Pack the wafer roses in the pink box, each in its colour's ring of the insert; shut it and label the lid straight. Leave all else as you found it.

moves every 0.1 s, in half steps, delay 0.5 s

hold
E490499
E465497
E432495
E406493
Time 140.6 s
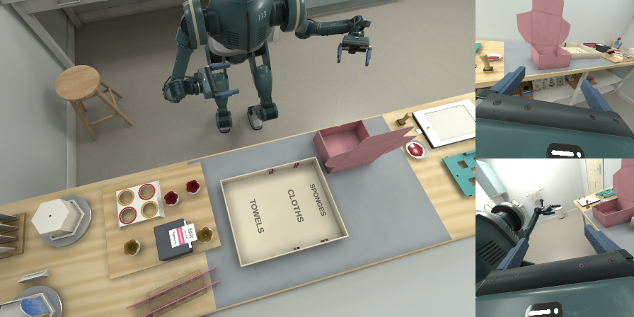C567 R497699417595508531530513405110e422753441 L629723458479510403403506522110e591757550

E397492
E409493
E439495
hold
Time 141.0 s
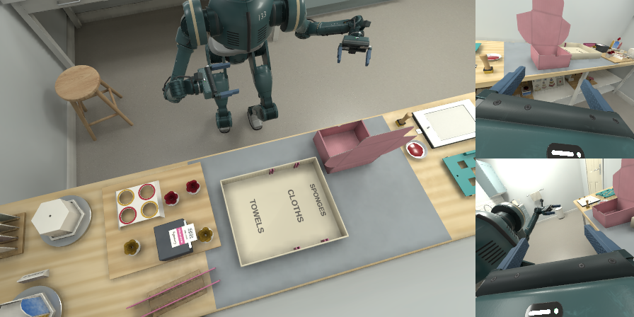C567 R497699417595508531530513405110e422753441 L629723458479511403403507522110e591757550

hold
hold
hold
hold
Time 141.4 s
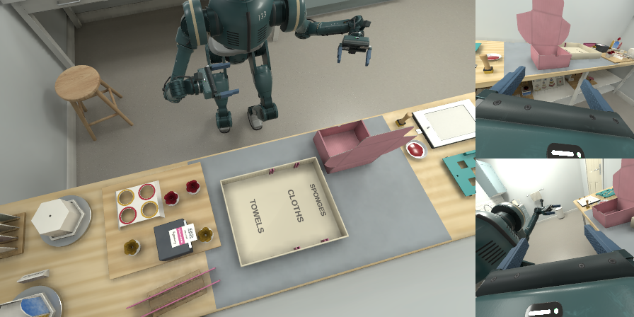C567 R497699417595508531530513405110e422753441 L629723458479511403403507522110e591757550

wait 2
R500492500e500492500 L500492500e500492500
R500476500e500476500 L500476500e500476500
R500460500e500462498 L500460500e502462500
R500450500e501454494 L500450500e504456500
R500450500e499454494 L500450500e504456500
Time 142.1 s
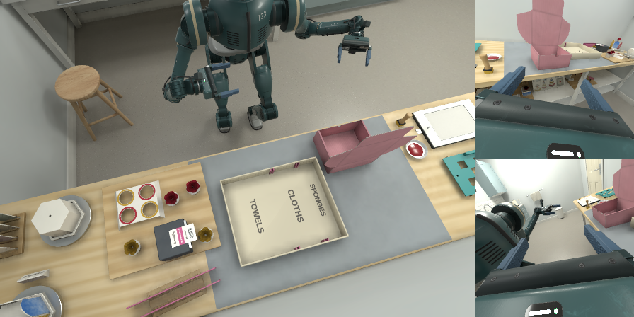C567 R497699417595508531530513405110e422753441 L629723458479511403403507522110e591757550

R500456500e498456498 L500456500e502458500
R500460500e500460502 L500460500e500460500
R500462500e500460502 L500462500e498460500
R500468500e501464506 L500468500e494462499
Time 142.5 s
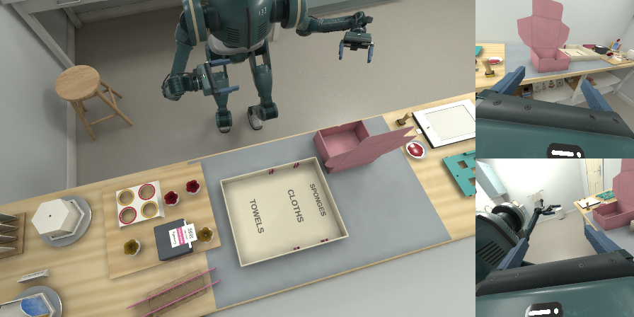C567 R497691417595508531530513405110e422746440 L629715458479511403403507522110e592750550

R500484500e501478510 L500484500e492474499
hold
hold
hold
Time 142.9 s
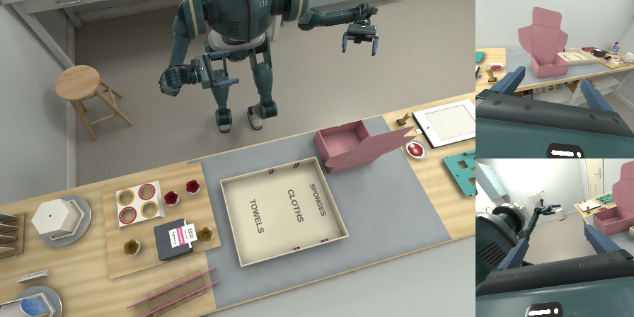C567 R497681417595508531530513405110e422737440 L629706458479511403403507522110e592741550

hold
hold
R500502498502502502500
R503512490505508511500
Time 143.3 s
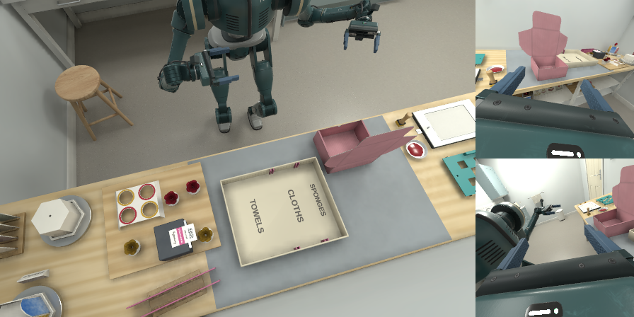C567 R497680417595508531530513405110e422734441 L629704458479511403403506522110e591738550

R506526479508516521500
R506542464512526532500
R502558450516536540500
R491570439517546546500e435456503
R474576429517556548500e425444507
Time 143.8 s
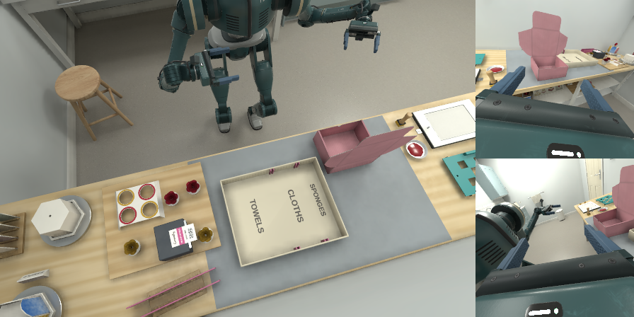C567 R497680417595509530528514405110e421733441 L629704458479511403403507522110e591738550

R455578420515566548500e424438513
R435574416509570543500e426434518
R417562418502572538500e427428524
R404548423496570534500e435426527
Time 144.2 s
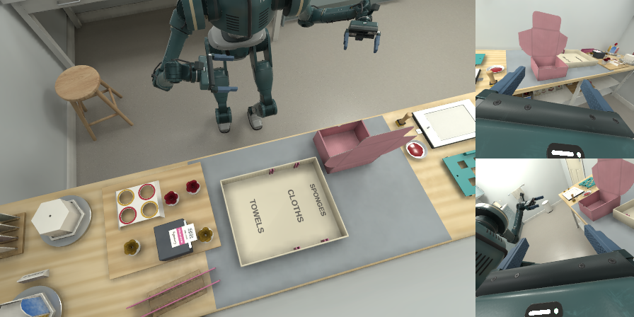C567 R498690408594531511502528404110e411727441 L629704458479511403403507522110e591738550

R399532432491566527500e442426530
R400520442486558520500e450430533
R408508455484548516500e458434531
R421498467484540512500e469442527
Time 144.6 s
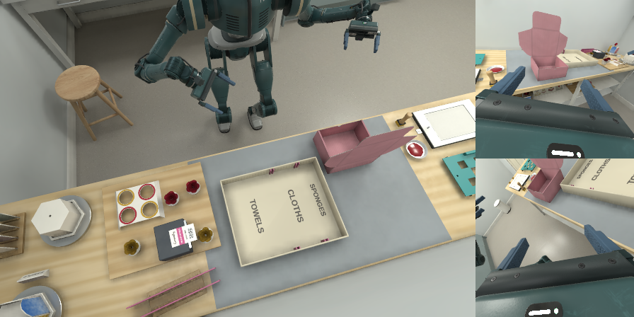C567 R487707391574561473448528420110e395713445 L629704458479511403403506522110e591738550

R438494477485530508500e477460526
R457494487489520505500e486474519
R477498493494510503500e493484509
R490500497
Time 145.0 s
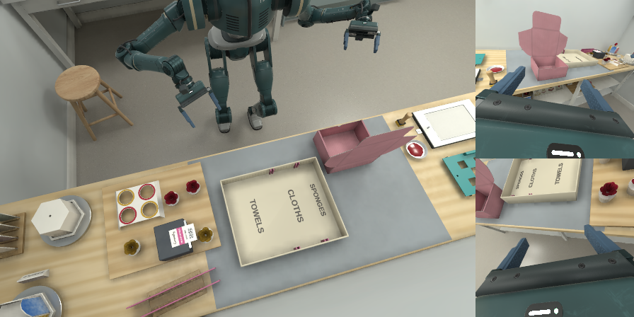C567 R466713377541569440413509451110e384697452 L629704458479511403403506522110e591738550

hold
hold
hold
hold
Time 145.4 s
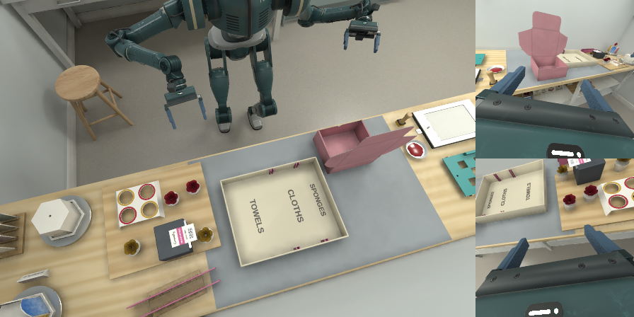C567 R454712373524564427405501469110e380691456 L629704458479510403403507522110e591738550

L496500496500502502500
L489498487500504504500
L482498478497506506500
L475498471497510508500e508508479
L468496464499512510500e511510473
L461494455499516510500e514510469
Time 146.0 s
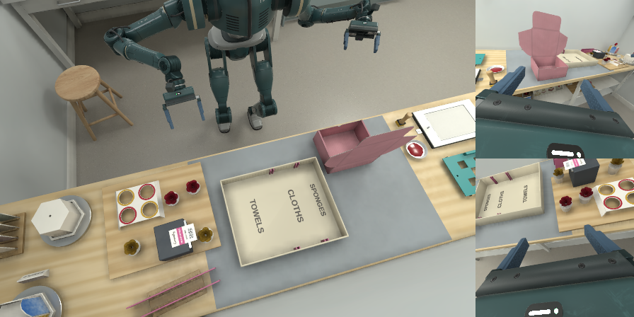C567 R453712373523564427405500469110e380690456 L629704458478510403403506522110e591738550

L451492450499518512500e516510466
L442490447498520514500e518510462
L434486444498524514500e521510458
L424484443498526514500e522508452
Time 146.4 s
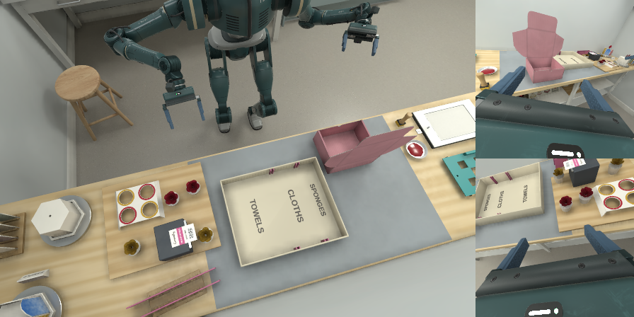C567 R453712373523564427405500469110e380690456 L624704452472508404404502528110e593739546

L416482446502528514500e522506448
L407480449504530515500e524504444
L403480451505532513500e523502440
L398484456509532513500e521500436
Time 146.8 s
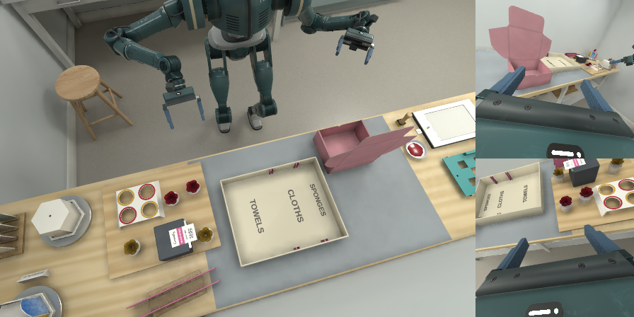C567 R453712373523564427405500469110e380690456 L613702441458504409409494541110e597741538

L394488462513534512500e516500433
R500500500 L389494465517534512500e510502427
L385500467521534510500e501502422
L383508466525532509500e492504414
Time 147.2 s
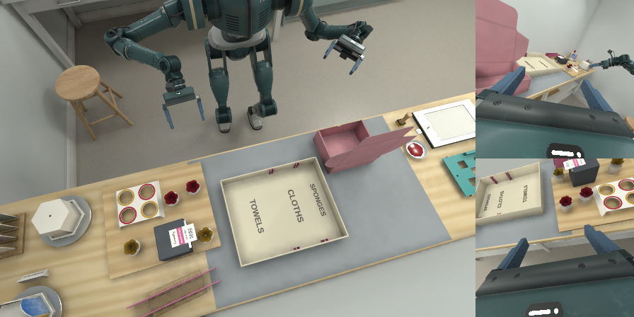C567 R453712373523564427405500469110e380690456 L594698430439499420422484560110e602742526

L379512470530532505500e481502405
L370514473534534500500e469500398
L364512478535534494500e462492391
L359512486536532488500e456484390
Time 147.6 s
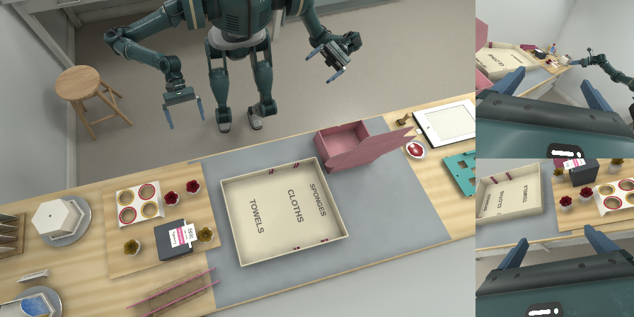C567 R453712373523564427405500469110e380690456 L571695421421500438441470575110e604743510

L358514496535528480500e454474392
L360516506529526471500e452464396
L369518515526522465500e451456400
L381522521521516458500
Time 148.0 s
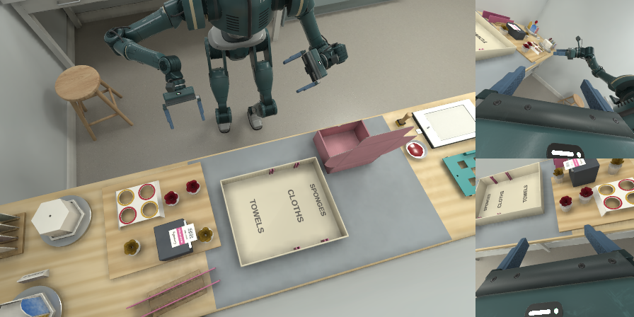C567 R453712373523564427405500469110e380690456 L543697415408510461461452579110e599742489

L393526524517510456500
L407528524511506453500
L423532523505502452500e453434432
L437534519499496452500e458434443
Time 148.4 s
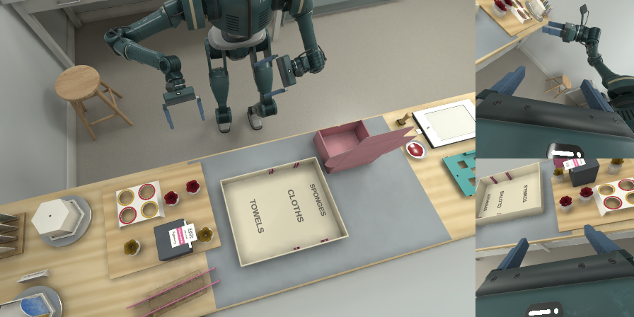C567 R453712373523564427405500469110e380690456 L513700415407533486468440573110e589735466

L452534515495492455500e457438453
L465532510493490459500e460440459
L475528505488490460500e464444466
L484524500486488464500e467446472
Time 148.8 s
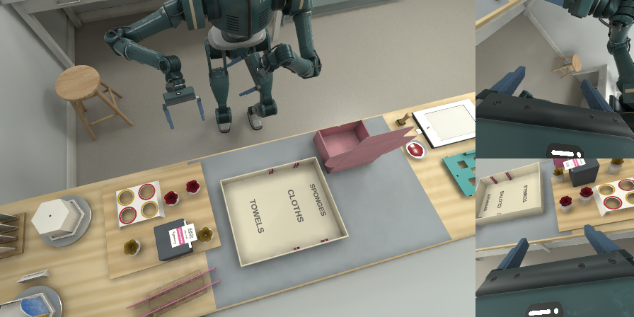C567 R453712373523564427405500469110e380690456 L491706420422563497453445570110e578722450

L488522499485488470500e472452479
L493518495487488474500e474462485
L497514494488490479500e475470489
L499510494488492484500e483474492
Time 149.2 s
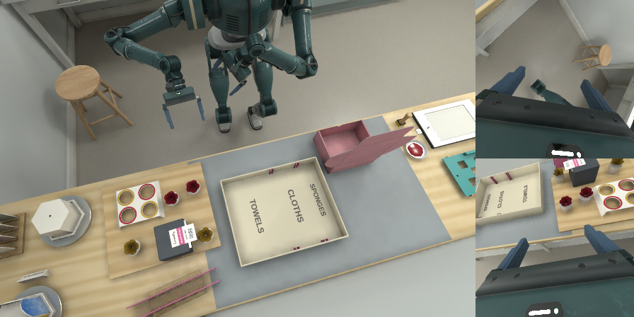C567 R453712373523564427405500469110e380690456 L482714423448585490434467568110e570709441

L500506496491494489500e493478493
L500502498495496493500
L500502498
hold
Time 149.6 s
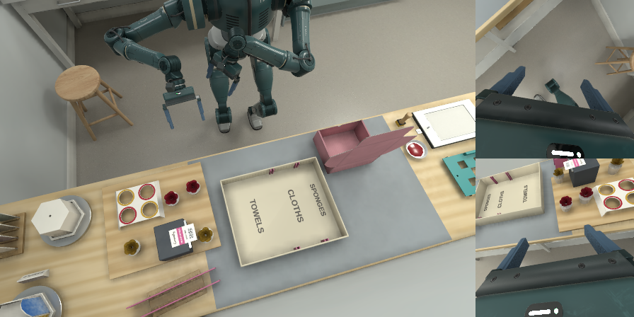C567 R453712373523564427405500469110e380690456 L479718422469592477423490564110e564701437

hold
hold
hold
B501498501
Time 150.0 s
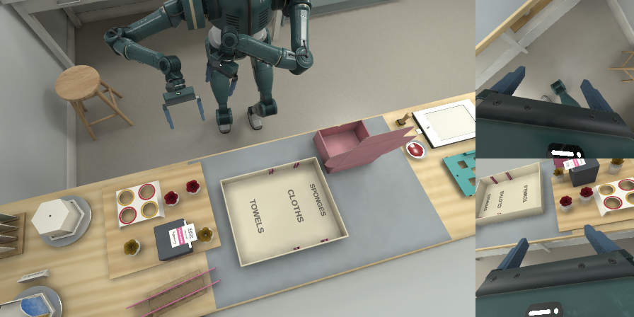C567 R453712373523564427405500469110e380690456 L479719422477593470421500561110e562697436

B503495501
B505491502
B507489502
B508486503
B509484503
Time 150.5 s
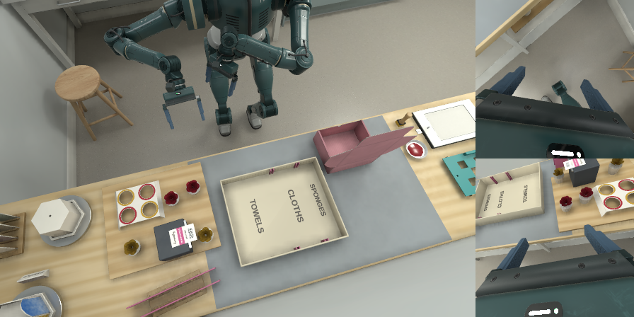C567 R453712373524564427405500469110e380690456 L479720421477593470421499561110e562697436

B511482504
B512479505
L500500500 B514477505
B515475506
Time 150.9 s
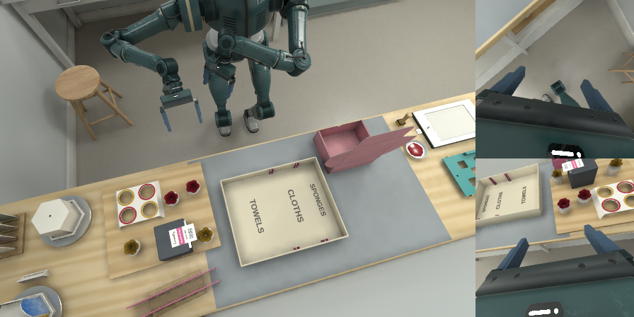C567 R450712369524564427405500469110e377690451 L476720418477593470420499560110e559697433

B516473506
B517470507
B518468507
B519467507
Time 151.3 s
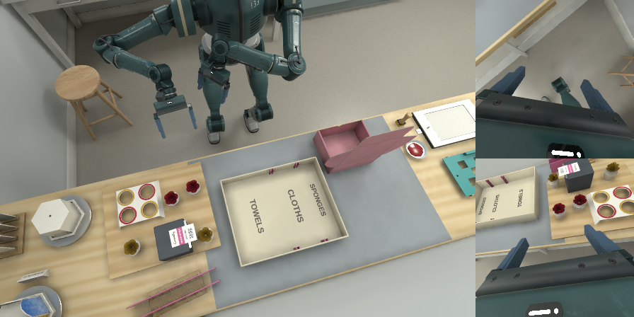C567 R445712361525564427405500467110e370690442 L470720410477593470419499559110e552697427

B520466507
B521465508
B522463508
B523462508
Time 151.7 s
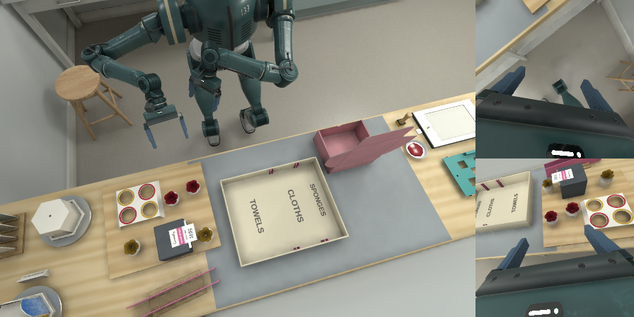C567 R437712350526564428406500465110e361690430 L461720400478593470418499558110e543697418

B523461509
B523461509
B523460509
B524460509
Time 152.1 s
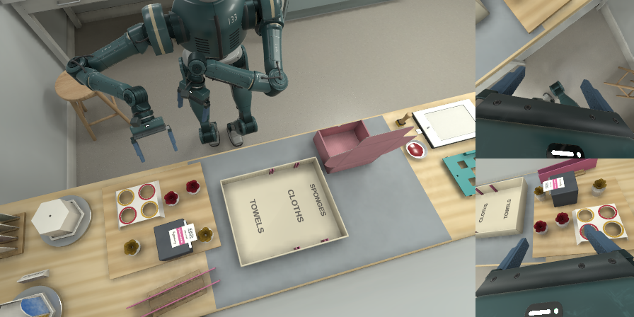C567 R428712336528564429407500463110e350690414 L451720387479593469417499556110e532697406

B524460509
B524460509
B523460509
B523461508
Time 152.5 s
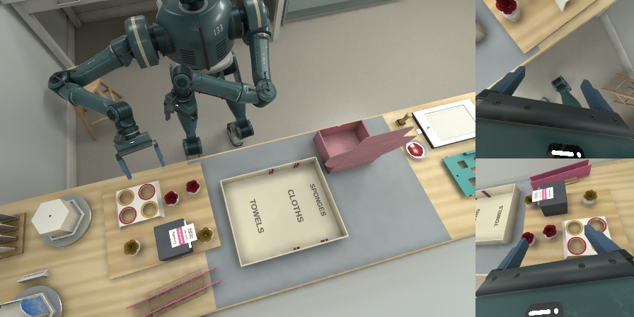C567 R418712321530564429408500461110e338690397 L440720372480593469415499553110e521697394

B522462508
B522463508
B522463508
B521464508
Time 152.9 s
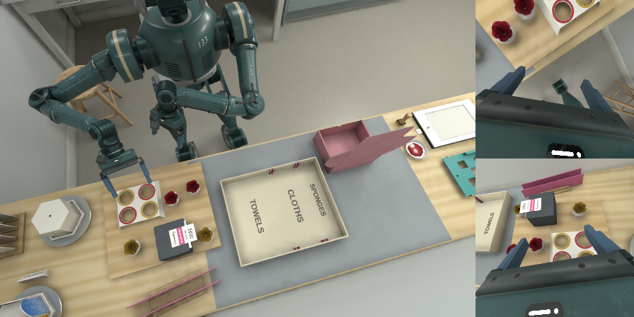C567 R409712304532564430409500458110e326690378 L429720356480593468414499551110e509697380

B520466508
B519468507
B518470507
B517471507
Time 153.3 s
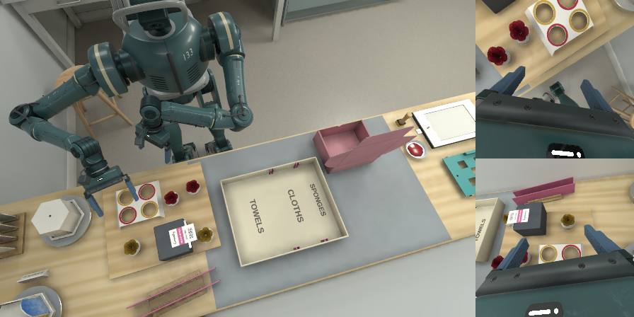C567 R400712289534564431410500456110e316690361 L419720341481593468413499549110e499697367

B516473506
B514475505
B513478505
B512480505
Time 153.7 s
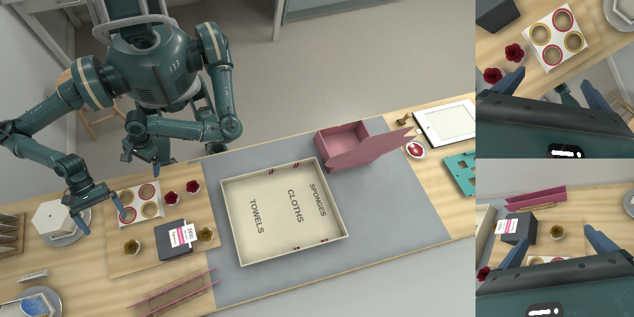C567 R393712276535564432411500454110e307690346 L411720328482593467412499547110e490697356

B510482504
B509485503
B507488502
B506490502
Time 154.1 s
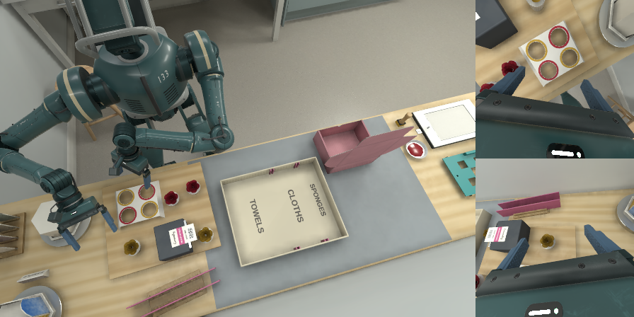C567 R388712265536564432412500453110e301690334 L405720318483593467411499545110e483697347

B504493502
B503495501
hold
hold
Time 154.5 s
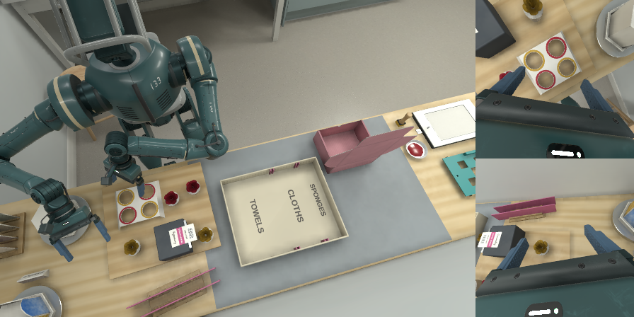C567 R385712259537564433412500452110e297690326 L401720312483593467411499545110e479697342

hold
E503501
E518507
E543517
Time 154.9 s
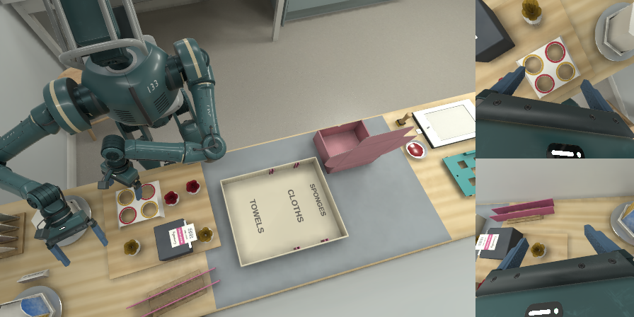C567 R384712256537564433413500452110e296690324 L400720309483593467410499544110e478697340

E565525
E569526
E550519
hold
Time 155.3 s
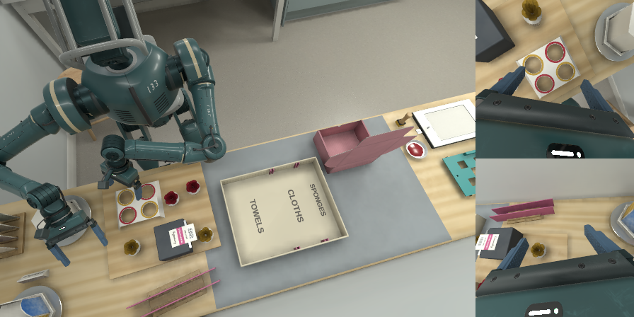C567 R384712257537564433413500452110e296690324 L400720309483593467410499544110e478697340

hold
hold
hold
hold
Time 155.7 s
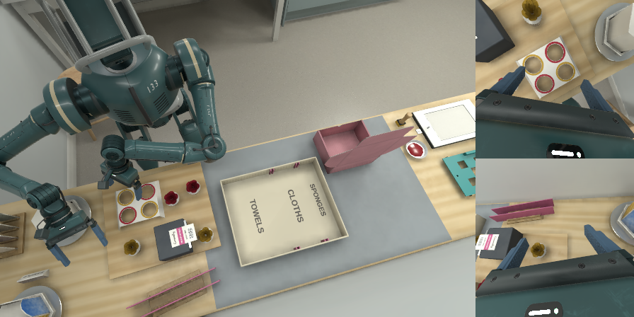C567 R384712256537564433413500452110e296690324 L400720309483593467410499544110e478697340

hold
L501512498500500500497
L501526496e512496501
L502544494500500500497e518496503
L503560492e515510506
L504572491500500500497
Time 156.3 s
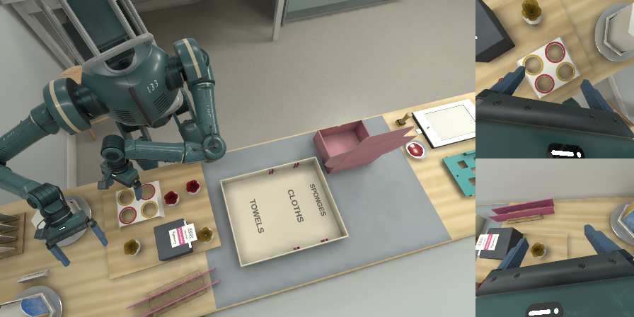C567 R384712256537564433413500452110e296690324 L400720309483593467410499544110e478697340

L504574491
L503568492500498500497
L501562491
L500550493500500500497
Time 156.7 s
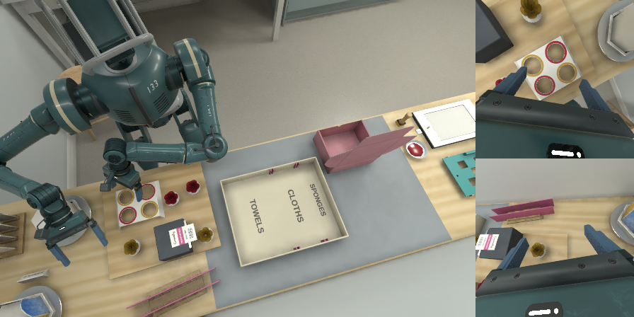C567 R384712256537564433413500452110e296690324 L400727308483593467410500544104e481698341

L499540494
L497534493500500500497
L496530495
L497522498500500500497
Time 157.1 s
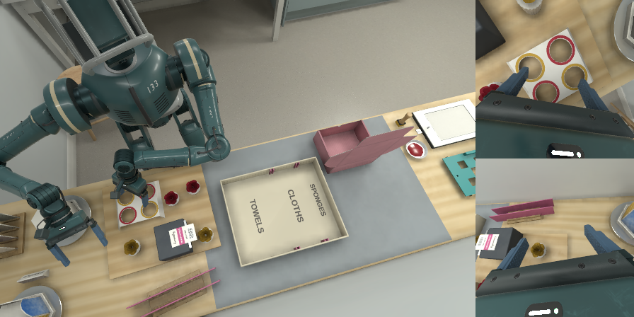C567 R384712256537564433413500452110e296690324 L401742307483593467410500543098e482705343

L498514499
L501506498500500500497
L501502498
L500500500500500500497
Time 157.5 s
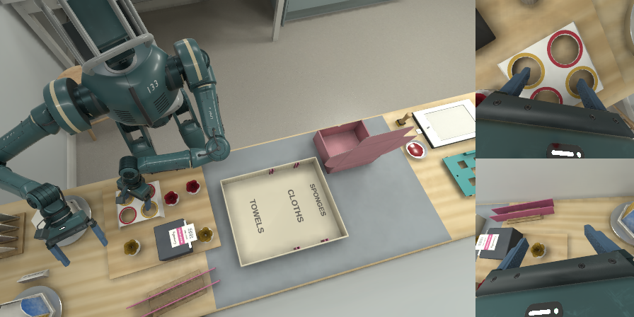C567 R384712256537564433413500452110e296690324 L400750305484593467410500544092e482708344

hold
L500500500500500500497
hold
L500500500500500500497
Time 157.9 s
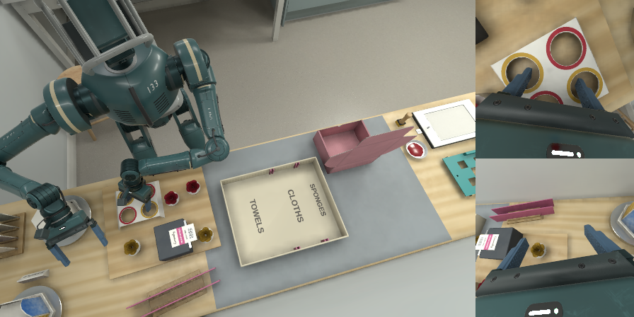C567 R384712256537564433413500452110e296690324 L400753305483593467410500544086e481709345

hold
L500500500500500500497
hold
L500500500500500500497
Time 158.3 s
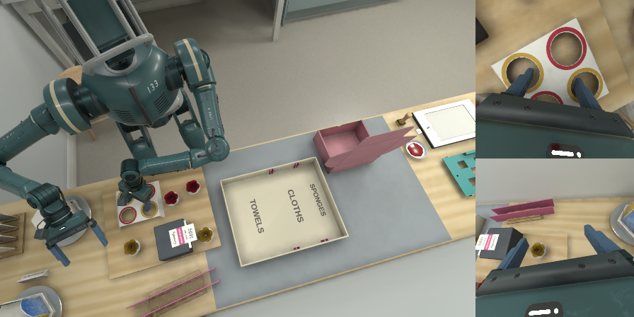C567 R384712256537564433413500452110e296690324 L400753305483593467410500544080e481709345

hold
L500500500500500500497
hold
L500500500500500500497
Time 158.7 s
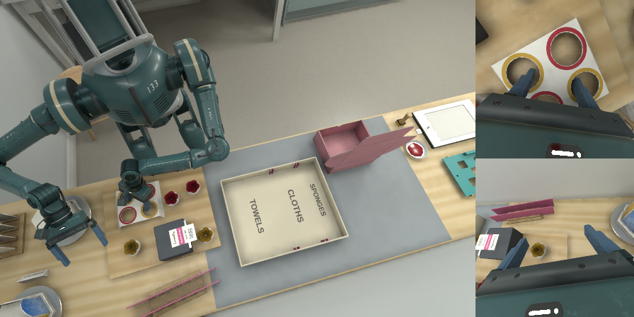C567 R384712256537564433413500452110e296690324 L400753305483593467410500544074e481709345

hold
L500500500500500500497
hold
L500500500500500500497
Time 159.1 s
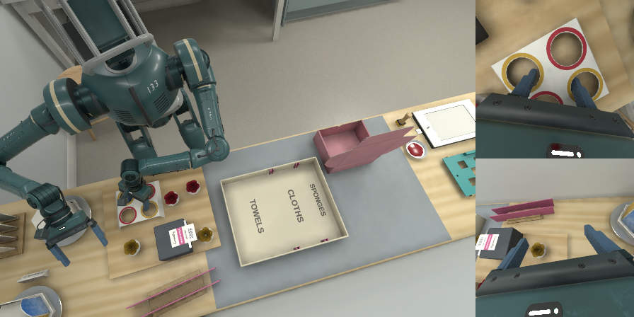C567 R384712256537564433413500452110e296690324 L400753305483593467410500544068e481709345

hold
L500500500500500500497
hold
L500500500500500500497
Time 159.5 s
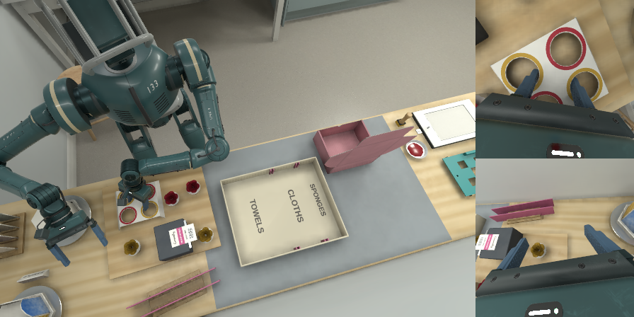C567 R384712256537564433413500452110e296690324 L400753305483593467410500544062e481709345

hold
hold
L500500500500500500496
L500500500500500500509
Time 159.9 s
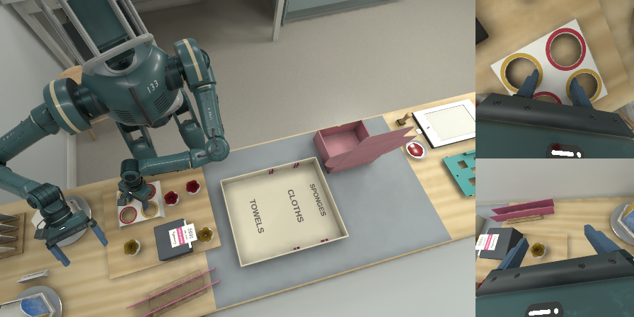C567 R384712256537564433413500452110e296690324 L400753305483593467410500544056e481709345

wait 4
L500492500
L500482500
L500464500
L500446500
L500428500
L498416499
L498412499
L500416500
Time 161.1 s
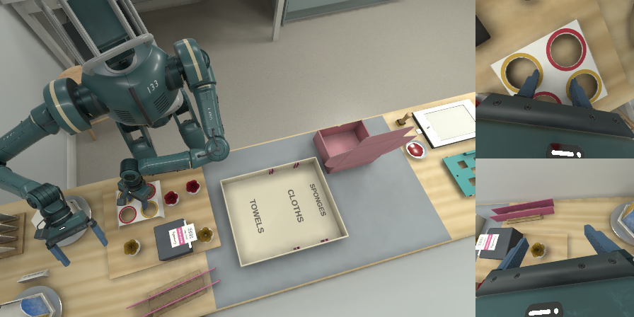C567 R384712256537564433413500452110e296690324 L400751305484593467410500544056e481707344

L500434500
L498458499
L500480500
L500494500
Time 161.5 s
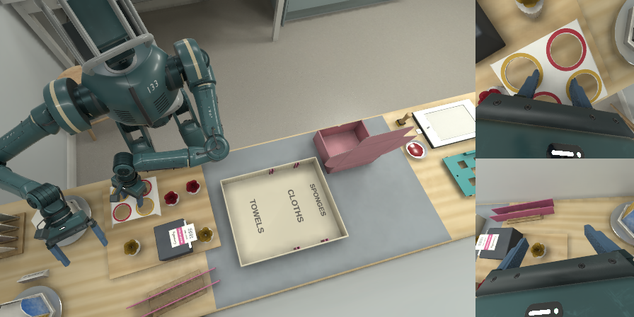C567 R384712256537564433413500452110e296690324 L400734305483593467410500544056e481699341

hold
hold
hold
B501502500
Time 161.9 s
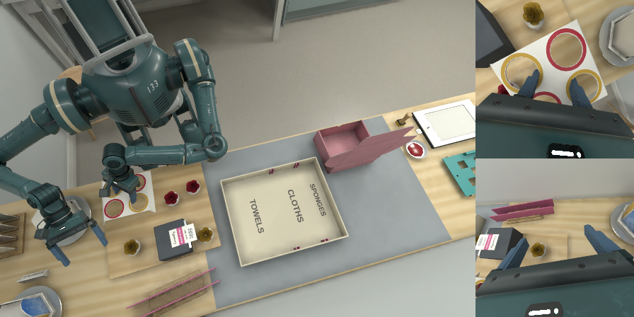C567 R384712256537564433413500452110e296690324 L400722305484593467410500544056e479693339

B501507501
B502513501
B503518501
B504522501
B504526502
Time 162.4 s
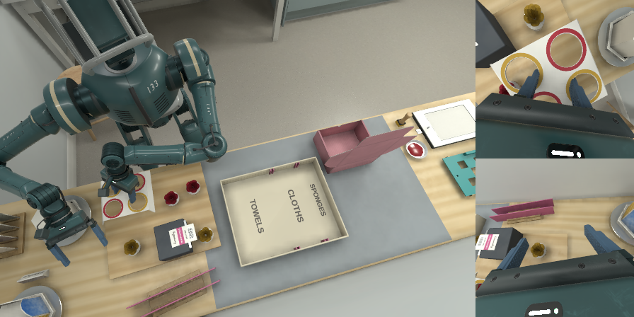C567 R384712256537564433413500452110e296690324 L400722305484593467410500544056e480693339

B505530503
B505533503
B505535503
B506536502
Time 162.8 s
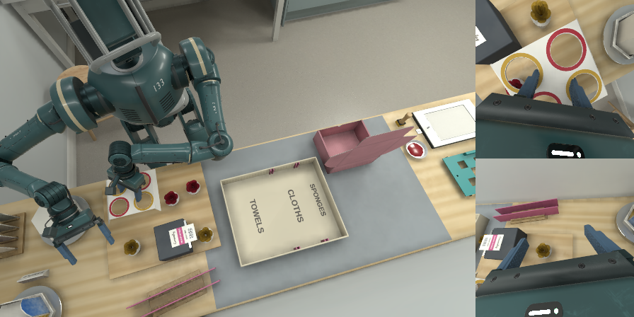C567 R391712258537564433413500451110e303690325 L407722306484593467410500543056e487693341

B506537502
B506537503
B506536503
B506534503
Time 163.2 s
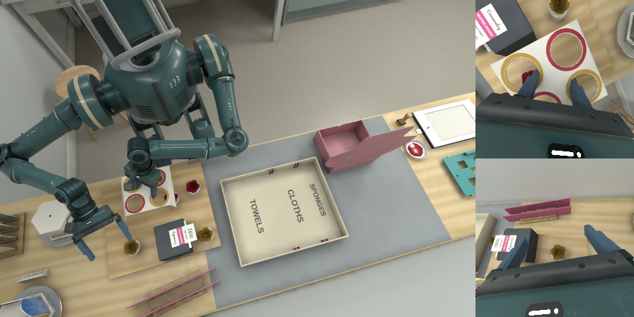C567 R406712262538564433413500450110e318690328 L422722310484593466410500543056e501693345

B505532502
B504529502
B504525502
B504521502
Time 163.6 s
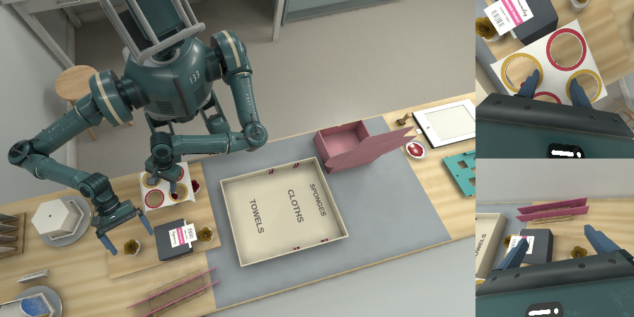C567 R423712266538564434414500450110e334690331 L438722314484593466409500542056e517693350

B503516501
B502511501
B501506501
hold
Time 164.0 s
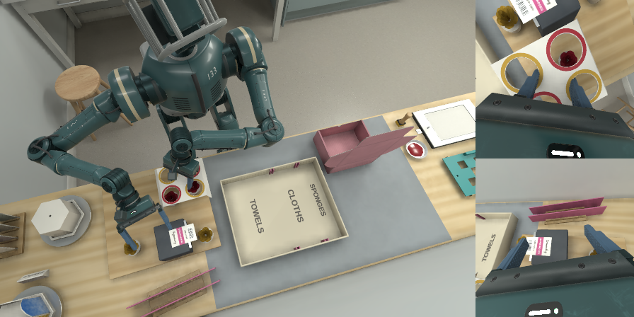C567 R436712269539564434414500449110e347690334 L451722318484593466409500541056e530693354

hold
hold
hold
hold
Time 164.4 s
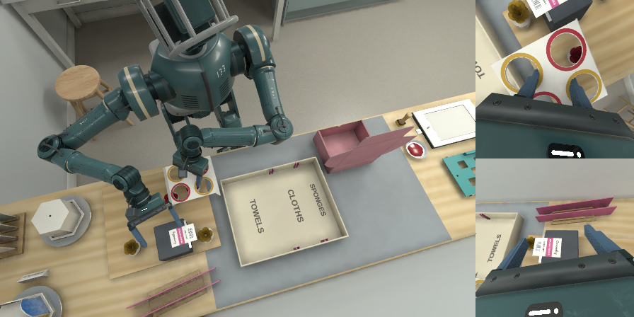C567 R442712270539564434414500449110e352690335 L457722319484593466409500541056e535693356

L515500507
L533500516
L558500529
L578502540
L592502545
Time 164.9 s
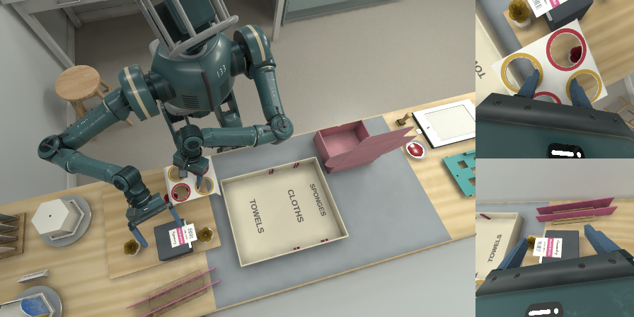C567 R442712270539564434414500449110e352690335 L457722319485593466409500541056e535693356

L598502547501502498500
L599502548
L599502548
L599502548
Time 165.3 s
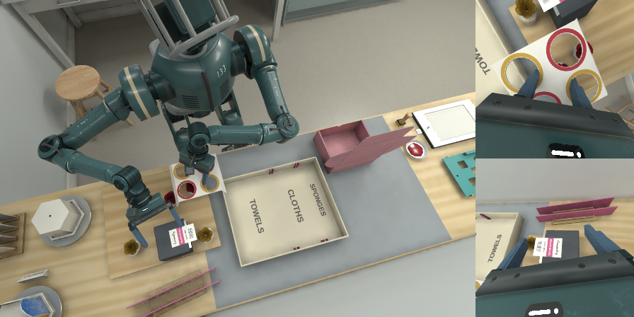C567 R442712270539564434414500449110e352690335 L466722323484593466409500541056e547695360

L600500547
L600500547
L601502549500502500500
L599502548
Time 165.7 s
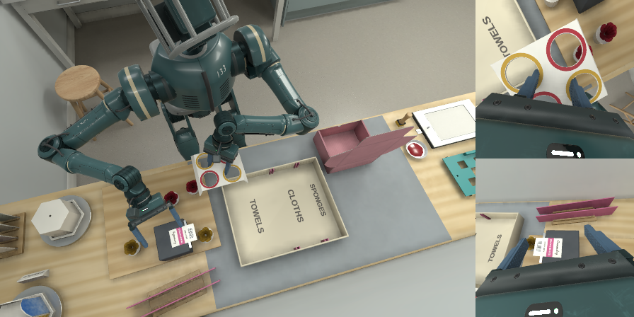C567 R442712270539564434414500449110e352690335 L487722333484593466409500542056e566697373

L599502548
L599502548
L600500547
L600500544
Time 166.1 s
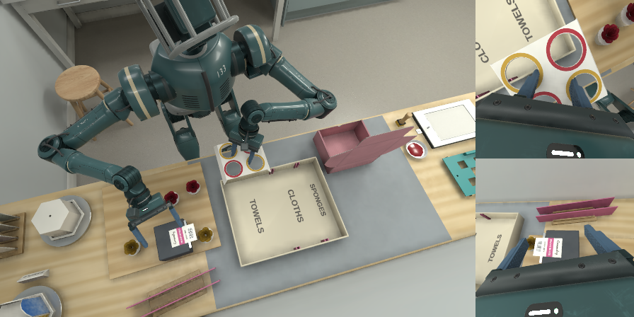C567 R442712270539564434414500449110e352690335 L508722344484593466409500542056e584697395

L596502539500500500500
L593502531499502504500
L591500522498502506500
L591500517497500508500
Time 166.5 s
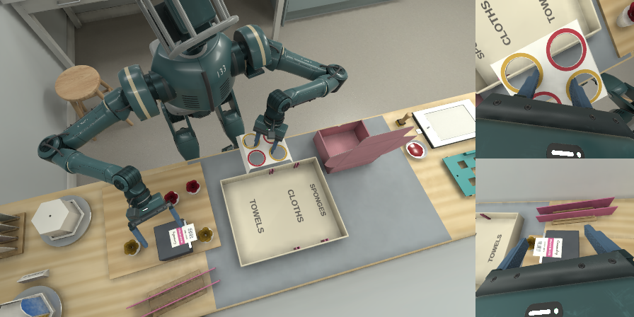C567 R442712270539564434414500449110e352690335 L530723354484593466410500543056e593693425

L587502514497500510500
L587502511497500510500
L587502511497500510500
L586502513497500510500
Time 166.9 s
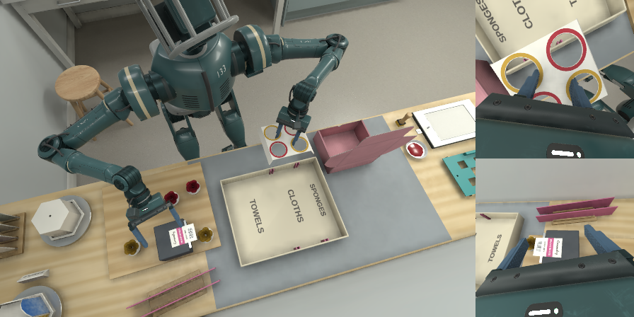C567 R442712270539564434414500449110e352690335 L550723361481592466410498543056e592683450

L586500513497500510500
L586500513497502510500
L586502513498502509500
L586502513498500509500
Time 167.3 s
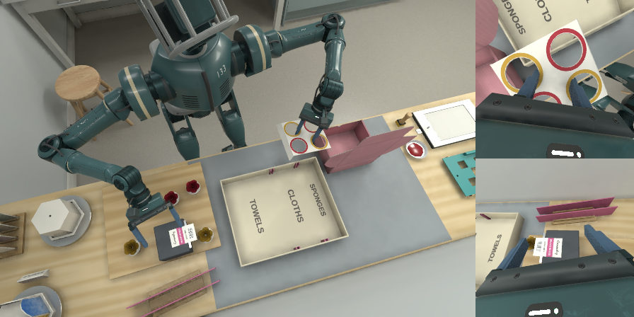C567 R442712270539564434414500449110e352690335 L569723364474589464410492543056e589676460

L586502513497500510500
L583502510496500509500
L576500510497500508500
L557500508498500506500
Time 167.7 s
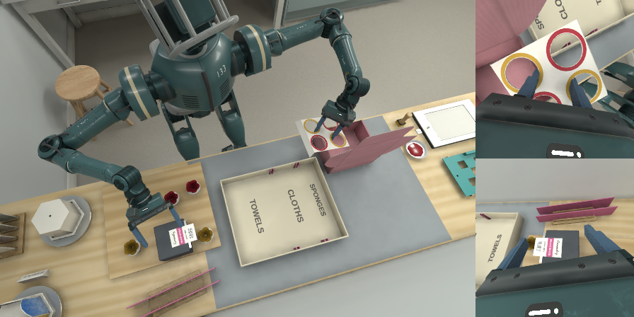C567 R442712270539564434414500449110e352690335 L588723367466586462412485544056e589675461

L538500506499500504500
L519500502
hold
hold
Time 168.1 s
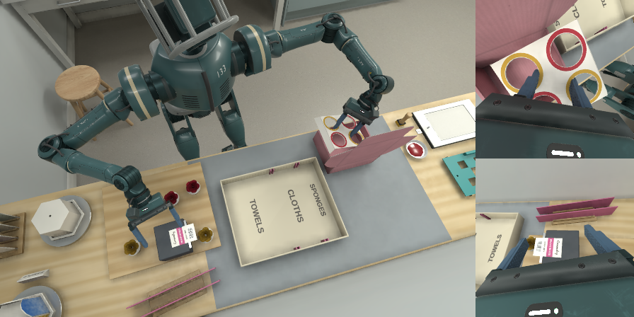C567 R442712270539564434414500449110e352690335 L606724369460582460413479545056e590680456

hold
L502504494
L504506488502500501500
L504510478
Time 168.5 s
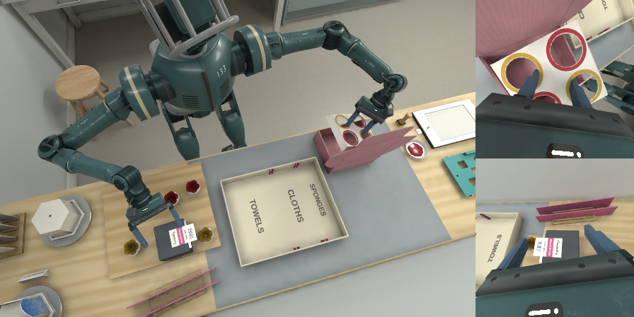C567 R442712270539564434414500449110e352690335 L613724370457581459414477545056e591682453

L506514472502500501500
L505524474
L504534478502498501500
L504548488
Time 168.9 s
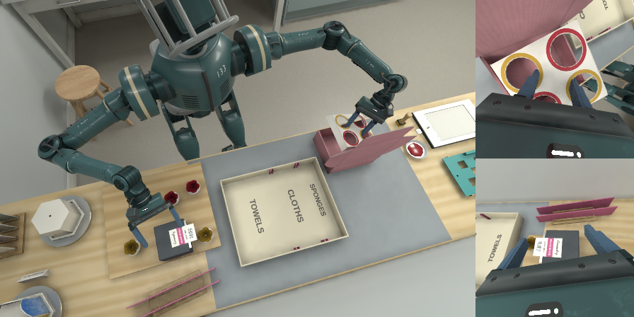C567 R442712270539564434414500449110e352690335 L613724369457581459414477545056e592683451

L502558494500500500500
L501562498500500497500
L500560500502500491500
L499554502505500484500
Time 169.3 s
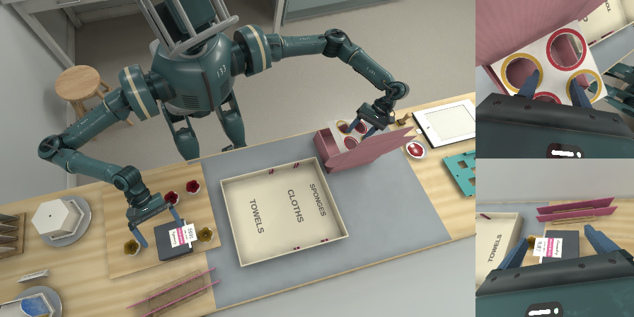C567 R442712270539564434414500449110e352690335 L614728364456581460414476545056e593687445

L497548500505500476500
L499542502506500472500
L498538503508500473500
L499532502507500478500
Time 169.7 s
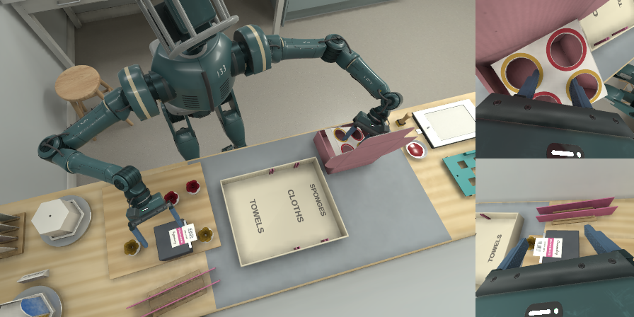C567 R442712270539564434414500449110e352690335 L615741363457581460414476544056e593690445

L499526502505500484500
L499518502503500490500
L499510502501500496524
L500504500
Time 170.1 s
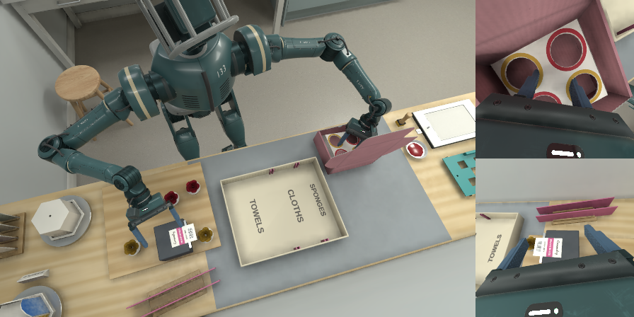C567 R442712270539564434414500449110e352690335 L614751363472589464411490544056e592689447

L500502500500500500500
hold
hold
hold
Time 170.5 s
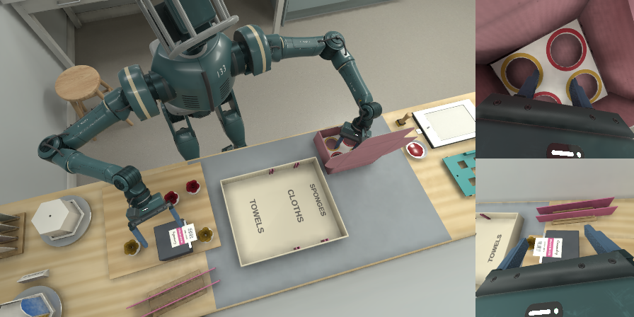C567 R442712270539564434414500449110e352690335 L614756363482593467410498544056e592689448

hold
hold
L500490500
L500474500
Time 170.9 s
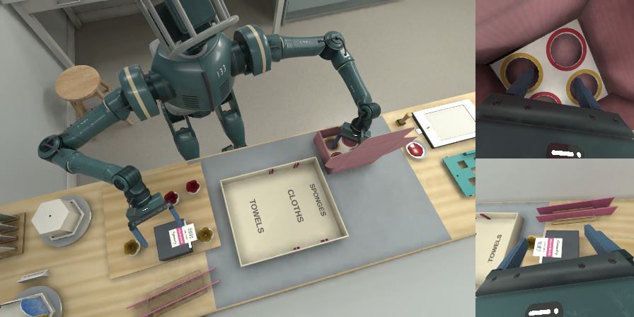C567 R442712270539564434414500449110e352690335 L614756363483593467410499544080e592689448

L500448500
L498424499
L490410497497500500500
L478410493496502502497
L453428486491504506500
L426448478487506507496
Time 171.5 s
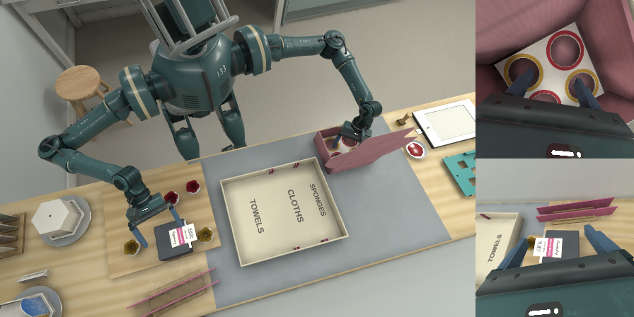C567 R442712270539564434414500449110e352690335 L614751363483593467410499544080e592687449

L405466473483506509500
L393472469481506511497
L389476468479508511500
L389476468479508511497
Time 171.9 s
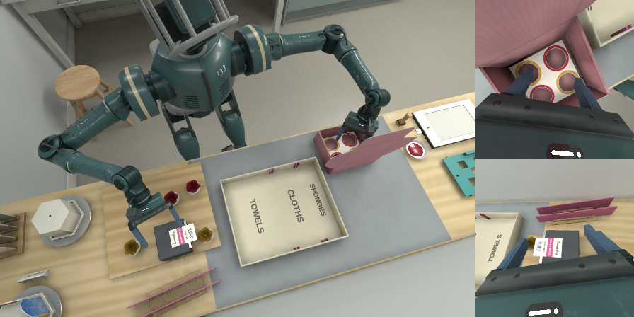C567 R442712270539564434414500449110e352690335 L609732362481591464411499545077e592683452

L392476467480508513500
L395478463481508511497
L405484450484508508500e512522464
L416488436488508506500
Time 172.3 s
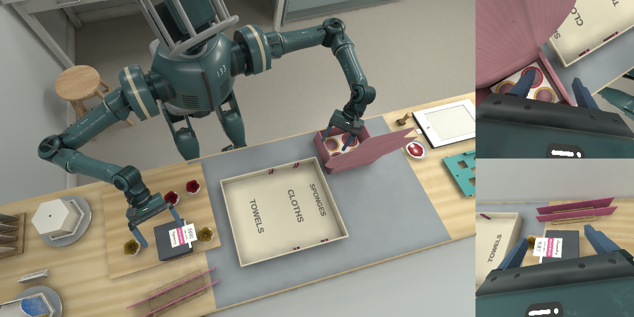C567 R442712270539564434414500449110e352690335 L587726355473584453413499549072e590680456

L429492418495508504500
L439498408499508502500
L444500402500508500500
L444502402501508498500
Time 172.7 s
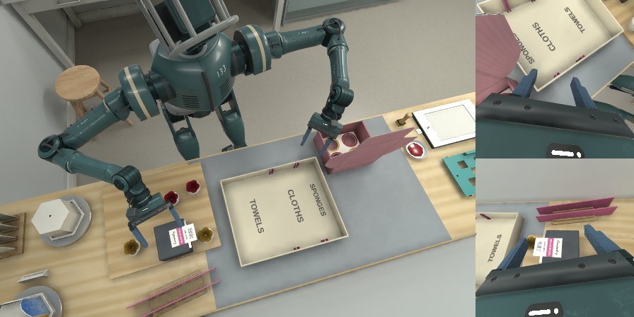C567 R442712271539564434414500449110e352690335 L564721347464575444416500554066e591682453

L446502403504508495500
L447504404506508495500
L447506404509506492500
L447508404511506489500
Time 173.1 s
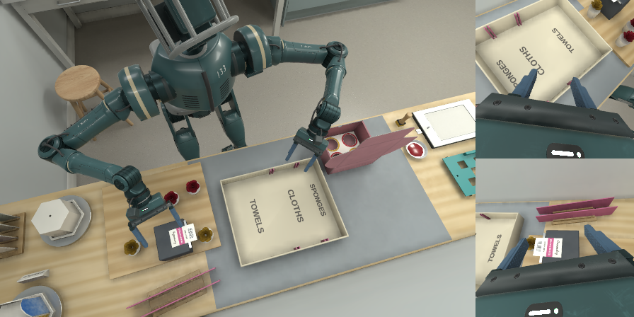C567 R442712270539564434414500449110e352690335 L550720328459573445419500559066e593693430

L446510406513508487500
L446510406514508488500
L451508410513506490500
L455506418510506490500
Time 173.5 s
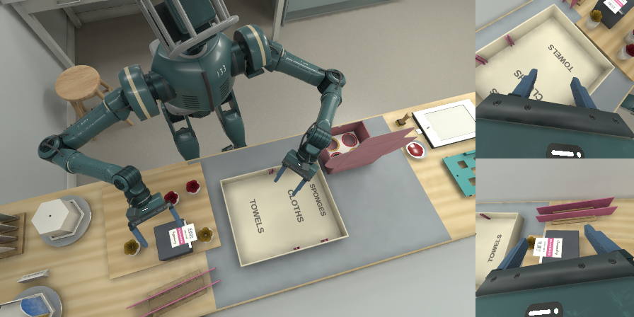C567 R442712270539564434414500449110e352690335 L538721307459577451423500564066e587698402

L466506436507504490500
L479504459505502494500
L492502481
hold
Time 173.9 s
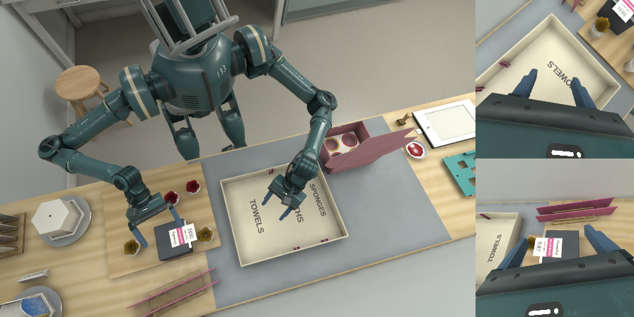C567 R442712270539564434414500449110e352690335 L527723287464585462427500568066e572693377

L501502498
hold
hold
B500499499
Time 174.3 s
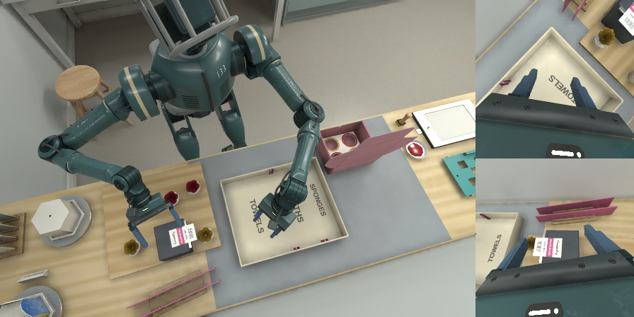C567 R442712270539564434414500449110e352690335 L521724278467588467429500570066e561689367

B500496493
B500491482
B499484468
B499478455
B499473445
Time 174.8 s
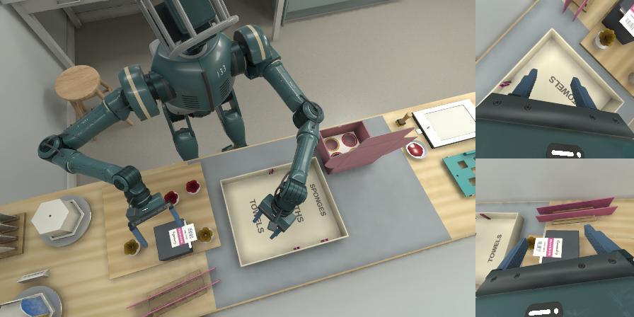C567 R442712270539564434414500449110e352690335 L521724277467588466429500570066e561690367

B498469438
B498466433
B497465430
B497466431
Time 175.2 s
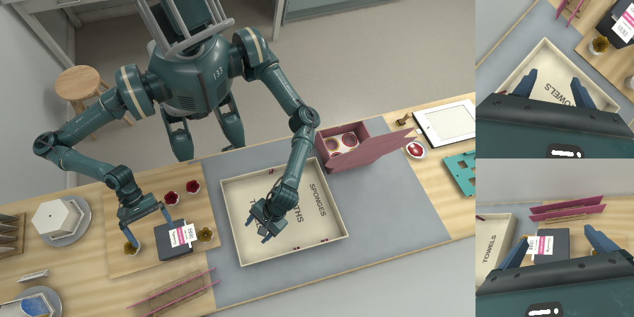C567 R428712270534564431411500455110e340690343 L507724272465588469433500575066e551690356

B498468434
B498471441
B499475449
B499481460
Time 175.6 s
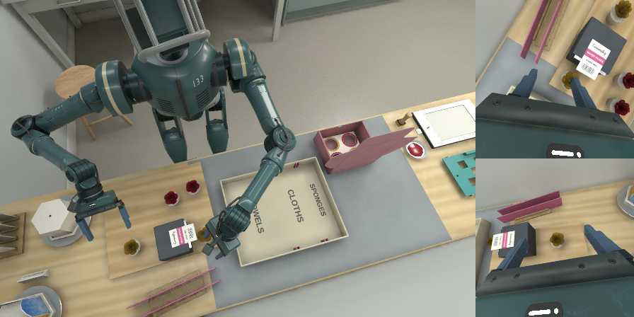C567 R387712274521564426404500473110e314690363 L466724261460588476449500586066e524690334

B499487472
B500493486
hold
hold
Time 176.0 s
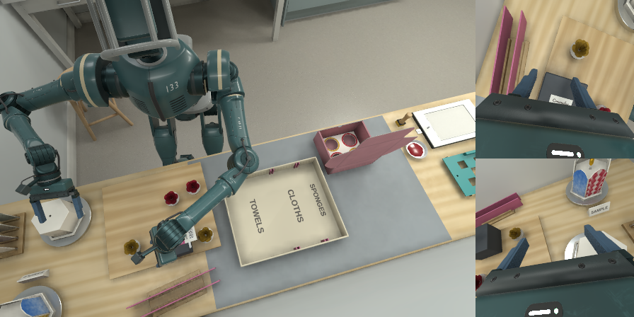C567 R349712286507564424400500491110e295690386 L423724258456588484466500594066e496690320

hold
hold
hold
L500500500
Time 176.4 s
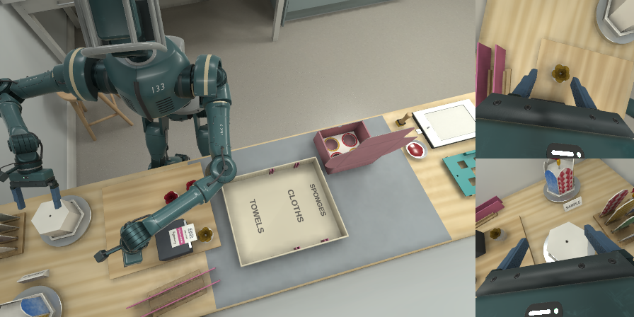C567 R335712293501564423400500499110e290690393 L407724259455588487473500596066e487689317

hold
hold
L497510504
L495524509
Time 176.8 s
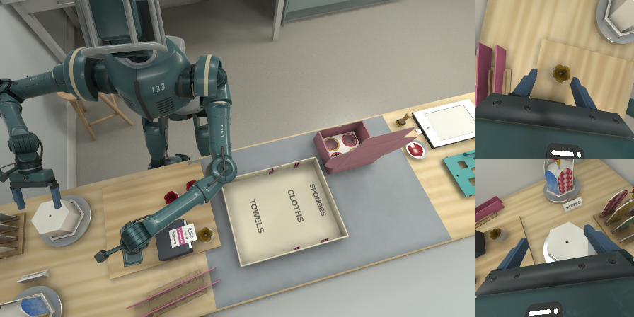C567 R336712292501564423400500498110e290690393 L408724259455588487473500596066e487690317

L490542515
L487552520
L485558520
L486558516
L489552509
L490544503
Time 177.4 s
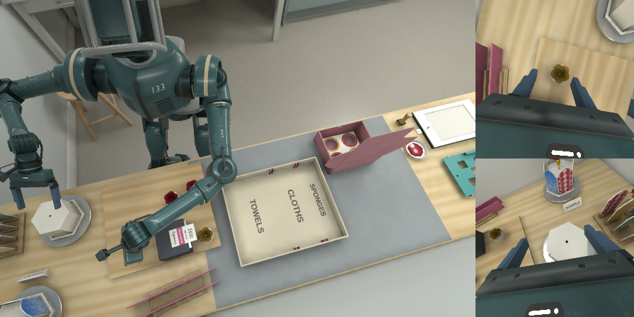C567 R336712292501564423400500498110e290690393 L407729261455588487473500596066e488692317

L490540499
L492538499
L494526497
L496516497
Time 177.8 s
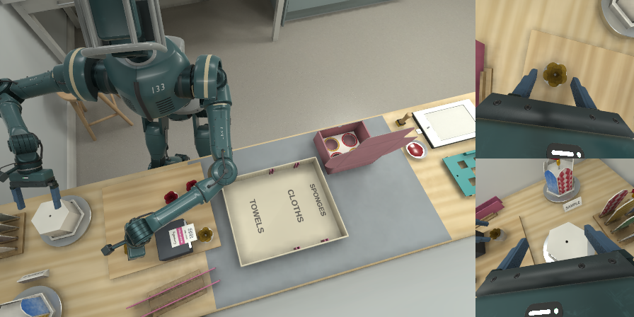C567 R336712292501564423400500498110e290690393 L404741264455588487473500596066e488698319

L498508500
hold
L500500500
L500500500500500500497
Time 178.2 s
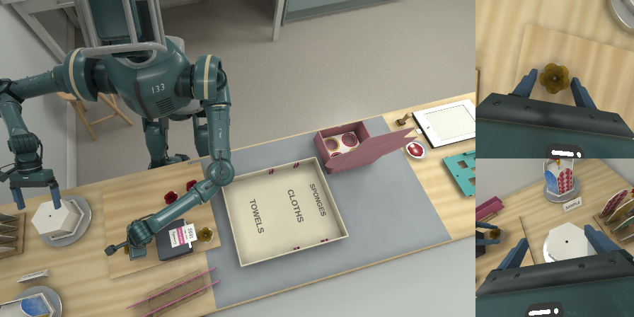C567 R336712292501564423400500498110e290690393 L402749264455588487473500596066e485702319

L500500500500500500496
hold
L500500500500500500497
hold
L500500500500500500497
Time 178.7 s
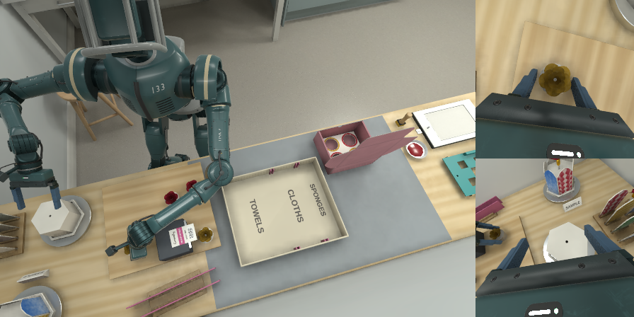C567 R336712292501564423400500498110e290690393 L402750264455588487473500596066e485702319

hold
L500500500500500500497
hold
hold
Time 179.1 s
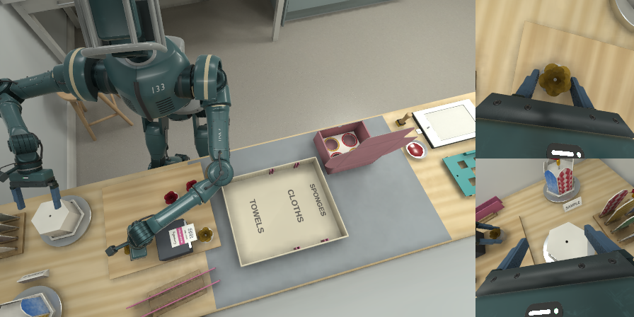C567 R336712292501564423400500498110e290690393 L402750264455588487473500596059e485702319

hold
hold
hold
L500500500500500500497
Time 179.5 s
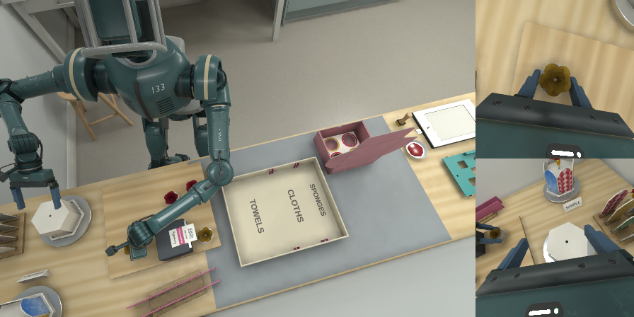C567 R336712292501564423400500498110e290690393 L402750264455588487473500596054e485702319

L500500500500500500496
L500500500500500500509
L500500500500500500497
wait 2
L500500500500500500496
L500500500500500500509
L500500500500500500497
L500500500500500500509
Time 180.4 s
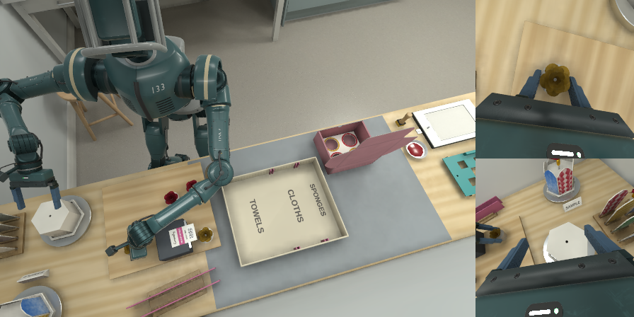C567 R336712292501564423400500498110e290690393 L402750264455588487473500596051e485702319

hold
L500496500500500500509
L500488500
L500472500
L500456500
L498436500
L498420500
L500412500
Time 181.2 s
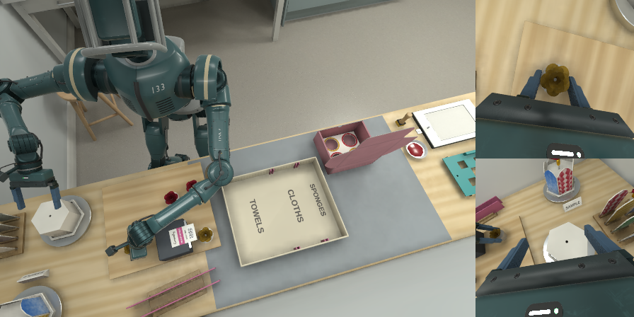C567 R336712292501564423400500498110e290690393 L402749264455588487473500596050e485702319

L500412500
L500424500
L500446500
L500470500
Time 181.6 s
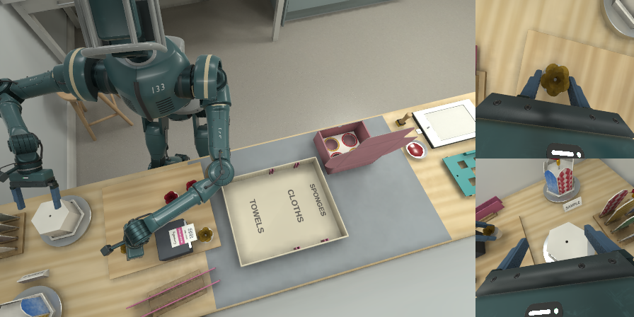C567 R336712292501564423400500498110e290690393 L402738264455588487473500596050e486696318

hold
hold
L500500500
hold
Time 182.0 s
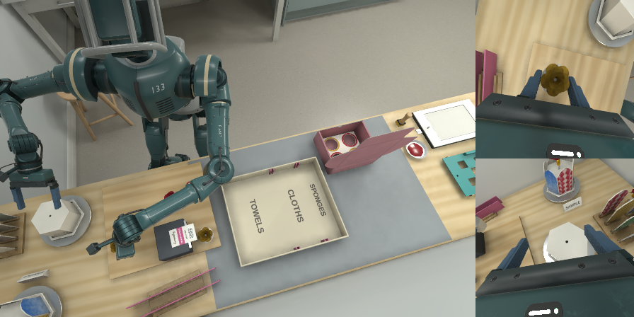C567 R336712292501564423400500498110e290690393 L402721264455588487473500596050e485687316

B500501504
B501503514
B502506528
B502508543
B502511555
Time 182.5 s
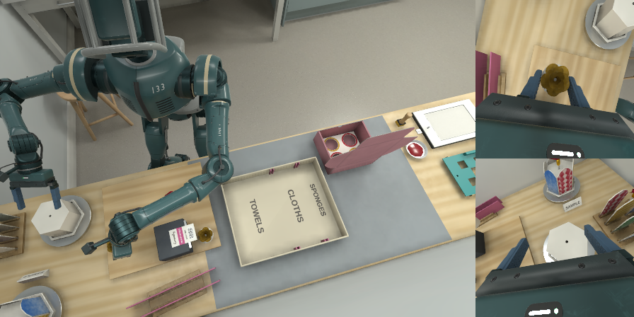C567 R336712292501564423400500498110e290690393 L402718264455588487473500596050e485687316

B503513564
B504514570
B504514573
B503514572
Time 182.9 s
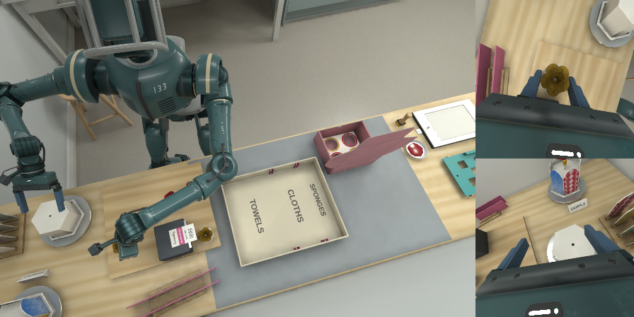C567 R344712287506564423400500493110e294690382 L412718262456588484467500594050e494687320

B503514568
B502512561
B502510551
B502507538
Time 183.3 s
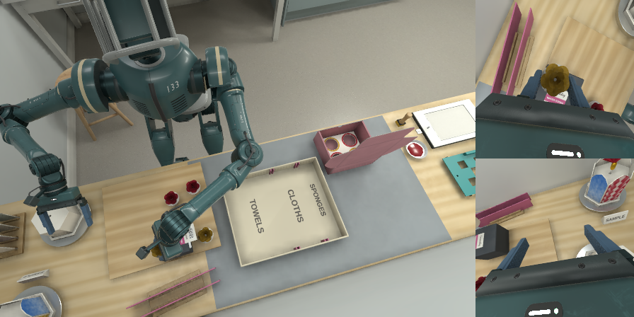C567 R375712272520564426404500473110e308691354 L447718261460588476449500586050e517687335

B502505523
B501502509
hold
hold
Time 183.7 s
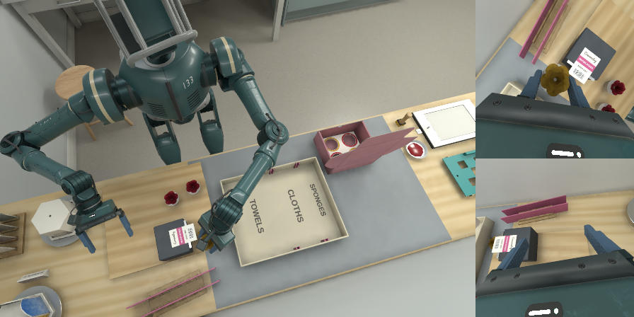C567 R409712264534564432411500455110e326691333 L481718267465588469433500575050e534687352

hold
hold
L510500513500496500500
L524500528500492500500
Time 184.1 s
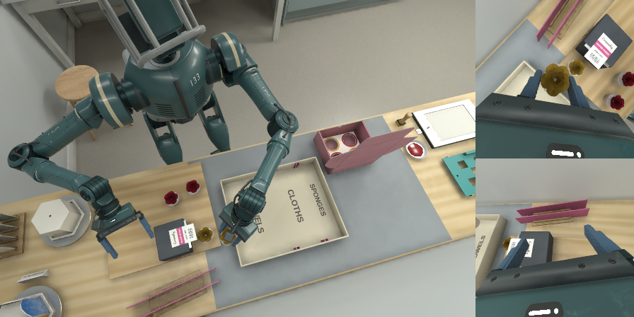C567 R420712262538564434414500450110e330690328 L491718270467588467429500571050e538687356

L545502546500488500500
L560502563500484500500
L571502576502480501500
L573502582502478501500
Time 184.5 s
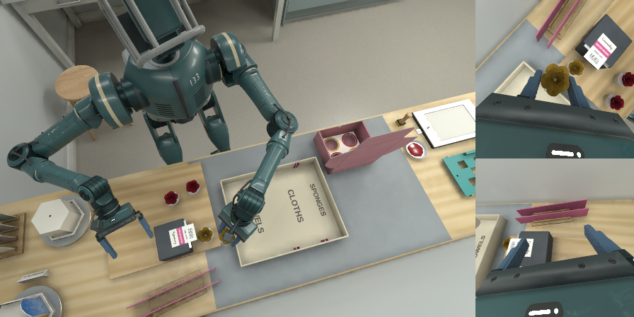C567 R419712262538564434413500450110e330690328 L491718270467588467429500571050e539687357

L573502582502478501500
L574502581500478500500
L576502582500478500500
L576502582502478501500
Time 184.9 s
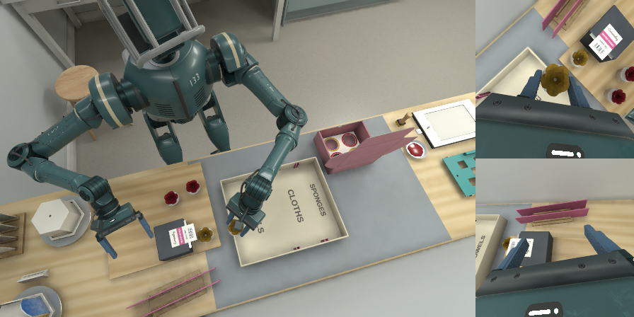C567 R419712262539564434414500450110e330690328 L501719281471588463422501563050e553689369

L574502581502480501500
L574502581503478500500
L576502582501478498500
L576502582500478500500
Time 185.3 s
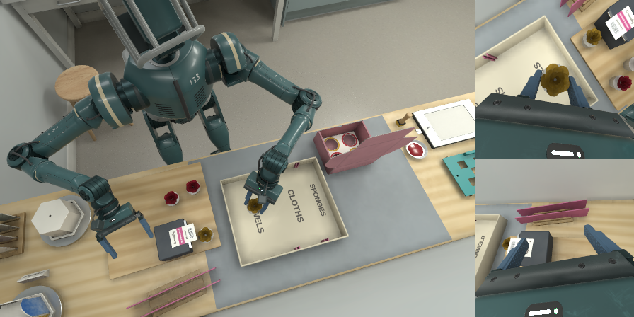C567 R419712262539564434414500450110e330690328 L517719299477588458413501549050e566691389

L576500582500478500500
L576502582502478501500
L574502581502478501500
L576502579500478500500
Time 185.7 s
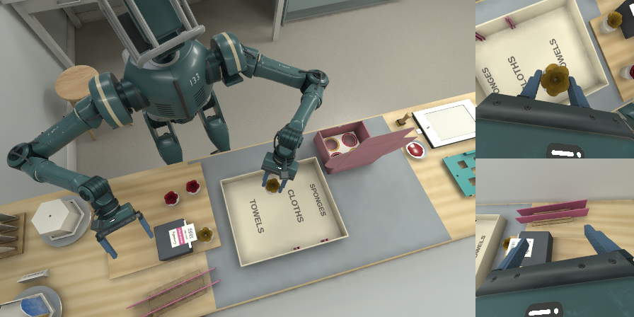C567 R419712262539564434414500450110e330690328 L534719316484588456406500534050e572689411

L578502573501480498500
L579504562501480498500
L582506544500480500500
L588510529500480500500
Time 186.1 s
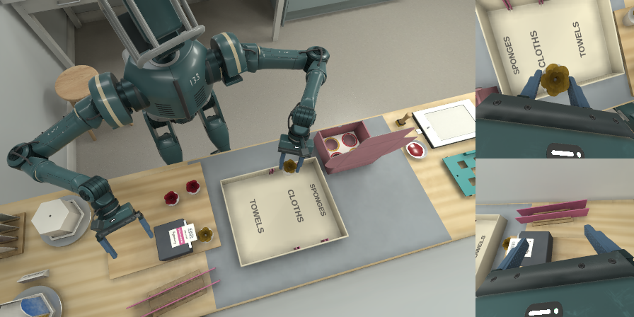C567 R419712262539564434414500450110e330690328 L550720334491588454402500517050e572683434

L591510518500482500500
L590510513500482500500
L590510513501482498500
L592510511501482498500
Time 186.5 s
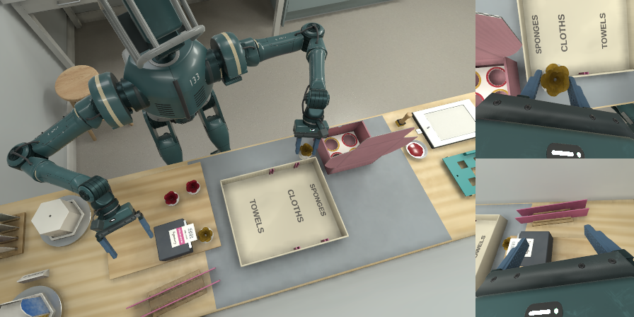C567 R419712262539564434414500450110e330690328 L567721348499588453400500502050e568676450

L592510511500482500500
L589510512500482500500
L590510513500482497500
L589510512500482497500
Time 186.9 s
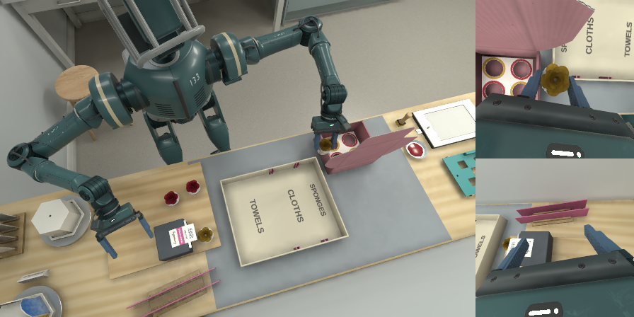C567 R419712262538564434414500450110e330690328 L587723352505588453401499488050e568676451

L586508512500482500500
L579508512500484500500
L561506508501488498500
L539504504501492498500
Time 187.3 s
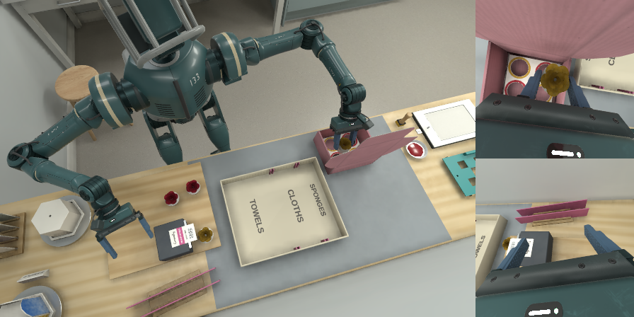C567 R419712262538564434414500450110e330690328 L606725354511588455403499475050e569678448

L519502502498494499500
L506500502498498499500
hold
hold
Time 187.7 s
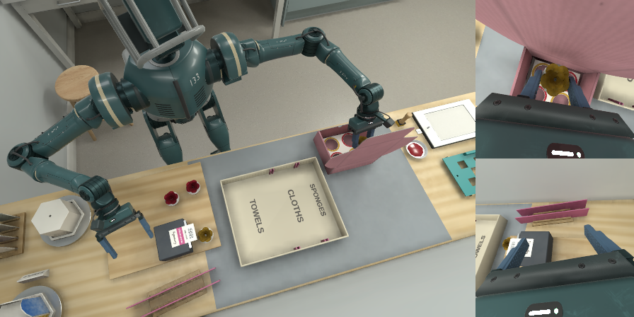C567 R419712262538564434414500450110e330690328 L624727357517588456407500464050e571682441

L498500499
hold
L500500497
hold
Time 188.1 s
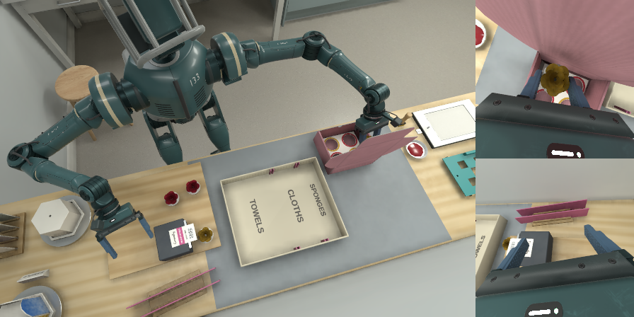C567 R419712262538564434414500450110e330690328 L628727357519588457408500461050e571682441

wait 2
L498508499
L498518499
L500536500
L501550498
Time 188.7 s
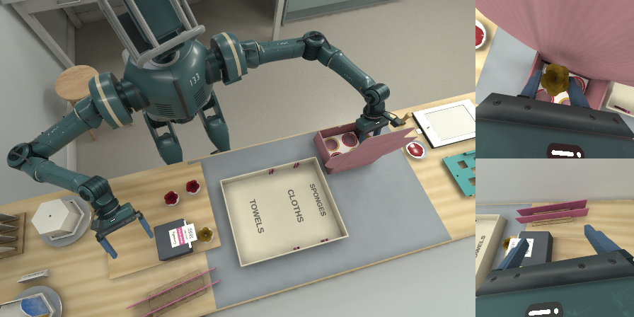C567 R419712262538564434414500450110e330690328 L628727357518588457408500461050e571682440

L501558498
L500560500e501506496
L502554501e502502494
L500544500e502504494
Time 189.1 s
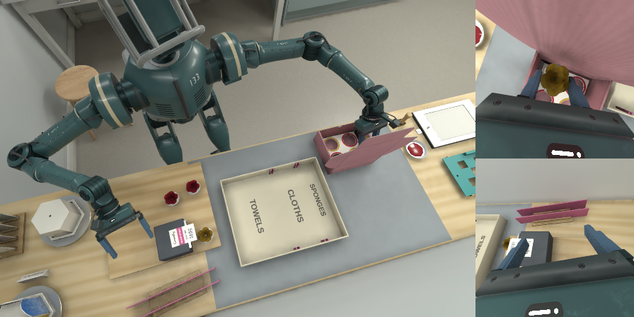C567 R419712262538564434414500450110e330690328 L627731357518588457408500461050e571683440

L500536500e501508496
L500530500
L500520500
L500514500500500500513
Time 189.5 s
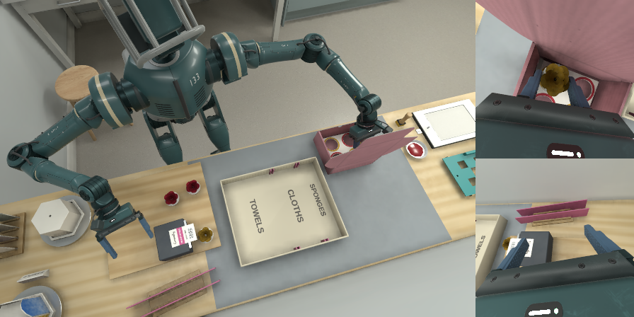C567 R419712262538564434414500450110e330690328 L628744357518588457408500461050e571684439

hold
hold
hold
hold
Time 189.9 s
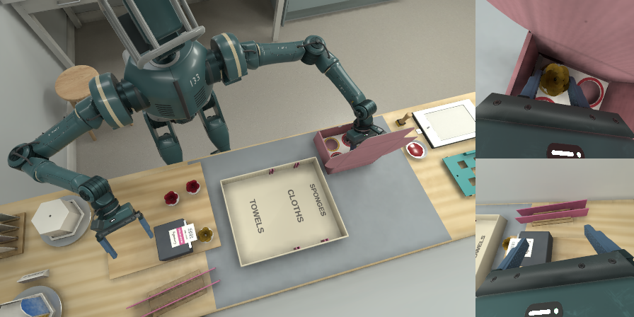C567 R419712262538564434413500450110e330691328 L628750356518588457408500461050e572686438

hold
hold
hold
hold
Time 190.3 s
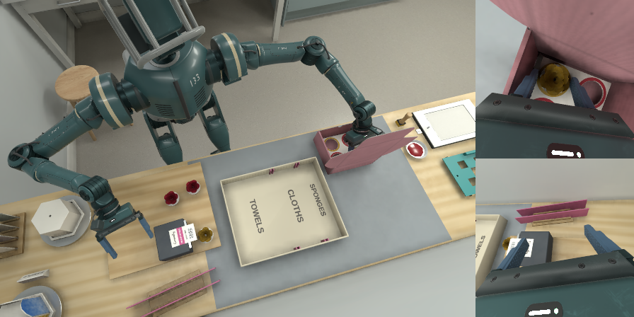C567 R419712262538564434414500450110e330691328 L628751356518588457408500461063e572686438

L502502501
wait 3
L500488500
L499474502
L499450502
L496430499500500500503
L482422497497504500500
L463426492494510501500
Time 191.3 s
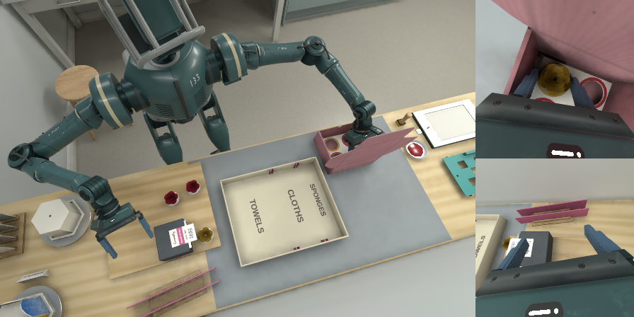C567 R419712262538564434414500450110e330691328 L628751357518588457408500461063e572686438

L435444486490518500500
L410464483486526499500
L396478482484530498500
L392480481481532498500
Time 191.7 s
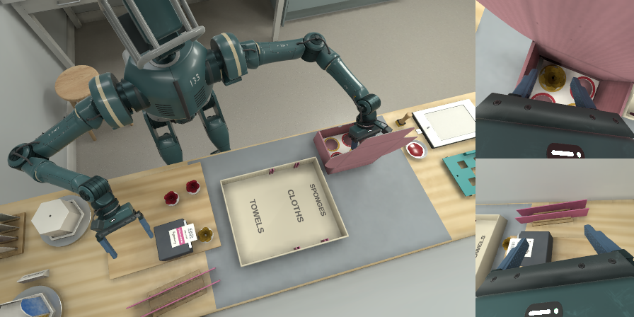C567 R419712262538564434413500450110e330691328 L626737357518588456407500462066e571682441

L389482482483532500500
L387482480483532500500
L387482480483532500500
L389480482483532500500
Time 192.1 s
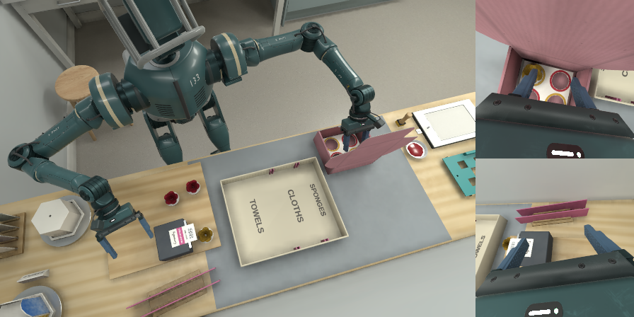C567 R419712262538564434413500450110e330691328 L609728354511583445402498478066e568677451

L389482482483532500500
L387486480486532499500
L390490477493532500500
L389494474497532500500
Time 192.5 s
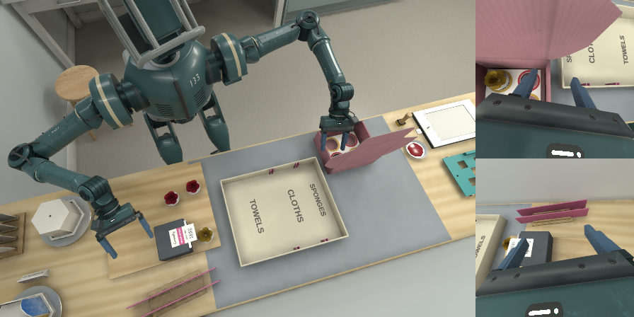C567 R419712262538564434413500450110e330691328 L585724350497575434400498502066e564673458

L389498472501532498500
L390500470502532497500
L393502470504532498500
L393502470504530498500
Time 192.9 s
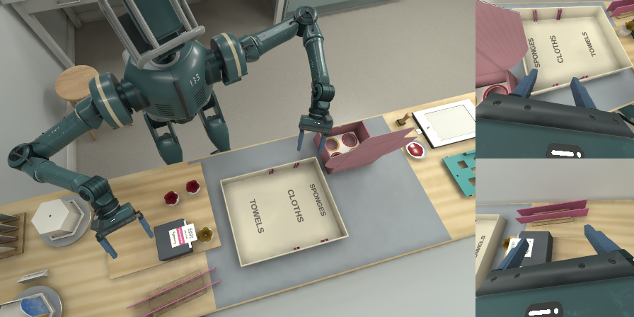C567 R419712262538564434413500450110e330691328 L561720346482568429403500525066e564672459

L392500471504530498500e524536418
L392500471504532498500
L392500471504532498500
L393504472504530498500
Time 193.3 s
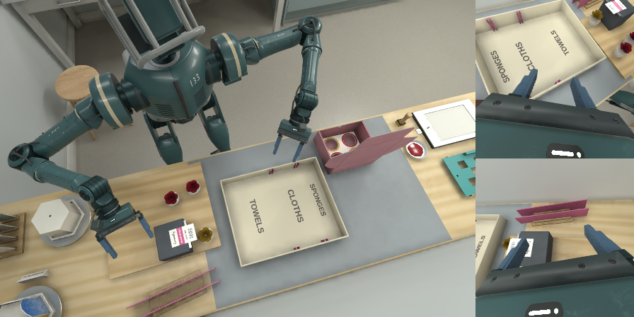C567 R419712262538564434413500450110e330691328 L537720340467570437412501548066e569678449

L395504474505530496500
L395506474506532495500
L395514474506532492500e476520375
L398520473507532488500
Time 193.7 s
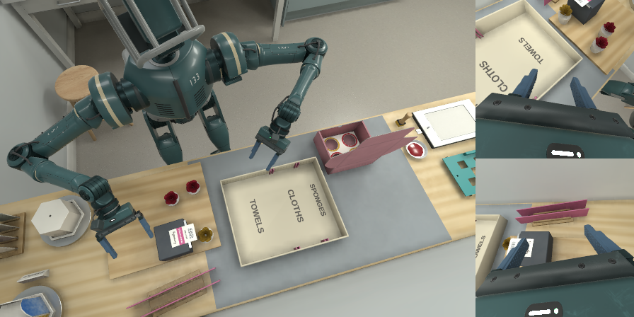C567 R419712262538564434413500450110e330690328 L513720334455573448426501567066e573687429

L399524474509530484500
L401526476508530483500
L405526476508530483500
L411524478506528485500
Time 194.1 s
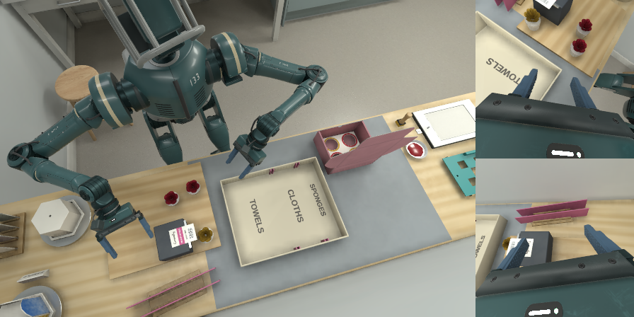C567 R419712262538564434413500450110e330690328 L491722328447577463443501582066e570694403

L432518484506520489500
L457512490503512492500
L481504496502506497500
L494500498
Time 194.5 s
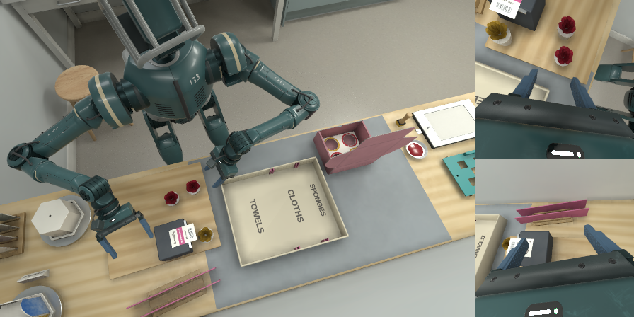C567 R419712262538564434413500450110e330690328 L469728323451585480464501593066e557695376

hold
hold
L496510502
L490524503
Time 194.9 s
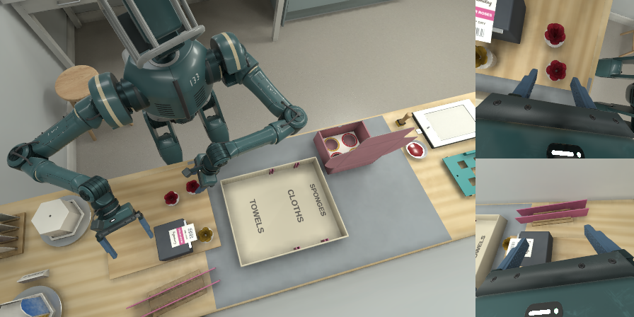C567 R419712262538564434413500450110e330690328 L459731320455588488474500597066e548695365

L485538504
L485548504
L485550504
L486546499
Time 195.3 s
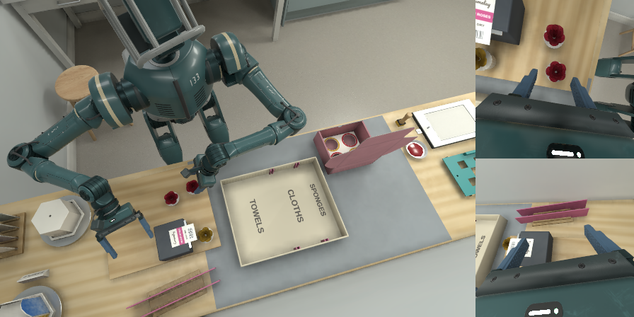C567 R419712262538564434414500450110e330690328 L459731320455588488474500597066e548695365

L488544499
L491538498
L494528498
L496518499
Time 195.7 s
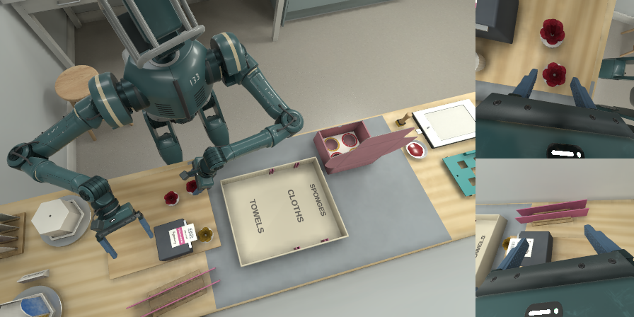C567 R419712262538564434413500450110e330690328 L455740321454588488474500597066e546700365

hold
L500502500
L500500500498500499497
L500500500498500499496
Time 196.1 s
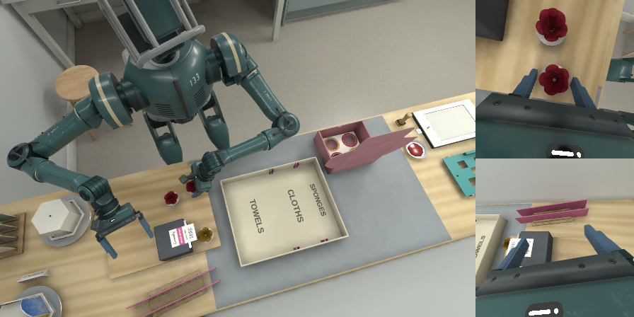C567 R419712262538564434413500450110e330690328 L453748321454588488474500597066e544704365

hold
L501500498500500500497
hold
L500500500500500500497
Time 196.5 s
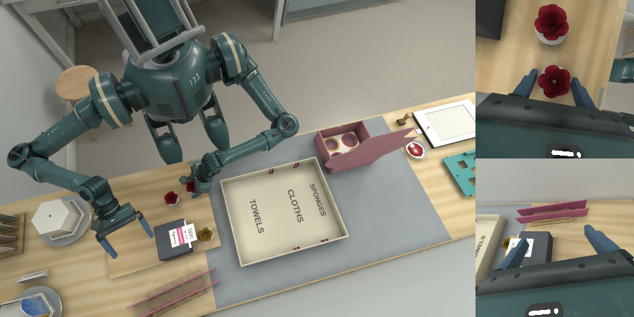C567 R419712262538564434414500450110e330690328 L453750321455588488474500597063e543705366

hold
hold
hold
L500500500500500500497
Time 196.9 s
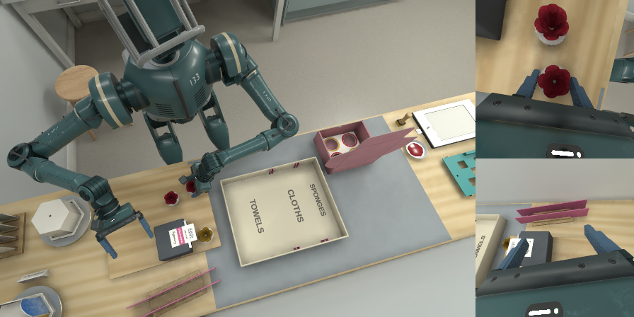C567 R419712262538564434414500450110e330690328 L453750321455588488474500597059e543705366

L500500500500500500496
L500500500500500500509
L500500500500500500497
L500500500500500500509
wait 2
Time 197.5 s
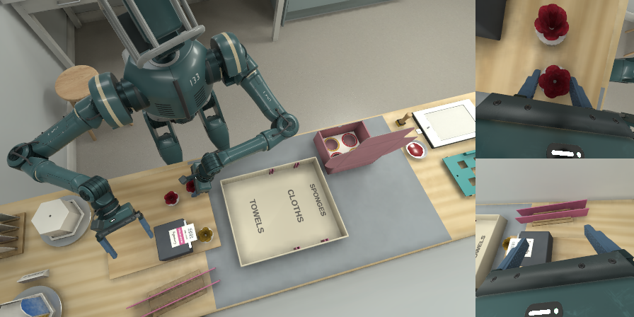C567 R419712262538564434414500450110e330690328 L453750321455588487474500597055e543705366

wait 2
L500490500
L500478500
L500456500
L499436502
L500416500
L504408501502498501497
L522416507502494501496
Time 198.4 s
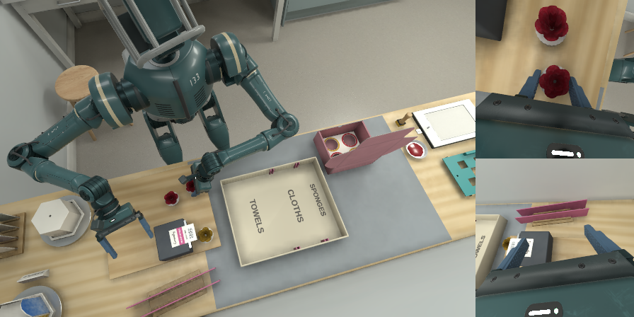C567 R419712262538564434414500450110e330690328 L453748321455588487474501597053e544704365

L546436515500488500509
L573462522500480500497
L594482528500474500500e570484573
L603492532500472500500
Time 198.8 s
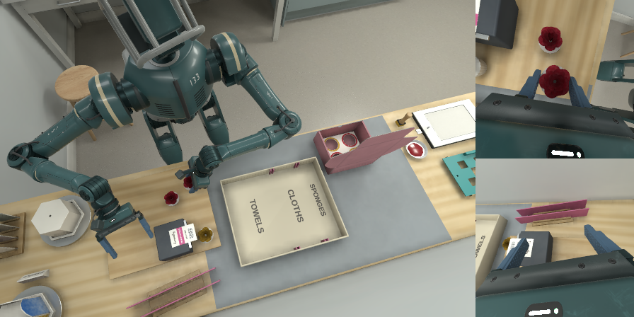C567 R419712262538564434413500450110e330690328 L453731321455588487474500596053e544696363

L605494534500470500496
L606496532502470501509
L608498533503470500497
L608498533501470498509
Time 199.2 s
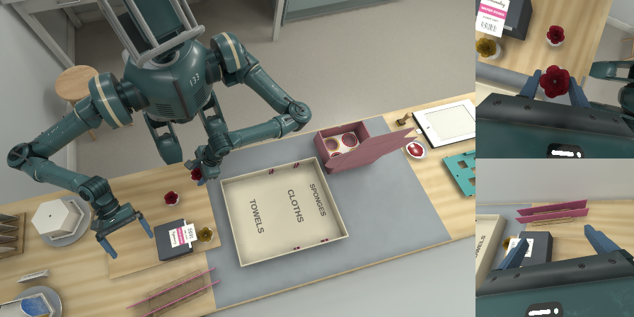C567 R419712262539564434414500450110e330690328 L468721325457588481460500592051e556690372

L606500535500470500509
L608500533500472500500
L608500533501472498500
L608500533501470498500
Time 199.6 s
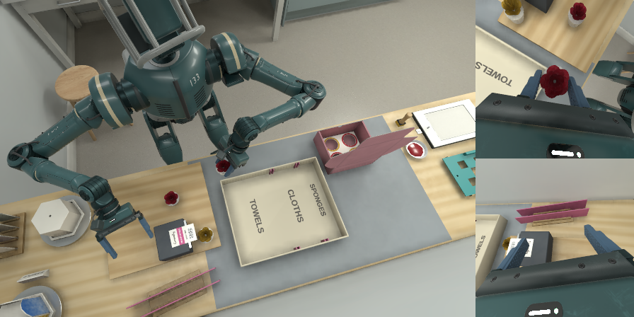C567 R419712262539564434414500450110e330691328 L491720332462588472441500581050e569689395

L608500533500470500500
L608500533500470500500
L608500533500470500500
L609500534501470498500
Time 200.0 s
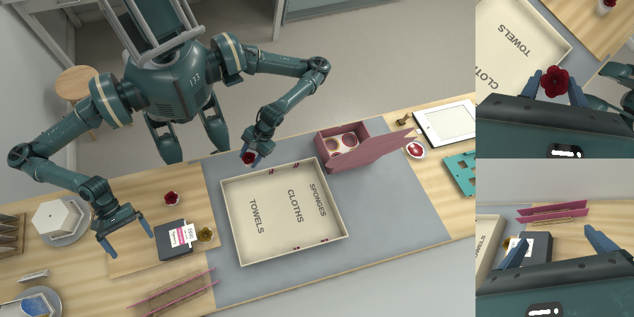C567 R419712262539564434414500450110e330691328 L514720339469588465425500566050e573686420

L609500534501470498500
L606500535498470499500
L602502534498472499500
L598506533500472500500
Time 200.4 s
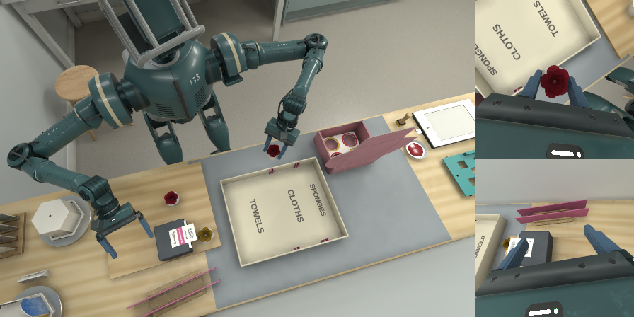C567 R419712262539564434414500450110e330691328 L538720346477588459412499547050e571680441

L594508531501474498500
L591510528501474498500e491496518
L588510529500476500500e492500514
L588510529500476500500
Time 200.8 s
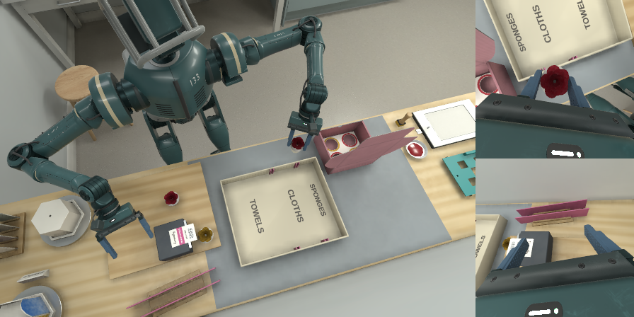C567 R419712262539564434414500450110e330691328 L561720354487588454404500527050e566675454

L587510530500476500500
L587510530501476498500
L587510530501474498500
L587510530500474500500
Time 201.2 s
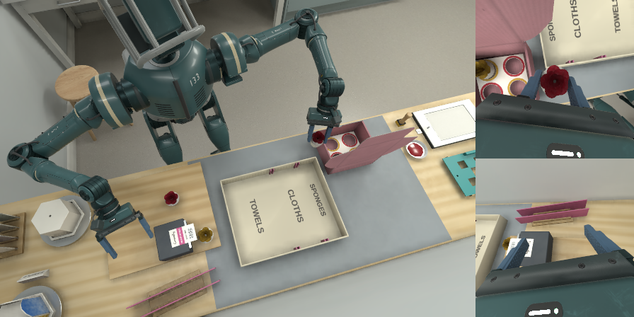C567 R419712262539564434414500450110e330690328 L581722360496588453400500508049e564673459

L588510529500476500500
L584510528498478499500
L576510525500478497500
L557506520501482498500
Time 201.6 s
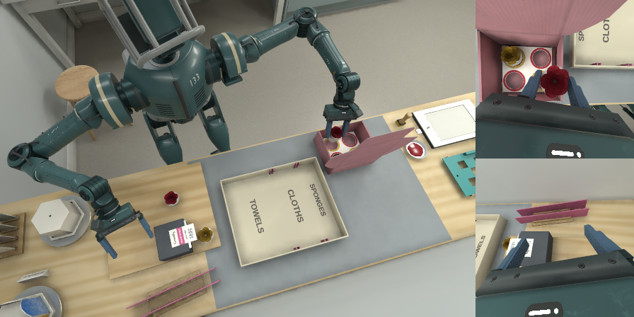C567 R419712262538564434414500450110e330691328 L600725366505588453401500490049e563673460

L538504513500488500500
L518502506
L506500502
hold
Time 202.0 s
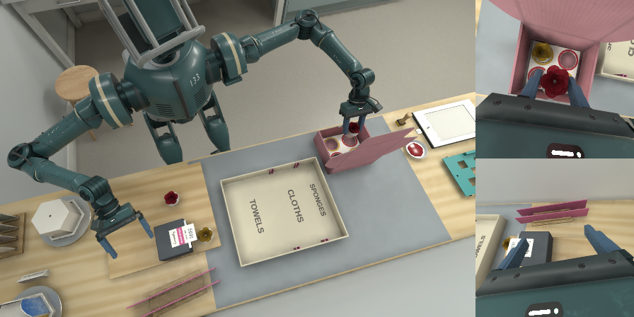C567 R419712262538564434414500450110e330691328 L618727372513588454404500473050e565674457

hold
L500508500
L500518500
L500536503
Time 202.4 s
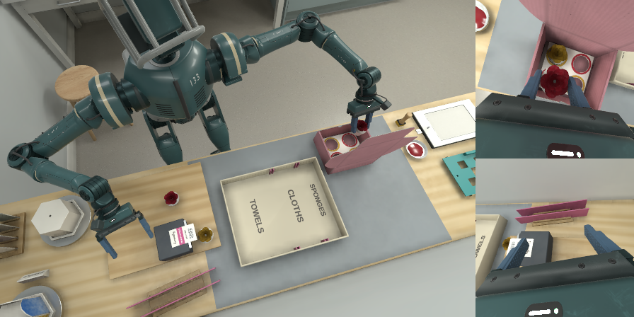C567 R419712262538564434413500450110e330691328 L623727374515588455405500468050e565674456

L500550503
L502560501
L500562500
L500554500
L500544500
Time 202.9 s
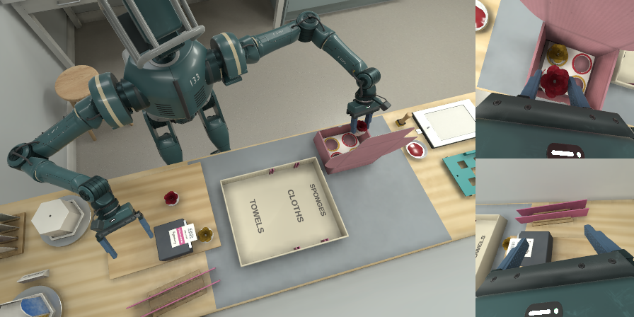C567 R419712262538564434414500450110e330691328 L623730374515588455405500468050e565674456

L500536500
L500530500
L500522500
L500514500500500500514
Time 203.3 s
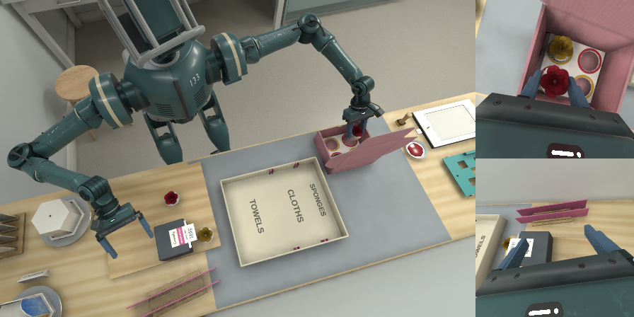C567 R419712262538564434414500450110e330691328 L623743374515588455405500468049e566676454

hold
hold
hold
hold
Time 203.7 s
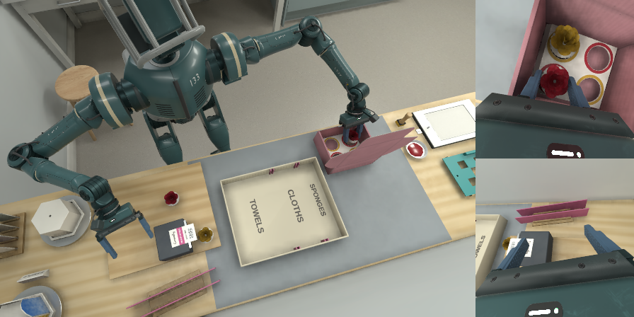C567 R419712262538564434414500450110e330691328 L623750374515588455405500468049e567677452

hold
L500490500
L500474500
L500450500
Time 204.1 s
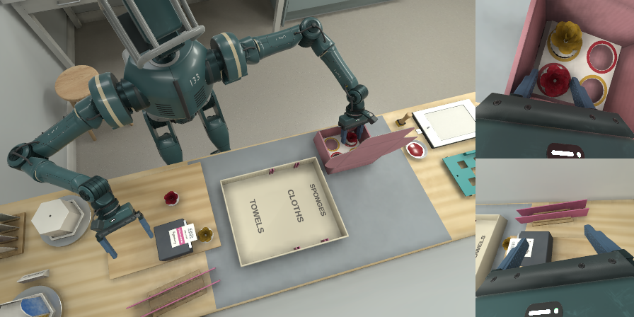C567 R419712262538564434413500450110e330691328 L623752374515588455405500468063e567677452

L496430499500500500503
L483422492498504499500
L466428485496510499500
L440446473490518500500e488494526
L415464464484526501500
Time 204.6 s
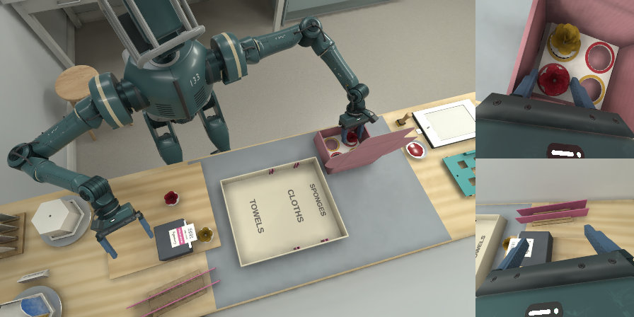C567 R419712262538564434413500450110e330691328 L623748374515588455405500468063e567676454

L402474457483530500500
L398480456483530500500
L396482455482530501500
L395482456482530501500
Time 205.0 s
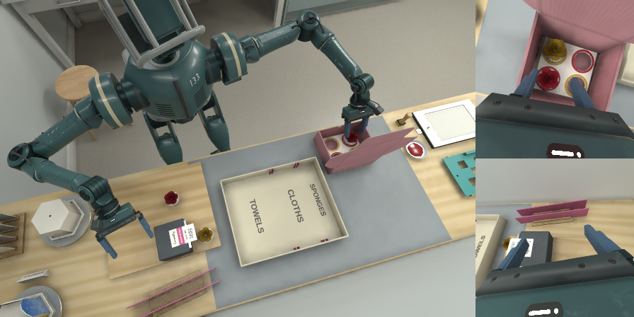C567 R419712262538564434413500450110e330691328 L618732372513587452404500472063e564673458

L395480456483532500500
L394480458483532500500
L394482458484530501500
L394484458486530502500
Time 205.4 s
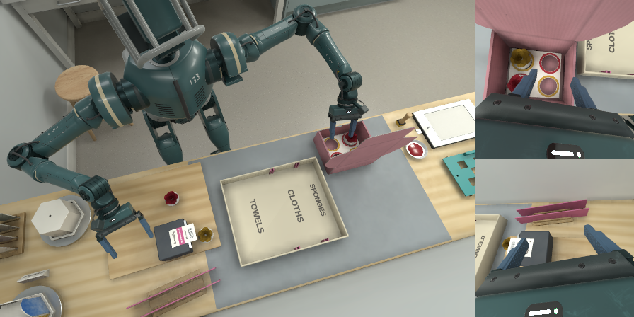C567 R419712262538564434413500450110e330690328 L597726363502580440400498494066e561671463

L396488459490532500500
L394494461494532501500
L394498461498530499500
L393500462501530498500
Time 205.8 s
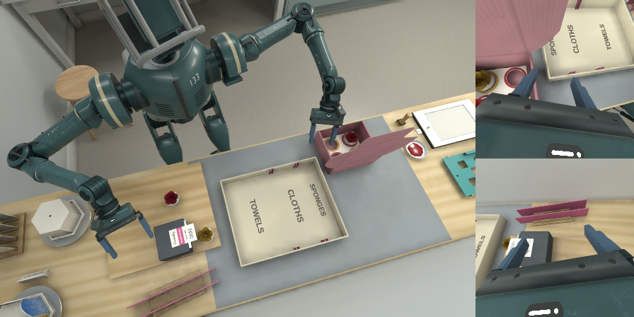C567 R419712262538564434413500450110e330690328 L574722354487572431401499517066e561671464

L393500462503530500500
L393500462503530500500
L396500462500530500500e528528416
L395500464500532500500
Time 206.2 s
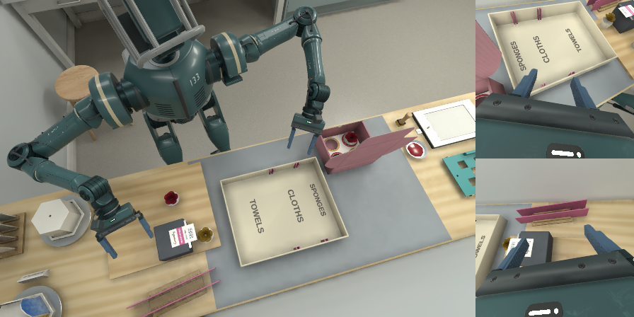C567 R419712262538564434413500450110e330690328 L551720346471567432408500539066e565674457

L395500464501532498500
L395500464501530498500
L398500463501530498500
L396500465503530500500
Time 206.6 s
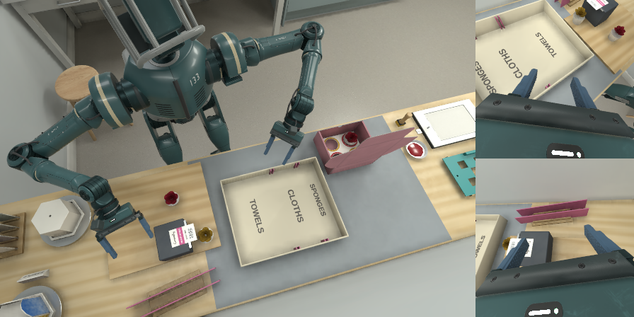C567 R419712262538564434413500450110e330690328 L528720338458569441419500559066e571681441

L396502465503530500500e482514381
L396502465502530497500
L398508466502530494500
L398514466503530490500
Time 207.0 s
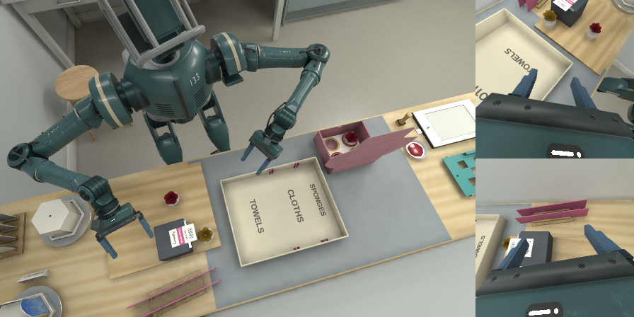C567 R419712262538564434413500450110e330690328 L505720330446570453435501576066e573687418

L401518466504530485500
L402520467503530482500
L404524468504530481500
L405524466504530481500
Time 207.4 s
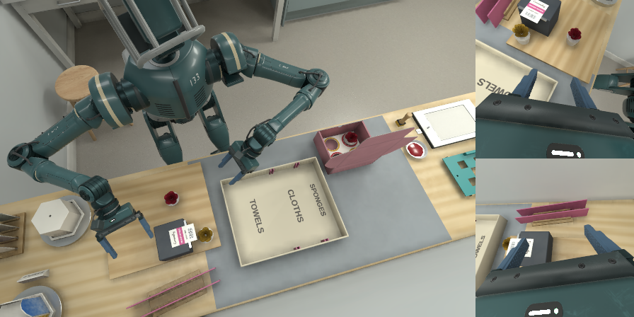C567 R419712262538564434413500450110e330690328 L483720323438572468454500589066e567689392

L408522466503528482500
L416518469502526484500
L436514479502520487500
L458510486502512491500
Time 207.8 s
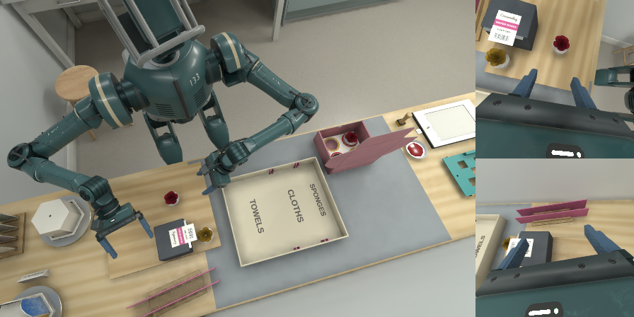C567 R419712262538564434413500450110e330690328 L461725316442580484475501597066e551689367

L480506493500506497500
hold
L500500500500500500500
hold
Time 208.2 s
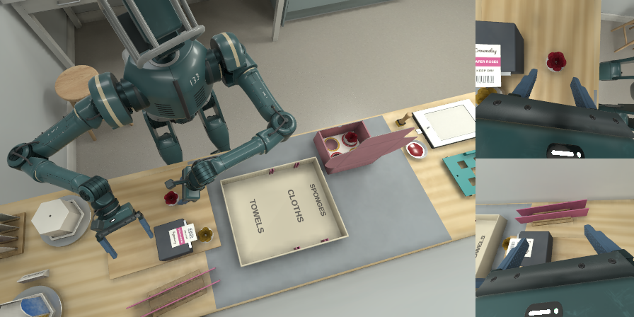C567 R419712262538564434413500450110e330690328 L442729309451587498496500600066e530687352

hold
L498510503
L494522505
L488538509
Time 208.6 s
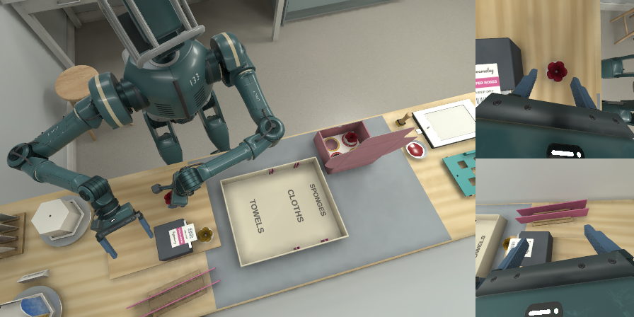C567 R419712262538564434414500450110e330690328 L439730308453588500500500600066e527687350

L486548509e494518501
L487552508
L489546504
L490542503
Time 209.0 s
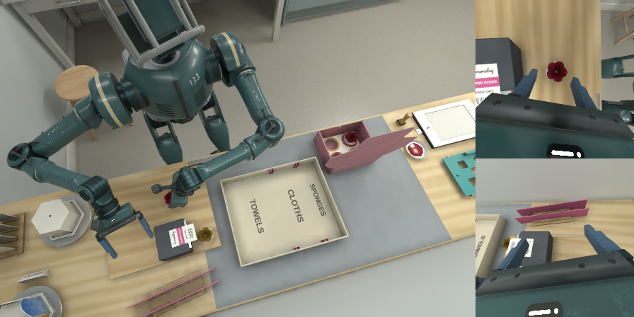C567 R419712262538564434414500450110e330690328 L438732308453588500500500600066e527688350

L493538500
L494528498
L496518499
L497510500
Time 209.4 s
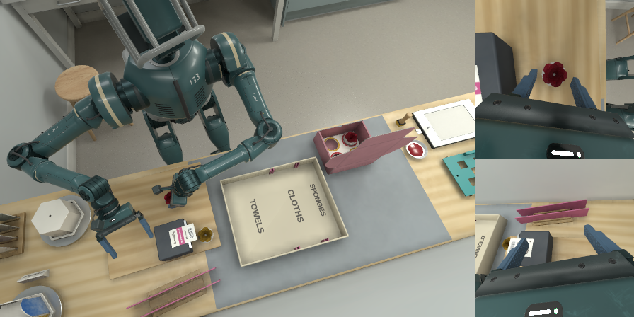C567 R419712262538564434413500450110e330690328 L436742310453588500500500600066e525692350

hold
hold
L500498500500500500497
L500498500500500500496
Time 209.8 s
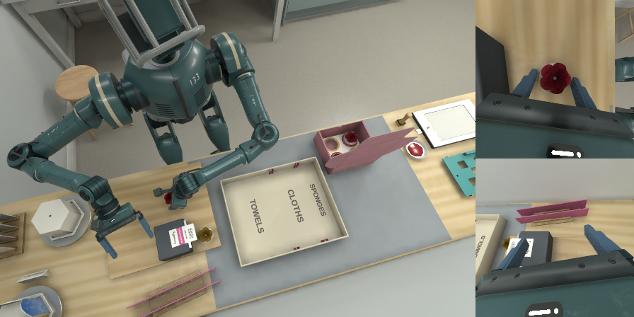C567 R419712262538564434413500450110e330690328 L434749310453588500500500600066e523696350

hold
L500500500500500500497
hold
L500500500500500500497
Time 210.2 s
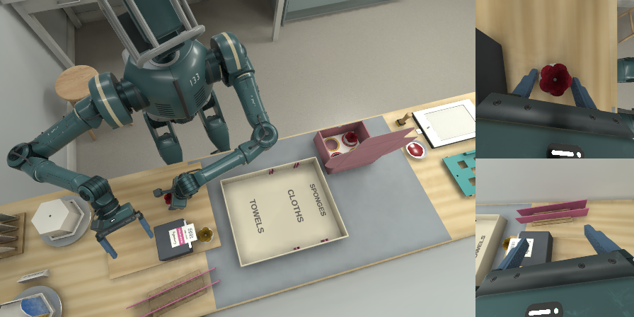C567 R419712262538564434413500450110e330690328 L434750310453588500500500600066e523696350

hold
L500500500500500500497
hold
hold
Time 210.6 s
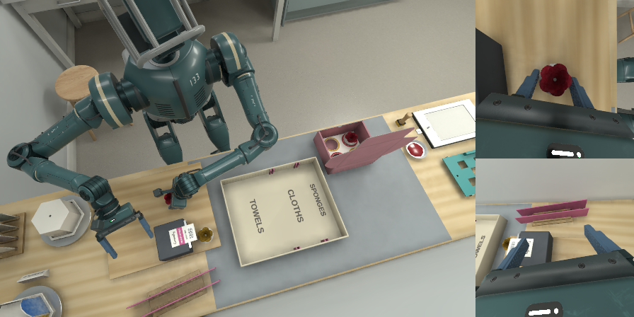C567 R419712262538564434414500450110e330690328 L434750310453588500500500600059e523696350

hold
hold
hold
L500500500500500500497
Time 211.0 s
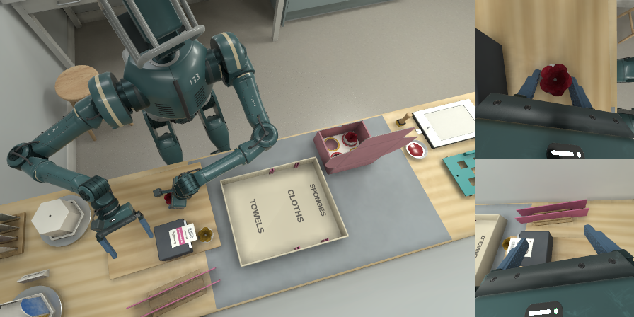C567 R419712262538564434414500450110e330690328 L434750310453588500500500600055e523696350

L500500500500500500496
L500500500500500500509
L500500500500500500497
hold
hold
L500500500500500500496
L500500500500500500509
L500500500500500500497
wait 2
L500492500500500500496
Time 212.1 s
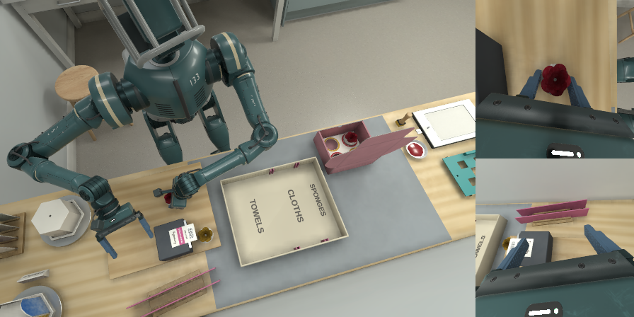C567 R419712262538564434414500450110e330690328 L434750310453588500500500600051e523696350

L500480500500500500509
L500458500500500500497
L500436500500500500496
L500416500500500500509
L506406502500498500497
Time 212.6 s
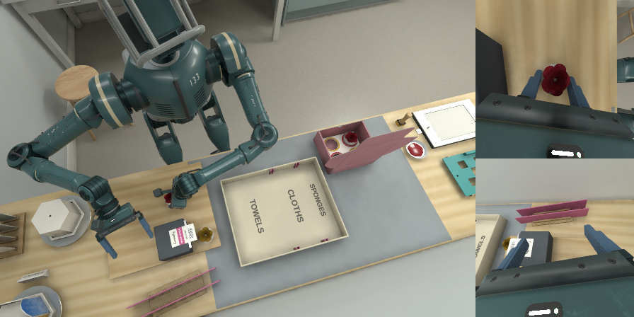C567 R419712262538564434414500450110e330690328 L434749310453588500500500600048e523696350

L522416507500494500500
L543436512500488500500
L569460522500480500496
L591482528500474500509
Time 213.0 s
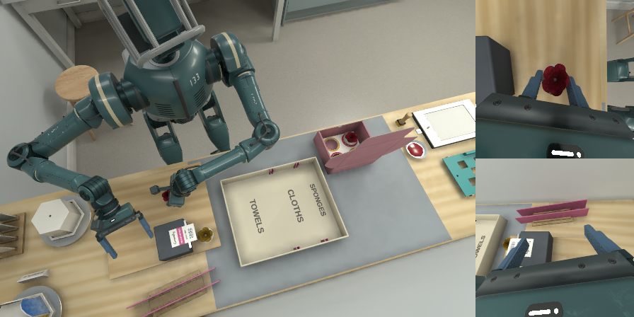C567 R419712262538564434414500450110e330690328 L434736310453588500500500600046e524689349

L602492531502472501497
L604496531502470501496
L604496531500470500509
L605498534501470498497
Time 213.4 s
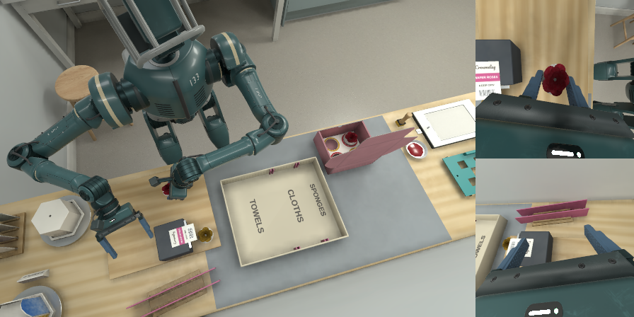C567 R419712262539564434414500450110e330690328 L443722313454588495491501600045e534681353

L606498532501470498500
L606498532500470500509e562492597
L606500532500470500500e553492600
L606500532502470501497e545496604
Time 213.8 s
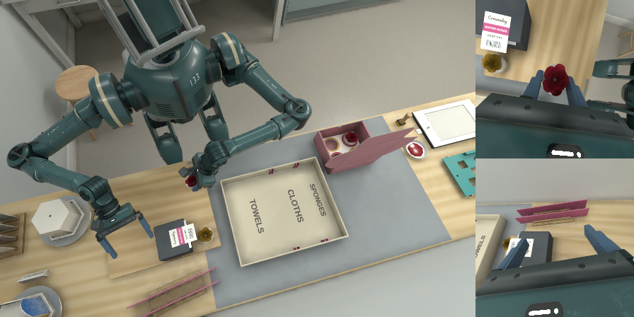C567 R419712262539564434414500450110e330690328 L465721319455588485469501595045e553681368

L604500531502470501500
L606500532501472498500
L606500532501472498509
L606500532500470500500
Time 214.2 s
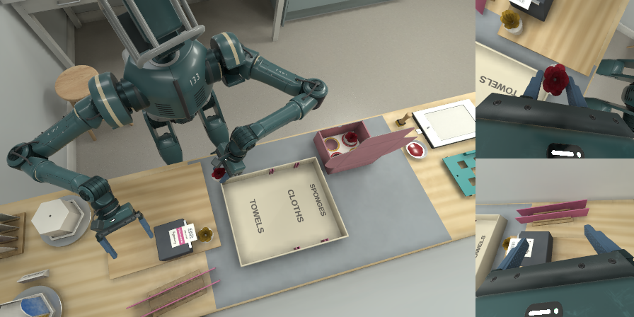C567 R419712262539564434414500450110e330690328 L488720326460588475448501586045e567680389

L606500532500470500500
L606500535501470498500
L608502533501470498500
L608500533500470500500
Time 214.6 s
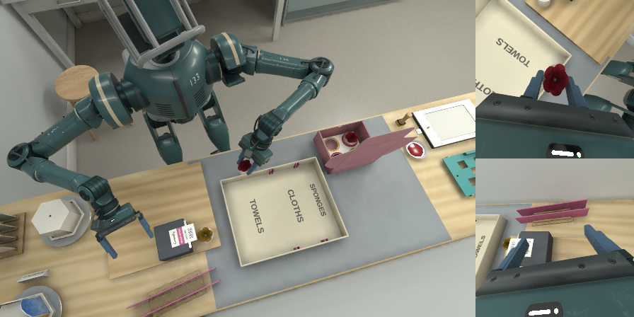C567 R419712262539564434414500450110e330690328 L511720333466588467431500572043e573680412

L608500533500470500500
L608500533500470500500
L606502529501470498500
L602504527501470498500
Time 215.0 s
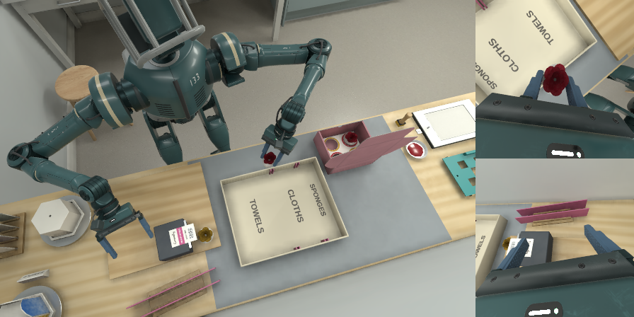C567 R419712262539564434414500450110e330690328 L534720340474588461416500555044e573679432

L598508519500472500500
L596512512500474500500
L592514507500476500500
L591514506501476498500
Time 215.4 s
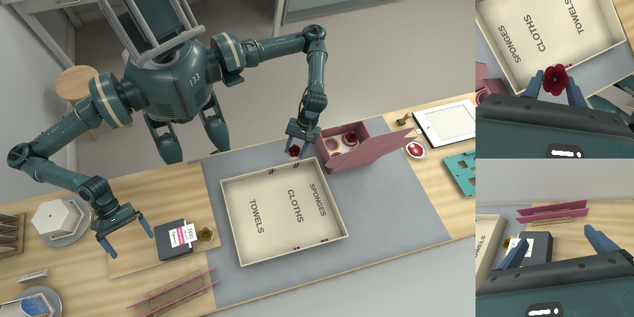C567 R419712262539564434414500450110e330690328 L557720346483588456406500535044e570678446

L589514504501476498500
L589514504498474499500
L588516506498476499500
L581514506501478498500
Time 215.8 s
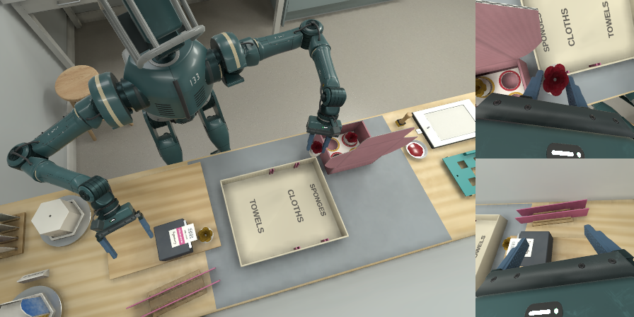C567 R419712262538564434414500450110e330690328 L578723349492588453401499516044e568677449

L560510503501484498500
L539506502500488500500
L519502502
hold
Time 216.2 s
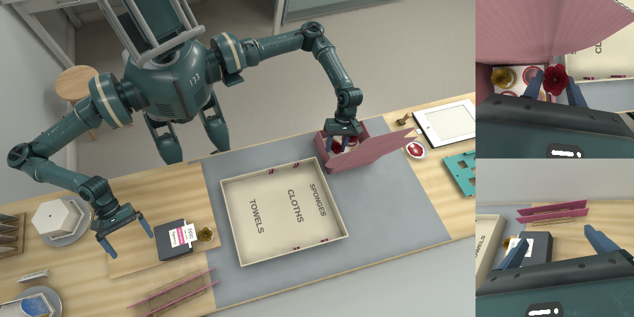C567 R419712262538564434414500450110e330690328 L597726350501588453400500497044e569678447

L500500500
hold
L500502500
L500508500
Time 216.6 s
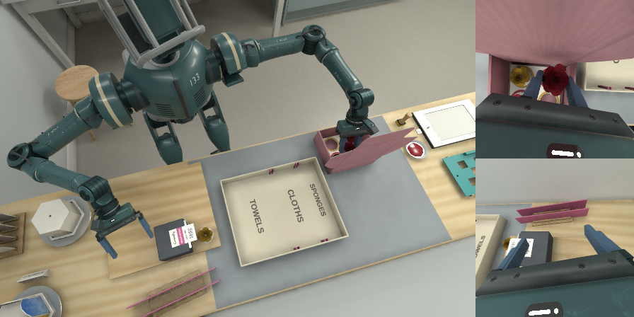C567 R419712262538564434414500450110e330690328 L607727351505588453401499488044e570679444

L502518501
L502536501
L502550501
L500558503
L500560500
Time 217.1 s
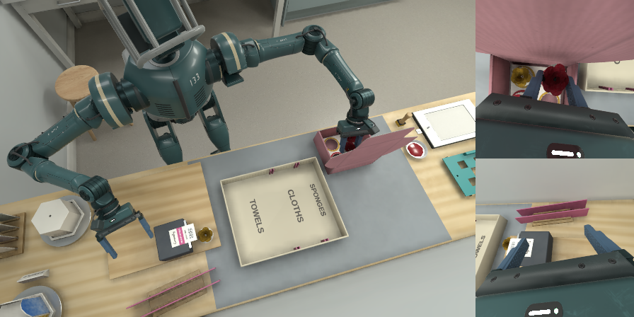C567 R419712262538564434414500450110e330690328 L607728351505588453401500488044e570679444

L500554500
L500544500
L500536500
L500530500
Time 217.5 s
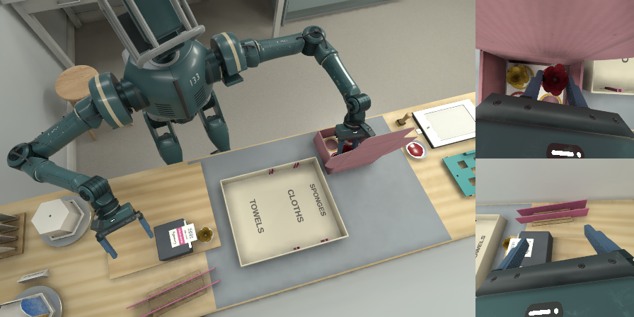C567 R419712262538564434414500450110e330690328 L607738351505588453401500488044e570680444

L500522500
L500512500500500500519
L500506500
hold
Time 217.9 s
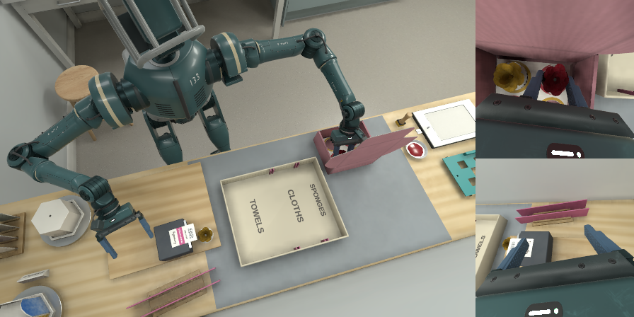C567 R419712262538564434414500450110e330690328 L607748351505588453401500488044e571682442

hold
hold
hold
L500488500
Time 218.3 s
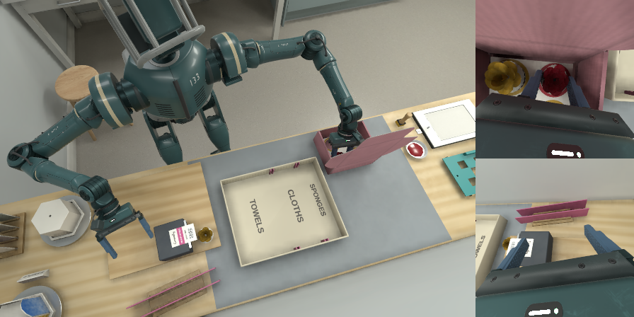C567 R419712262538564434414500450110e330690328 L607751351505588453401500488057e571682441

L500474500
L500450500
L496428499498500499503
L481420498496504499500
L462424497493508500500
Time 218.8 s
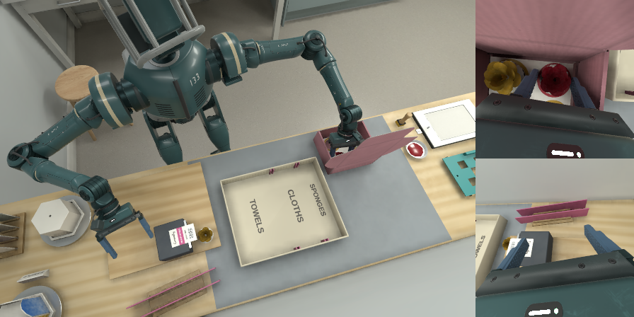C567 R419712262538564434413500450110e330690328 L607751351505588453401499488063e571682442

L435442494489514502500
L412458491484518501500
L397468488482522501500
L391472488482524501500
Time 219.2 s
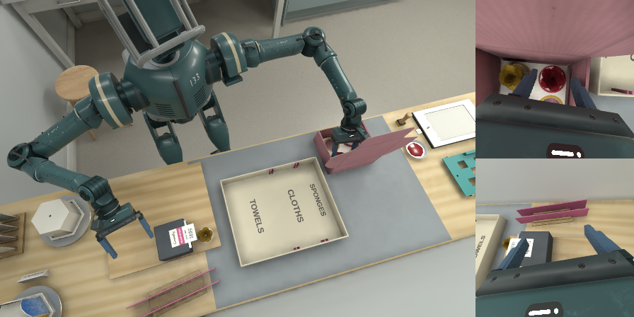C567 R419712262538564434413500450110e330690328 L606737351505588452401500489066e570680445

L391472486482524501500
L390474483480522503500
L396480472483522502500
L401486458489524502500
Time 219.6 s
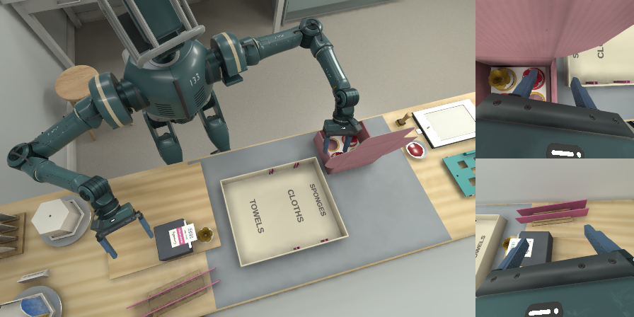C567 R419712262538564434413500450110e330690328 L588727349498582443400499502066e567676453

L407492440493524502500
L412498431495524504500
L414500428496524502500
L414498428496524502500e526524412
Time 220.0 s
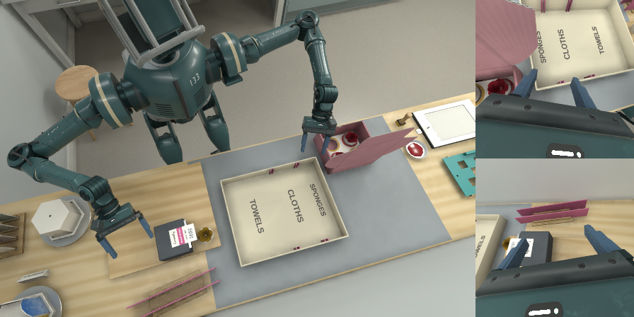C567 R419712262538564434413500450110e330690328 L565721346487574433402500518066e565674457

L414498428496522502500e520520407
L414498428496522502500e513520402
L414502431496522502500e506520399
L416502429497522500500
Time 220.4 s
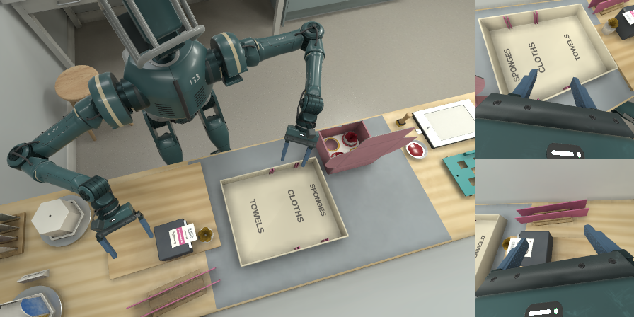C567 R419712262538564434413500450110e330690328 L545720332474571434407500536066e571680443

L414504431500522497500
L416508432505524494500
L418514433507524490500
L419518434511522488500
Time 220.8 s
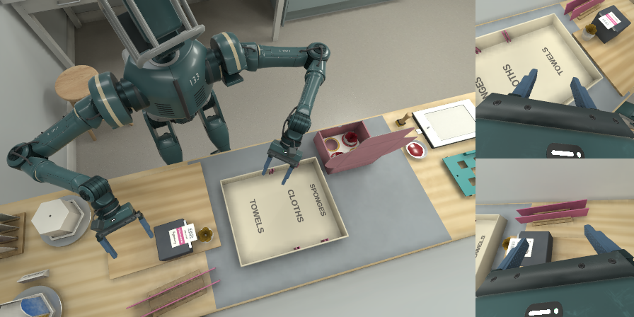C567 R419712262538564434413500450110e330690328 L527720317462568438414499551066e574684422

L419520434512522487500e449492382
L420518433512522484500
L420520433512522484500
L419520434512522487500
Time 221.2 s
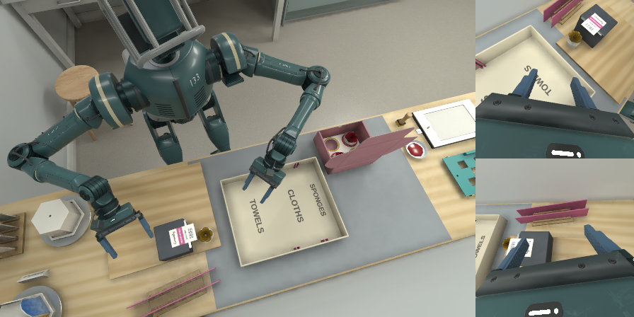C567 R419712262538564434413500450110e330691328 L508722302455572447425501566066e570688397

L422518437511520488500
L430516443510518487500
L447512458508514489500
L464508471505510494500
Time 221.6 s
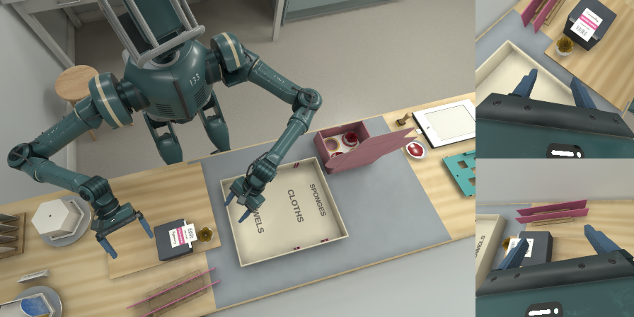C567 R419712262538564434413500450110e330691328 L491726287456581462437502578066e556686372

L484504485
hold
L501500498500500500500
hold
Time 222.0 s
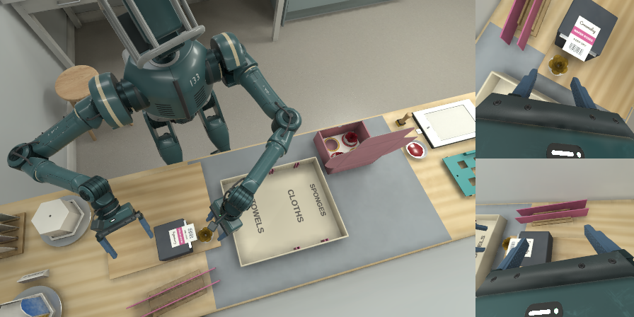C567 R419712262538564434413500450110e330691328 L476730276459588475448500586066e537685355

hold
L498510503
L492522507
L487538508
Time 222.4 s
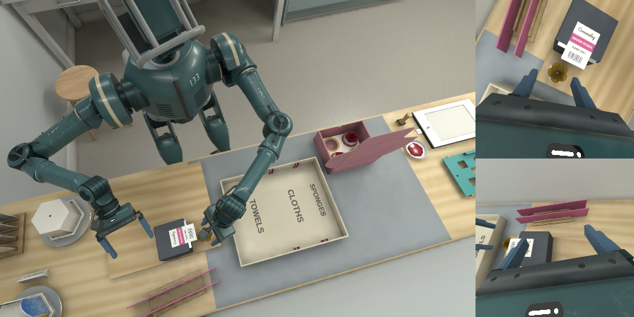C567 R419712262538564434414500450110e330691328 L474730274459588477450500587066e533685353

L485548506
L485552504
L488548499
L490542497
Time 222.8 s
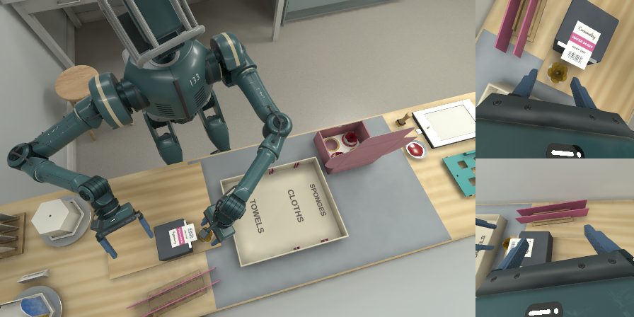C567 R419712262538564434414500450110e330691328 L473733274459588477450500587066e533686353

L492538497
L495530496
L497518498
L498508499
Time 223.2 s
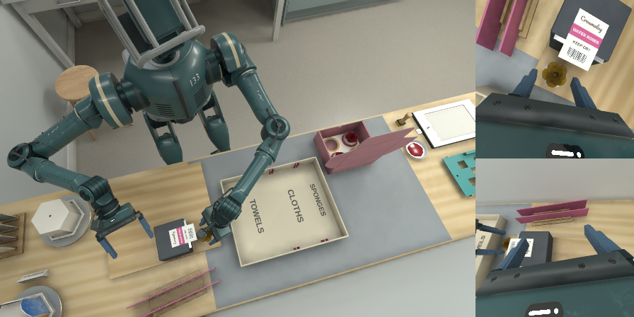C567 R419712262538564434413500450110e330691328 L470743275459588477450500587066e531691353

hold
hold
L500500500500500500497
hold
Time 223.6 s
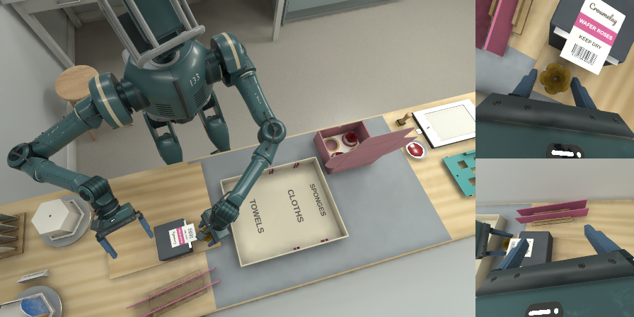C567 R419712262538564434413500450110e330691328 L469749274459588477450500587066e529694352

hold
L500500500500500500497
hold
L500500500500500500497
hold
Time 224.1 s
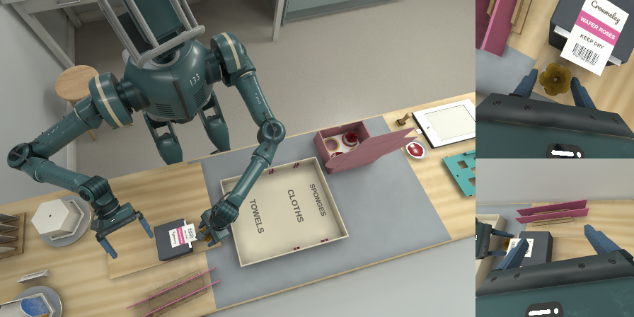C567 R419712262538564434414500450110e330691328 L469750274459588477450500587063e529694352

L500500500500500500497
hold
hold
hold
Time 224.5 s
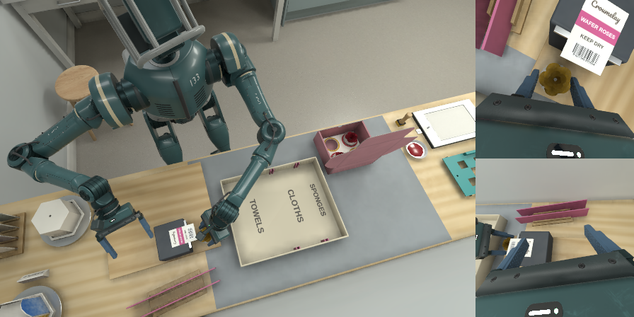C567 R419712262538564434414500450110e330691328 L469750274459588477450500587057e529694352

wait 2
L500500500500500500497
L500500500500500500496
L500500500500500500509
L500500500500500500497
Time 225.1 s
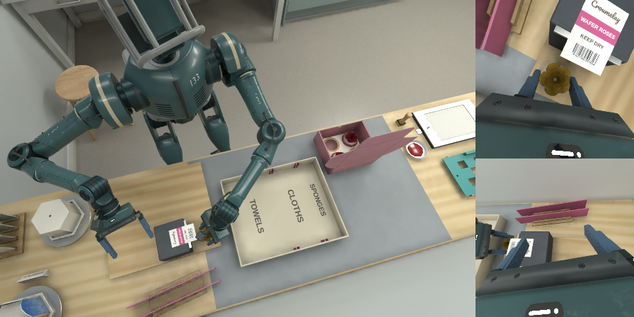C567 R419712262538564434414500450110e330691328 L469750274459588477450500587055e529694352

hold
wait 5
L504494501
L510486503
L516466505
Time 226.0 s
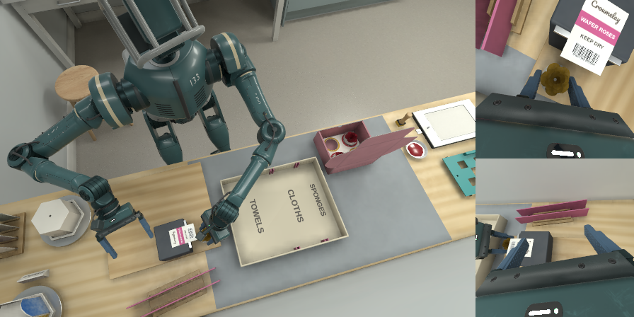C567 R419712262538564434414500450110e330691328 L469750274459588477450500587050e529694352

L521448508
L524422508
L526408509
L532410517500496500500
L544426528500492500500
L561452546500486500500
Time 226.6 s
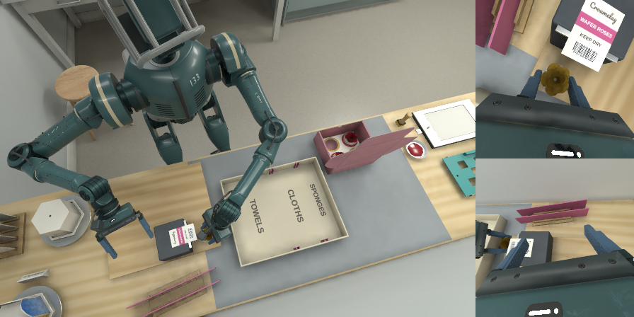C567 R419712262538564434414500450110e330691328 L471744275459588477450500587050e533691354

L573476560500480500500
L582490567502476501500
L586494569502474501500
L586498572500474500500e568488589
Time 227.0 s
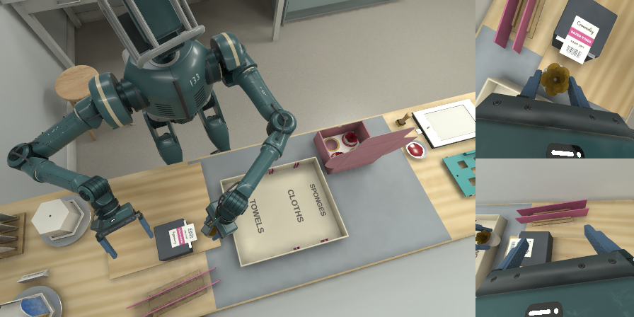C567 R419712262539564434414500450110e330691328 L478726278460588475448500586050e541682357

L586498572500474500500e562488597
L588498573502474501500e551496596
L588498573502474501500
L588500573501476498500
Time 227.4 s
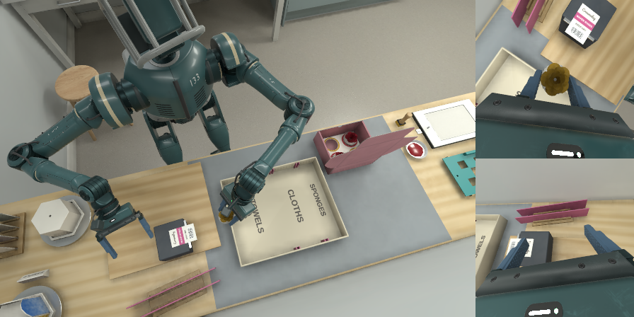C567 R419712262539564434414500450110e330691328 L494721291464588470436500577050e557680373

L586500572501476498500
L586500572502474501500
L587500570502474501500
L589500572500474500500
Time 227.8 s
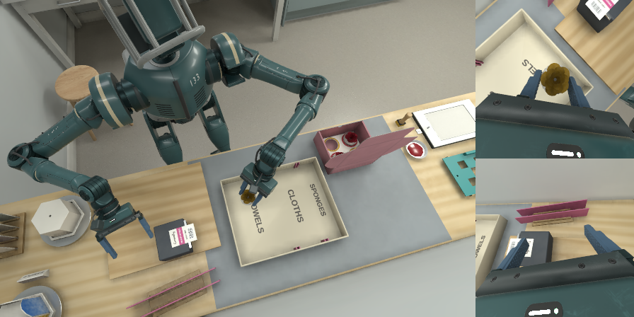C567 R419712262539564434414500450110e330690328 L513720306470588463422500562050e569679394

L588500573501474498500
L586500575501474498500
L586500572500476500500
L586502569500476500500
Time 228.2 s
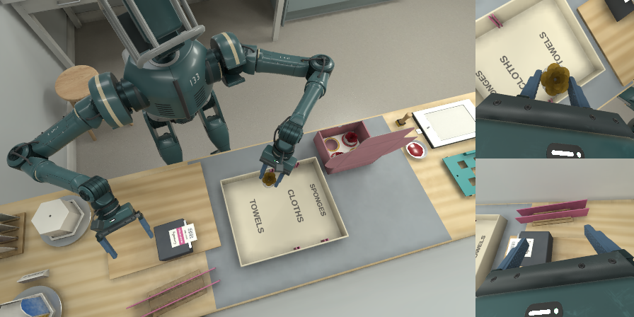C567 R419712262539564434414500450110e330690328 L532720322478588458411500546050e574679417

L588504566502474501500
L586508559502476501500
L583512552500478500500
L582514547501478498500
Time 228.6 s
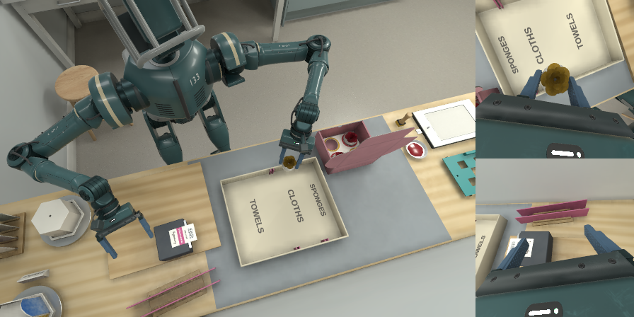C567 R419712262539564434414500450110e330690328 L551720338487588454404500528050e572678439

L582514544501478498500
L582516544500480500500e488502526
L582516544500480500500e490504523
L579514542500480500500e494504515
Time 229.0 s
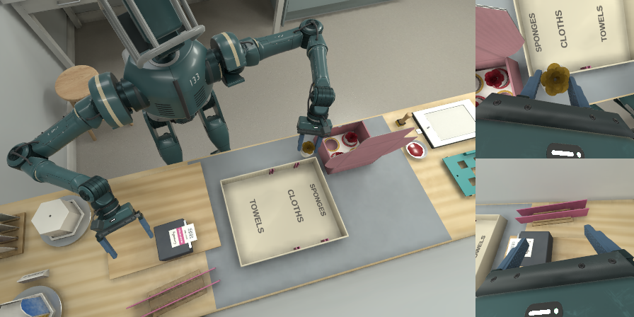C567 R419712262539564434414500450110e330690328 L570721351494588453401499511050e567676454

L571512538501480498500
L554510528501484498500
L536508519500490500500
L518504509
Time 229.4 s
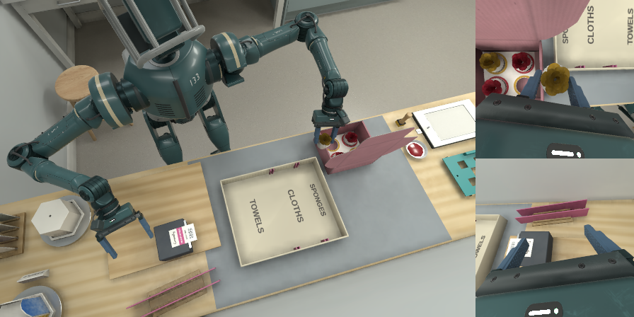C567 R419712262538564434414500450110e330691328 L587725361502588453400499495050e564676459

hold
L500498500
hold
hold
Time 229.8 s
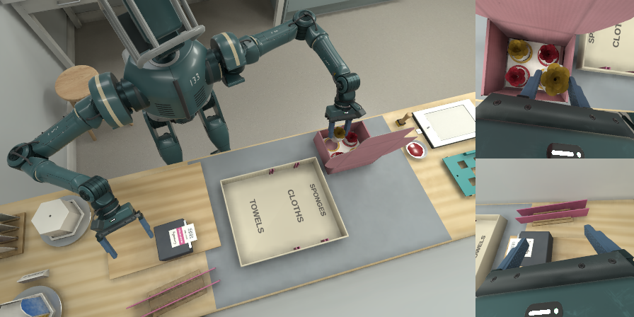C567 R419712262539564434414500450110e330690328 L601727368508588454402500482050e563676461

L500500500
L500504500
L502512501
L500528503
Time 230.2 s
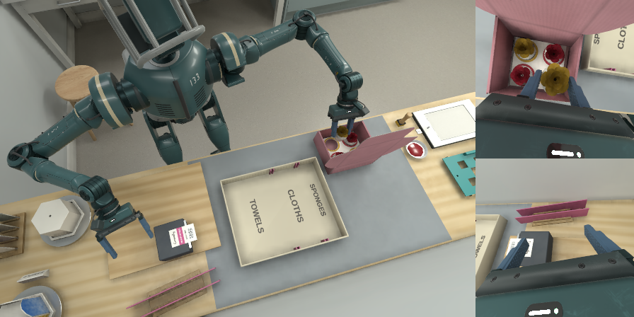C567 R419712262538564434413500450110e330690328 L602727369508588454402499481050e563676461

L500544503
L500556503
L500560500
L500558500
L500548500
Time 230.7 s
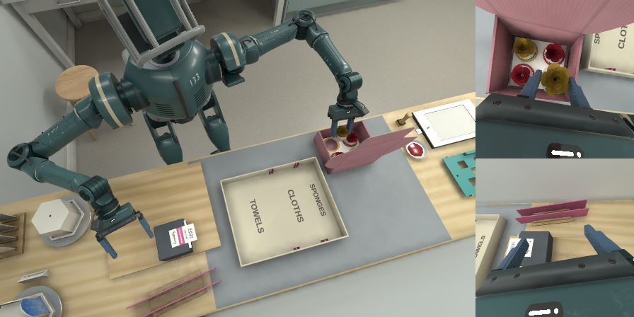C567 R419712262538564434413500450110e330690328 L603729369508588454402500481050e563676461

L500540500
L500532500
L500526500
L500518500
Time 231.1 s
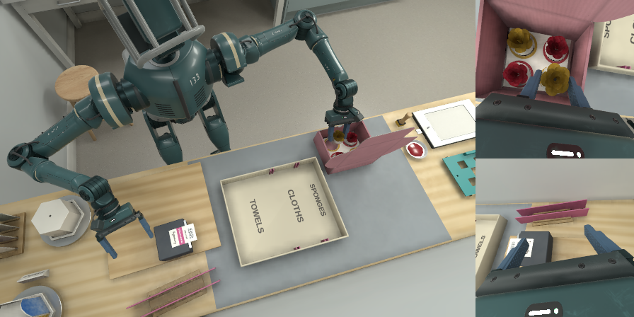C567 R419712262538564434414500450110e330690328 L603741369508588454402499481050e564676460

L500510500501500498513
hold
hold
hold
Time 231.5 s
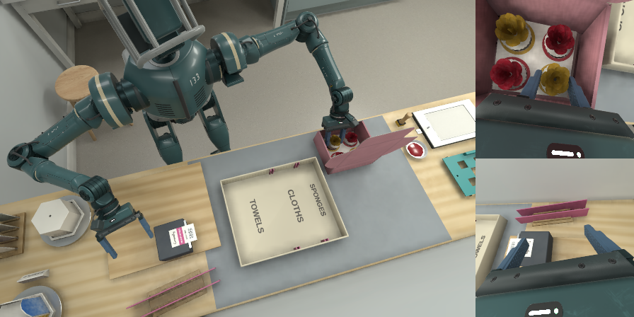C567 R419712262538564434414500450110e330690328 L603749369508588454402499481050e565677458

hold
hold
R504500501500498500500 L500490500
R508500503502494501500 L500478500
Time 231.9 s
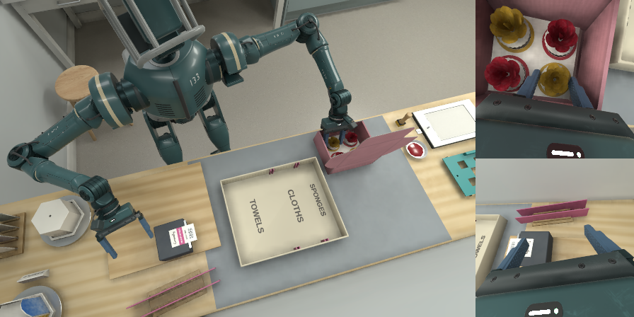C567 R419712262538564434413500450110e330690328 L603751369509588454402500481063e565677457

R514500505503490502500 L500456500
R518500506503486502500 L498436499
R522502507503484502500 L494422498497502500500
R522502507503484502500 L486420495494506501500
R522502507505484504500 L470430490492512501500e491504518
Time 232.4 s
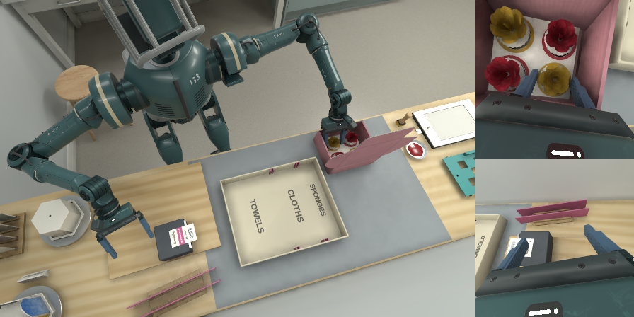C567 R420712263539564434414500449110e330691328 L603750369509588454402500481063e564677458

R522502507505484504500 L454444485489520502500
R524500508505484504500 L442454481484524501500
R523500510504484505500 L436460479483528500500
R523500510503484502500 L431462478483530500500
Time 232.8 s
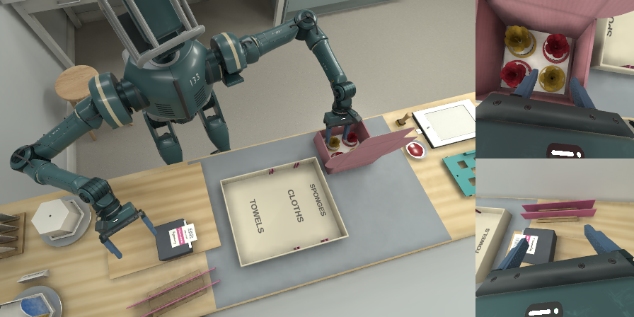C567 R424712264545567440420500440110e333693326 L602736369508588453402500483063e562675461

R520502507503484502500 L431464478482528501500
R515500506502488501500 L434464481483528502500
R510500503502494501500 L440466483484526501500
L452474487487520500500
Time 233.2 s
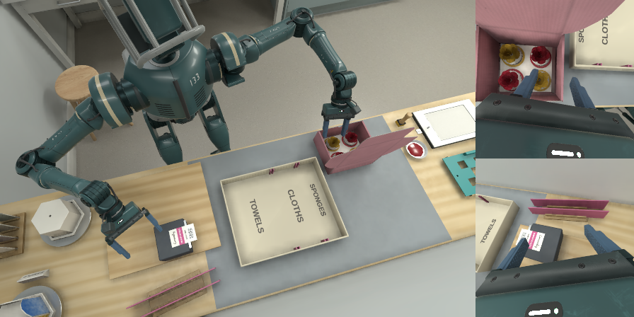C567 R429713265549570448428500431110e336696322 L591724366500583444400499497063e560676466

L469482492492512501500e499508504
L485492496e500508500
L496498499
hold
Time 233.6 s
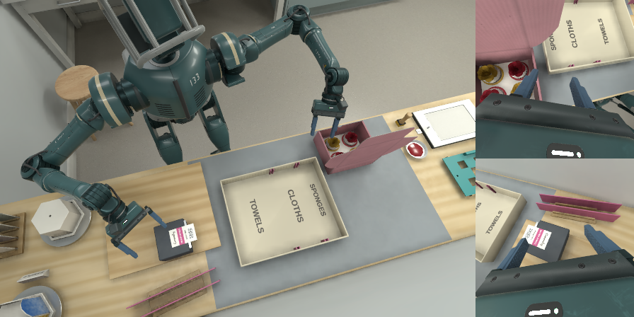C567 R432713267553572454435500424110e338697320 L577716361487575435402499519063e558676468

hold
L500500500500502500500
B499502499
L501500498500500500500 B498506498
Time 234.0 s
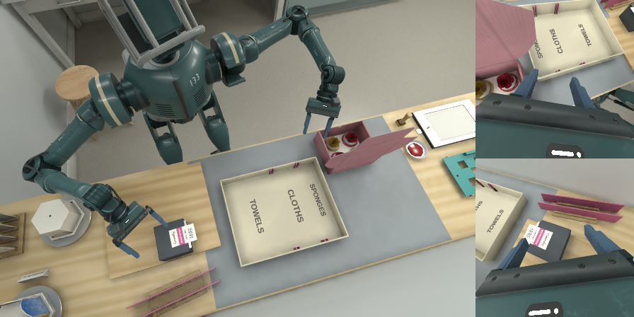C567 R433713267553572455435500424110e339698320 L571713360482572433404500526063e557677469

B498509498
L502502501 B497512498
B496514497
B496517496
B495520496
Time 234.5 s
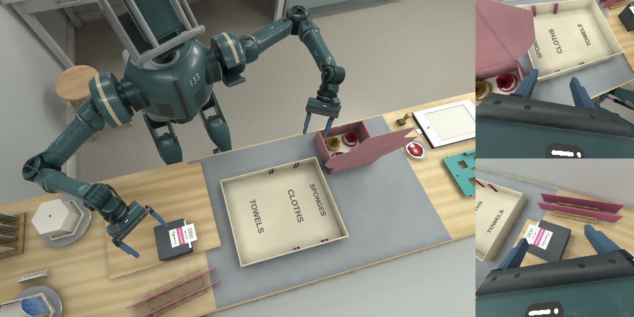C567 R433713268553572455435500424110e339698321 L571712360481572433404500527063e558677469

B494523495
B494525494
B494527494
B493529494
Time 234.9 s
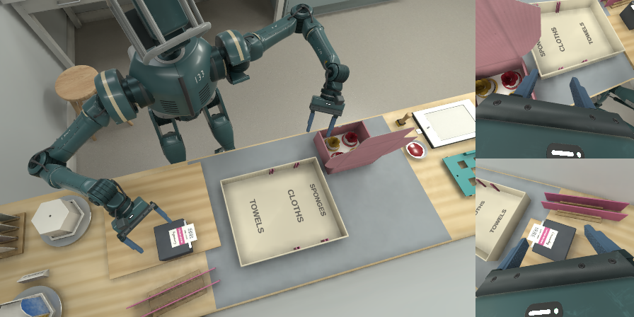C567 R437713272553572454434500425110e343698326 L576713363481572433404500528063e564677472

B492531493
B491532493
B491534493
B491536492
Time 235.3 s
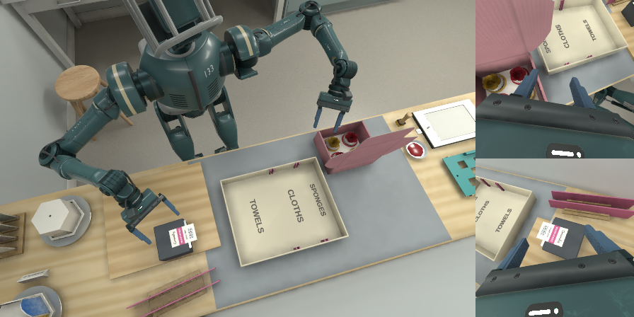C567 R443713278552572454433500426110e350698334 L584713367480572433404500529063e573677476

B491537491
B490538491
B490539492
B490540492
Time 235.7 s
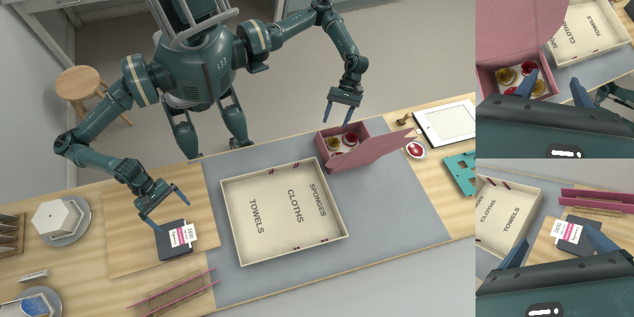C567 R452713288551572452432500427110e360698345 L594713374478572434405500531063e586677483

B490540491
B490540491
B490540491
B490540491
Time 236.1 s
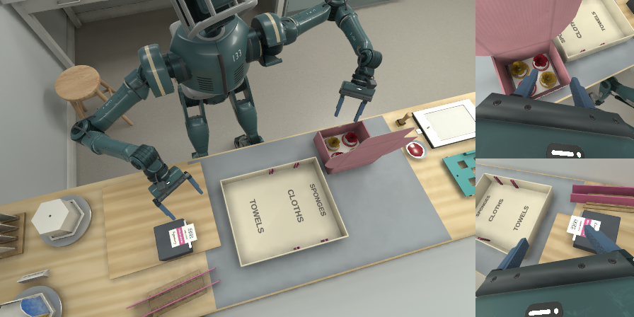C567 R462713298550572451430500429110e372698358 L606713380477572434406500534063e601677490

B490539491
B491538492
B491537492
B491536492
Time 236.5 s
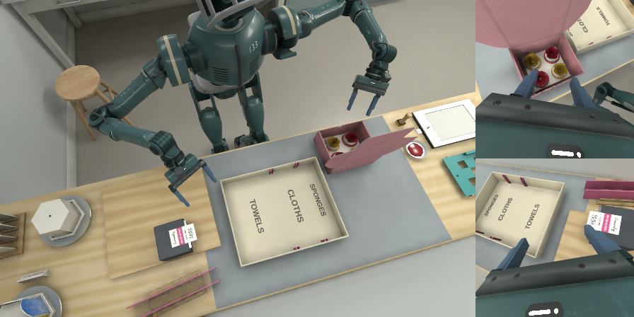C567 R473713308548572450428500431110e384698371 L620713387475572435407500536063e617677496

B491535492
B492534493
B492532493
B492529493
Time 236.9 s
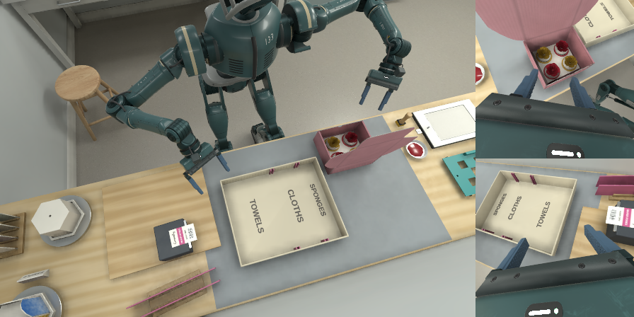C567 R484713318547572449426500433110e397698383 L632713393473572436408500539063e633677502

B493527494
B494525495
B494523495
B495521495
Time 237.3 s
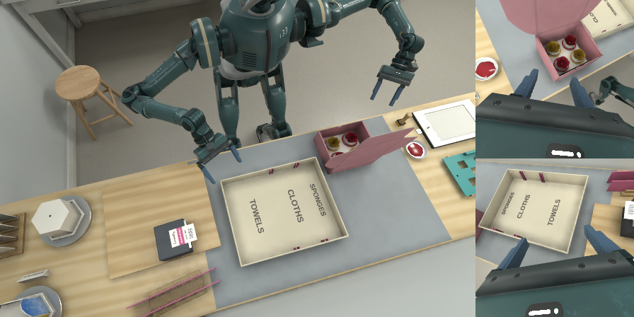C567 R494713327546572448425500434110e408698393 L644713398472572436409500541063e647677507

B495518496
B496515497
B497512497
B498510498
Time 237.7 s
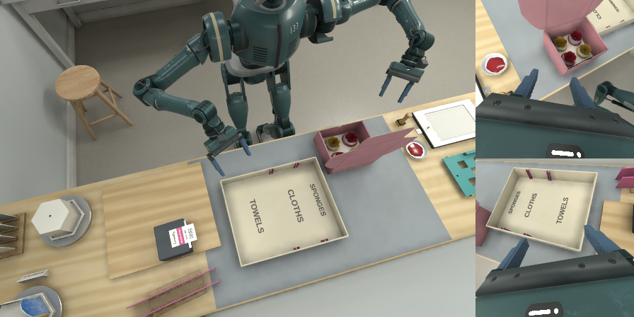C567 R501713333545572447424500436110e417698401 L653713402471572437409500542063e657677511

B498507499
hold
hold
hold
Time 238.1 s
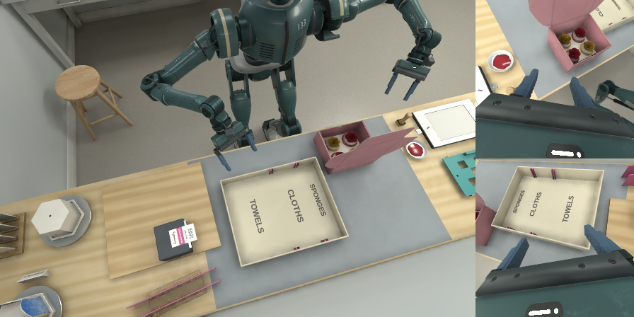C567 R506713337544572446423500436110e422698406 L658713404470572437410500543063e664677513

hold
hold
E505495
E519481
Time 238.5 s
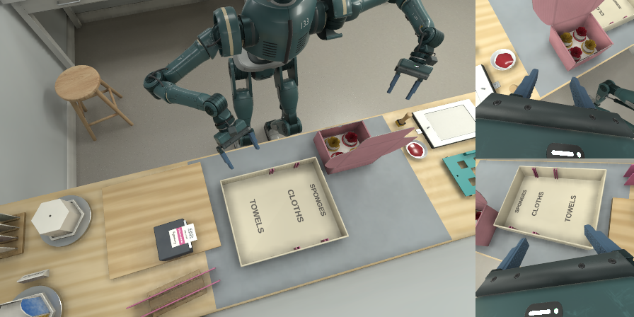C567 R507713338544572446423500437110e424698407 L659713405470572437410500543063e665677514

E533467
E534467
hold
hold
hold
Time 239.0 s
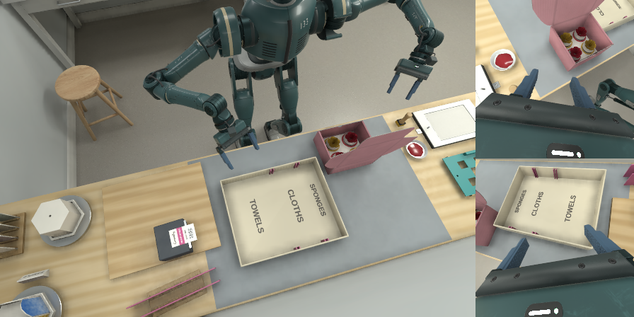C567 R507713338544572446423500437110e424698407 L659713405470572437410500543063e665677514

hold
hold
hold
hold
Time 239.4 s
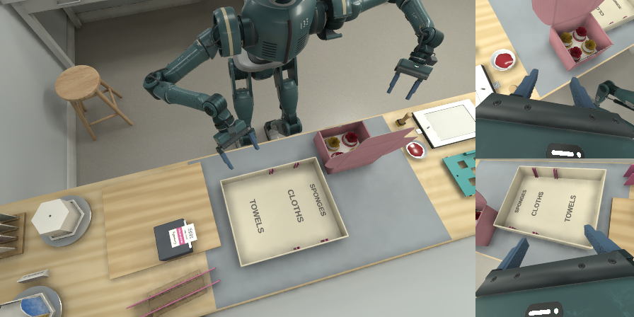C567 R507713338544572446423500437110e424698407 L659713405470572437410500543063e665677514

R513498499500494500460 L504498491501504498497
R527496499500488500460 L510494478505510496500
R547496499500480500460 L517488461507518493500
R563494497500472500460 L522484447508524491497
R574490498500466500460 L525482439511528491500
R579492499500464500462 L527480436512528489497
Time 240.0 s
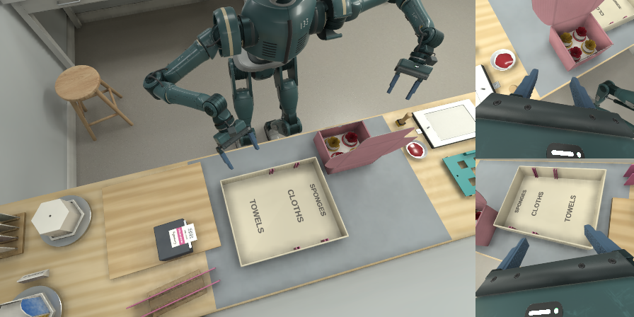C567 R508712338545572447424500435105e424698406 L660712404470572438410500544062e666677513

R579490499500464500500 L530480436512528489500
R579490499500464500500 L530480436511530488497
R579490499500464500500 L530480436511530488500
R578492500500464500500 L530480436511528488497
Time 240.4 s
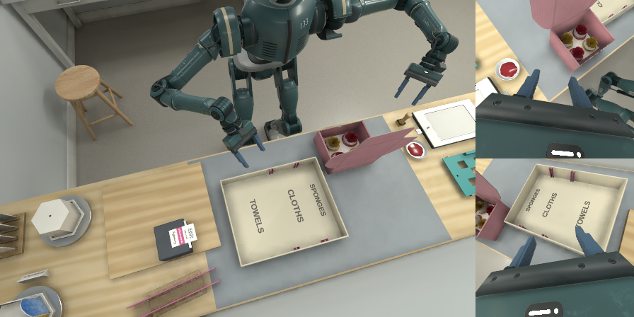C567 R520711337554572457438500422069e433702398 L664709394464578448419502559057e672677496

R575490501500464500500 L526484438511528488500e477474382
R575490501500464500500 L519488440511530488497e466466384
R574492498500464500500 L505496443509530487500e459476391
R574496495499464502500 L489508446506530487497e456484409
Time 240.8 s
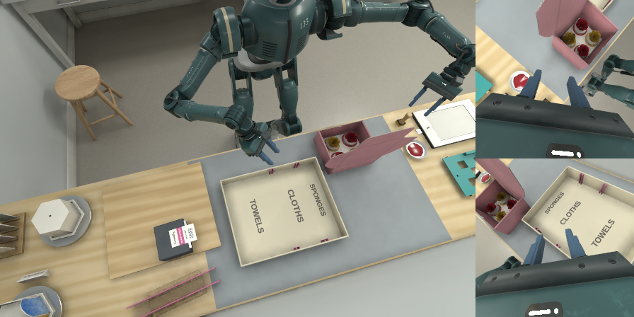C567 R538709337564572473461500408040e446704388 L670705380461585464435502576051e674675471

R569504492498466506500 L478518451506528487500
R563510486497466508500 L476518457505526489497
R557518481499468509500 L480514466504520491500
R551520479499472512500 L488510479502514494500
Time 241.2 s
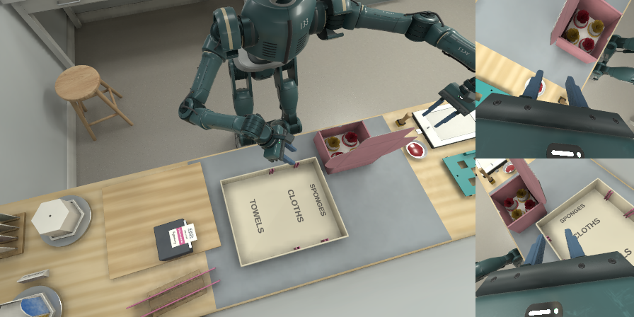C567 R554707337569572492488501401040e462703380 L674702367462590480454500589045e667670446

R539516483499478509500 L494504491
R525510488498486506500
R510506492498494503500
hold
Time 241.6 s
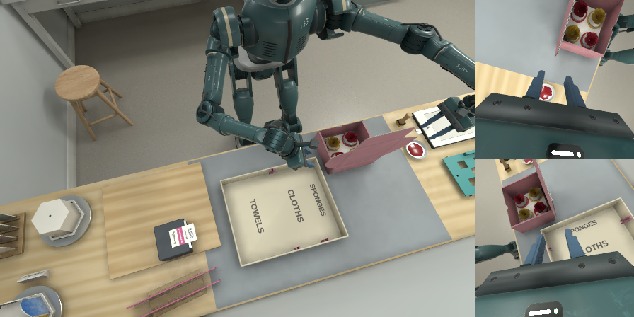C567 R568709334565576509514500401040e480697374 L669706357466593490472499596039e658668431

hold
hold
R505504503 L492504497
R513508506 L483508496
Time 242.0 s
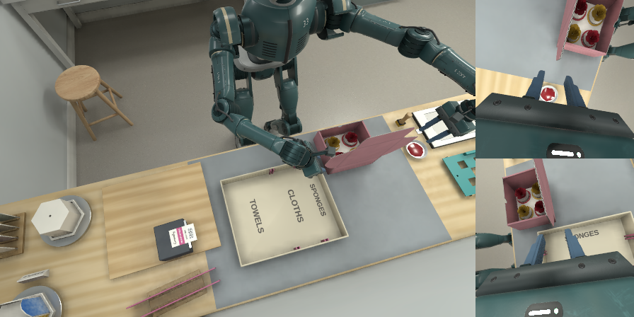C567 R574712332559579516526500403040e491692373 L668706356466594491474500597039e656668429

R523516509 L473514493
R531522512 L464520492
R534524514 L457522492
R533522513 L457520492
R525518510 L467514492
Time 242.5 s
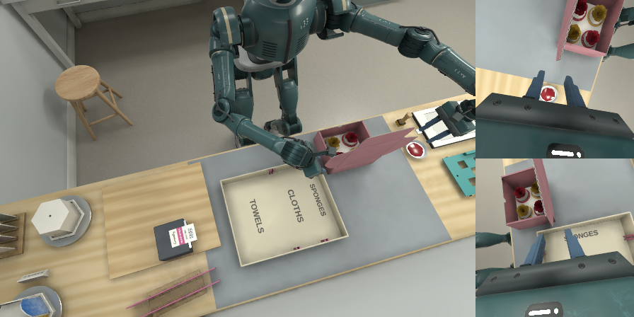C567 R575712332559579516526500403040e491693373 L667707356467594491474500597039e657669430

R517512507 L479510495
R508506503
L497502501
hold
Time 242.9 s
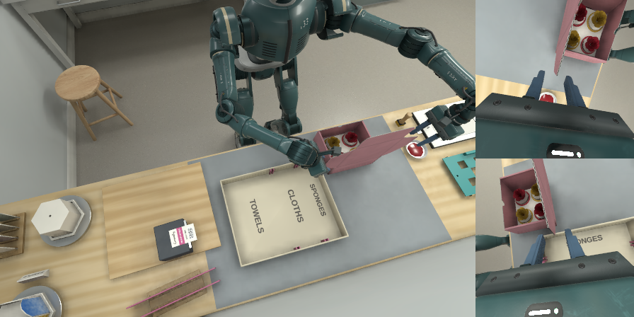C567 R581717334559579516525500403040e495695374 L659711354467594491474500597039e659671432

R500500500500500500493 L500500500500500500493
hold
R500500500500500500493
L500500500500502500493
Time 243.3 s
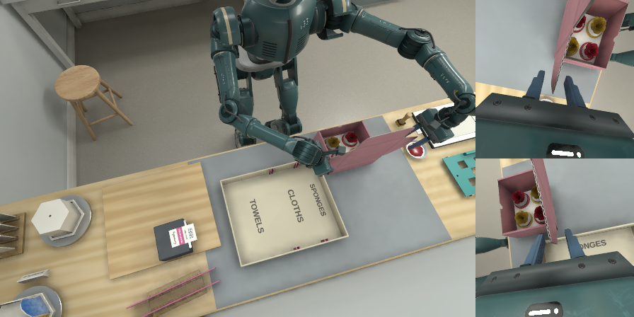C567 R584719336559579516525500403040e497696374 L655713354467594491474500597039e659672432

R500500500500500500493
L500500500500500500493
R500500500500500500493
L500500500500500500493
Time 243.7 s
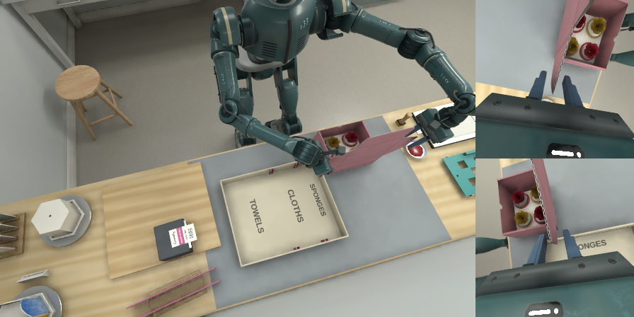C567 R584719336559579516525500403029e497696374 L655713354466594491474500597032e659672432

R500500500500500500495 L500500500
L500500500500500500496
R500500500500500500497
L500500500500500500497
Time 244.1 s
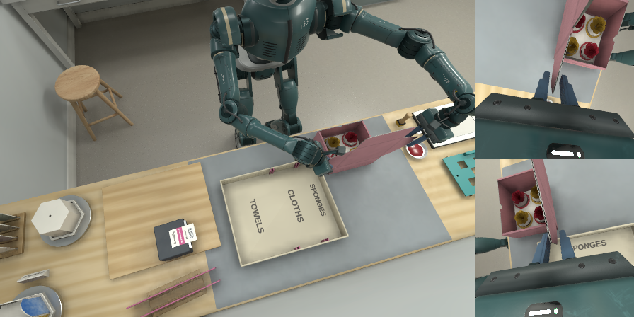C567 R584719336559579516525500403016e497696374 L655713354466594491475500597018e659672432

hold
hold
R500500500500500500497
R500500500500500500504
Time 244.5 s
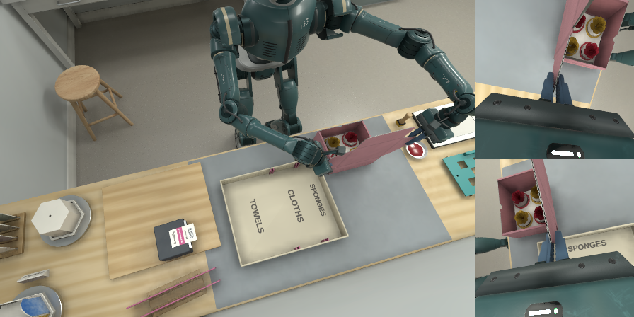C567 R584719336559579516525500403002e497696374 L655713354466594491475500597004e659672432

L500500500500500500504
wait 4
R501500503500506500500 L501500503500494500500
R498500506500512500500 L498500506500488500500
R498498510500518500500 L496500509500480500500
R498498513500526500500 L495500511500474500500
R499500516500532500500 L494500515500468500500
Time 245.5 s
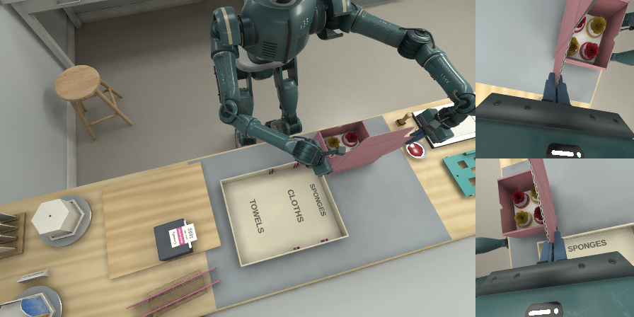C567 R584719336559579516525500403001e497696374 L655713354467594491475500597001e659672432

R499500519500536500500 L491500516500464500500
R501500520500536500500 L490500515502462501500
R502500521500536500500 L490500515502462501500
R504500519500536500500e492516504 L488500514500464500500
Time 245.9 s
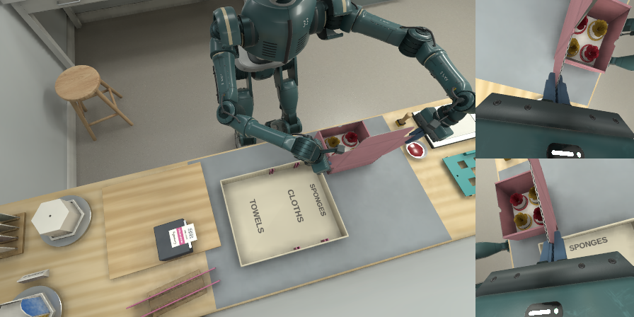C567 R584719337561579509515500401001e492698374 L654713355468594487464500593001e663673437

R506500519500538500500 L486498513500464500500
R507500517501538498500 L488500511502462501500
R509498518500536500500 L486500510502462501500
R509500518500536500500 L486500510500464500500e506488519
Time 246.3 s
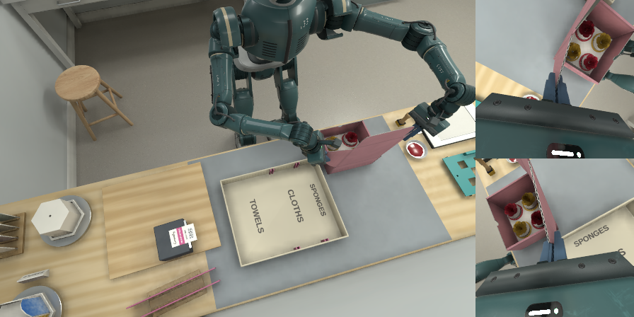C567 R584719341561579493488500401001e486702375 L653713358472594479441500581001e667673445

R512498518500536500500 L483498510500464500500e506492516
R513498516500536500500 L483500507502462501500e503496509
R513500516500536500500 L481500506502464501500e501494503
R514502515501536498500 L482502505500464500500
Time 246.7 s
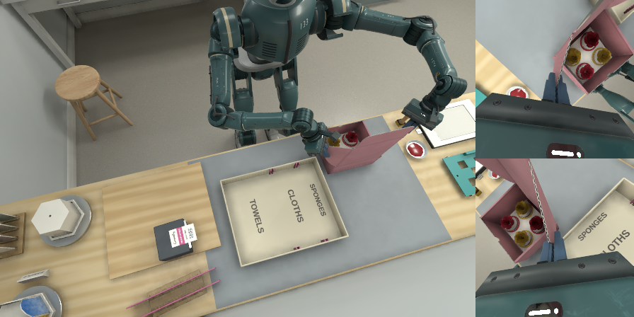C567 R585719345557579476461500408001e487704376 L650713361479594473421500561001e669673451

R515500513500536500500 L482500505500464500500
R517498514500536500500 L481500504502464501500
R518500513500536500500e547484503 L482500502502464501500
R519500511500536500500e546470500 L480500501500464500500
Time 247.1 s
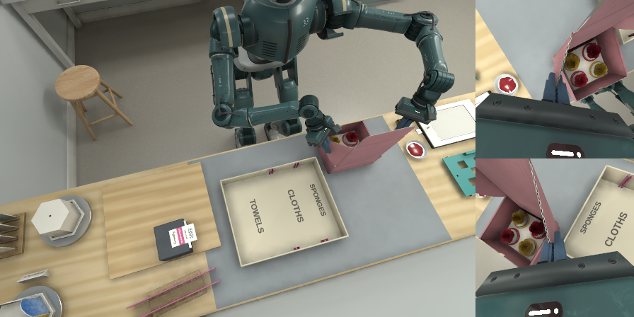C567 R587719349548579461437500422001e492704376 L647713363487594468407500537001e670672454

R519500511500536500500e543464501 L480500501499464502500
R518500510498534499500e542464502 L481500499499466502500
R516502509497530498500e537468503 L481502499497470501500
R513504509492524497500e529472503 L482504505493474500500
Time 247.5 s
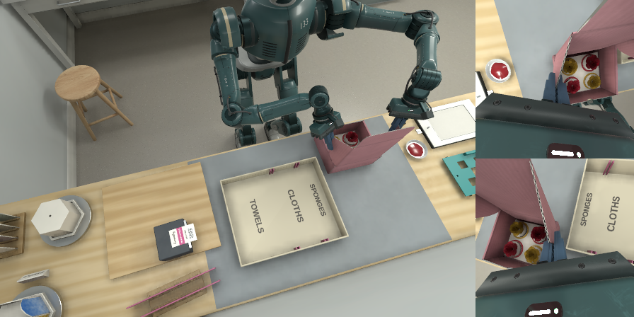C567 R590719352535579449418500443001e502703377 L643713364497594466400500510001e670671453

R511506512489518495500e520476502 L484506509487480498500
R507510515483512493500e510480500 L489510512482488497500
R501514516480504494500e501478496 L490514515479496495500
R499516516477498494500e495478494 L492516519477502494500
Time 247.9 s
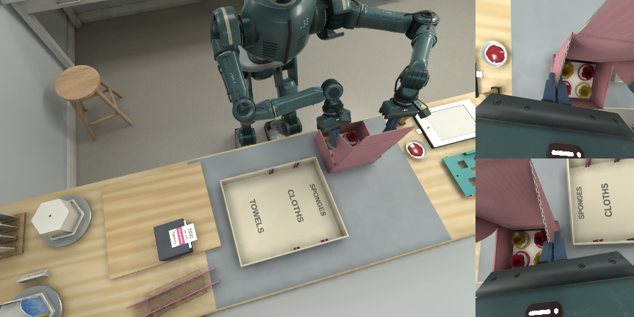C567 R593719354521578441406500467001e511695378 L640713364506594465402500483001e669670450

R496518517475494495500e496478495 L494518520476506493500
R497518515473494493500e498476496 L495520521474506492500
R497520515473494493500e501482498 L496522519474506492500
R497520515473494496500e509480501 L495522518475506490500
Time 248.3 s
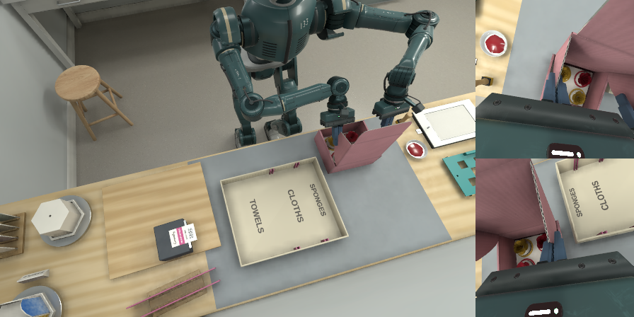C567 R595721356515571431402501480001e514690378 L637714366514589457405500469001e670671455

R496522512473492496500e517476504 L496522517477506491500
R498520510476492496500e518476505 L497522515480508491500
R499516509482494497500e515482506 L498518510486508493500
R499510504490496500500e509490504 L497512505493504495500
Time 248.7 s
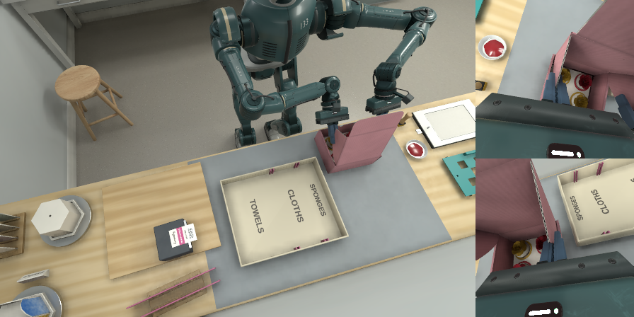C567 R594725359519555419402501478001e514686377 L636718370517578440404499471001e673675465

Re508492503
hold
hold
L498502499503502499524
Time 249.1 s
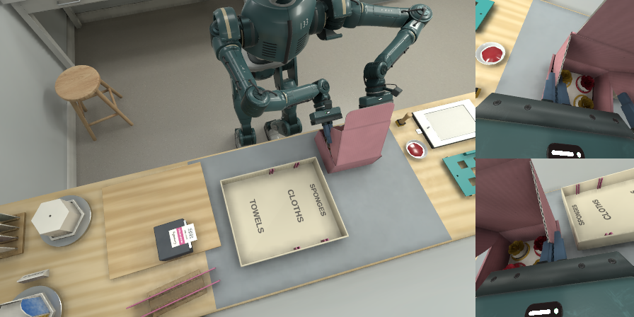C567 R592729361524538411403500474001e517682378 L636722374520564426403500475001e674679472

hold
hold
hold
hold
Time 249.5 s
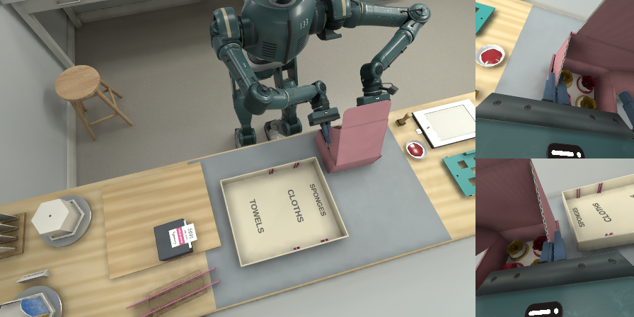C567 R592729361524535410403499474001e518680378 L636723374520562424403500475001e674680472

R502502501
hold
hold
L502500501
L499504509504502501500
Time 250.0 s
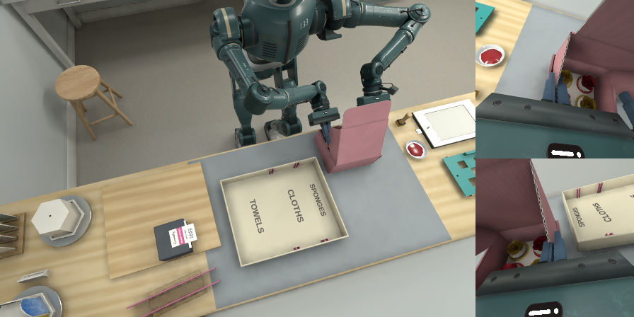C567 R592729361524535410404499474001e518680378 L635723374519562424403500475011e674679472

L494510520509504501500
L492514533515508503500
L494518544518514505500
L504510547518524505500
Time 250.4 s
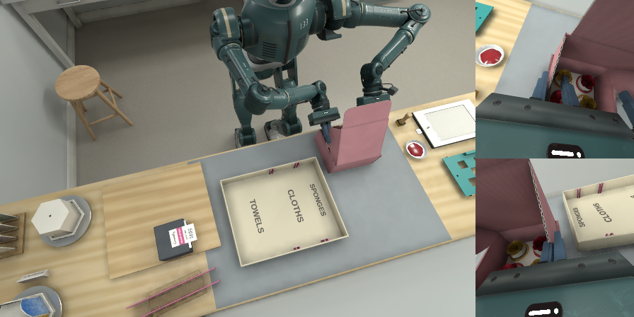C567 R592729361524535410404499473001e518680378 L636723374519563425403501476025e674679472

L516498540516534501500
L530484533512544501500
L539474527507550500500
L544462518503554499500
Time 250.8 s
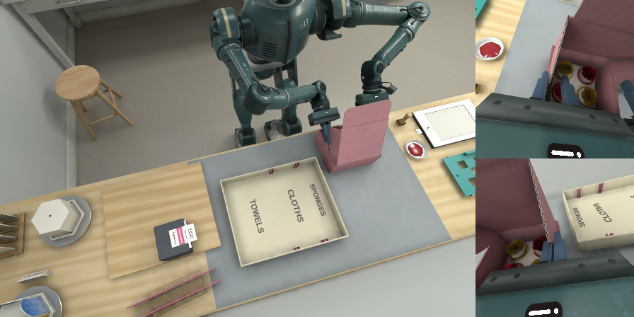C567 R592729361524535410404499473001e518680378 L634726381513570430402501482025e674679478

L544454511501556498500
L544446504500556500500
L540442498500556500540
L527438485499556497540
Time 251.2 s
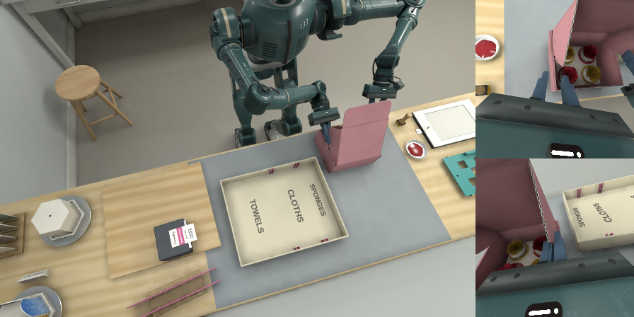C567 R592729362524535410404499473001e518681378 L640723388492576436401500512025e673678494

L513434470498556496540
L494430452498556496536e508474404
L481428440496554495500e503462387
L472426432496552492500
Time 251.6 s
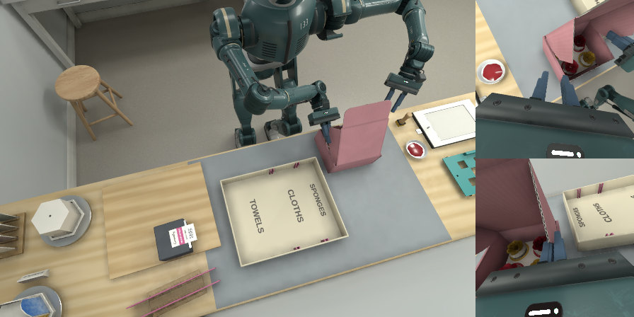C567 R592729362524535410404498473001e518681378 L650712390468577444414500550025e672678495

L470430431496550492500
L462444435495544494500
L452460443496534495500
L439486455498520496500
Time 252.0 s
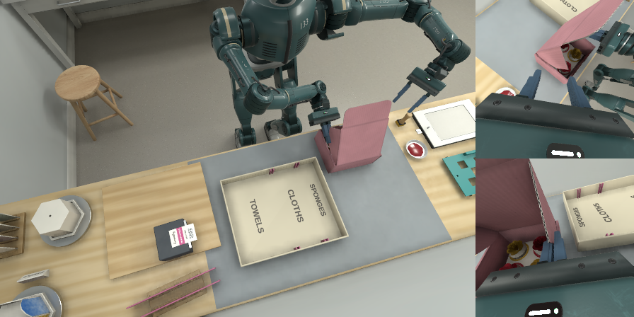C567 R592729362524535410404498473001e518680378 L649697380449577460441503581061e674673476

L427504464
L422516468
L418520470e487494474
L421522474
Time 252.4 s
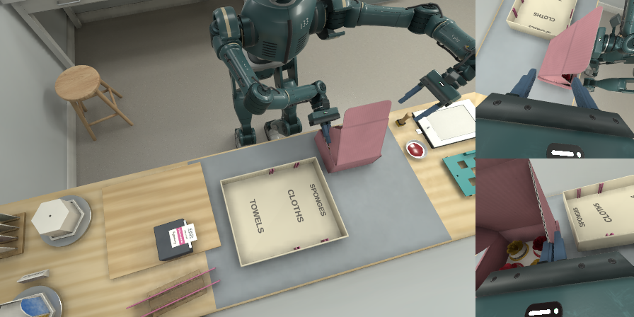C567 R592729362524535410404498473001e518680378 L641684367442578476471508595070e669665451

L428520482
L443526497
L459530513
L477536526502500501500
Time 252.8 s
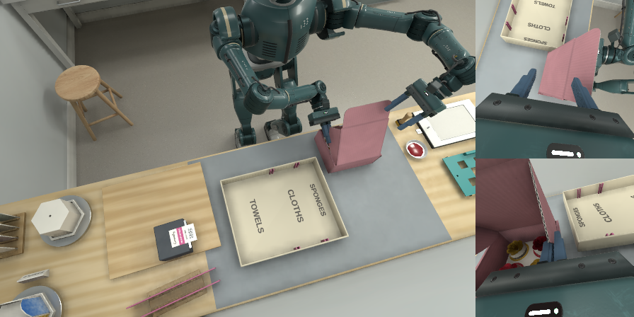C567 R592729362524535410404499473001e518680378 L624687360442579478474509596070e665665444

L488544531
L492552529
L494554523502502501500
L498552510
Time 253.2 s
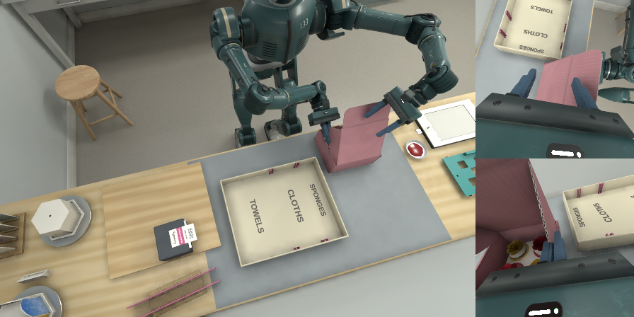C567 R592729362525535410404498473001e518680378 L611692359443579477474509596070e664666442

L502552501501500498500
L505540493498500499500
L505524493497500498496
L502510494
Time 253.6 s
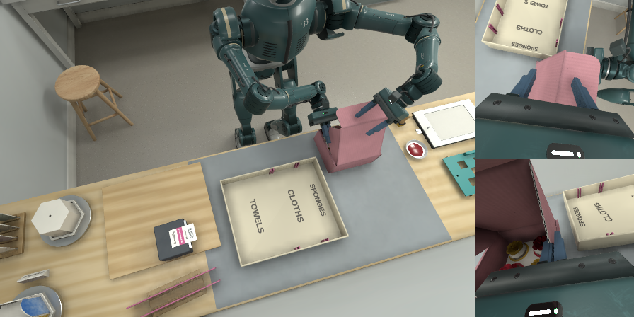C567 R593730362525535410404499473002e518681378 L609701364442578478474508596070e667670447

L501504498498500499496
hold
L500500500500500500496
hold
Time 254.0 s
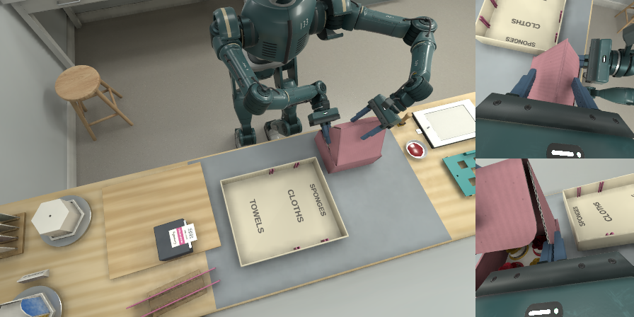C567 R592730361524536410404498473001e518680378 L609709364442578478475508596067e668673447

L501500498500500500496
hold
L501500498498500499496
hold
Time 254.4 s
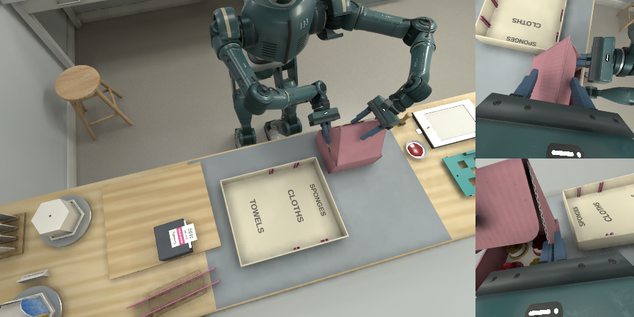C567 R592730361524536410404498473001e518680378 L610709364442579478475508596060e668673447

L500498500500500500496
hold
L501500498500500500496
hold
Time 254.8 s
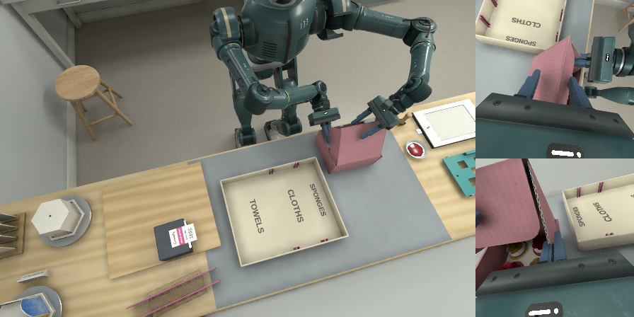C567 R593730361524536410404498474001e518680378 L610709364442579478475508596052e668673447

L500500500500500500496
hold
L500500500497500501496
hold
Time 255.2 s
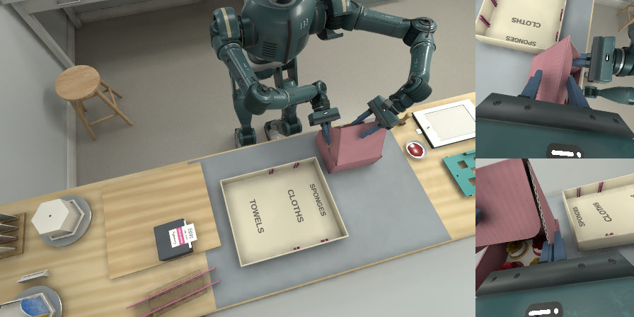C567 R592730361524536410404498474001e518680378 L610709364442579478475508596045e668673447

L501500498500498500500
hold
hold
R501500503499498497525
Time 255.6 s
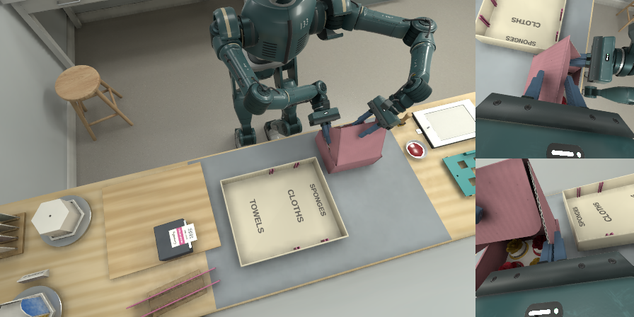C567 R592730361524536410404498474001e518680378 L610709364442578478475509596038e668673447

hold
R500500500
hold
hold
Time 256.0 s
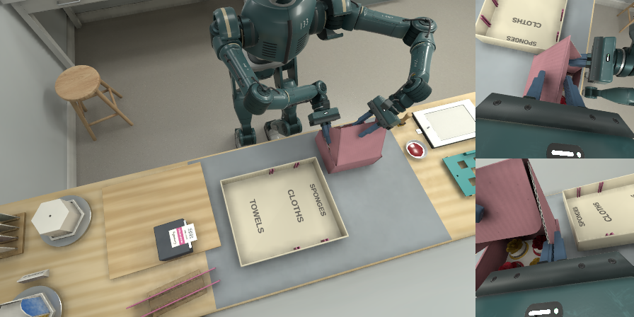C567 R592730361524536410404498474001e518680378 L610709364442578478474508596038e668673447

hold
R499500502
R497500508502500501500
R496500517e508486503
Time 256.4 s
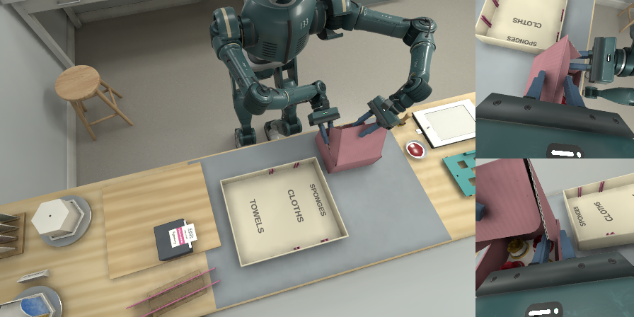C567 R593730362525536410404499473026e518680378 L610709364442578477474509596038e668673447

R493500531506496502500e508476503
R489502541509494501500e505466503 Le500494500
R481500538510490502500e494458498
R477496530513484506500e474462492 L499500502
R470492516514478507500e445464481 L498504503494500498500
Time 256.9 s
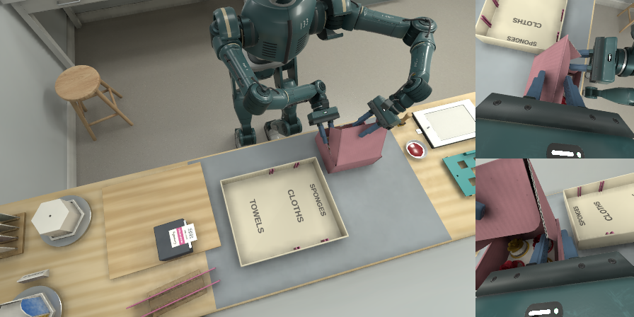C567 R592730363525537410404499473026e518679378 L610709364442578477474509596038e668673447

R464488507514474507500e424464476 L496510509488500496500
R460484499514472507500e413460479 L494520520480500494500
R455482495514474507500e407460484 L492528526471500492500
R445476489513478506500e398460493 L492534529465502491500
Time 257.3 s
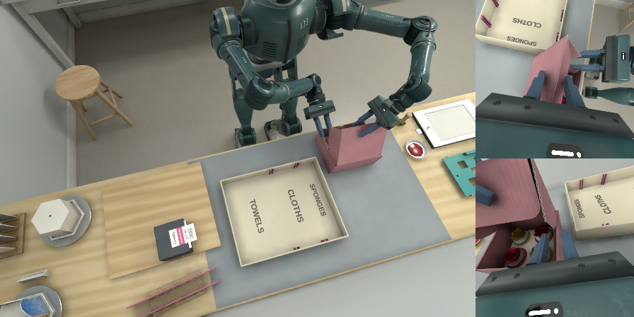C567 R588729371531544416406499465026e516672378 L610709364442578477474509596038e668672447

R435470482513482506500e382470498 L492538529465502491500
R429466475512486508500 L495540525465500491500
R432464475510490507500 L494542523464500489500
R448472481507492505500 L495542521465500491500
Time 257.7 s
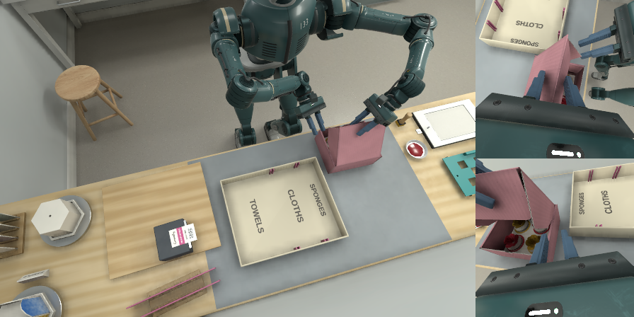C567 R580726371544554429415499447026e499663374 L609713367446576466475524594038e671674455

R466482486505496503500 L496538517470500491500
R481494492 L496528512476500493500
L497518508483500496500
L499510504
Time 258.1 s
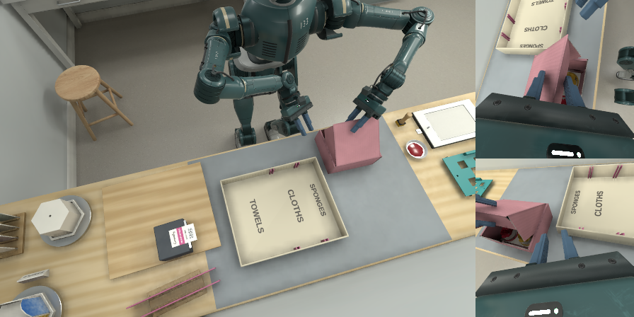C567 R565719367549562439422500438026e473657375 L607721373451568446478551583038e674678467

hold
hold
hold
L499502502506500502507
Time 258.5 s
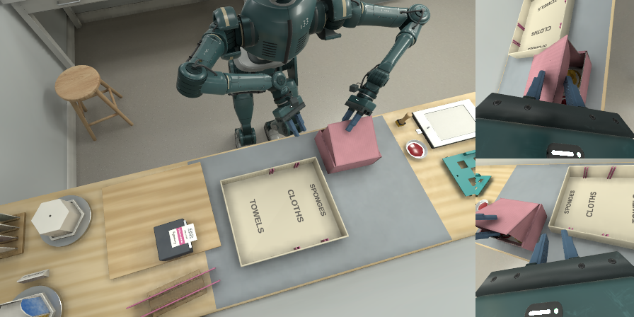C567 R560717365549564441423500436026e466655377 L606727376454559434481566572038e674681473

L499502504512500504514
L498502506517500504500
L498502506521500505509
L498504510525500505500
L498502510527500507506
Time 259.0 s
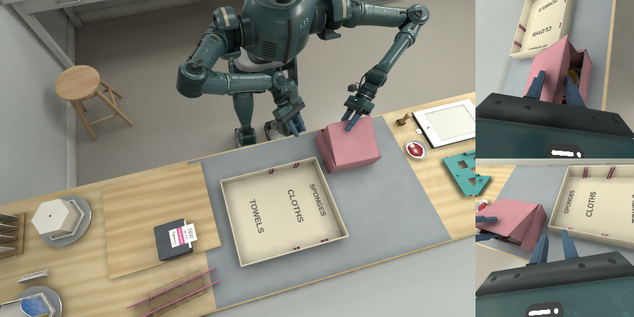C567 R560717365549564441423500436026e466655377 L606728376454559433481567572038e674681473

L498504510529500508500
L496506512530500509505
L495510514530500509500
L496512512530500509505
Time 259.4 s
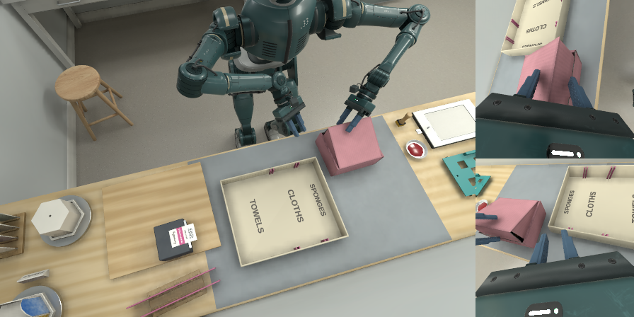C567 R560717365549564441423500436026e466655377 L606728378452566442479555581060e674680471

L496514512531500507500
L496516512531500507500
L496518509529500508500e495498472
L498518506524500507500e495496475
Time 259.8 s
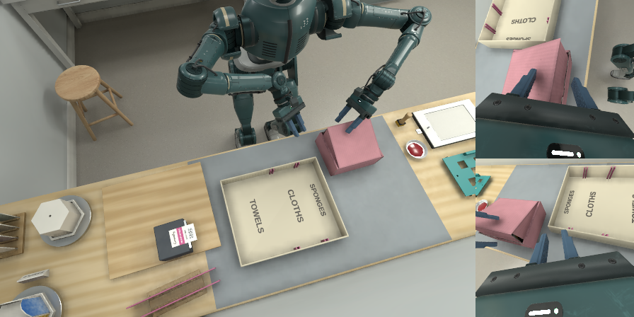C567 R560717365549564441423500436026e466655377 L605729380448574457476535590071e674679467

L501514503517500504500
R500498500 L500514500510500502503
L500512500506500502500
L500512500
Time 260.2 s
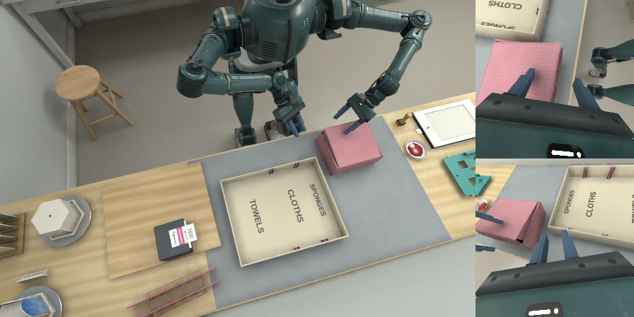C567 R560717365549564441423500436026e466655377 L605732383443578475474512596076e673679461

hold
hold
hold
hold
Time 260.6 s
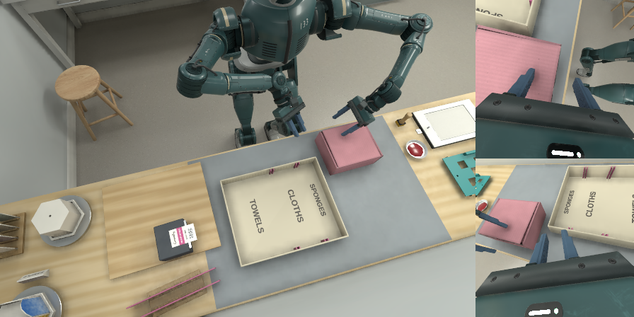C567 R560717365549564441423500436026e466655377 L604735383441579484474500597079e672680458

hold
R486500488499500504517e491492506 L500486500
R469500474499504509500e480484511 L500468500500500500496
R449500455497508515500e467480516 L503448499500496500500
R430500439496512519500e459482520 L507440497499490502500
R417498430497514525500e454484524 L513448495498482503496
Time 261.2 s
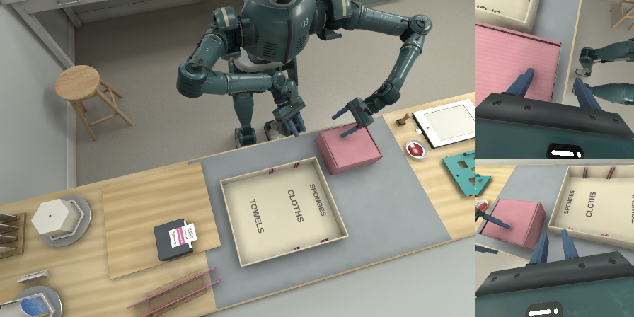C567 R560717365549564441423500436026e466655377 L604736383440579484474500597079e672680458

R410498426496514527500e459486525 L519464494498474503500
R410498423496514527500e465488522 L525476493496468502496
R410496423496516527500e470490518 L528482491496466502500
R410496426496516527500e472506512 L528486491498464503496
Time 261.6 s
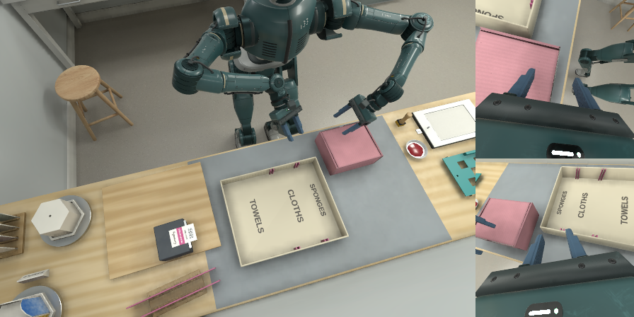C567 R552717358541567438421493439043e459651381 L605728383441579483472500596075e672677460

R410498426496516527500e470518508 L527486492497464505500
R409496425496516527500e475524505 L527484492497464505496
R410496426496514527500e481522504 L529484493496464502500
R410496426495514525500 L530484492496464502496
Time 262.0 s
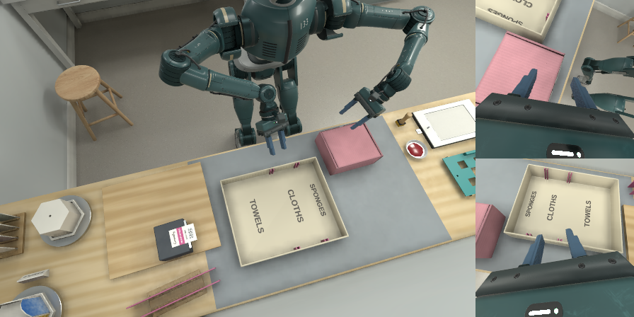C567 R533716342521571433418476448043e451649386 L609721382444577469453502588067e674675468

R410496426495516525500e491518499 L530486492498466503500
R409494427496516527500e496520495 L530484492497466505496
R409494427496514527500 L529484493495464504500
R412492427496514527500 L529486493496464502496
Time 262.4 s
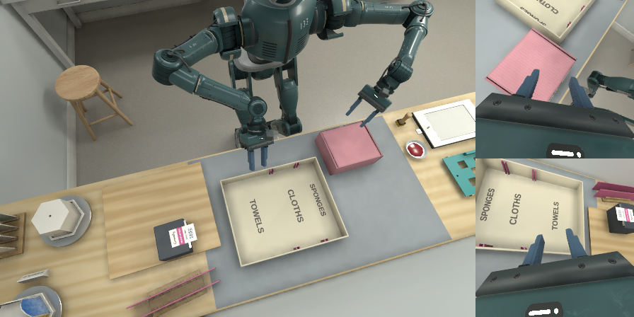C567 R514715326499572430419459458043e446653387 L616718380453575453431502572059e674675475

R414494428495514525500 L531486494498464503500
R417494430495514525500e516520484 L531486494498466503496
R421494435496514524500e516524484 L528486495498468503500
R441494452497510518500e516514487 L521488495498476503496
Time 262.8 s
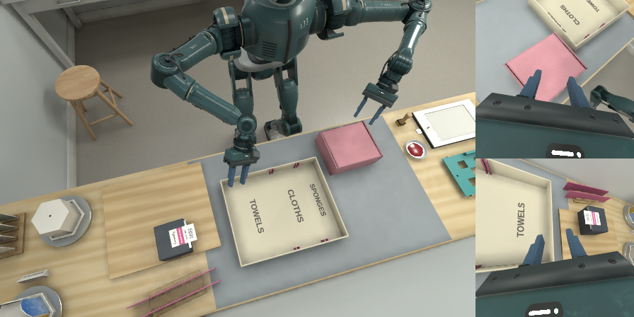C567 R494715310478568430425442468043e445657386 L622714378465572440415502552051e674675480

R464494468498506510500e513504492 L514494497499484502500
R484496484 L507496500499492502496
R496500495499500502500
L500500500500500500496
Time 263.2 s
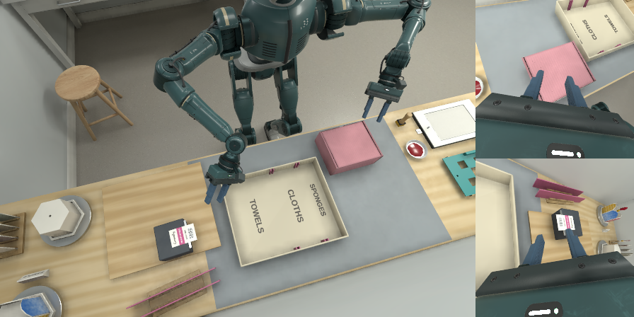C567 R475713295458560431434428477043e448660383 L628711377480570432404501528043e674675482

hold
L500502500500500500496
hold
L500500500500500500496
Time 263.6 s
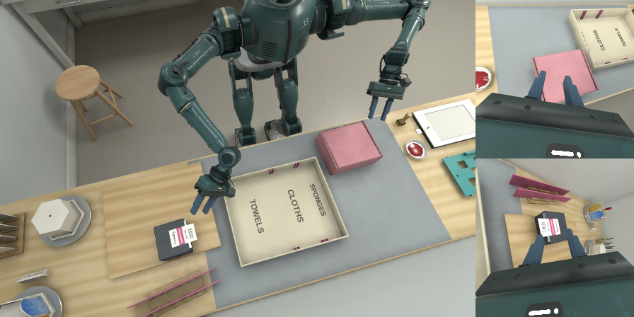C567 R468713289452556433438424481043e450661382 L631710376487569429402499518035e674675482

hold
L500498500500500500496
hold
R500504500 L500500500500500500497
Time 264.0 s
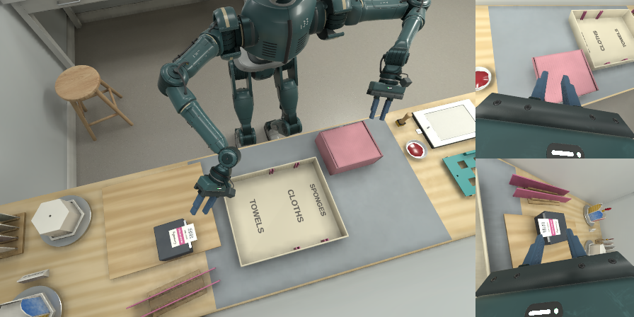C567 R468713289452556433439423481043e450661382 L631710376487569429402499518027e674675482

R498516499
R496534495
R492554490
R489566485
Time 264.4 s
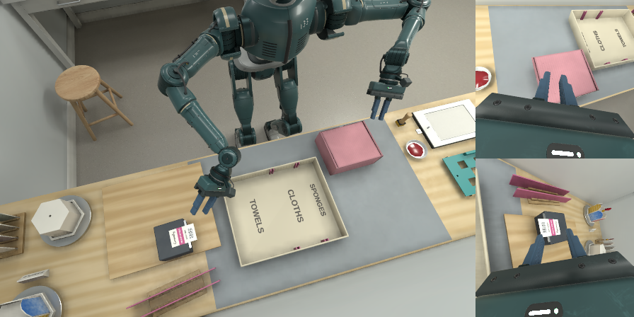C567 R468713289452556432439423481043e450661382 L631710376487569429402499518019e674675482

R486562481
R483548476
R481536472
R480528469
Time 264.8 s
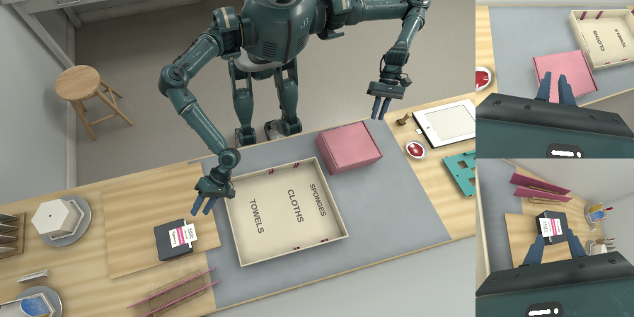C567 R468718288452556432439423481043e451664381 L631710376487569429402499518016e674675482

R481524472
R483520476
R486516481
R492510487
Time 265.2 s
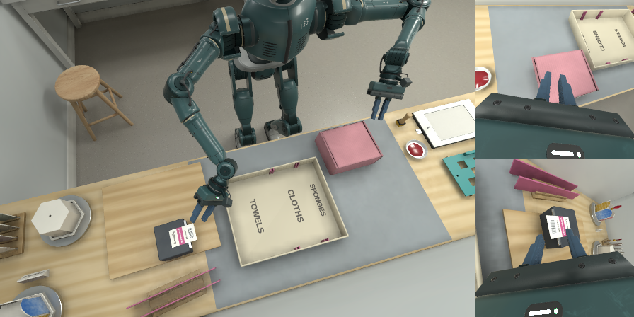C567 R464730283452556433439423481043e454671379 L631710376487569429402499518016e674675482

hold
R498498499500500500495
R496496499
R494494498
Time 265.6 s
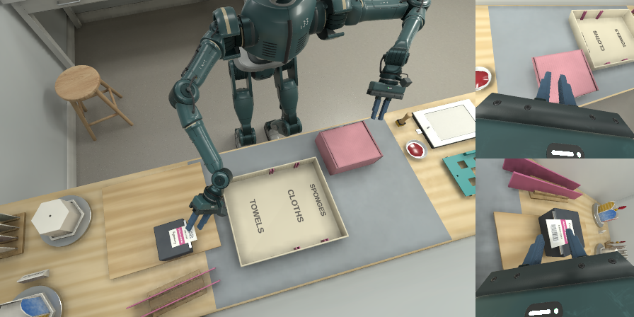C567 R460735277452556433439424481043e457675377 L631710376487569429402499518016e674675482

R494494498500500500495
R497494498
R498496499500500500495
hold
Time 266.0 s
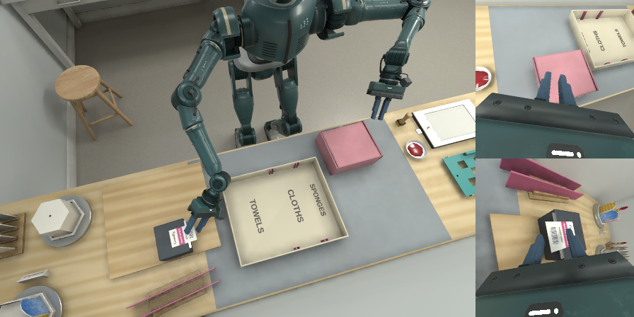C567 R460735276452556433439423481038e458675377 L631710376487569429402499518016e674675482

R500500500500500500495
hold
R500500500500500500495
hold
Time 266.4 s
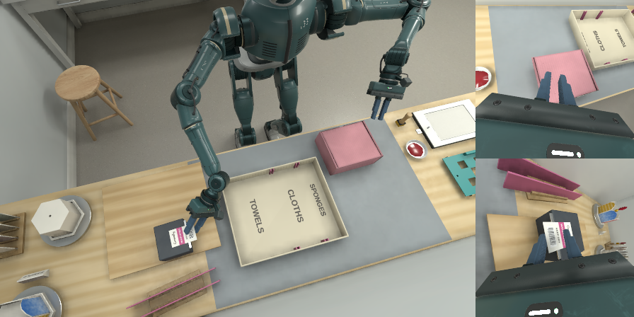C567 R459734276452556433439424481029e457675377 L631710376487569429402499518016e674675482

R500500500500500500495
hold
R500500500500500500496
hold
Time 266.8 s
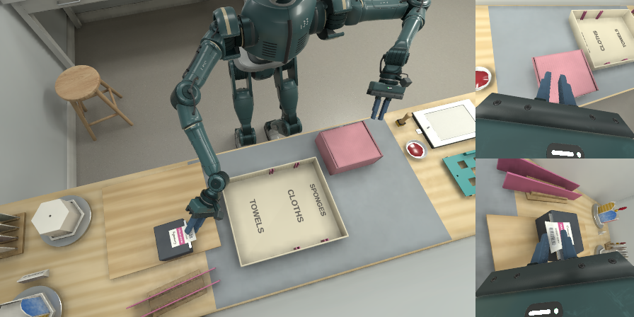C567 R459734276452556433439424481019e457675377 L631710376487569429402499518016e674675482

R500500500500500500497
hold
R500500500500500500497
hold
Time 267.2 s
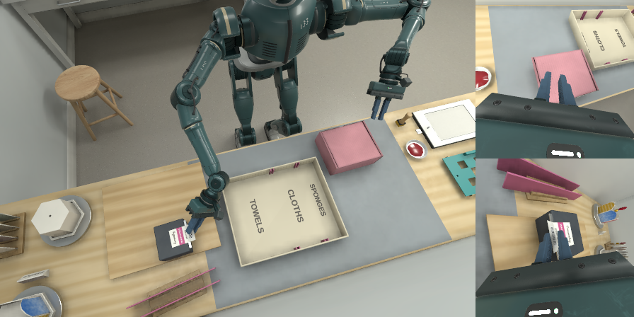C567 R459734276452556433439424481009e457675377 L631710376487569429402499518016e674675482

hold
R500494500
R497486501
R497476501
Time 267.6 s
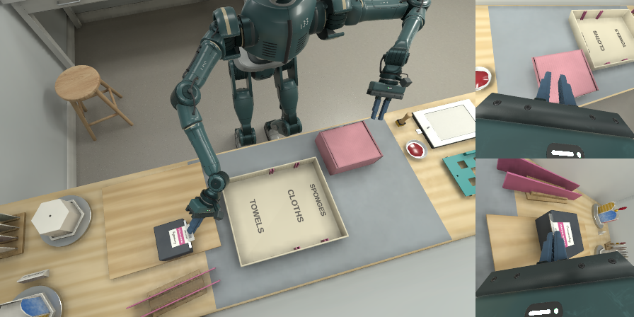C567 R459734276452556433439424481000e457675377 L631710376487569429402499518016e674675482

R496468499
R496458499
R494450498
R496442499e493468507
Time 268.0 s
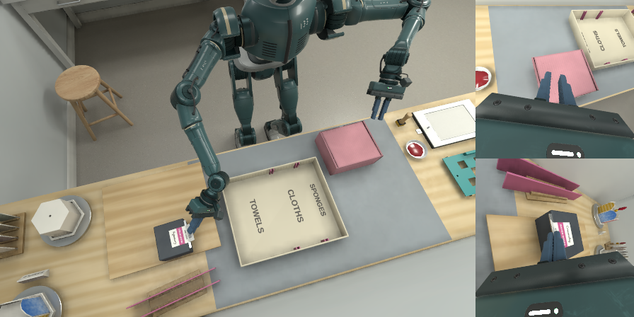C567 R458733276452556433439424481000e457674377 L631710376487569429402499518016e674675482

R501436503500498500500e489466509
R520442514500492500500e481468514
R539456527501486498500e475466519
R564474542503478499500e470472523
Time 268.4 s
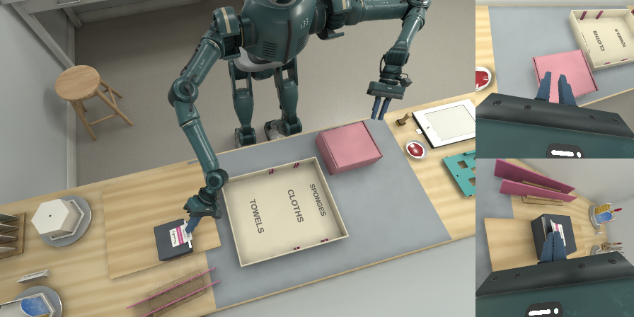C567 R458726276452556433439424481000e455670378 L631710376487569429402499518016e674675482

R585486554504472498500e468482522
R593494559504470498500e471486521
R594494560504468498500e479484517
R594496560504468498500e486486513
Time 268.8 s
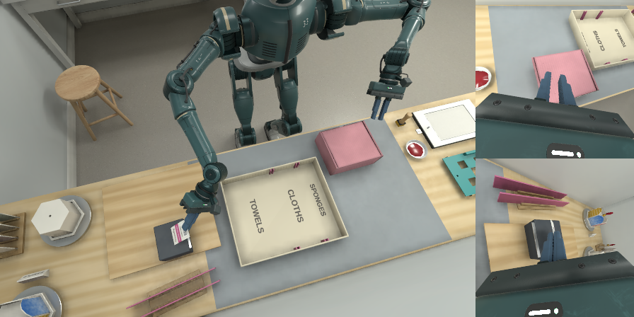C567 R460713278455556431439424478000e451663381 L631710376487569429402499518016e674675482

R596496562505468496500e490488510
R596496562505470496500e495490507
R596494562505470496500e501490503
R596494562504468498500e504490501
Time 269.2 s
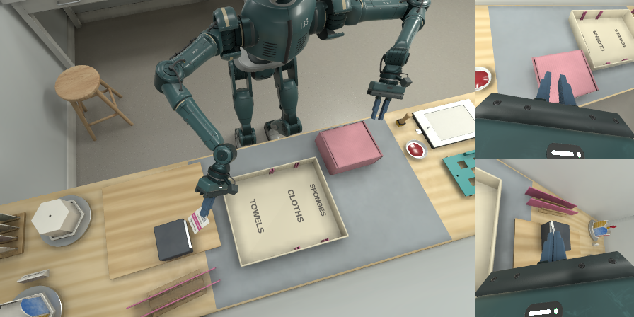C567 R478710289471558424444425464000e445659386 L631710376487569429402499518016e674675482

R595494563504468498500e508490498
R597494564505468496500e513488495
R597494564505468496500e517488493
R597494564502468497500e524488490
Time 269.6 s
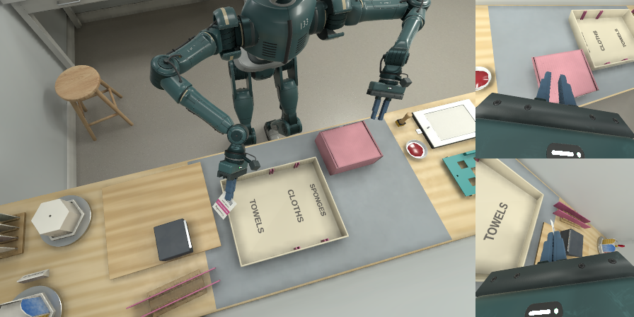C567 R498709303490561421453428450000e444657387 L631710376487569429402499518016e674675482

R594494565502470497500e530486489
R594494565504470498500
R594494565504468498500
R595496566505468496500
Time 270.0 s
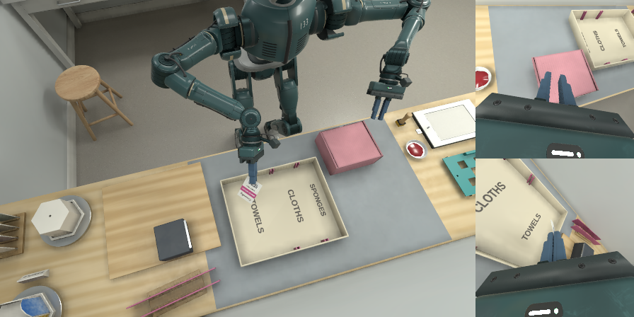C567 R519707317510564423465430438000e447654386 L631710376487569429402499518016e674675482

R594494565505468496500e544486486
R589494564504470498500e548486487
R583492560504472498500e544488489
R563496546504478498500e533494491
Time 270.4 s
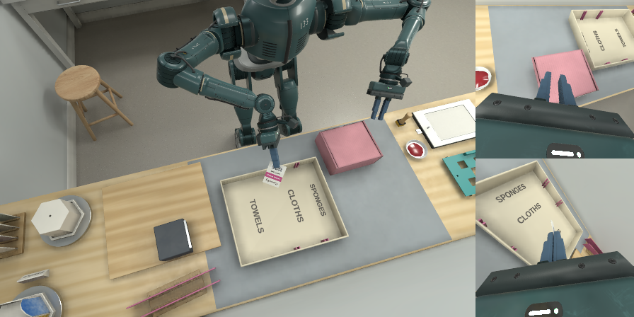C567 R539706331528565429479432430000e453652383 L631710376487569429402499518016e674675482

R541496528501486498500e523496494
R520498514
hold
hold
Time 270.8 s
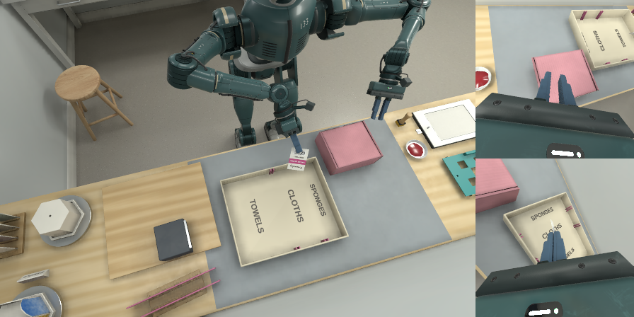C567 R559705345544566440494435424000e463649380 L631710376487569429402499518016e674675482

hold
hold
B500500501
B500504510
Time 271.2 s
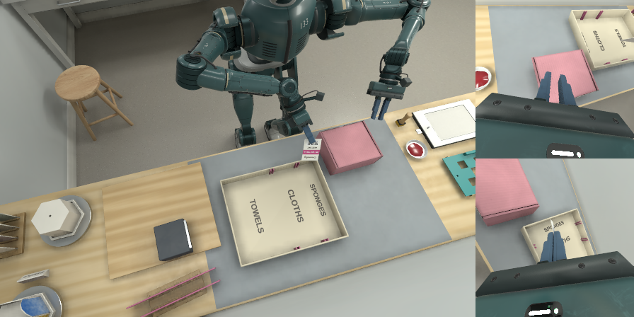C567 R567704350550566444500436423000e467649380 L631710376487569429402499518016e674675482

B499512526
B498521544
R505500504 B497526556
B497528562
B497527560
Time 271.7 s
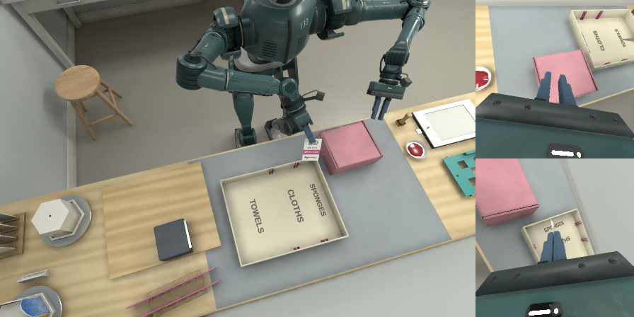C567 R567704350550566445501436423000e468649379 L631710377487569429402499518016e675675483

B498524551
B498517537
B499508519
hold
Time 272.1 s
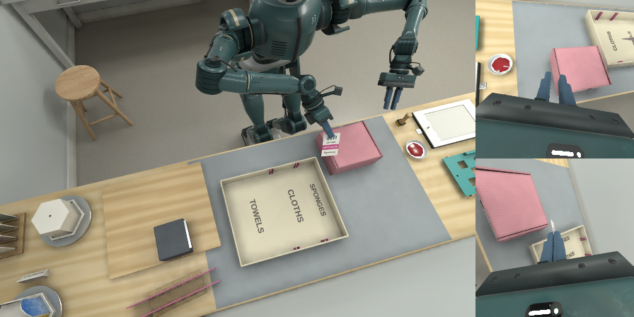C567 R593704359557566452511436424000e493649373 L653710394497569428400499504016e681675508

hold
hold
hold
L494502492500506500500
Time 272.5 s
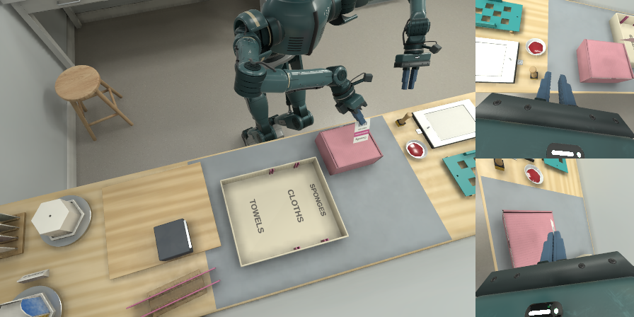C567 R617704371563567460522436427000e513649372 L672710414506569428400499490016e684675528

L485504481500512500500
L473506468500522500500
L466508458500530500500
L458510452500536500500
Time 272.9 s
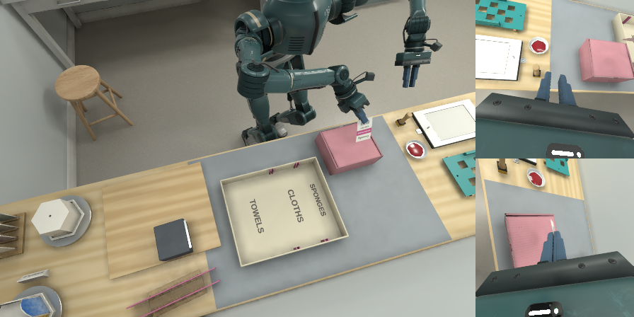C567 R617704371563566460521436427000e512649371 L671710414507569428400499490016e683675527

L455510449502538499500
L455510449500538497500
L457512450500536500500
L457510450500536500500
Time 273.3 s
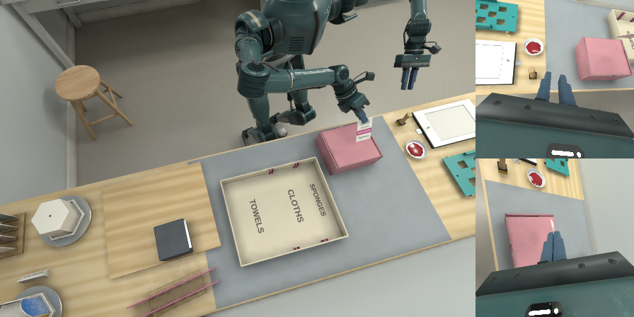C567 R617704371563566460521436427000e512649371 L667711409498569428400499502016e685675521

L455510451500538500500
L455510451499538498500e496500426
R500502500 L457512450499538498500e494508427
R500512497497500500500 L458510452499538498500e490514425
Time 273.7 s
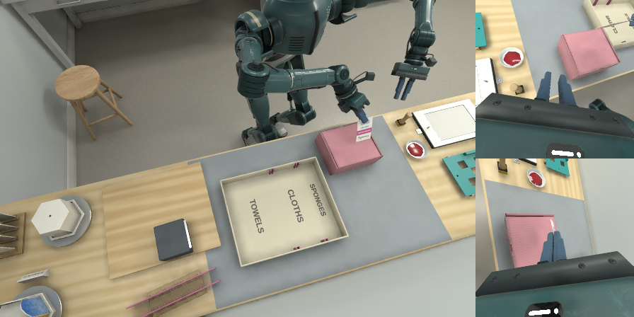C567 R617704371563566460521436427000e512649372 L657713398479570432405500530016e688675507

R501528494493500498500 L456512453502538499500
R500550490486500496500 L458512452502538499500
R500566487483500496500 L458512452500538500500
R500572490483500496500 L459512453500538500500
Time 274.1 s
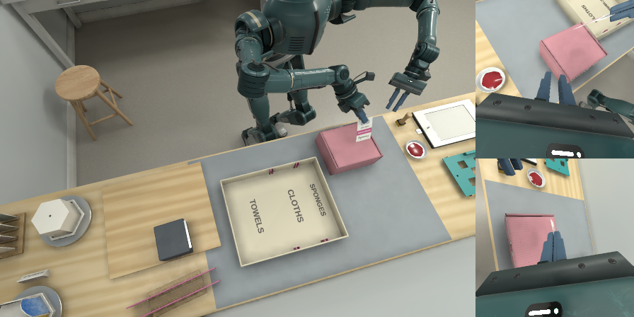C567 R617704371563566460521436427000e512649372 L648716387461570440417500555016e687676492

R501566494486500496500e517550489 L459510453499538498500
R498554501e512536493 L459510453499536498500
R498542507502500499500e506526495 L459514456500534497500
R496536514510500502500 L457518460500528500500
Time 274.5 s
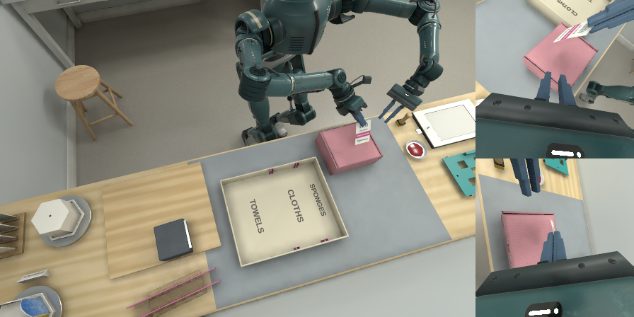C567 R617712369565562455520430431000e514656369 L638718377445570455436500577016e683680474

R494534515514500504500 L455522467500522500500
R497532513514500504500 L455530477500512500500
R498532510514502504500 L458532483499504498500
R499526506511500504500 L467526488
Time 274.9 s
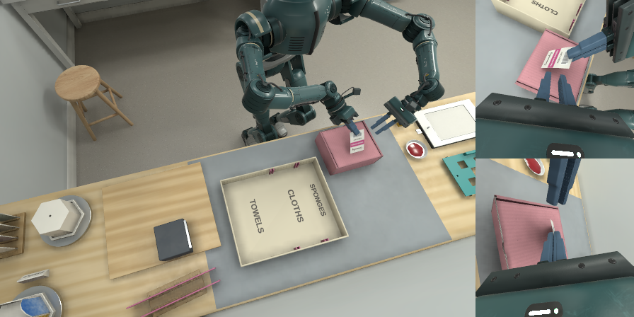C567 R617725369566557451518425437000e517665367 L629720367435570471460500591016e672683456

R500516503507500502500 L478518492
R498508501504500502500 L489514496
L497512500
L503516500
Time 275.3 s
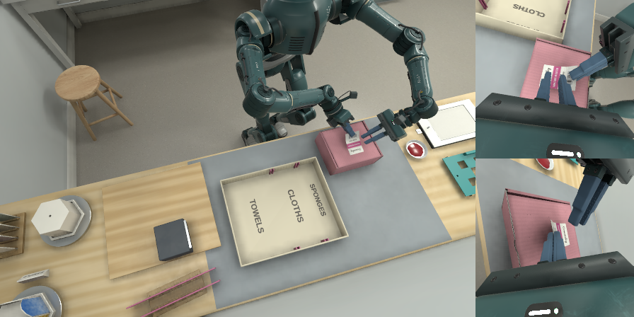C567 R616732371564563457520431430000e518668367 L619726361432570481473500596016e664686446

L503522500
L500524500
L499524498
L500518500
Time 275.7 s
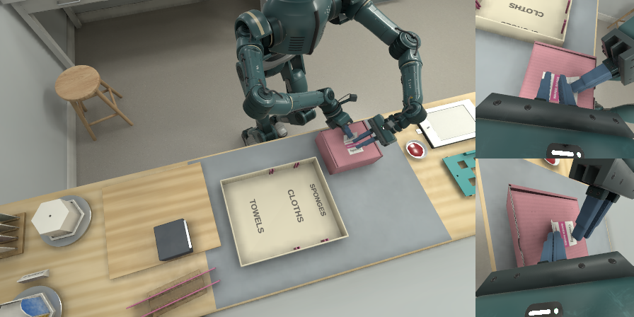C567 R616735372564566459521435427000e517669367 L615730359432571481473500596016e662688445

L500512500
hold
hold
R501500494501500502512
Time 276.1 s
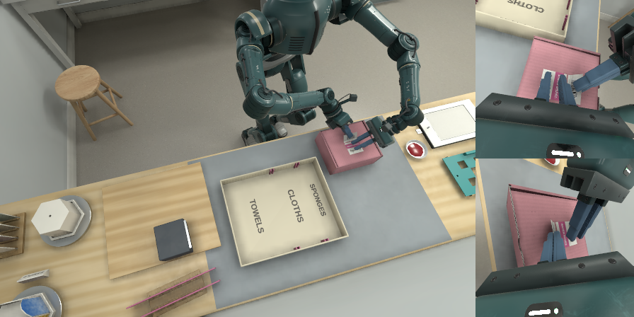C567 R616735372564566459521435427000e517669367 L615734360432571480473500596016e662690445

R501496492501500502516
R502496490
R501498494
hold
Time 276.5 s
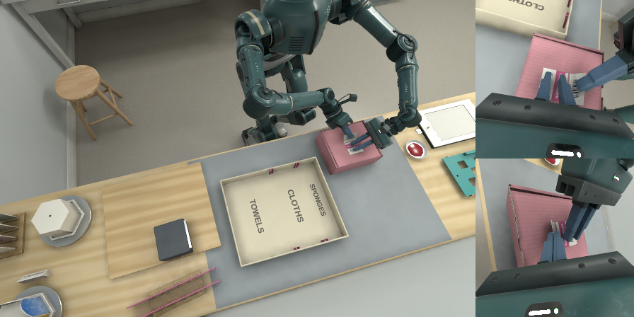C567 R616735372564566459521435427000e517669367 L615735359432570480473501596016e662691445

hold
R500496503
R498492507
R497484513e498484501
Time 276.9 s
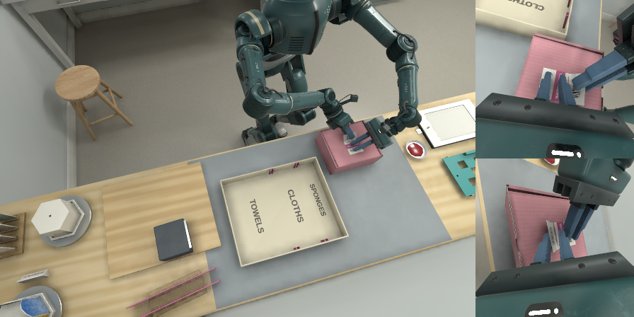C567 R616734371563566460521435427016e517668367 L615735359432570480473501596016e662691445

R494478515e497478503
R488464520e490474503
R479450522e478466505
R469434525e465454508 L500500500
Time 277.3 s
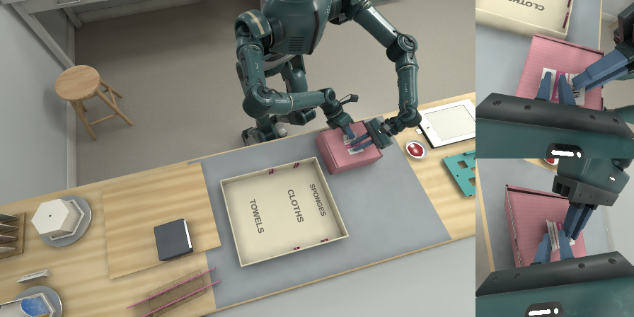C567 R616733371563566459521435427016e517667367 L615735359432570480473501596016e662691445

R463422528e459446513 L501492502
R459418526e454444517 L498482507
R462424523e453450518 L496474517
R471442518e464464516 L492478528
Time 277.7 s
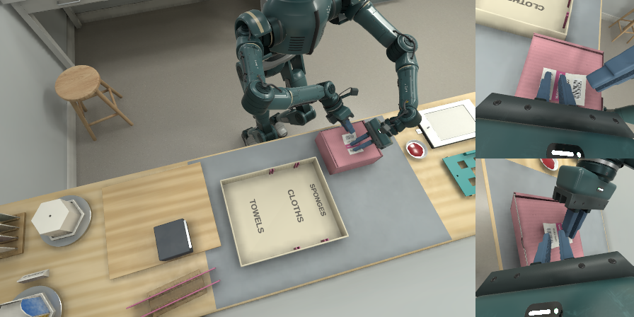C567 R613725375563566459521435427016e515662368 L615735359432570480473501596016e662691445

R483462514e478478511 L489488537
R492482506e488490505 L491502536
R498496501e496496501 L493512529
Re500498500 L496522517
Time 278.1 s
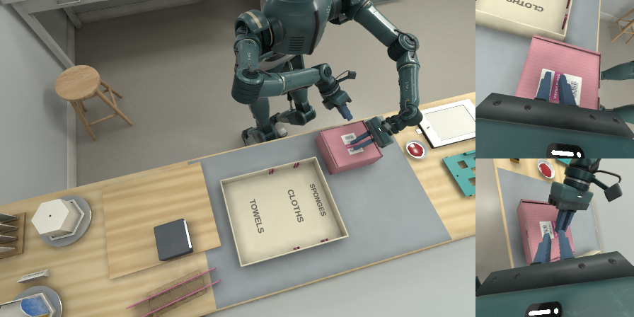C567 R605709381563566459521435427016e505650371 L615732361432571480473500596016e663689447

L498524507
R500500500 L498520501
L499514498
hold
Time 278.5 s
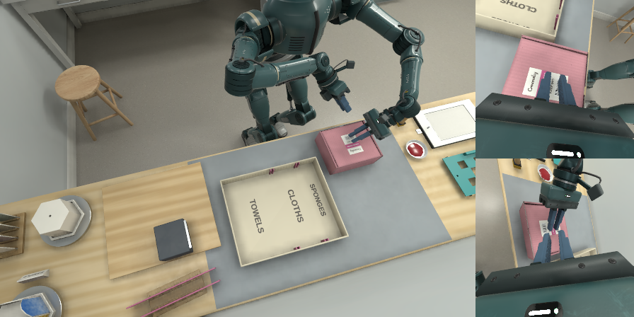C567 R602703383563566460521435427016e502648373 L613732368432571480472501596016e669689452

hold
hold
hold
hold
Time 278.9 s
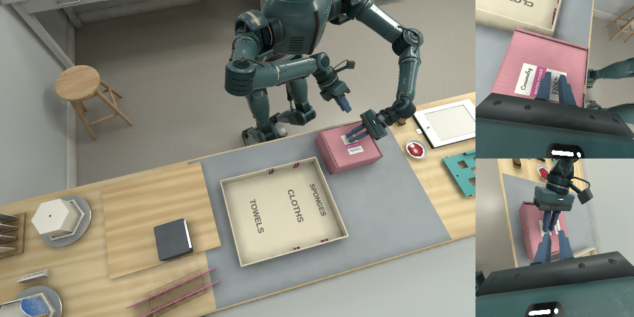C567 R602703383563566460521435427016e502647373 L613736369432571480473500596016e669691453

hold
R500502497
hold
R499500498
hold
R499500498502500499540
R492498491502500499540 L500494500
R481494480500500500540 L503482503502500499540
R461488465500500500535 L509462511500500500540e513474510
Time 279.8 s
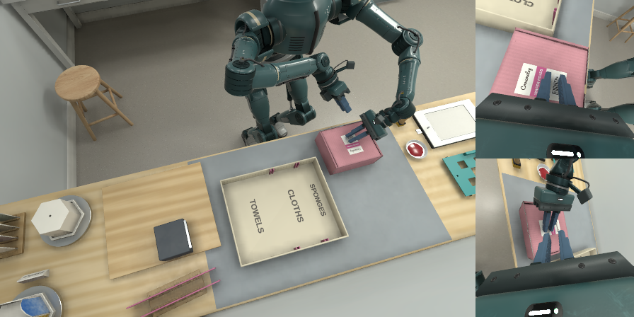C567 R602704382563566459521435427016e502648373 L613736369432570480473501596016e669691453

R448482452 L519452523500500500540
R440480443 L533450543500500500533
R438480440e410520529 L545456559
R439482441e420520532 L553458568
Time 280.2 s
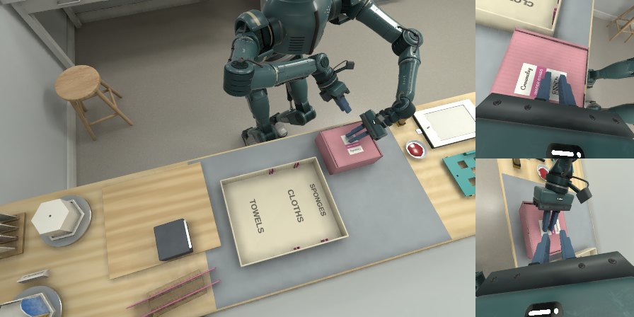C567 R601703381563566460521436426029e498648373 L613735369432571480473500596016e669690453

R444482448 L554460569
R456486459 L553462568
R472492472498500501500 L549466563
R489496486 L536474548
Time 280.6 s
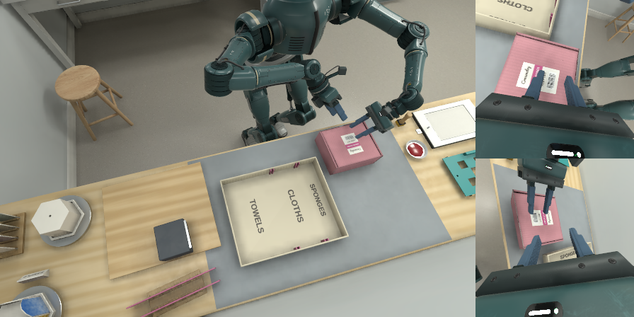C567 R589700370563566460521436426060e480652377 L618725376432571480472500596050e676684462

L524484532
R499500498 L511492514
L504498505
R500500500
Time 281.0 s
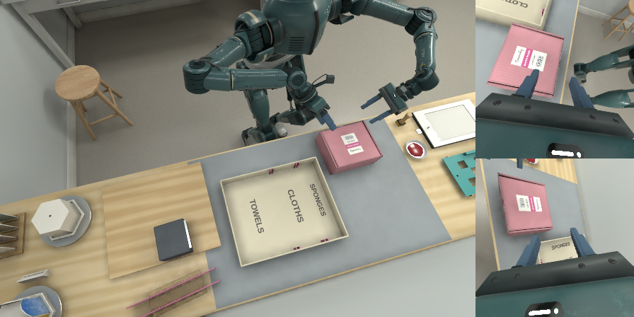C567 R579696360564566460521436426060e468657382 L630717390432571480472501596060e684681477

hold
hold
hold
hold
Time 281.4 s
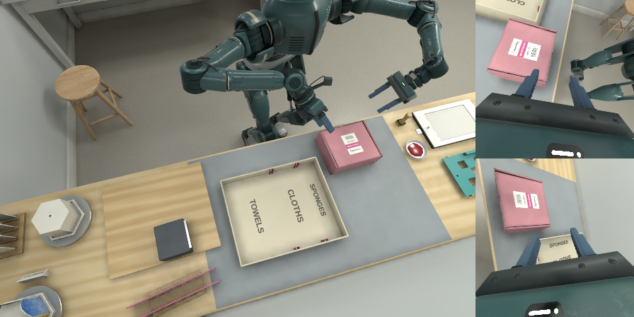C567 R578696359563566460521435427060e468657383 L634714396432571480472500596060e685680481

hold
hold
hold
hold
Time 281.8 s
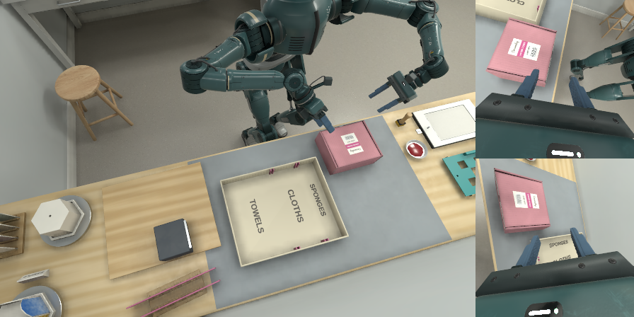C567 R578696359563566460521435427060e468657383 L634714396432571481473500596060e685680481

hold
hold
hold
hold
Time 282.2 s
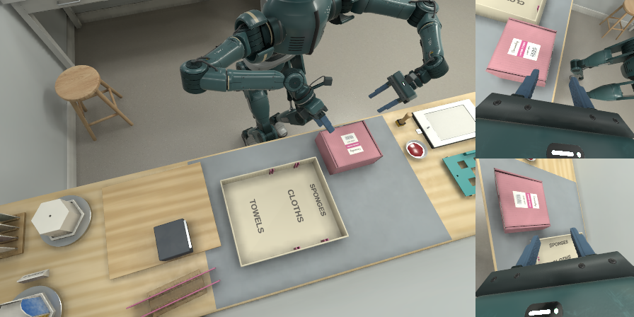C567 R578696359563566460521435427060e468657383 L634714396432571481473500596060e685680481

done
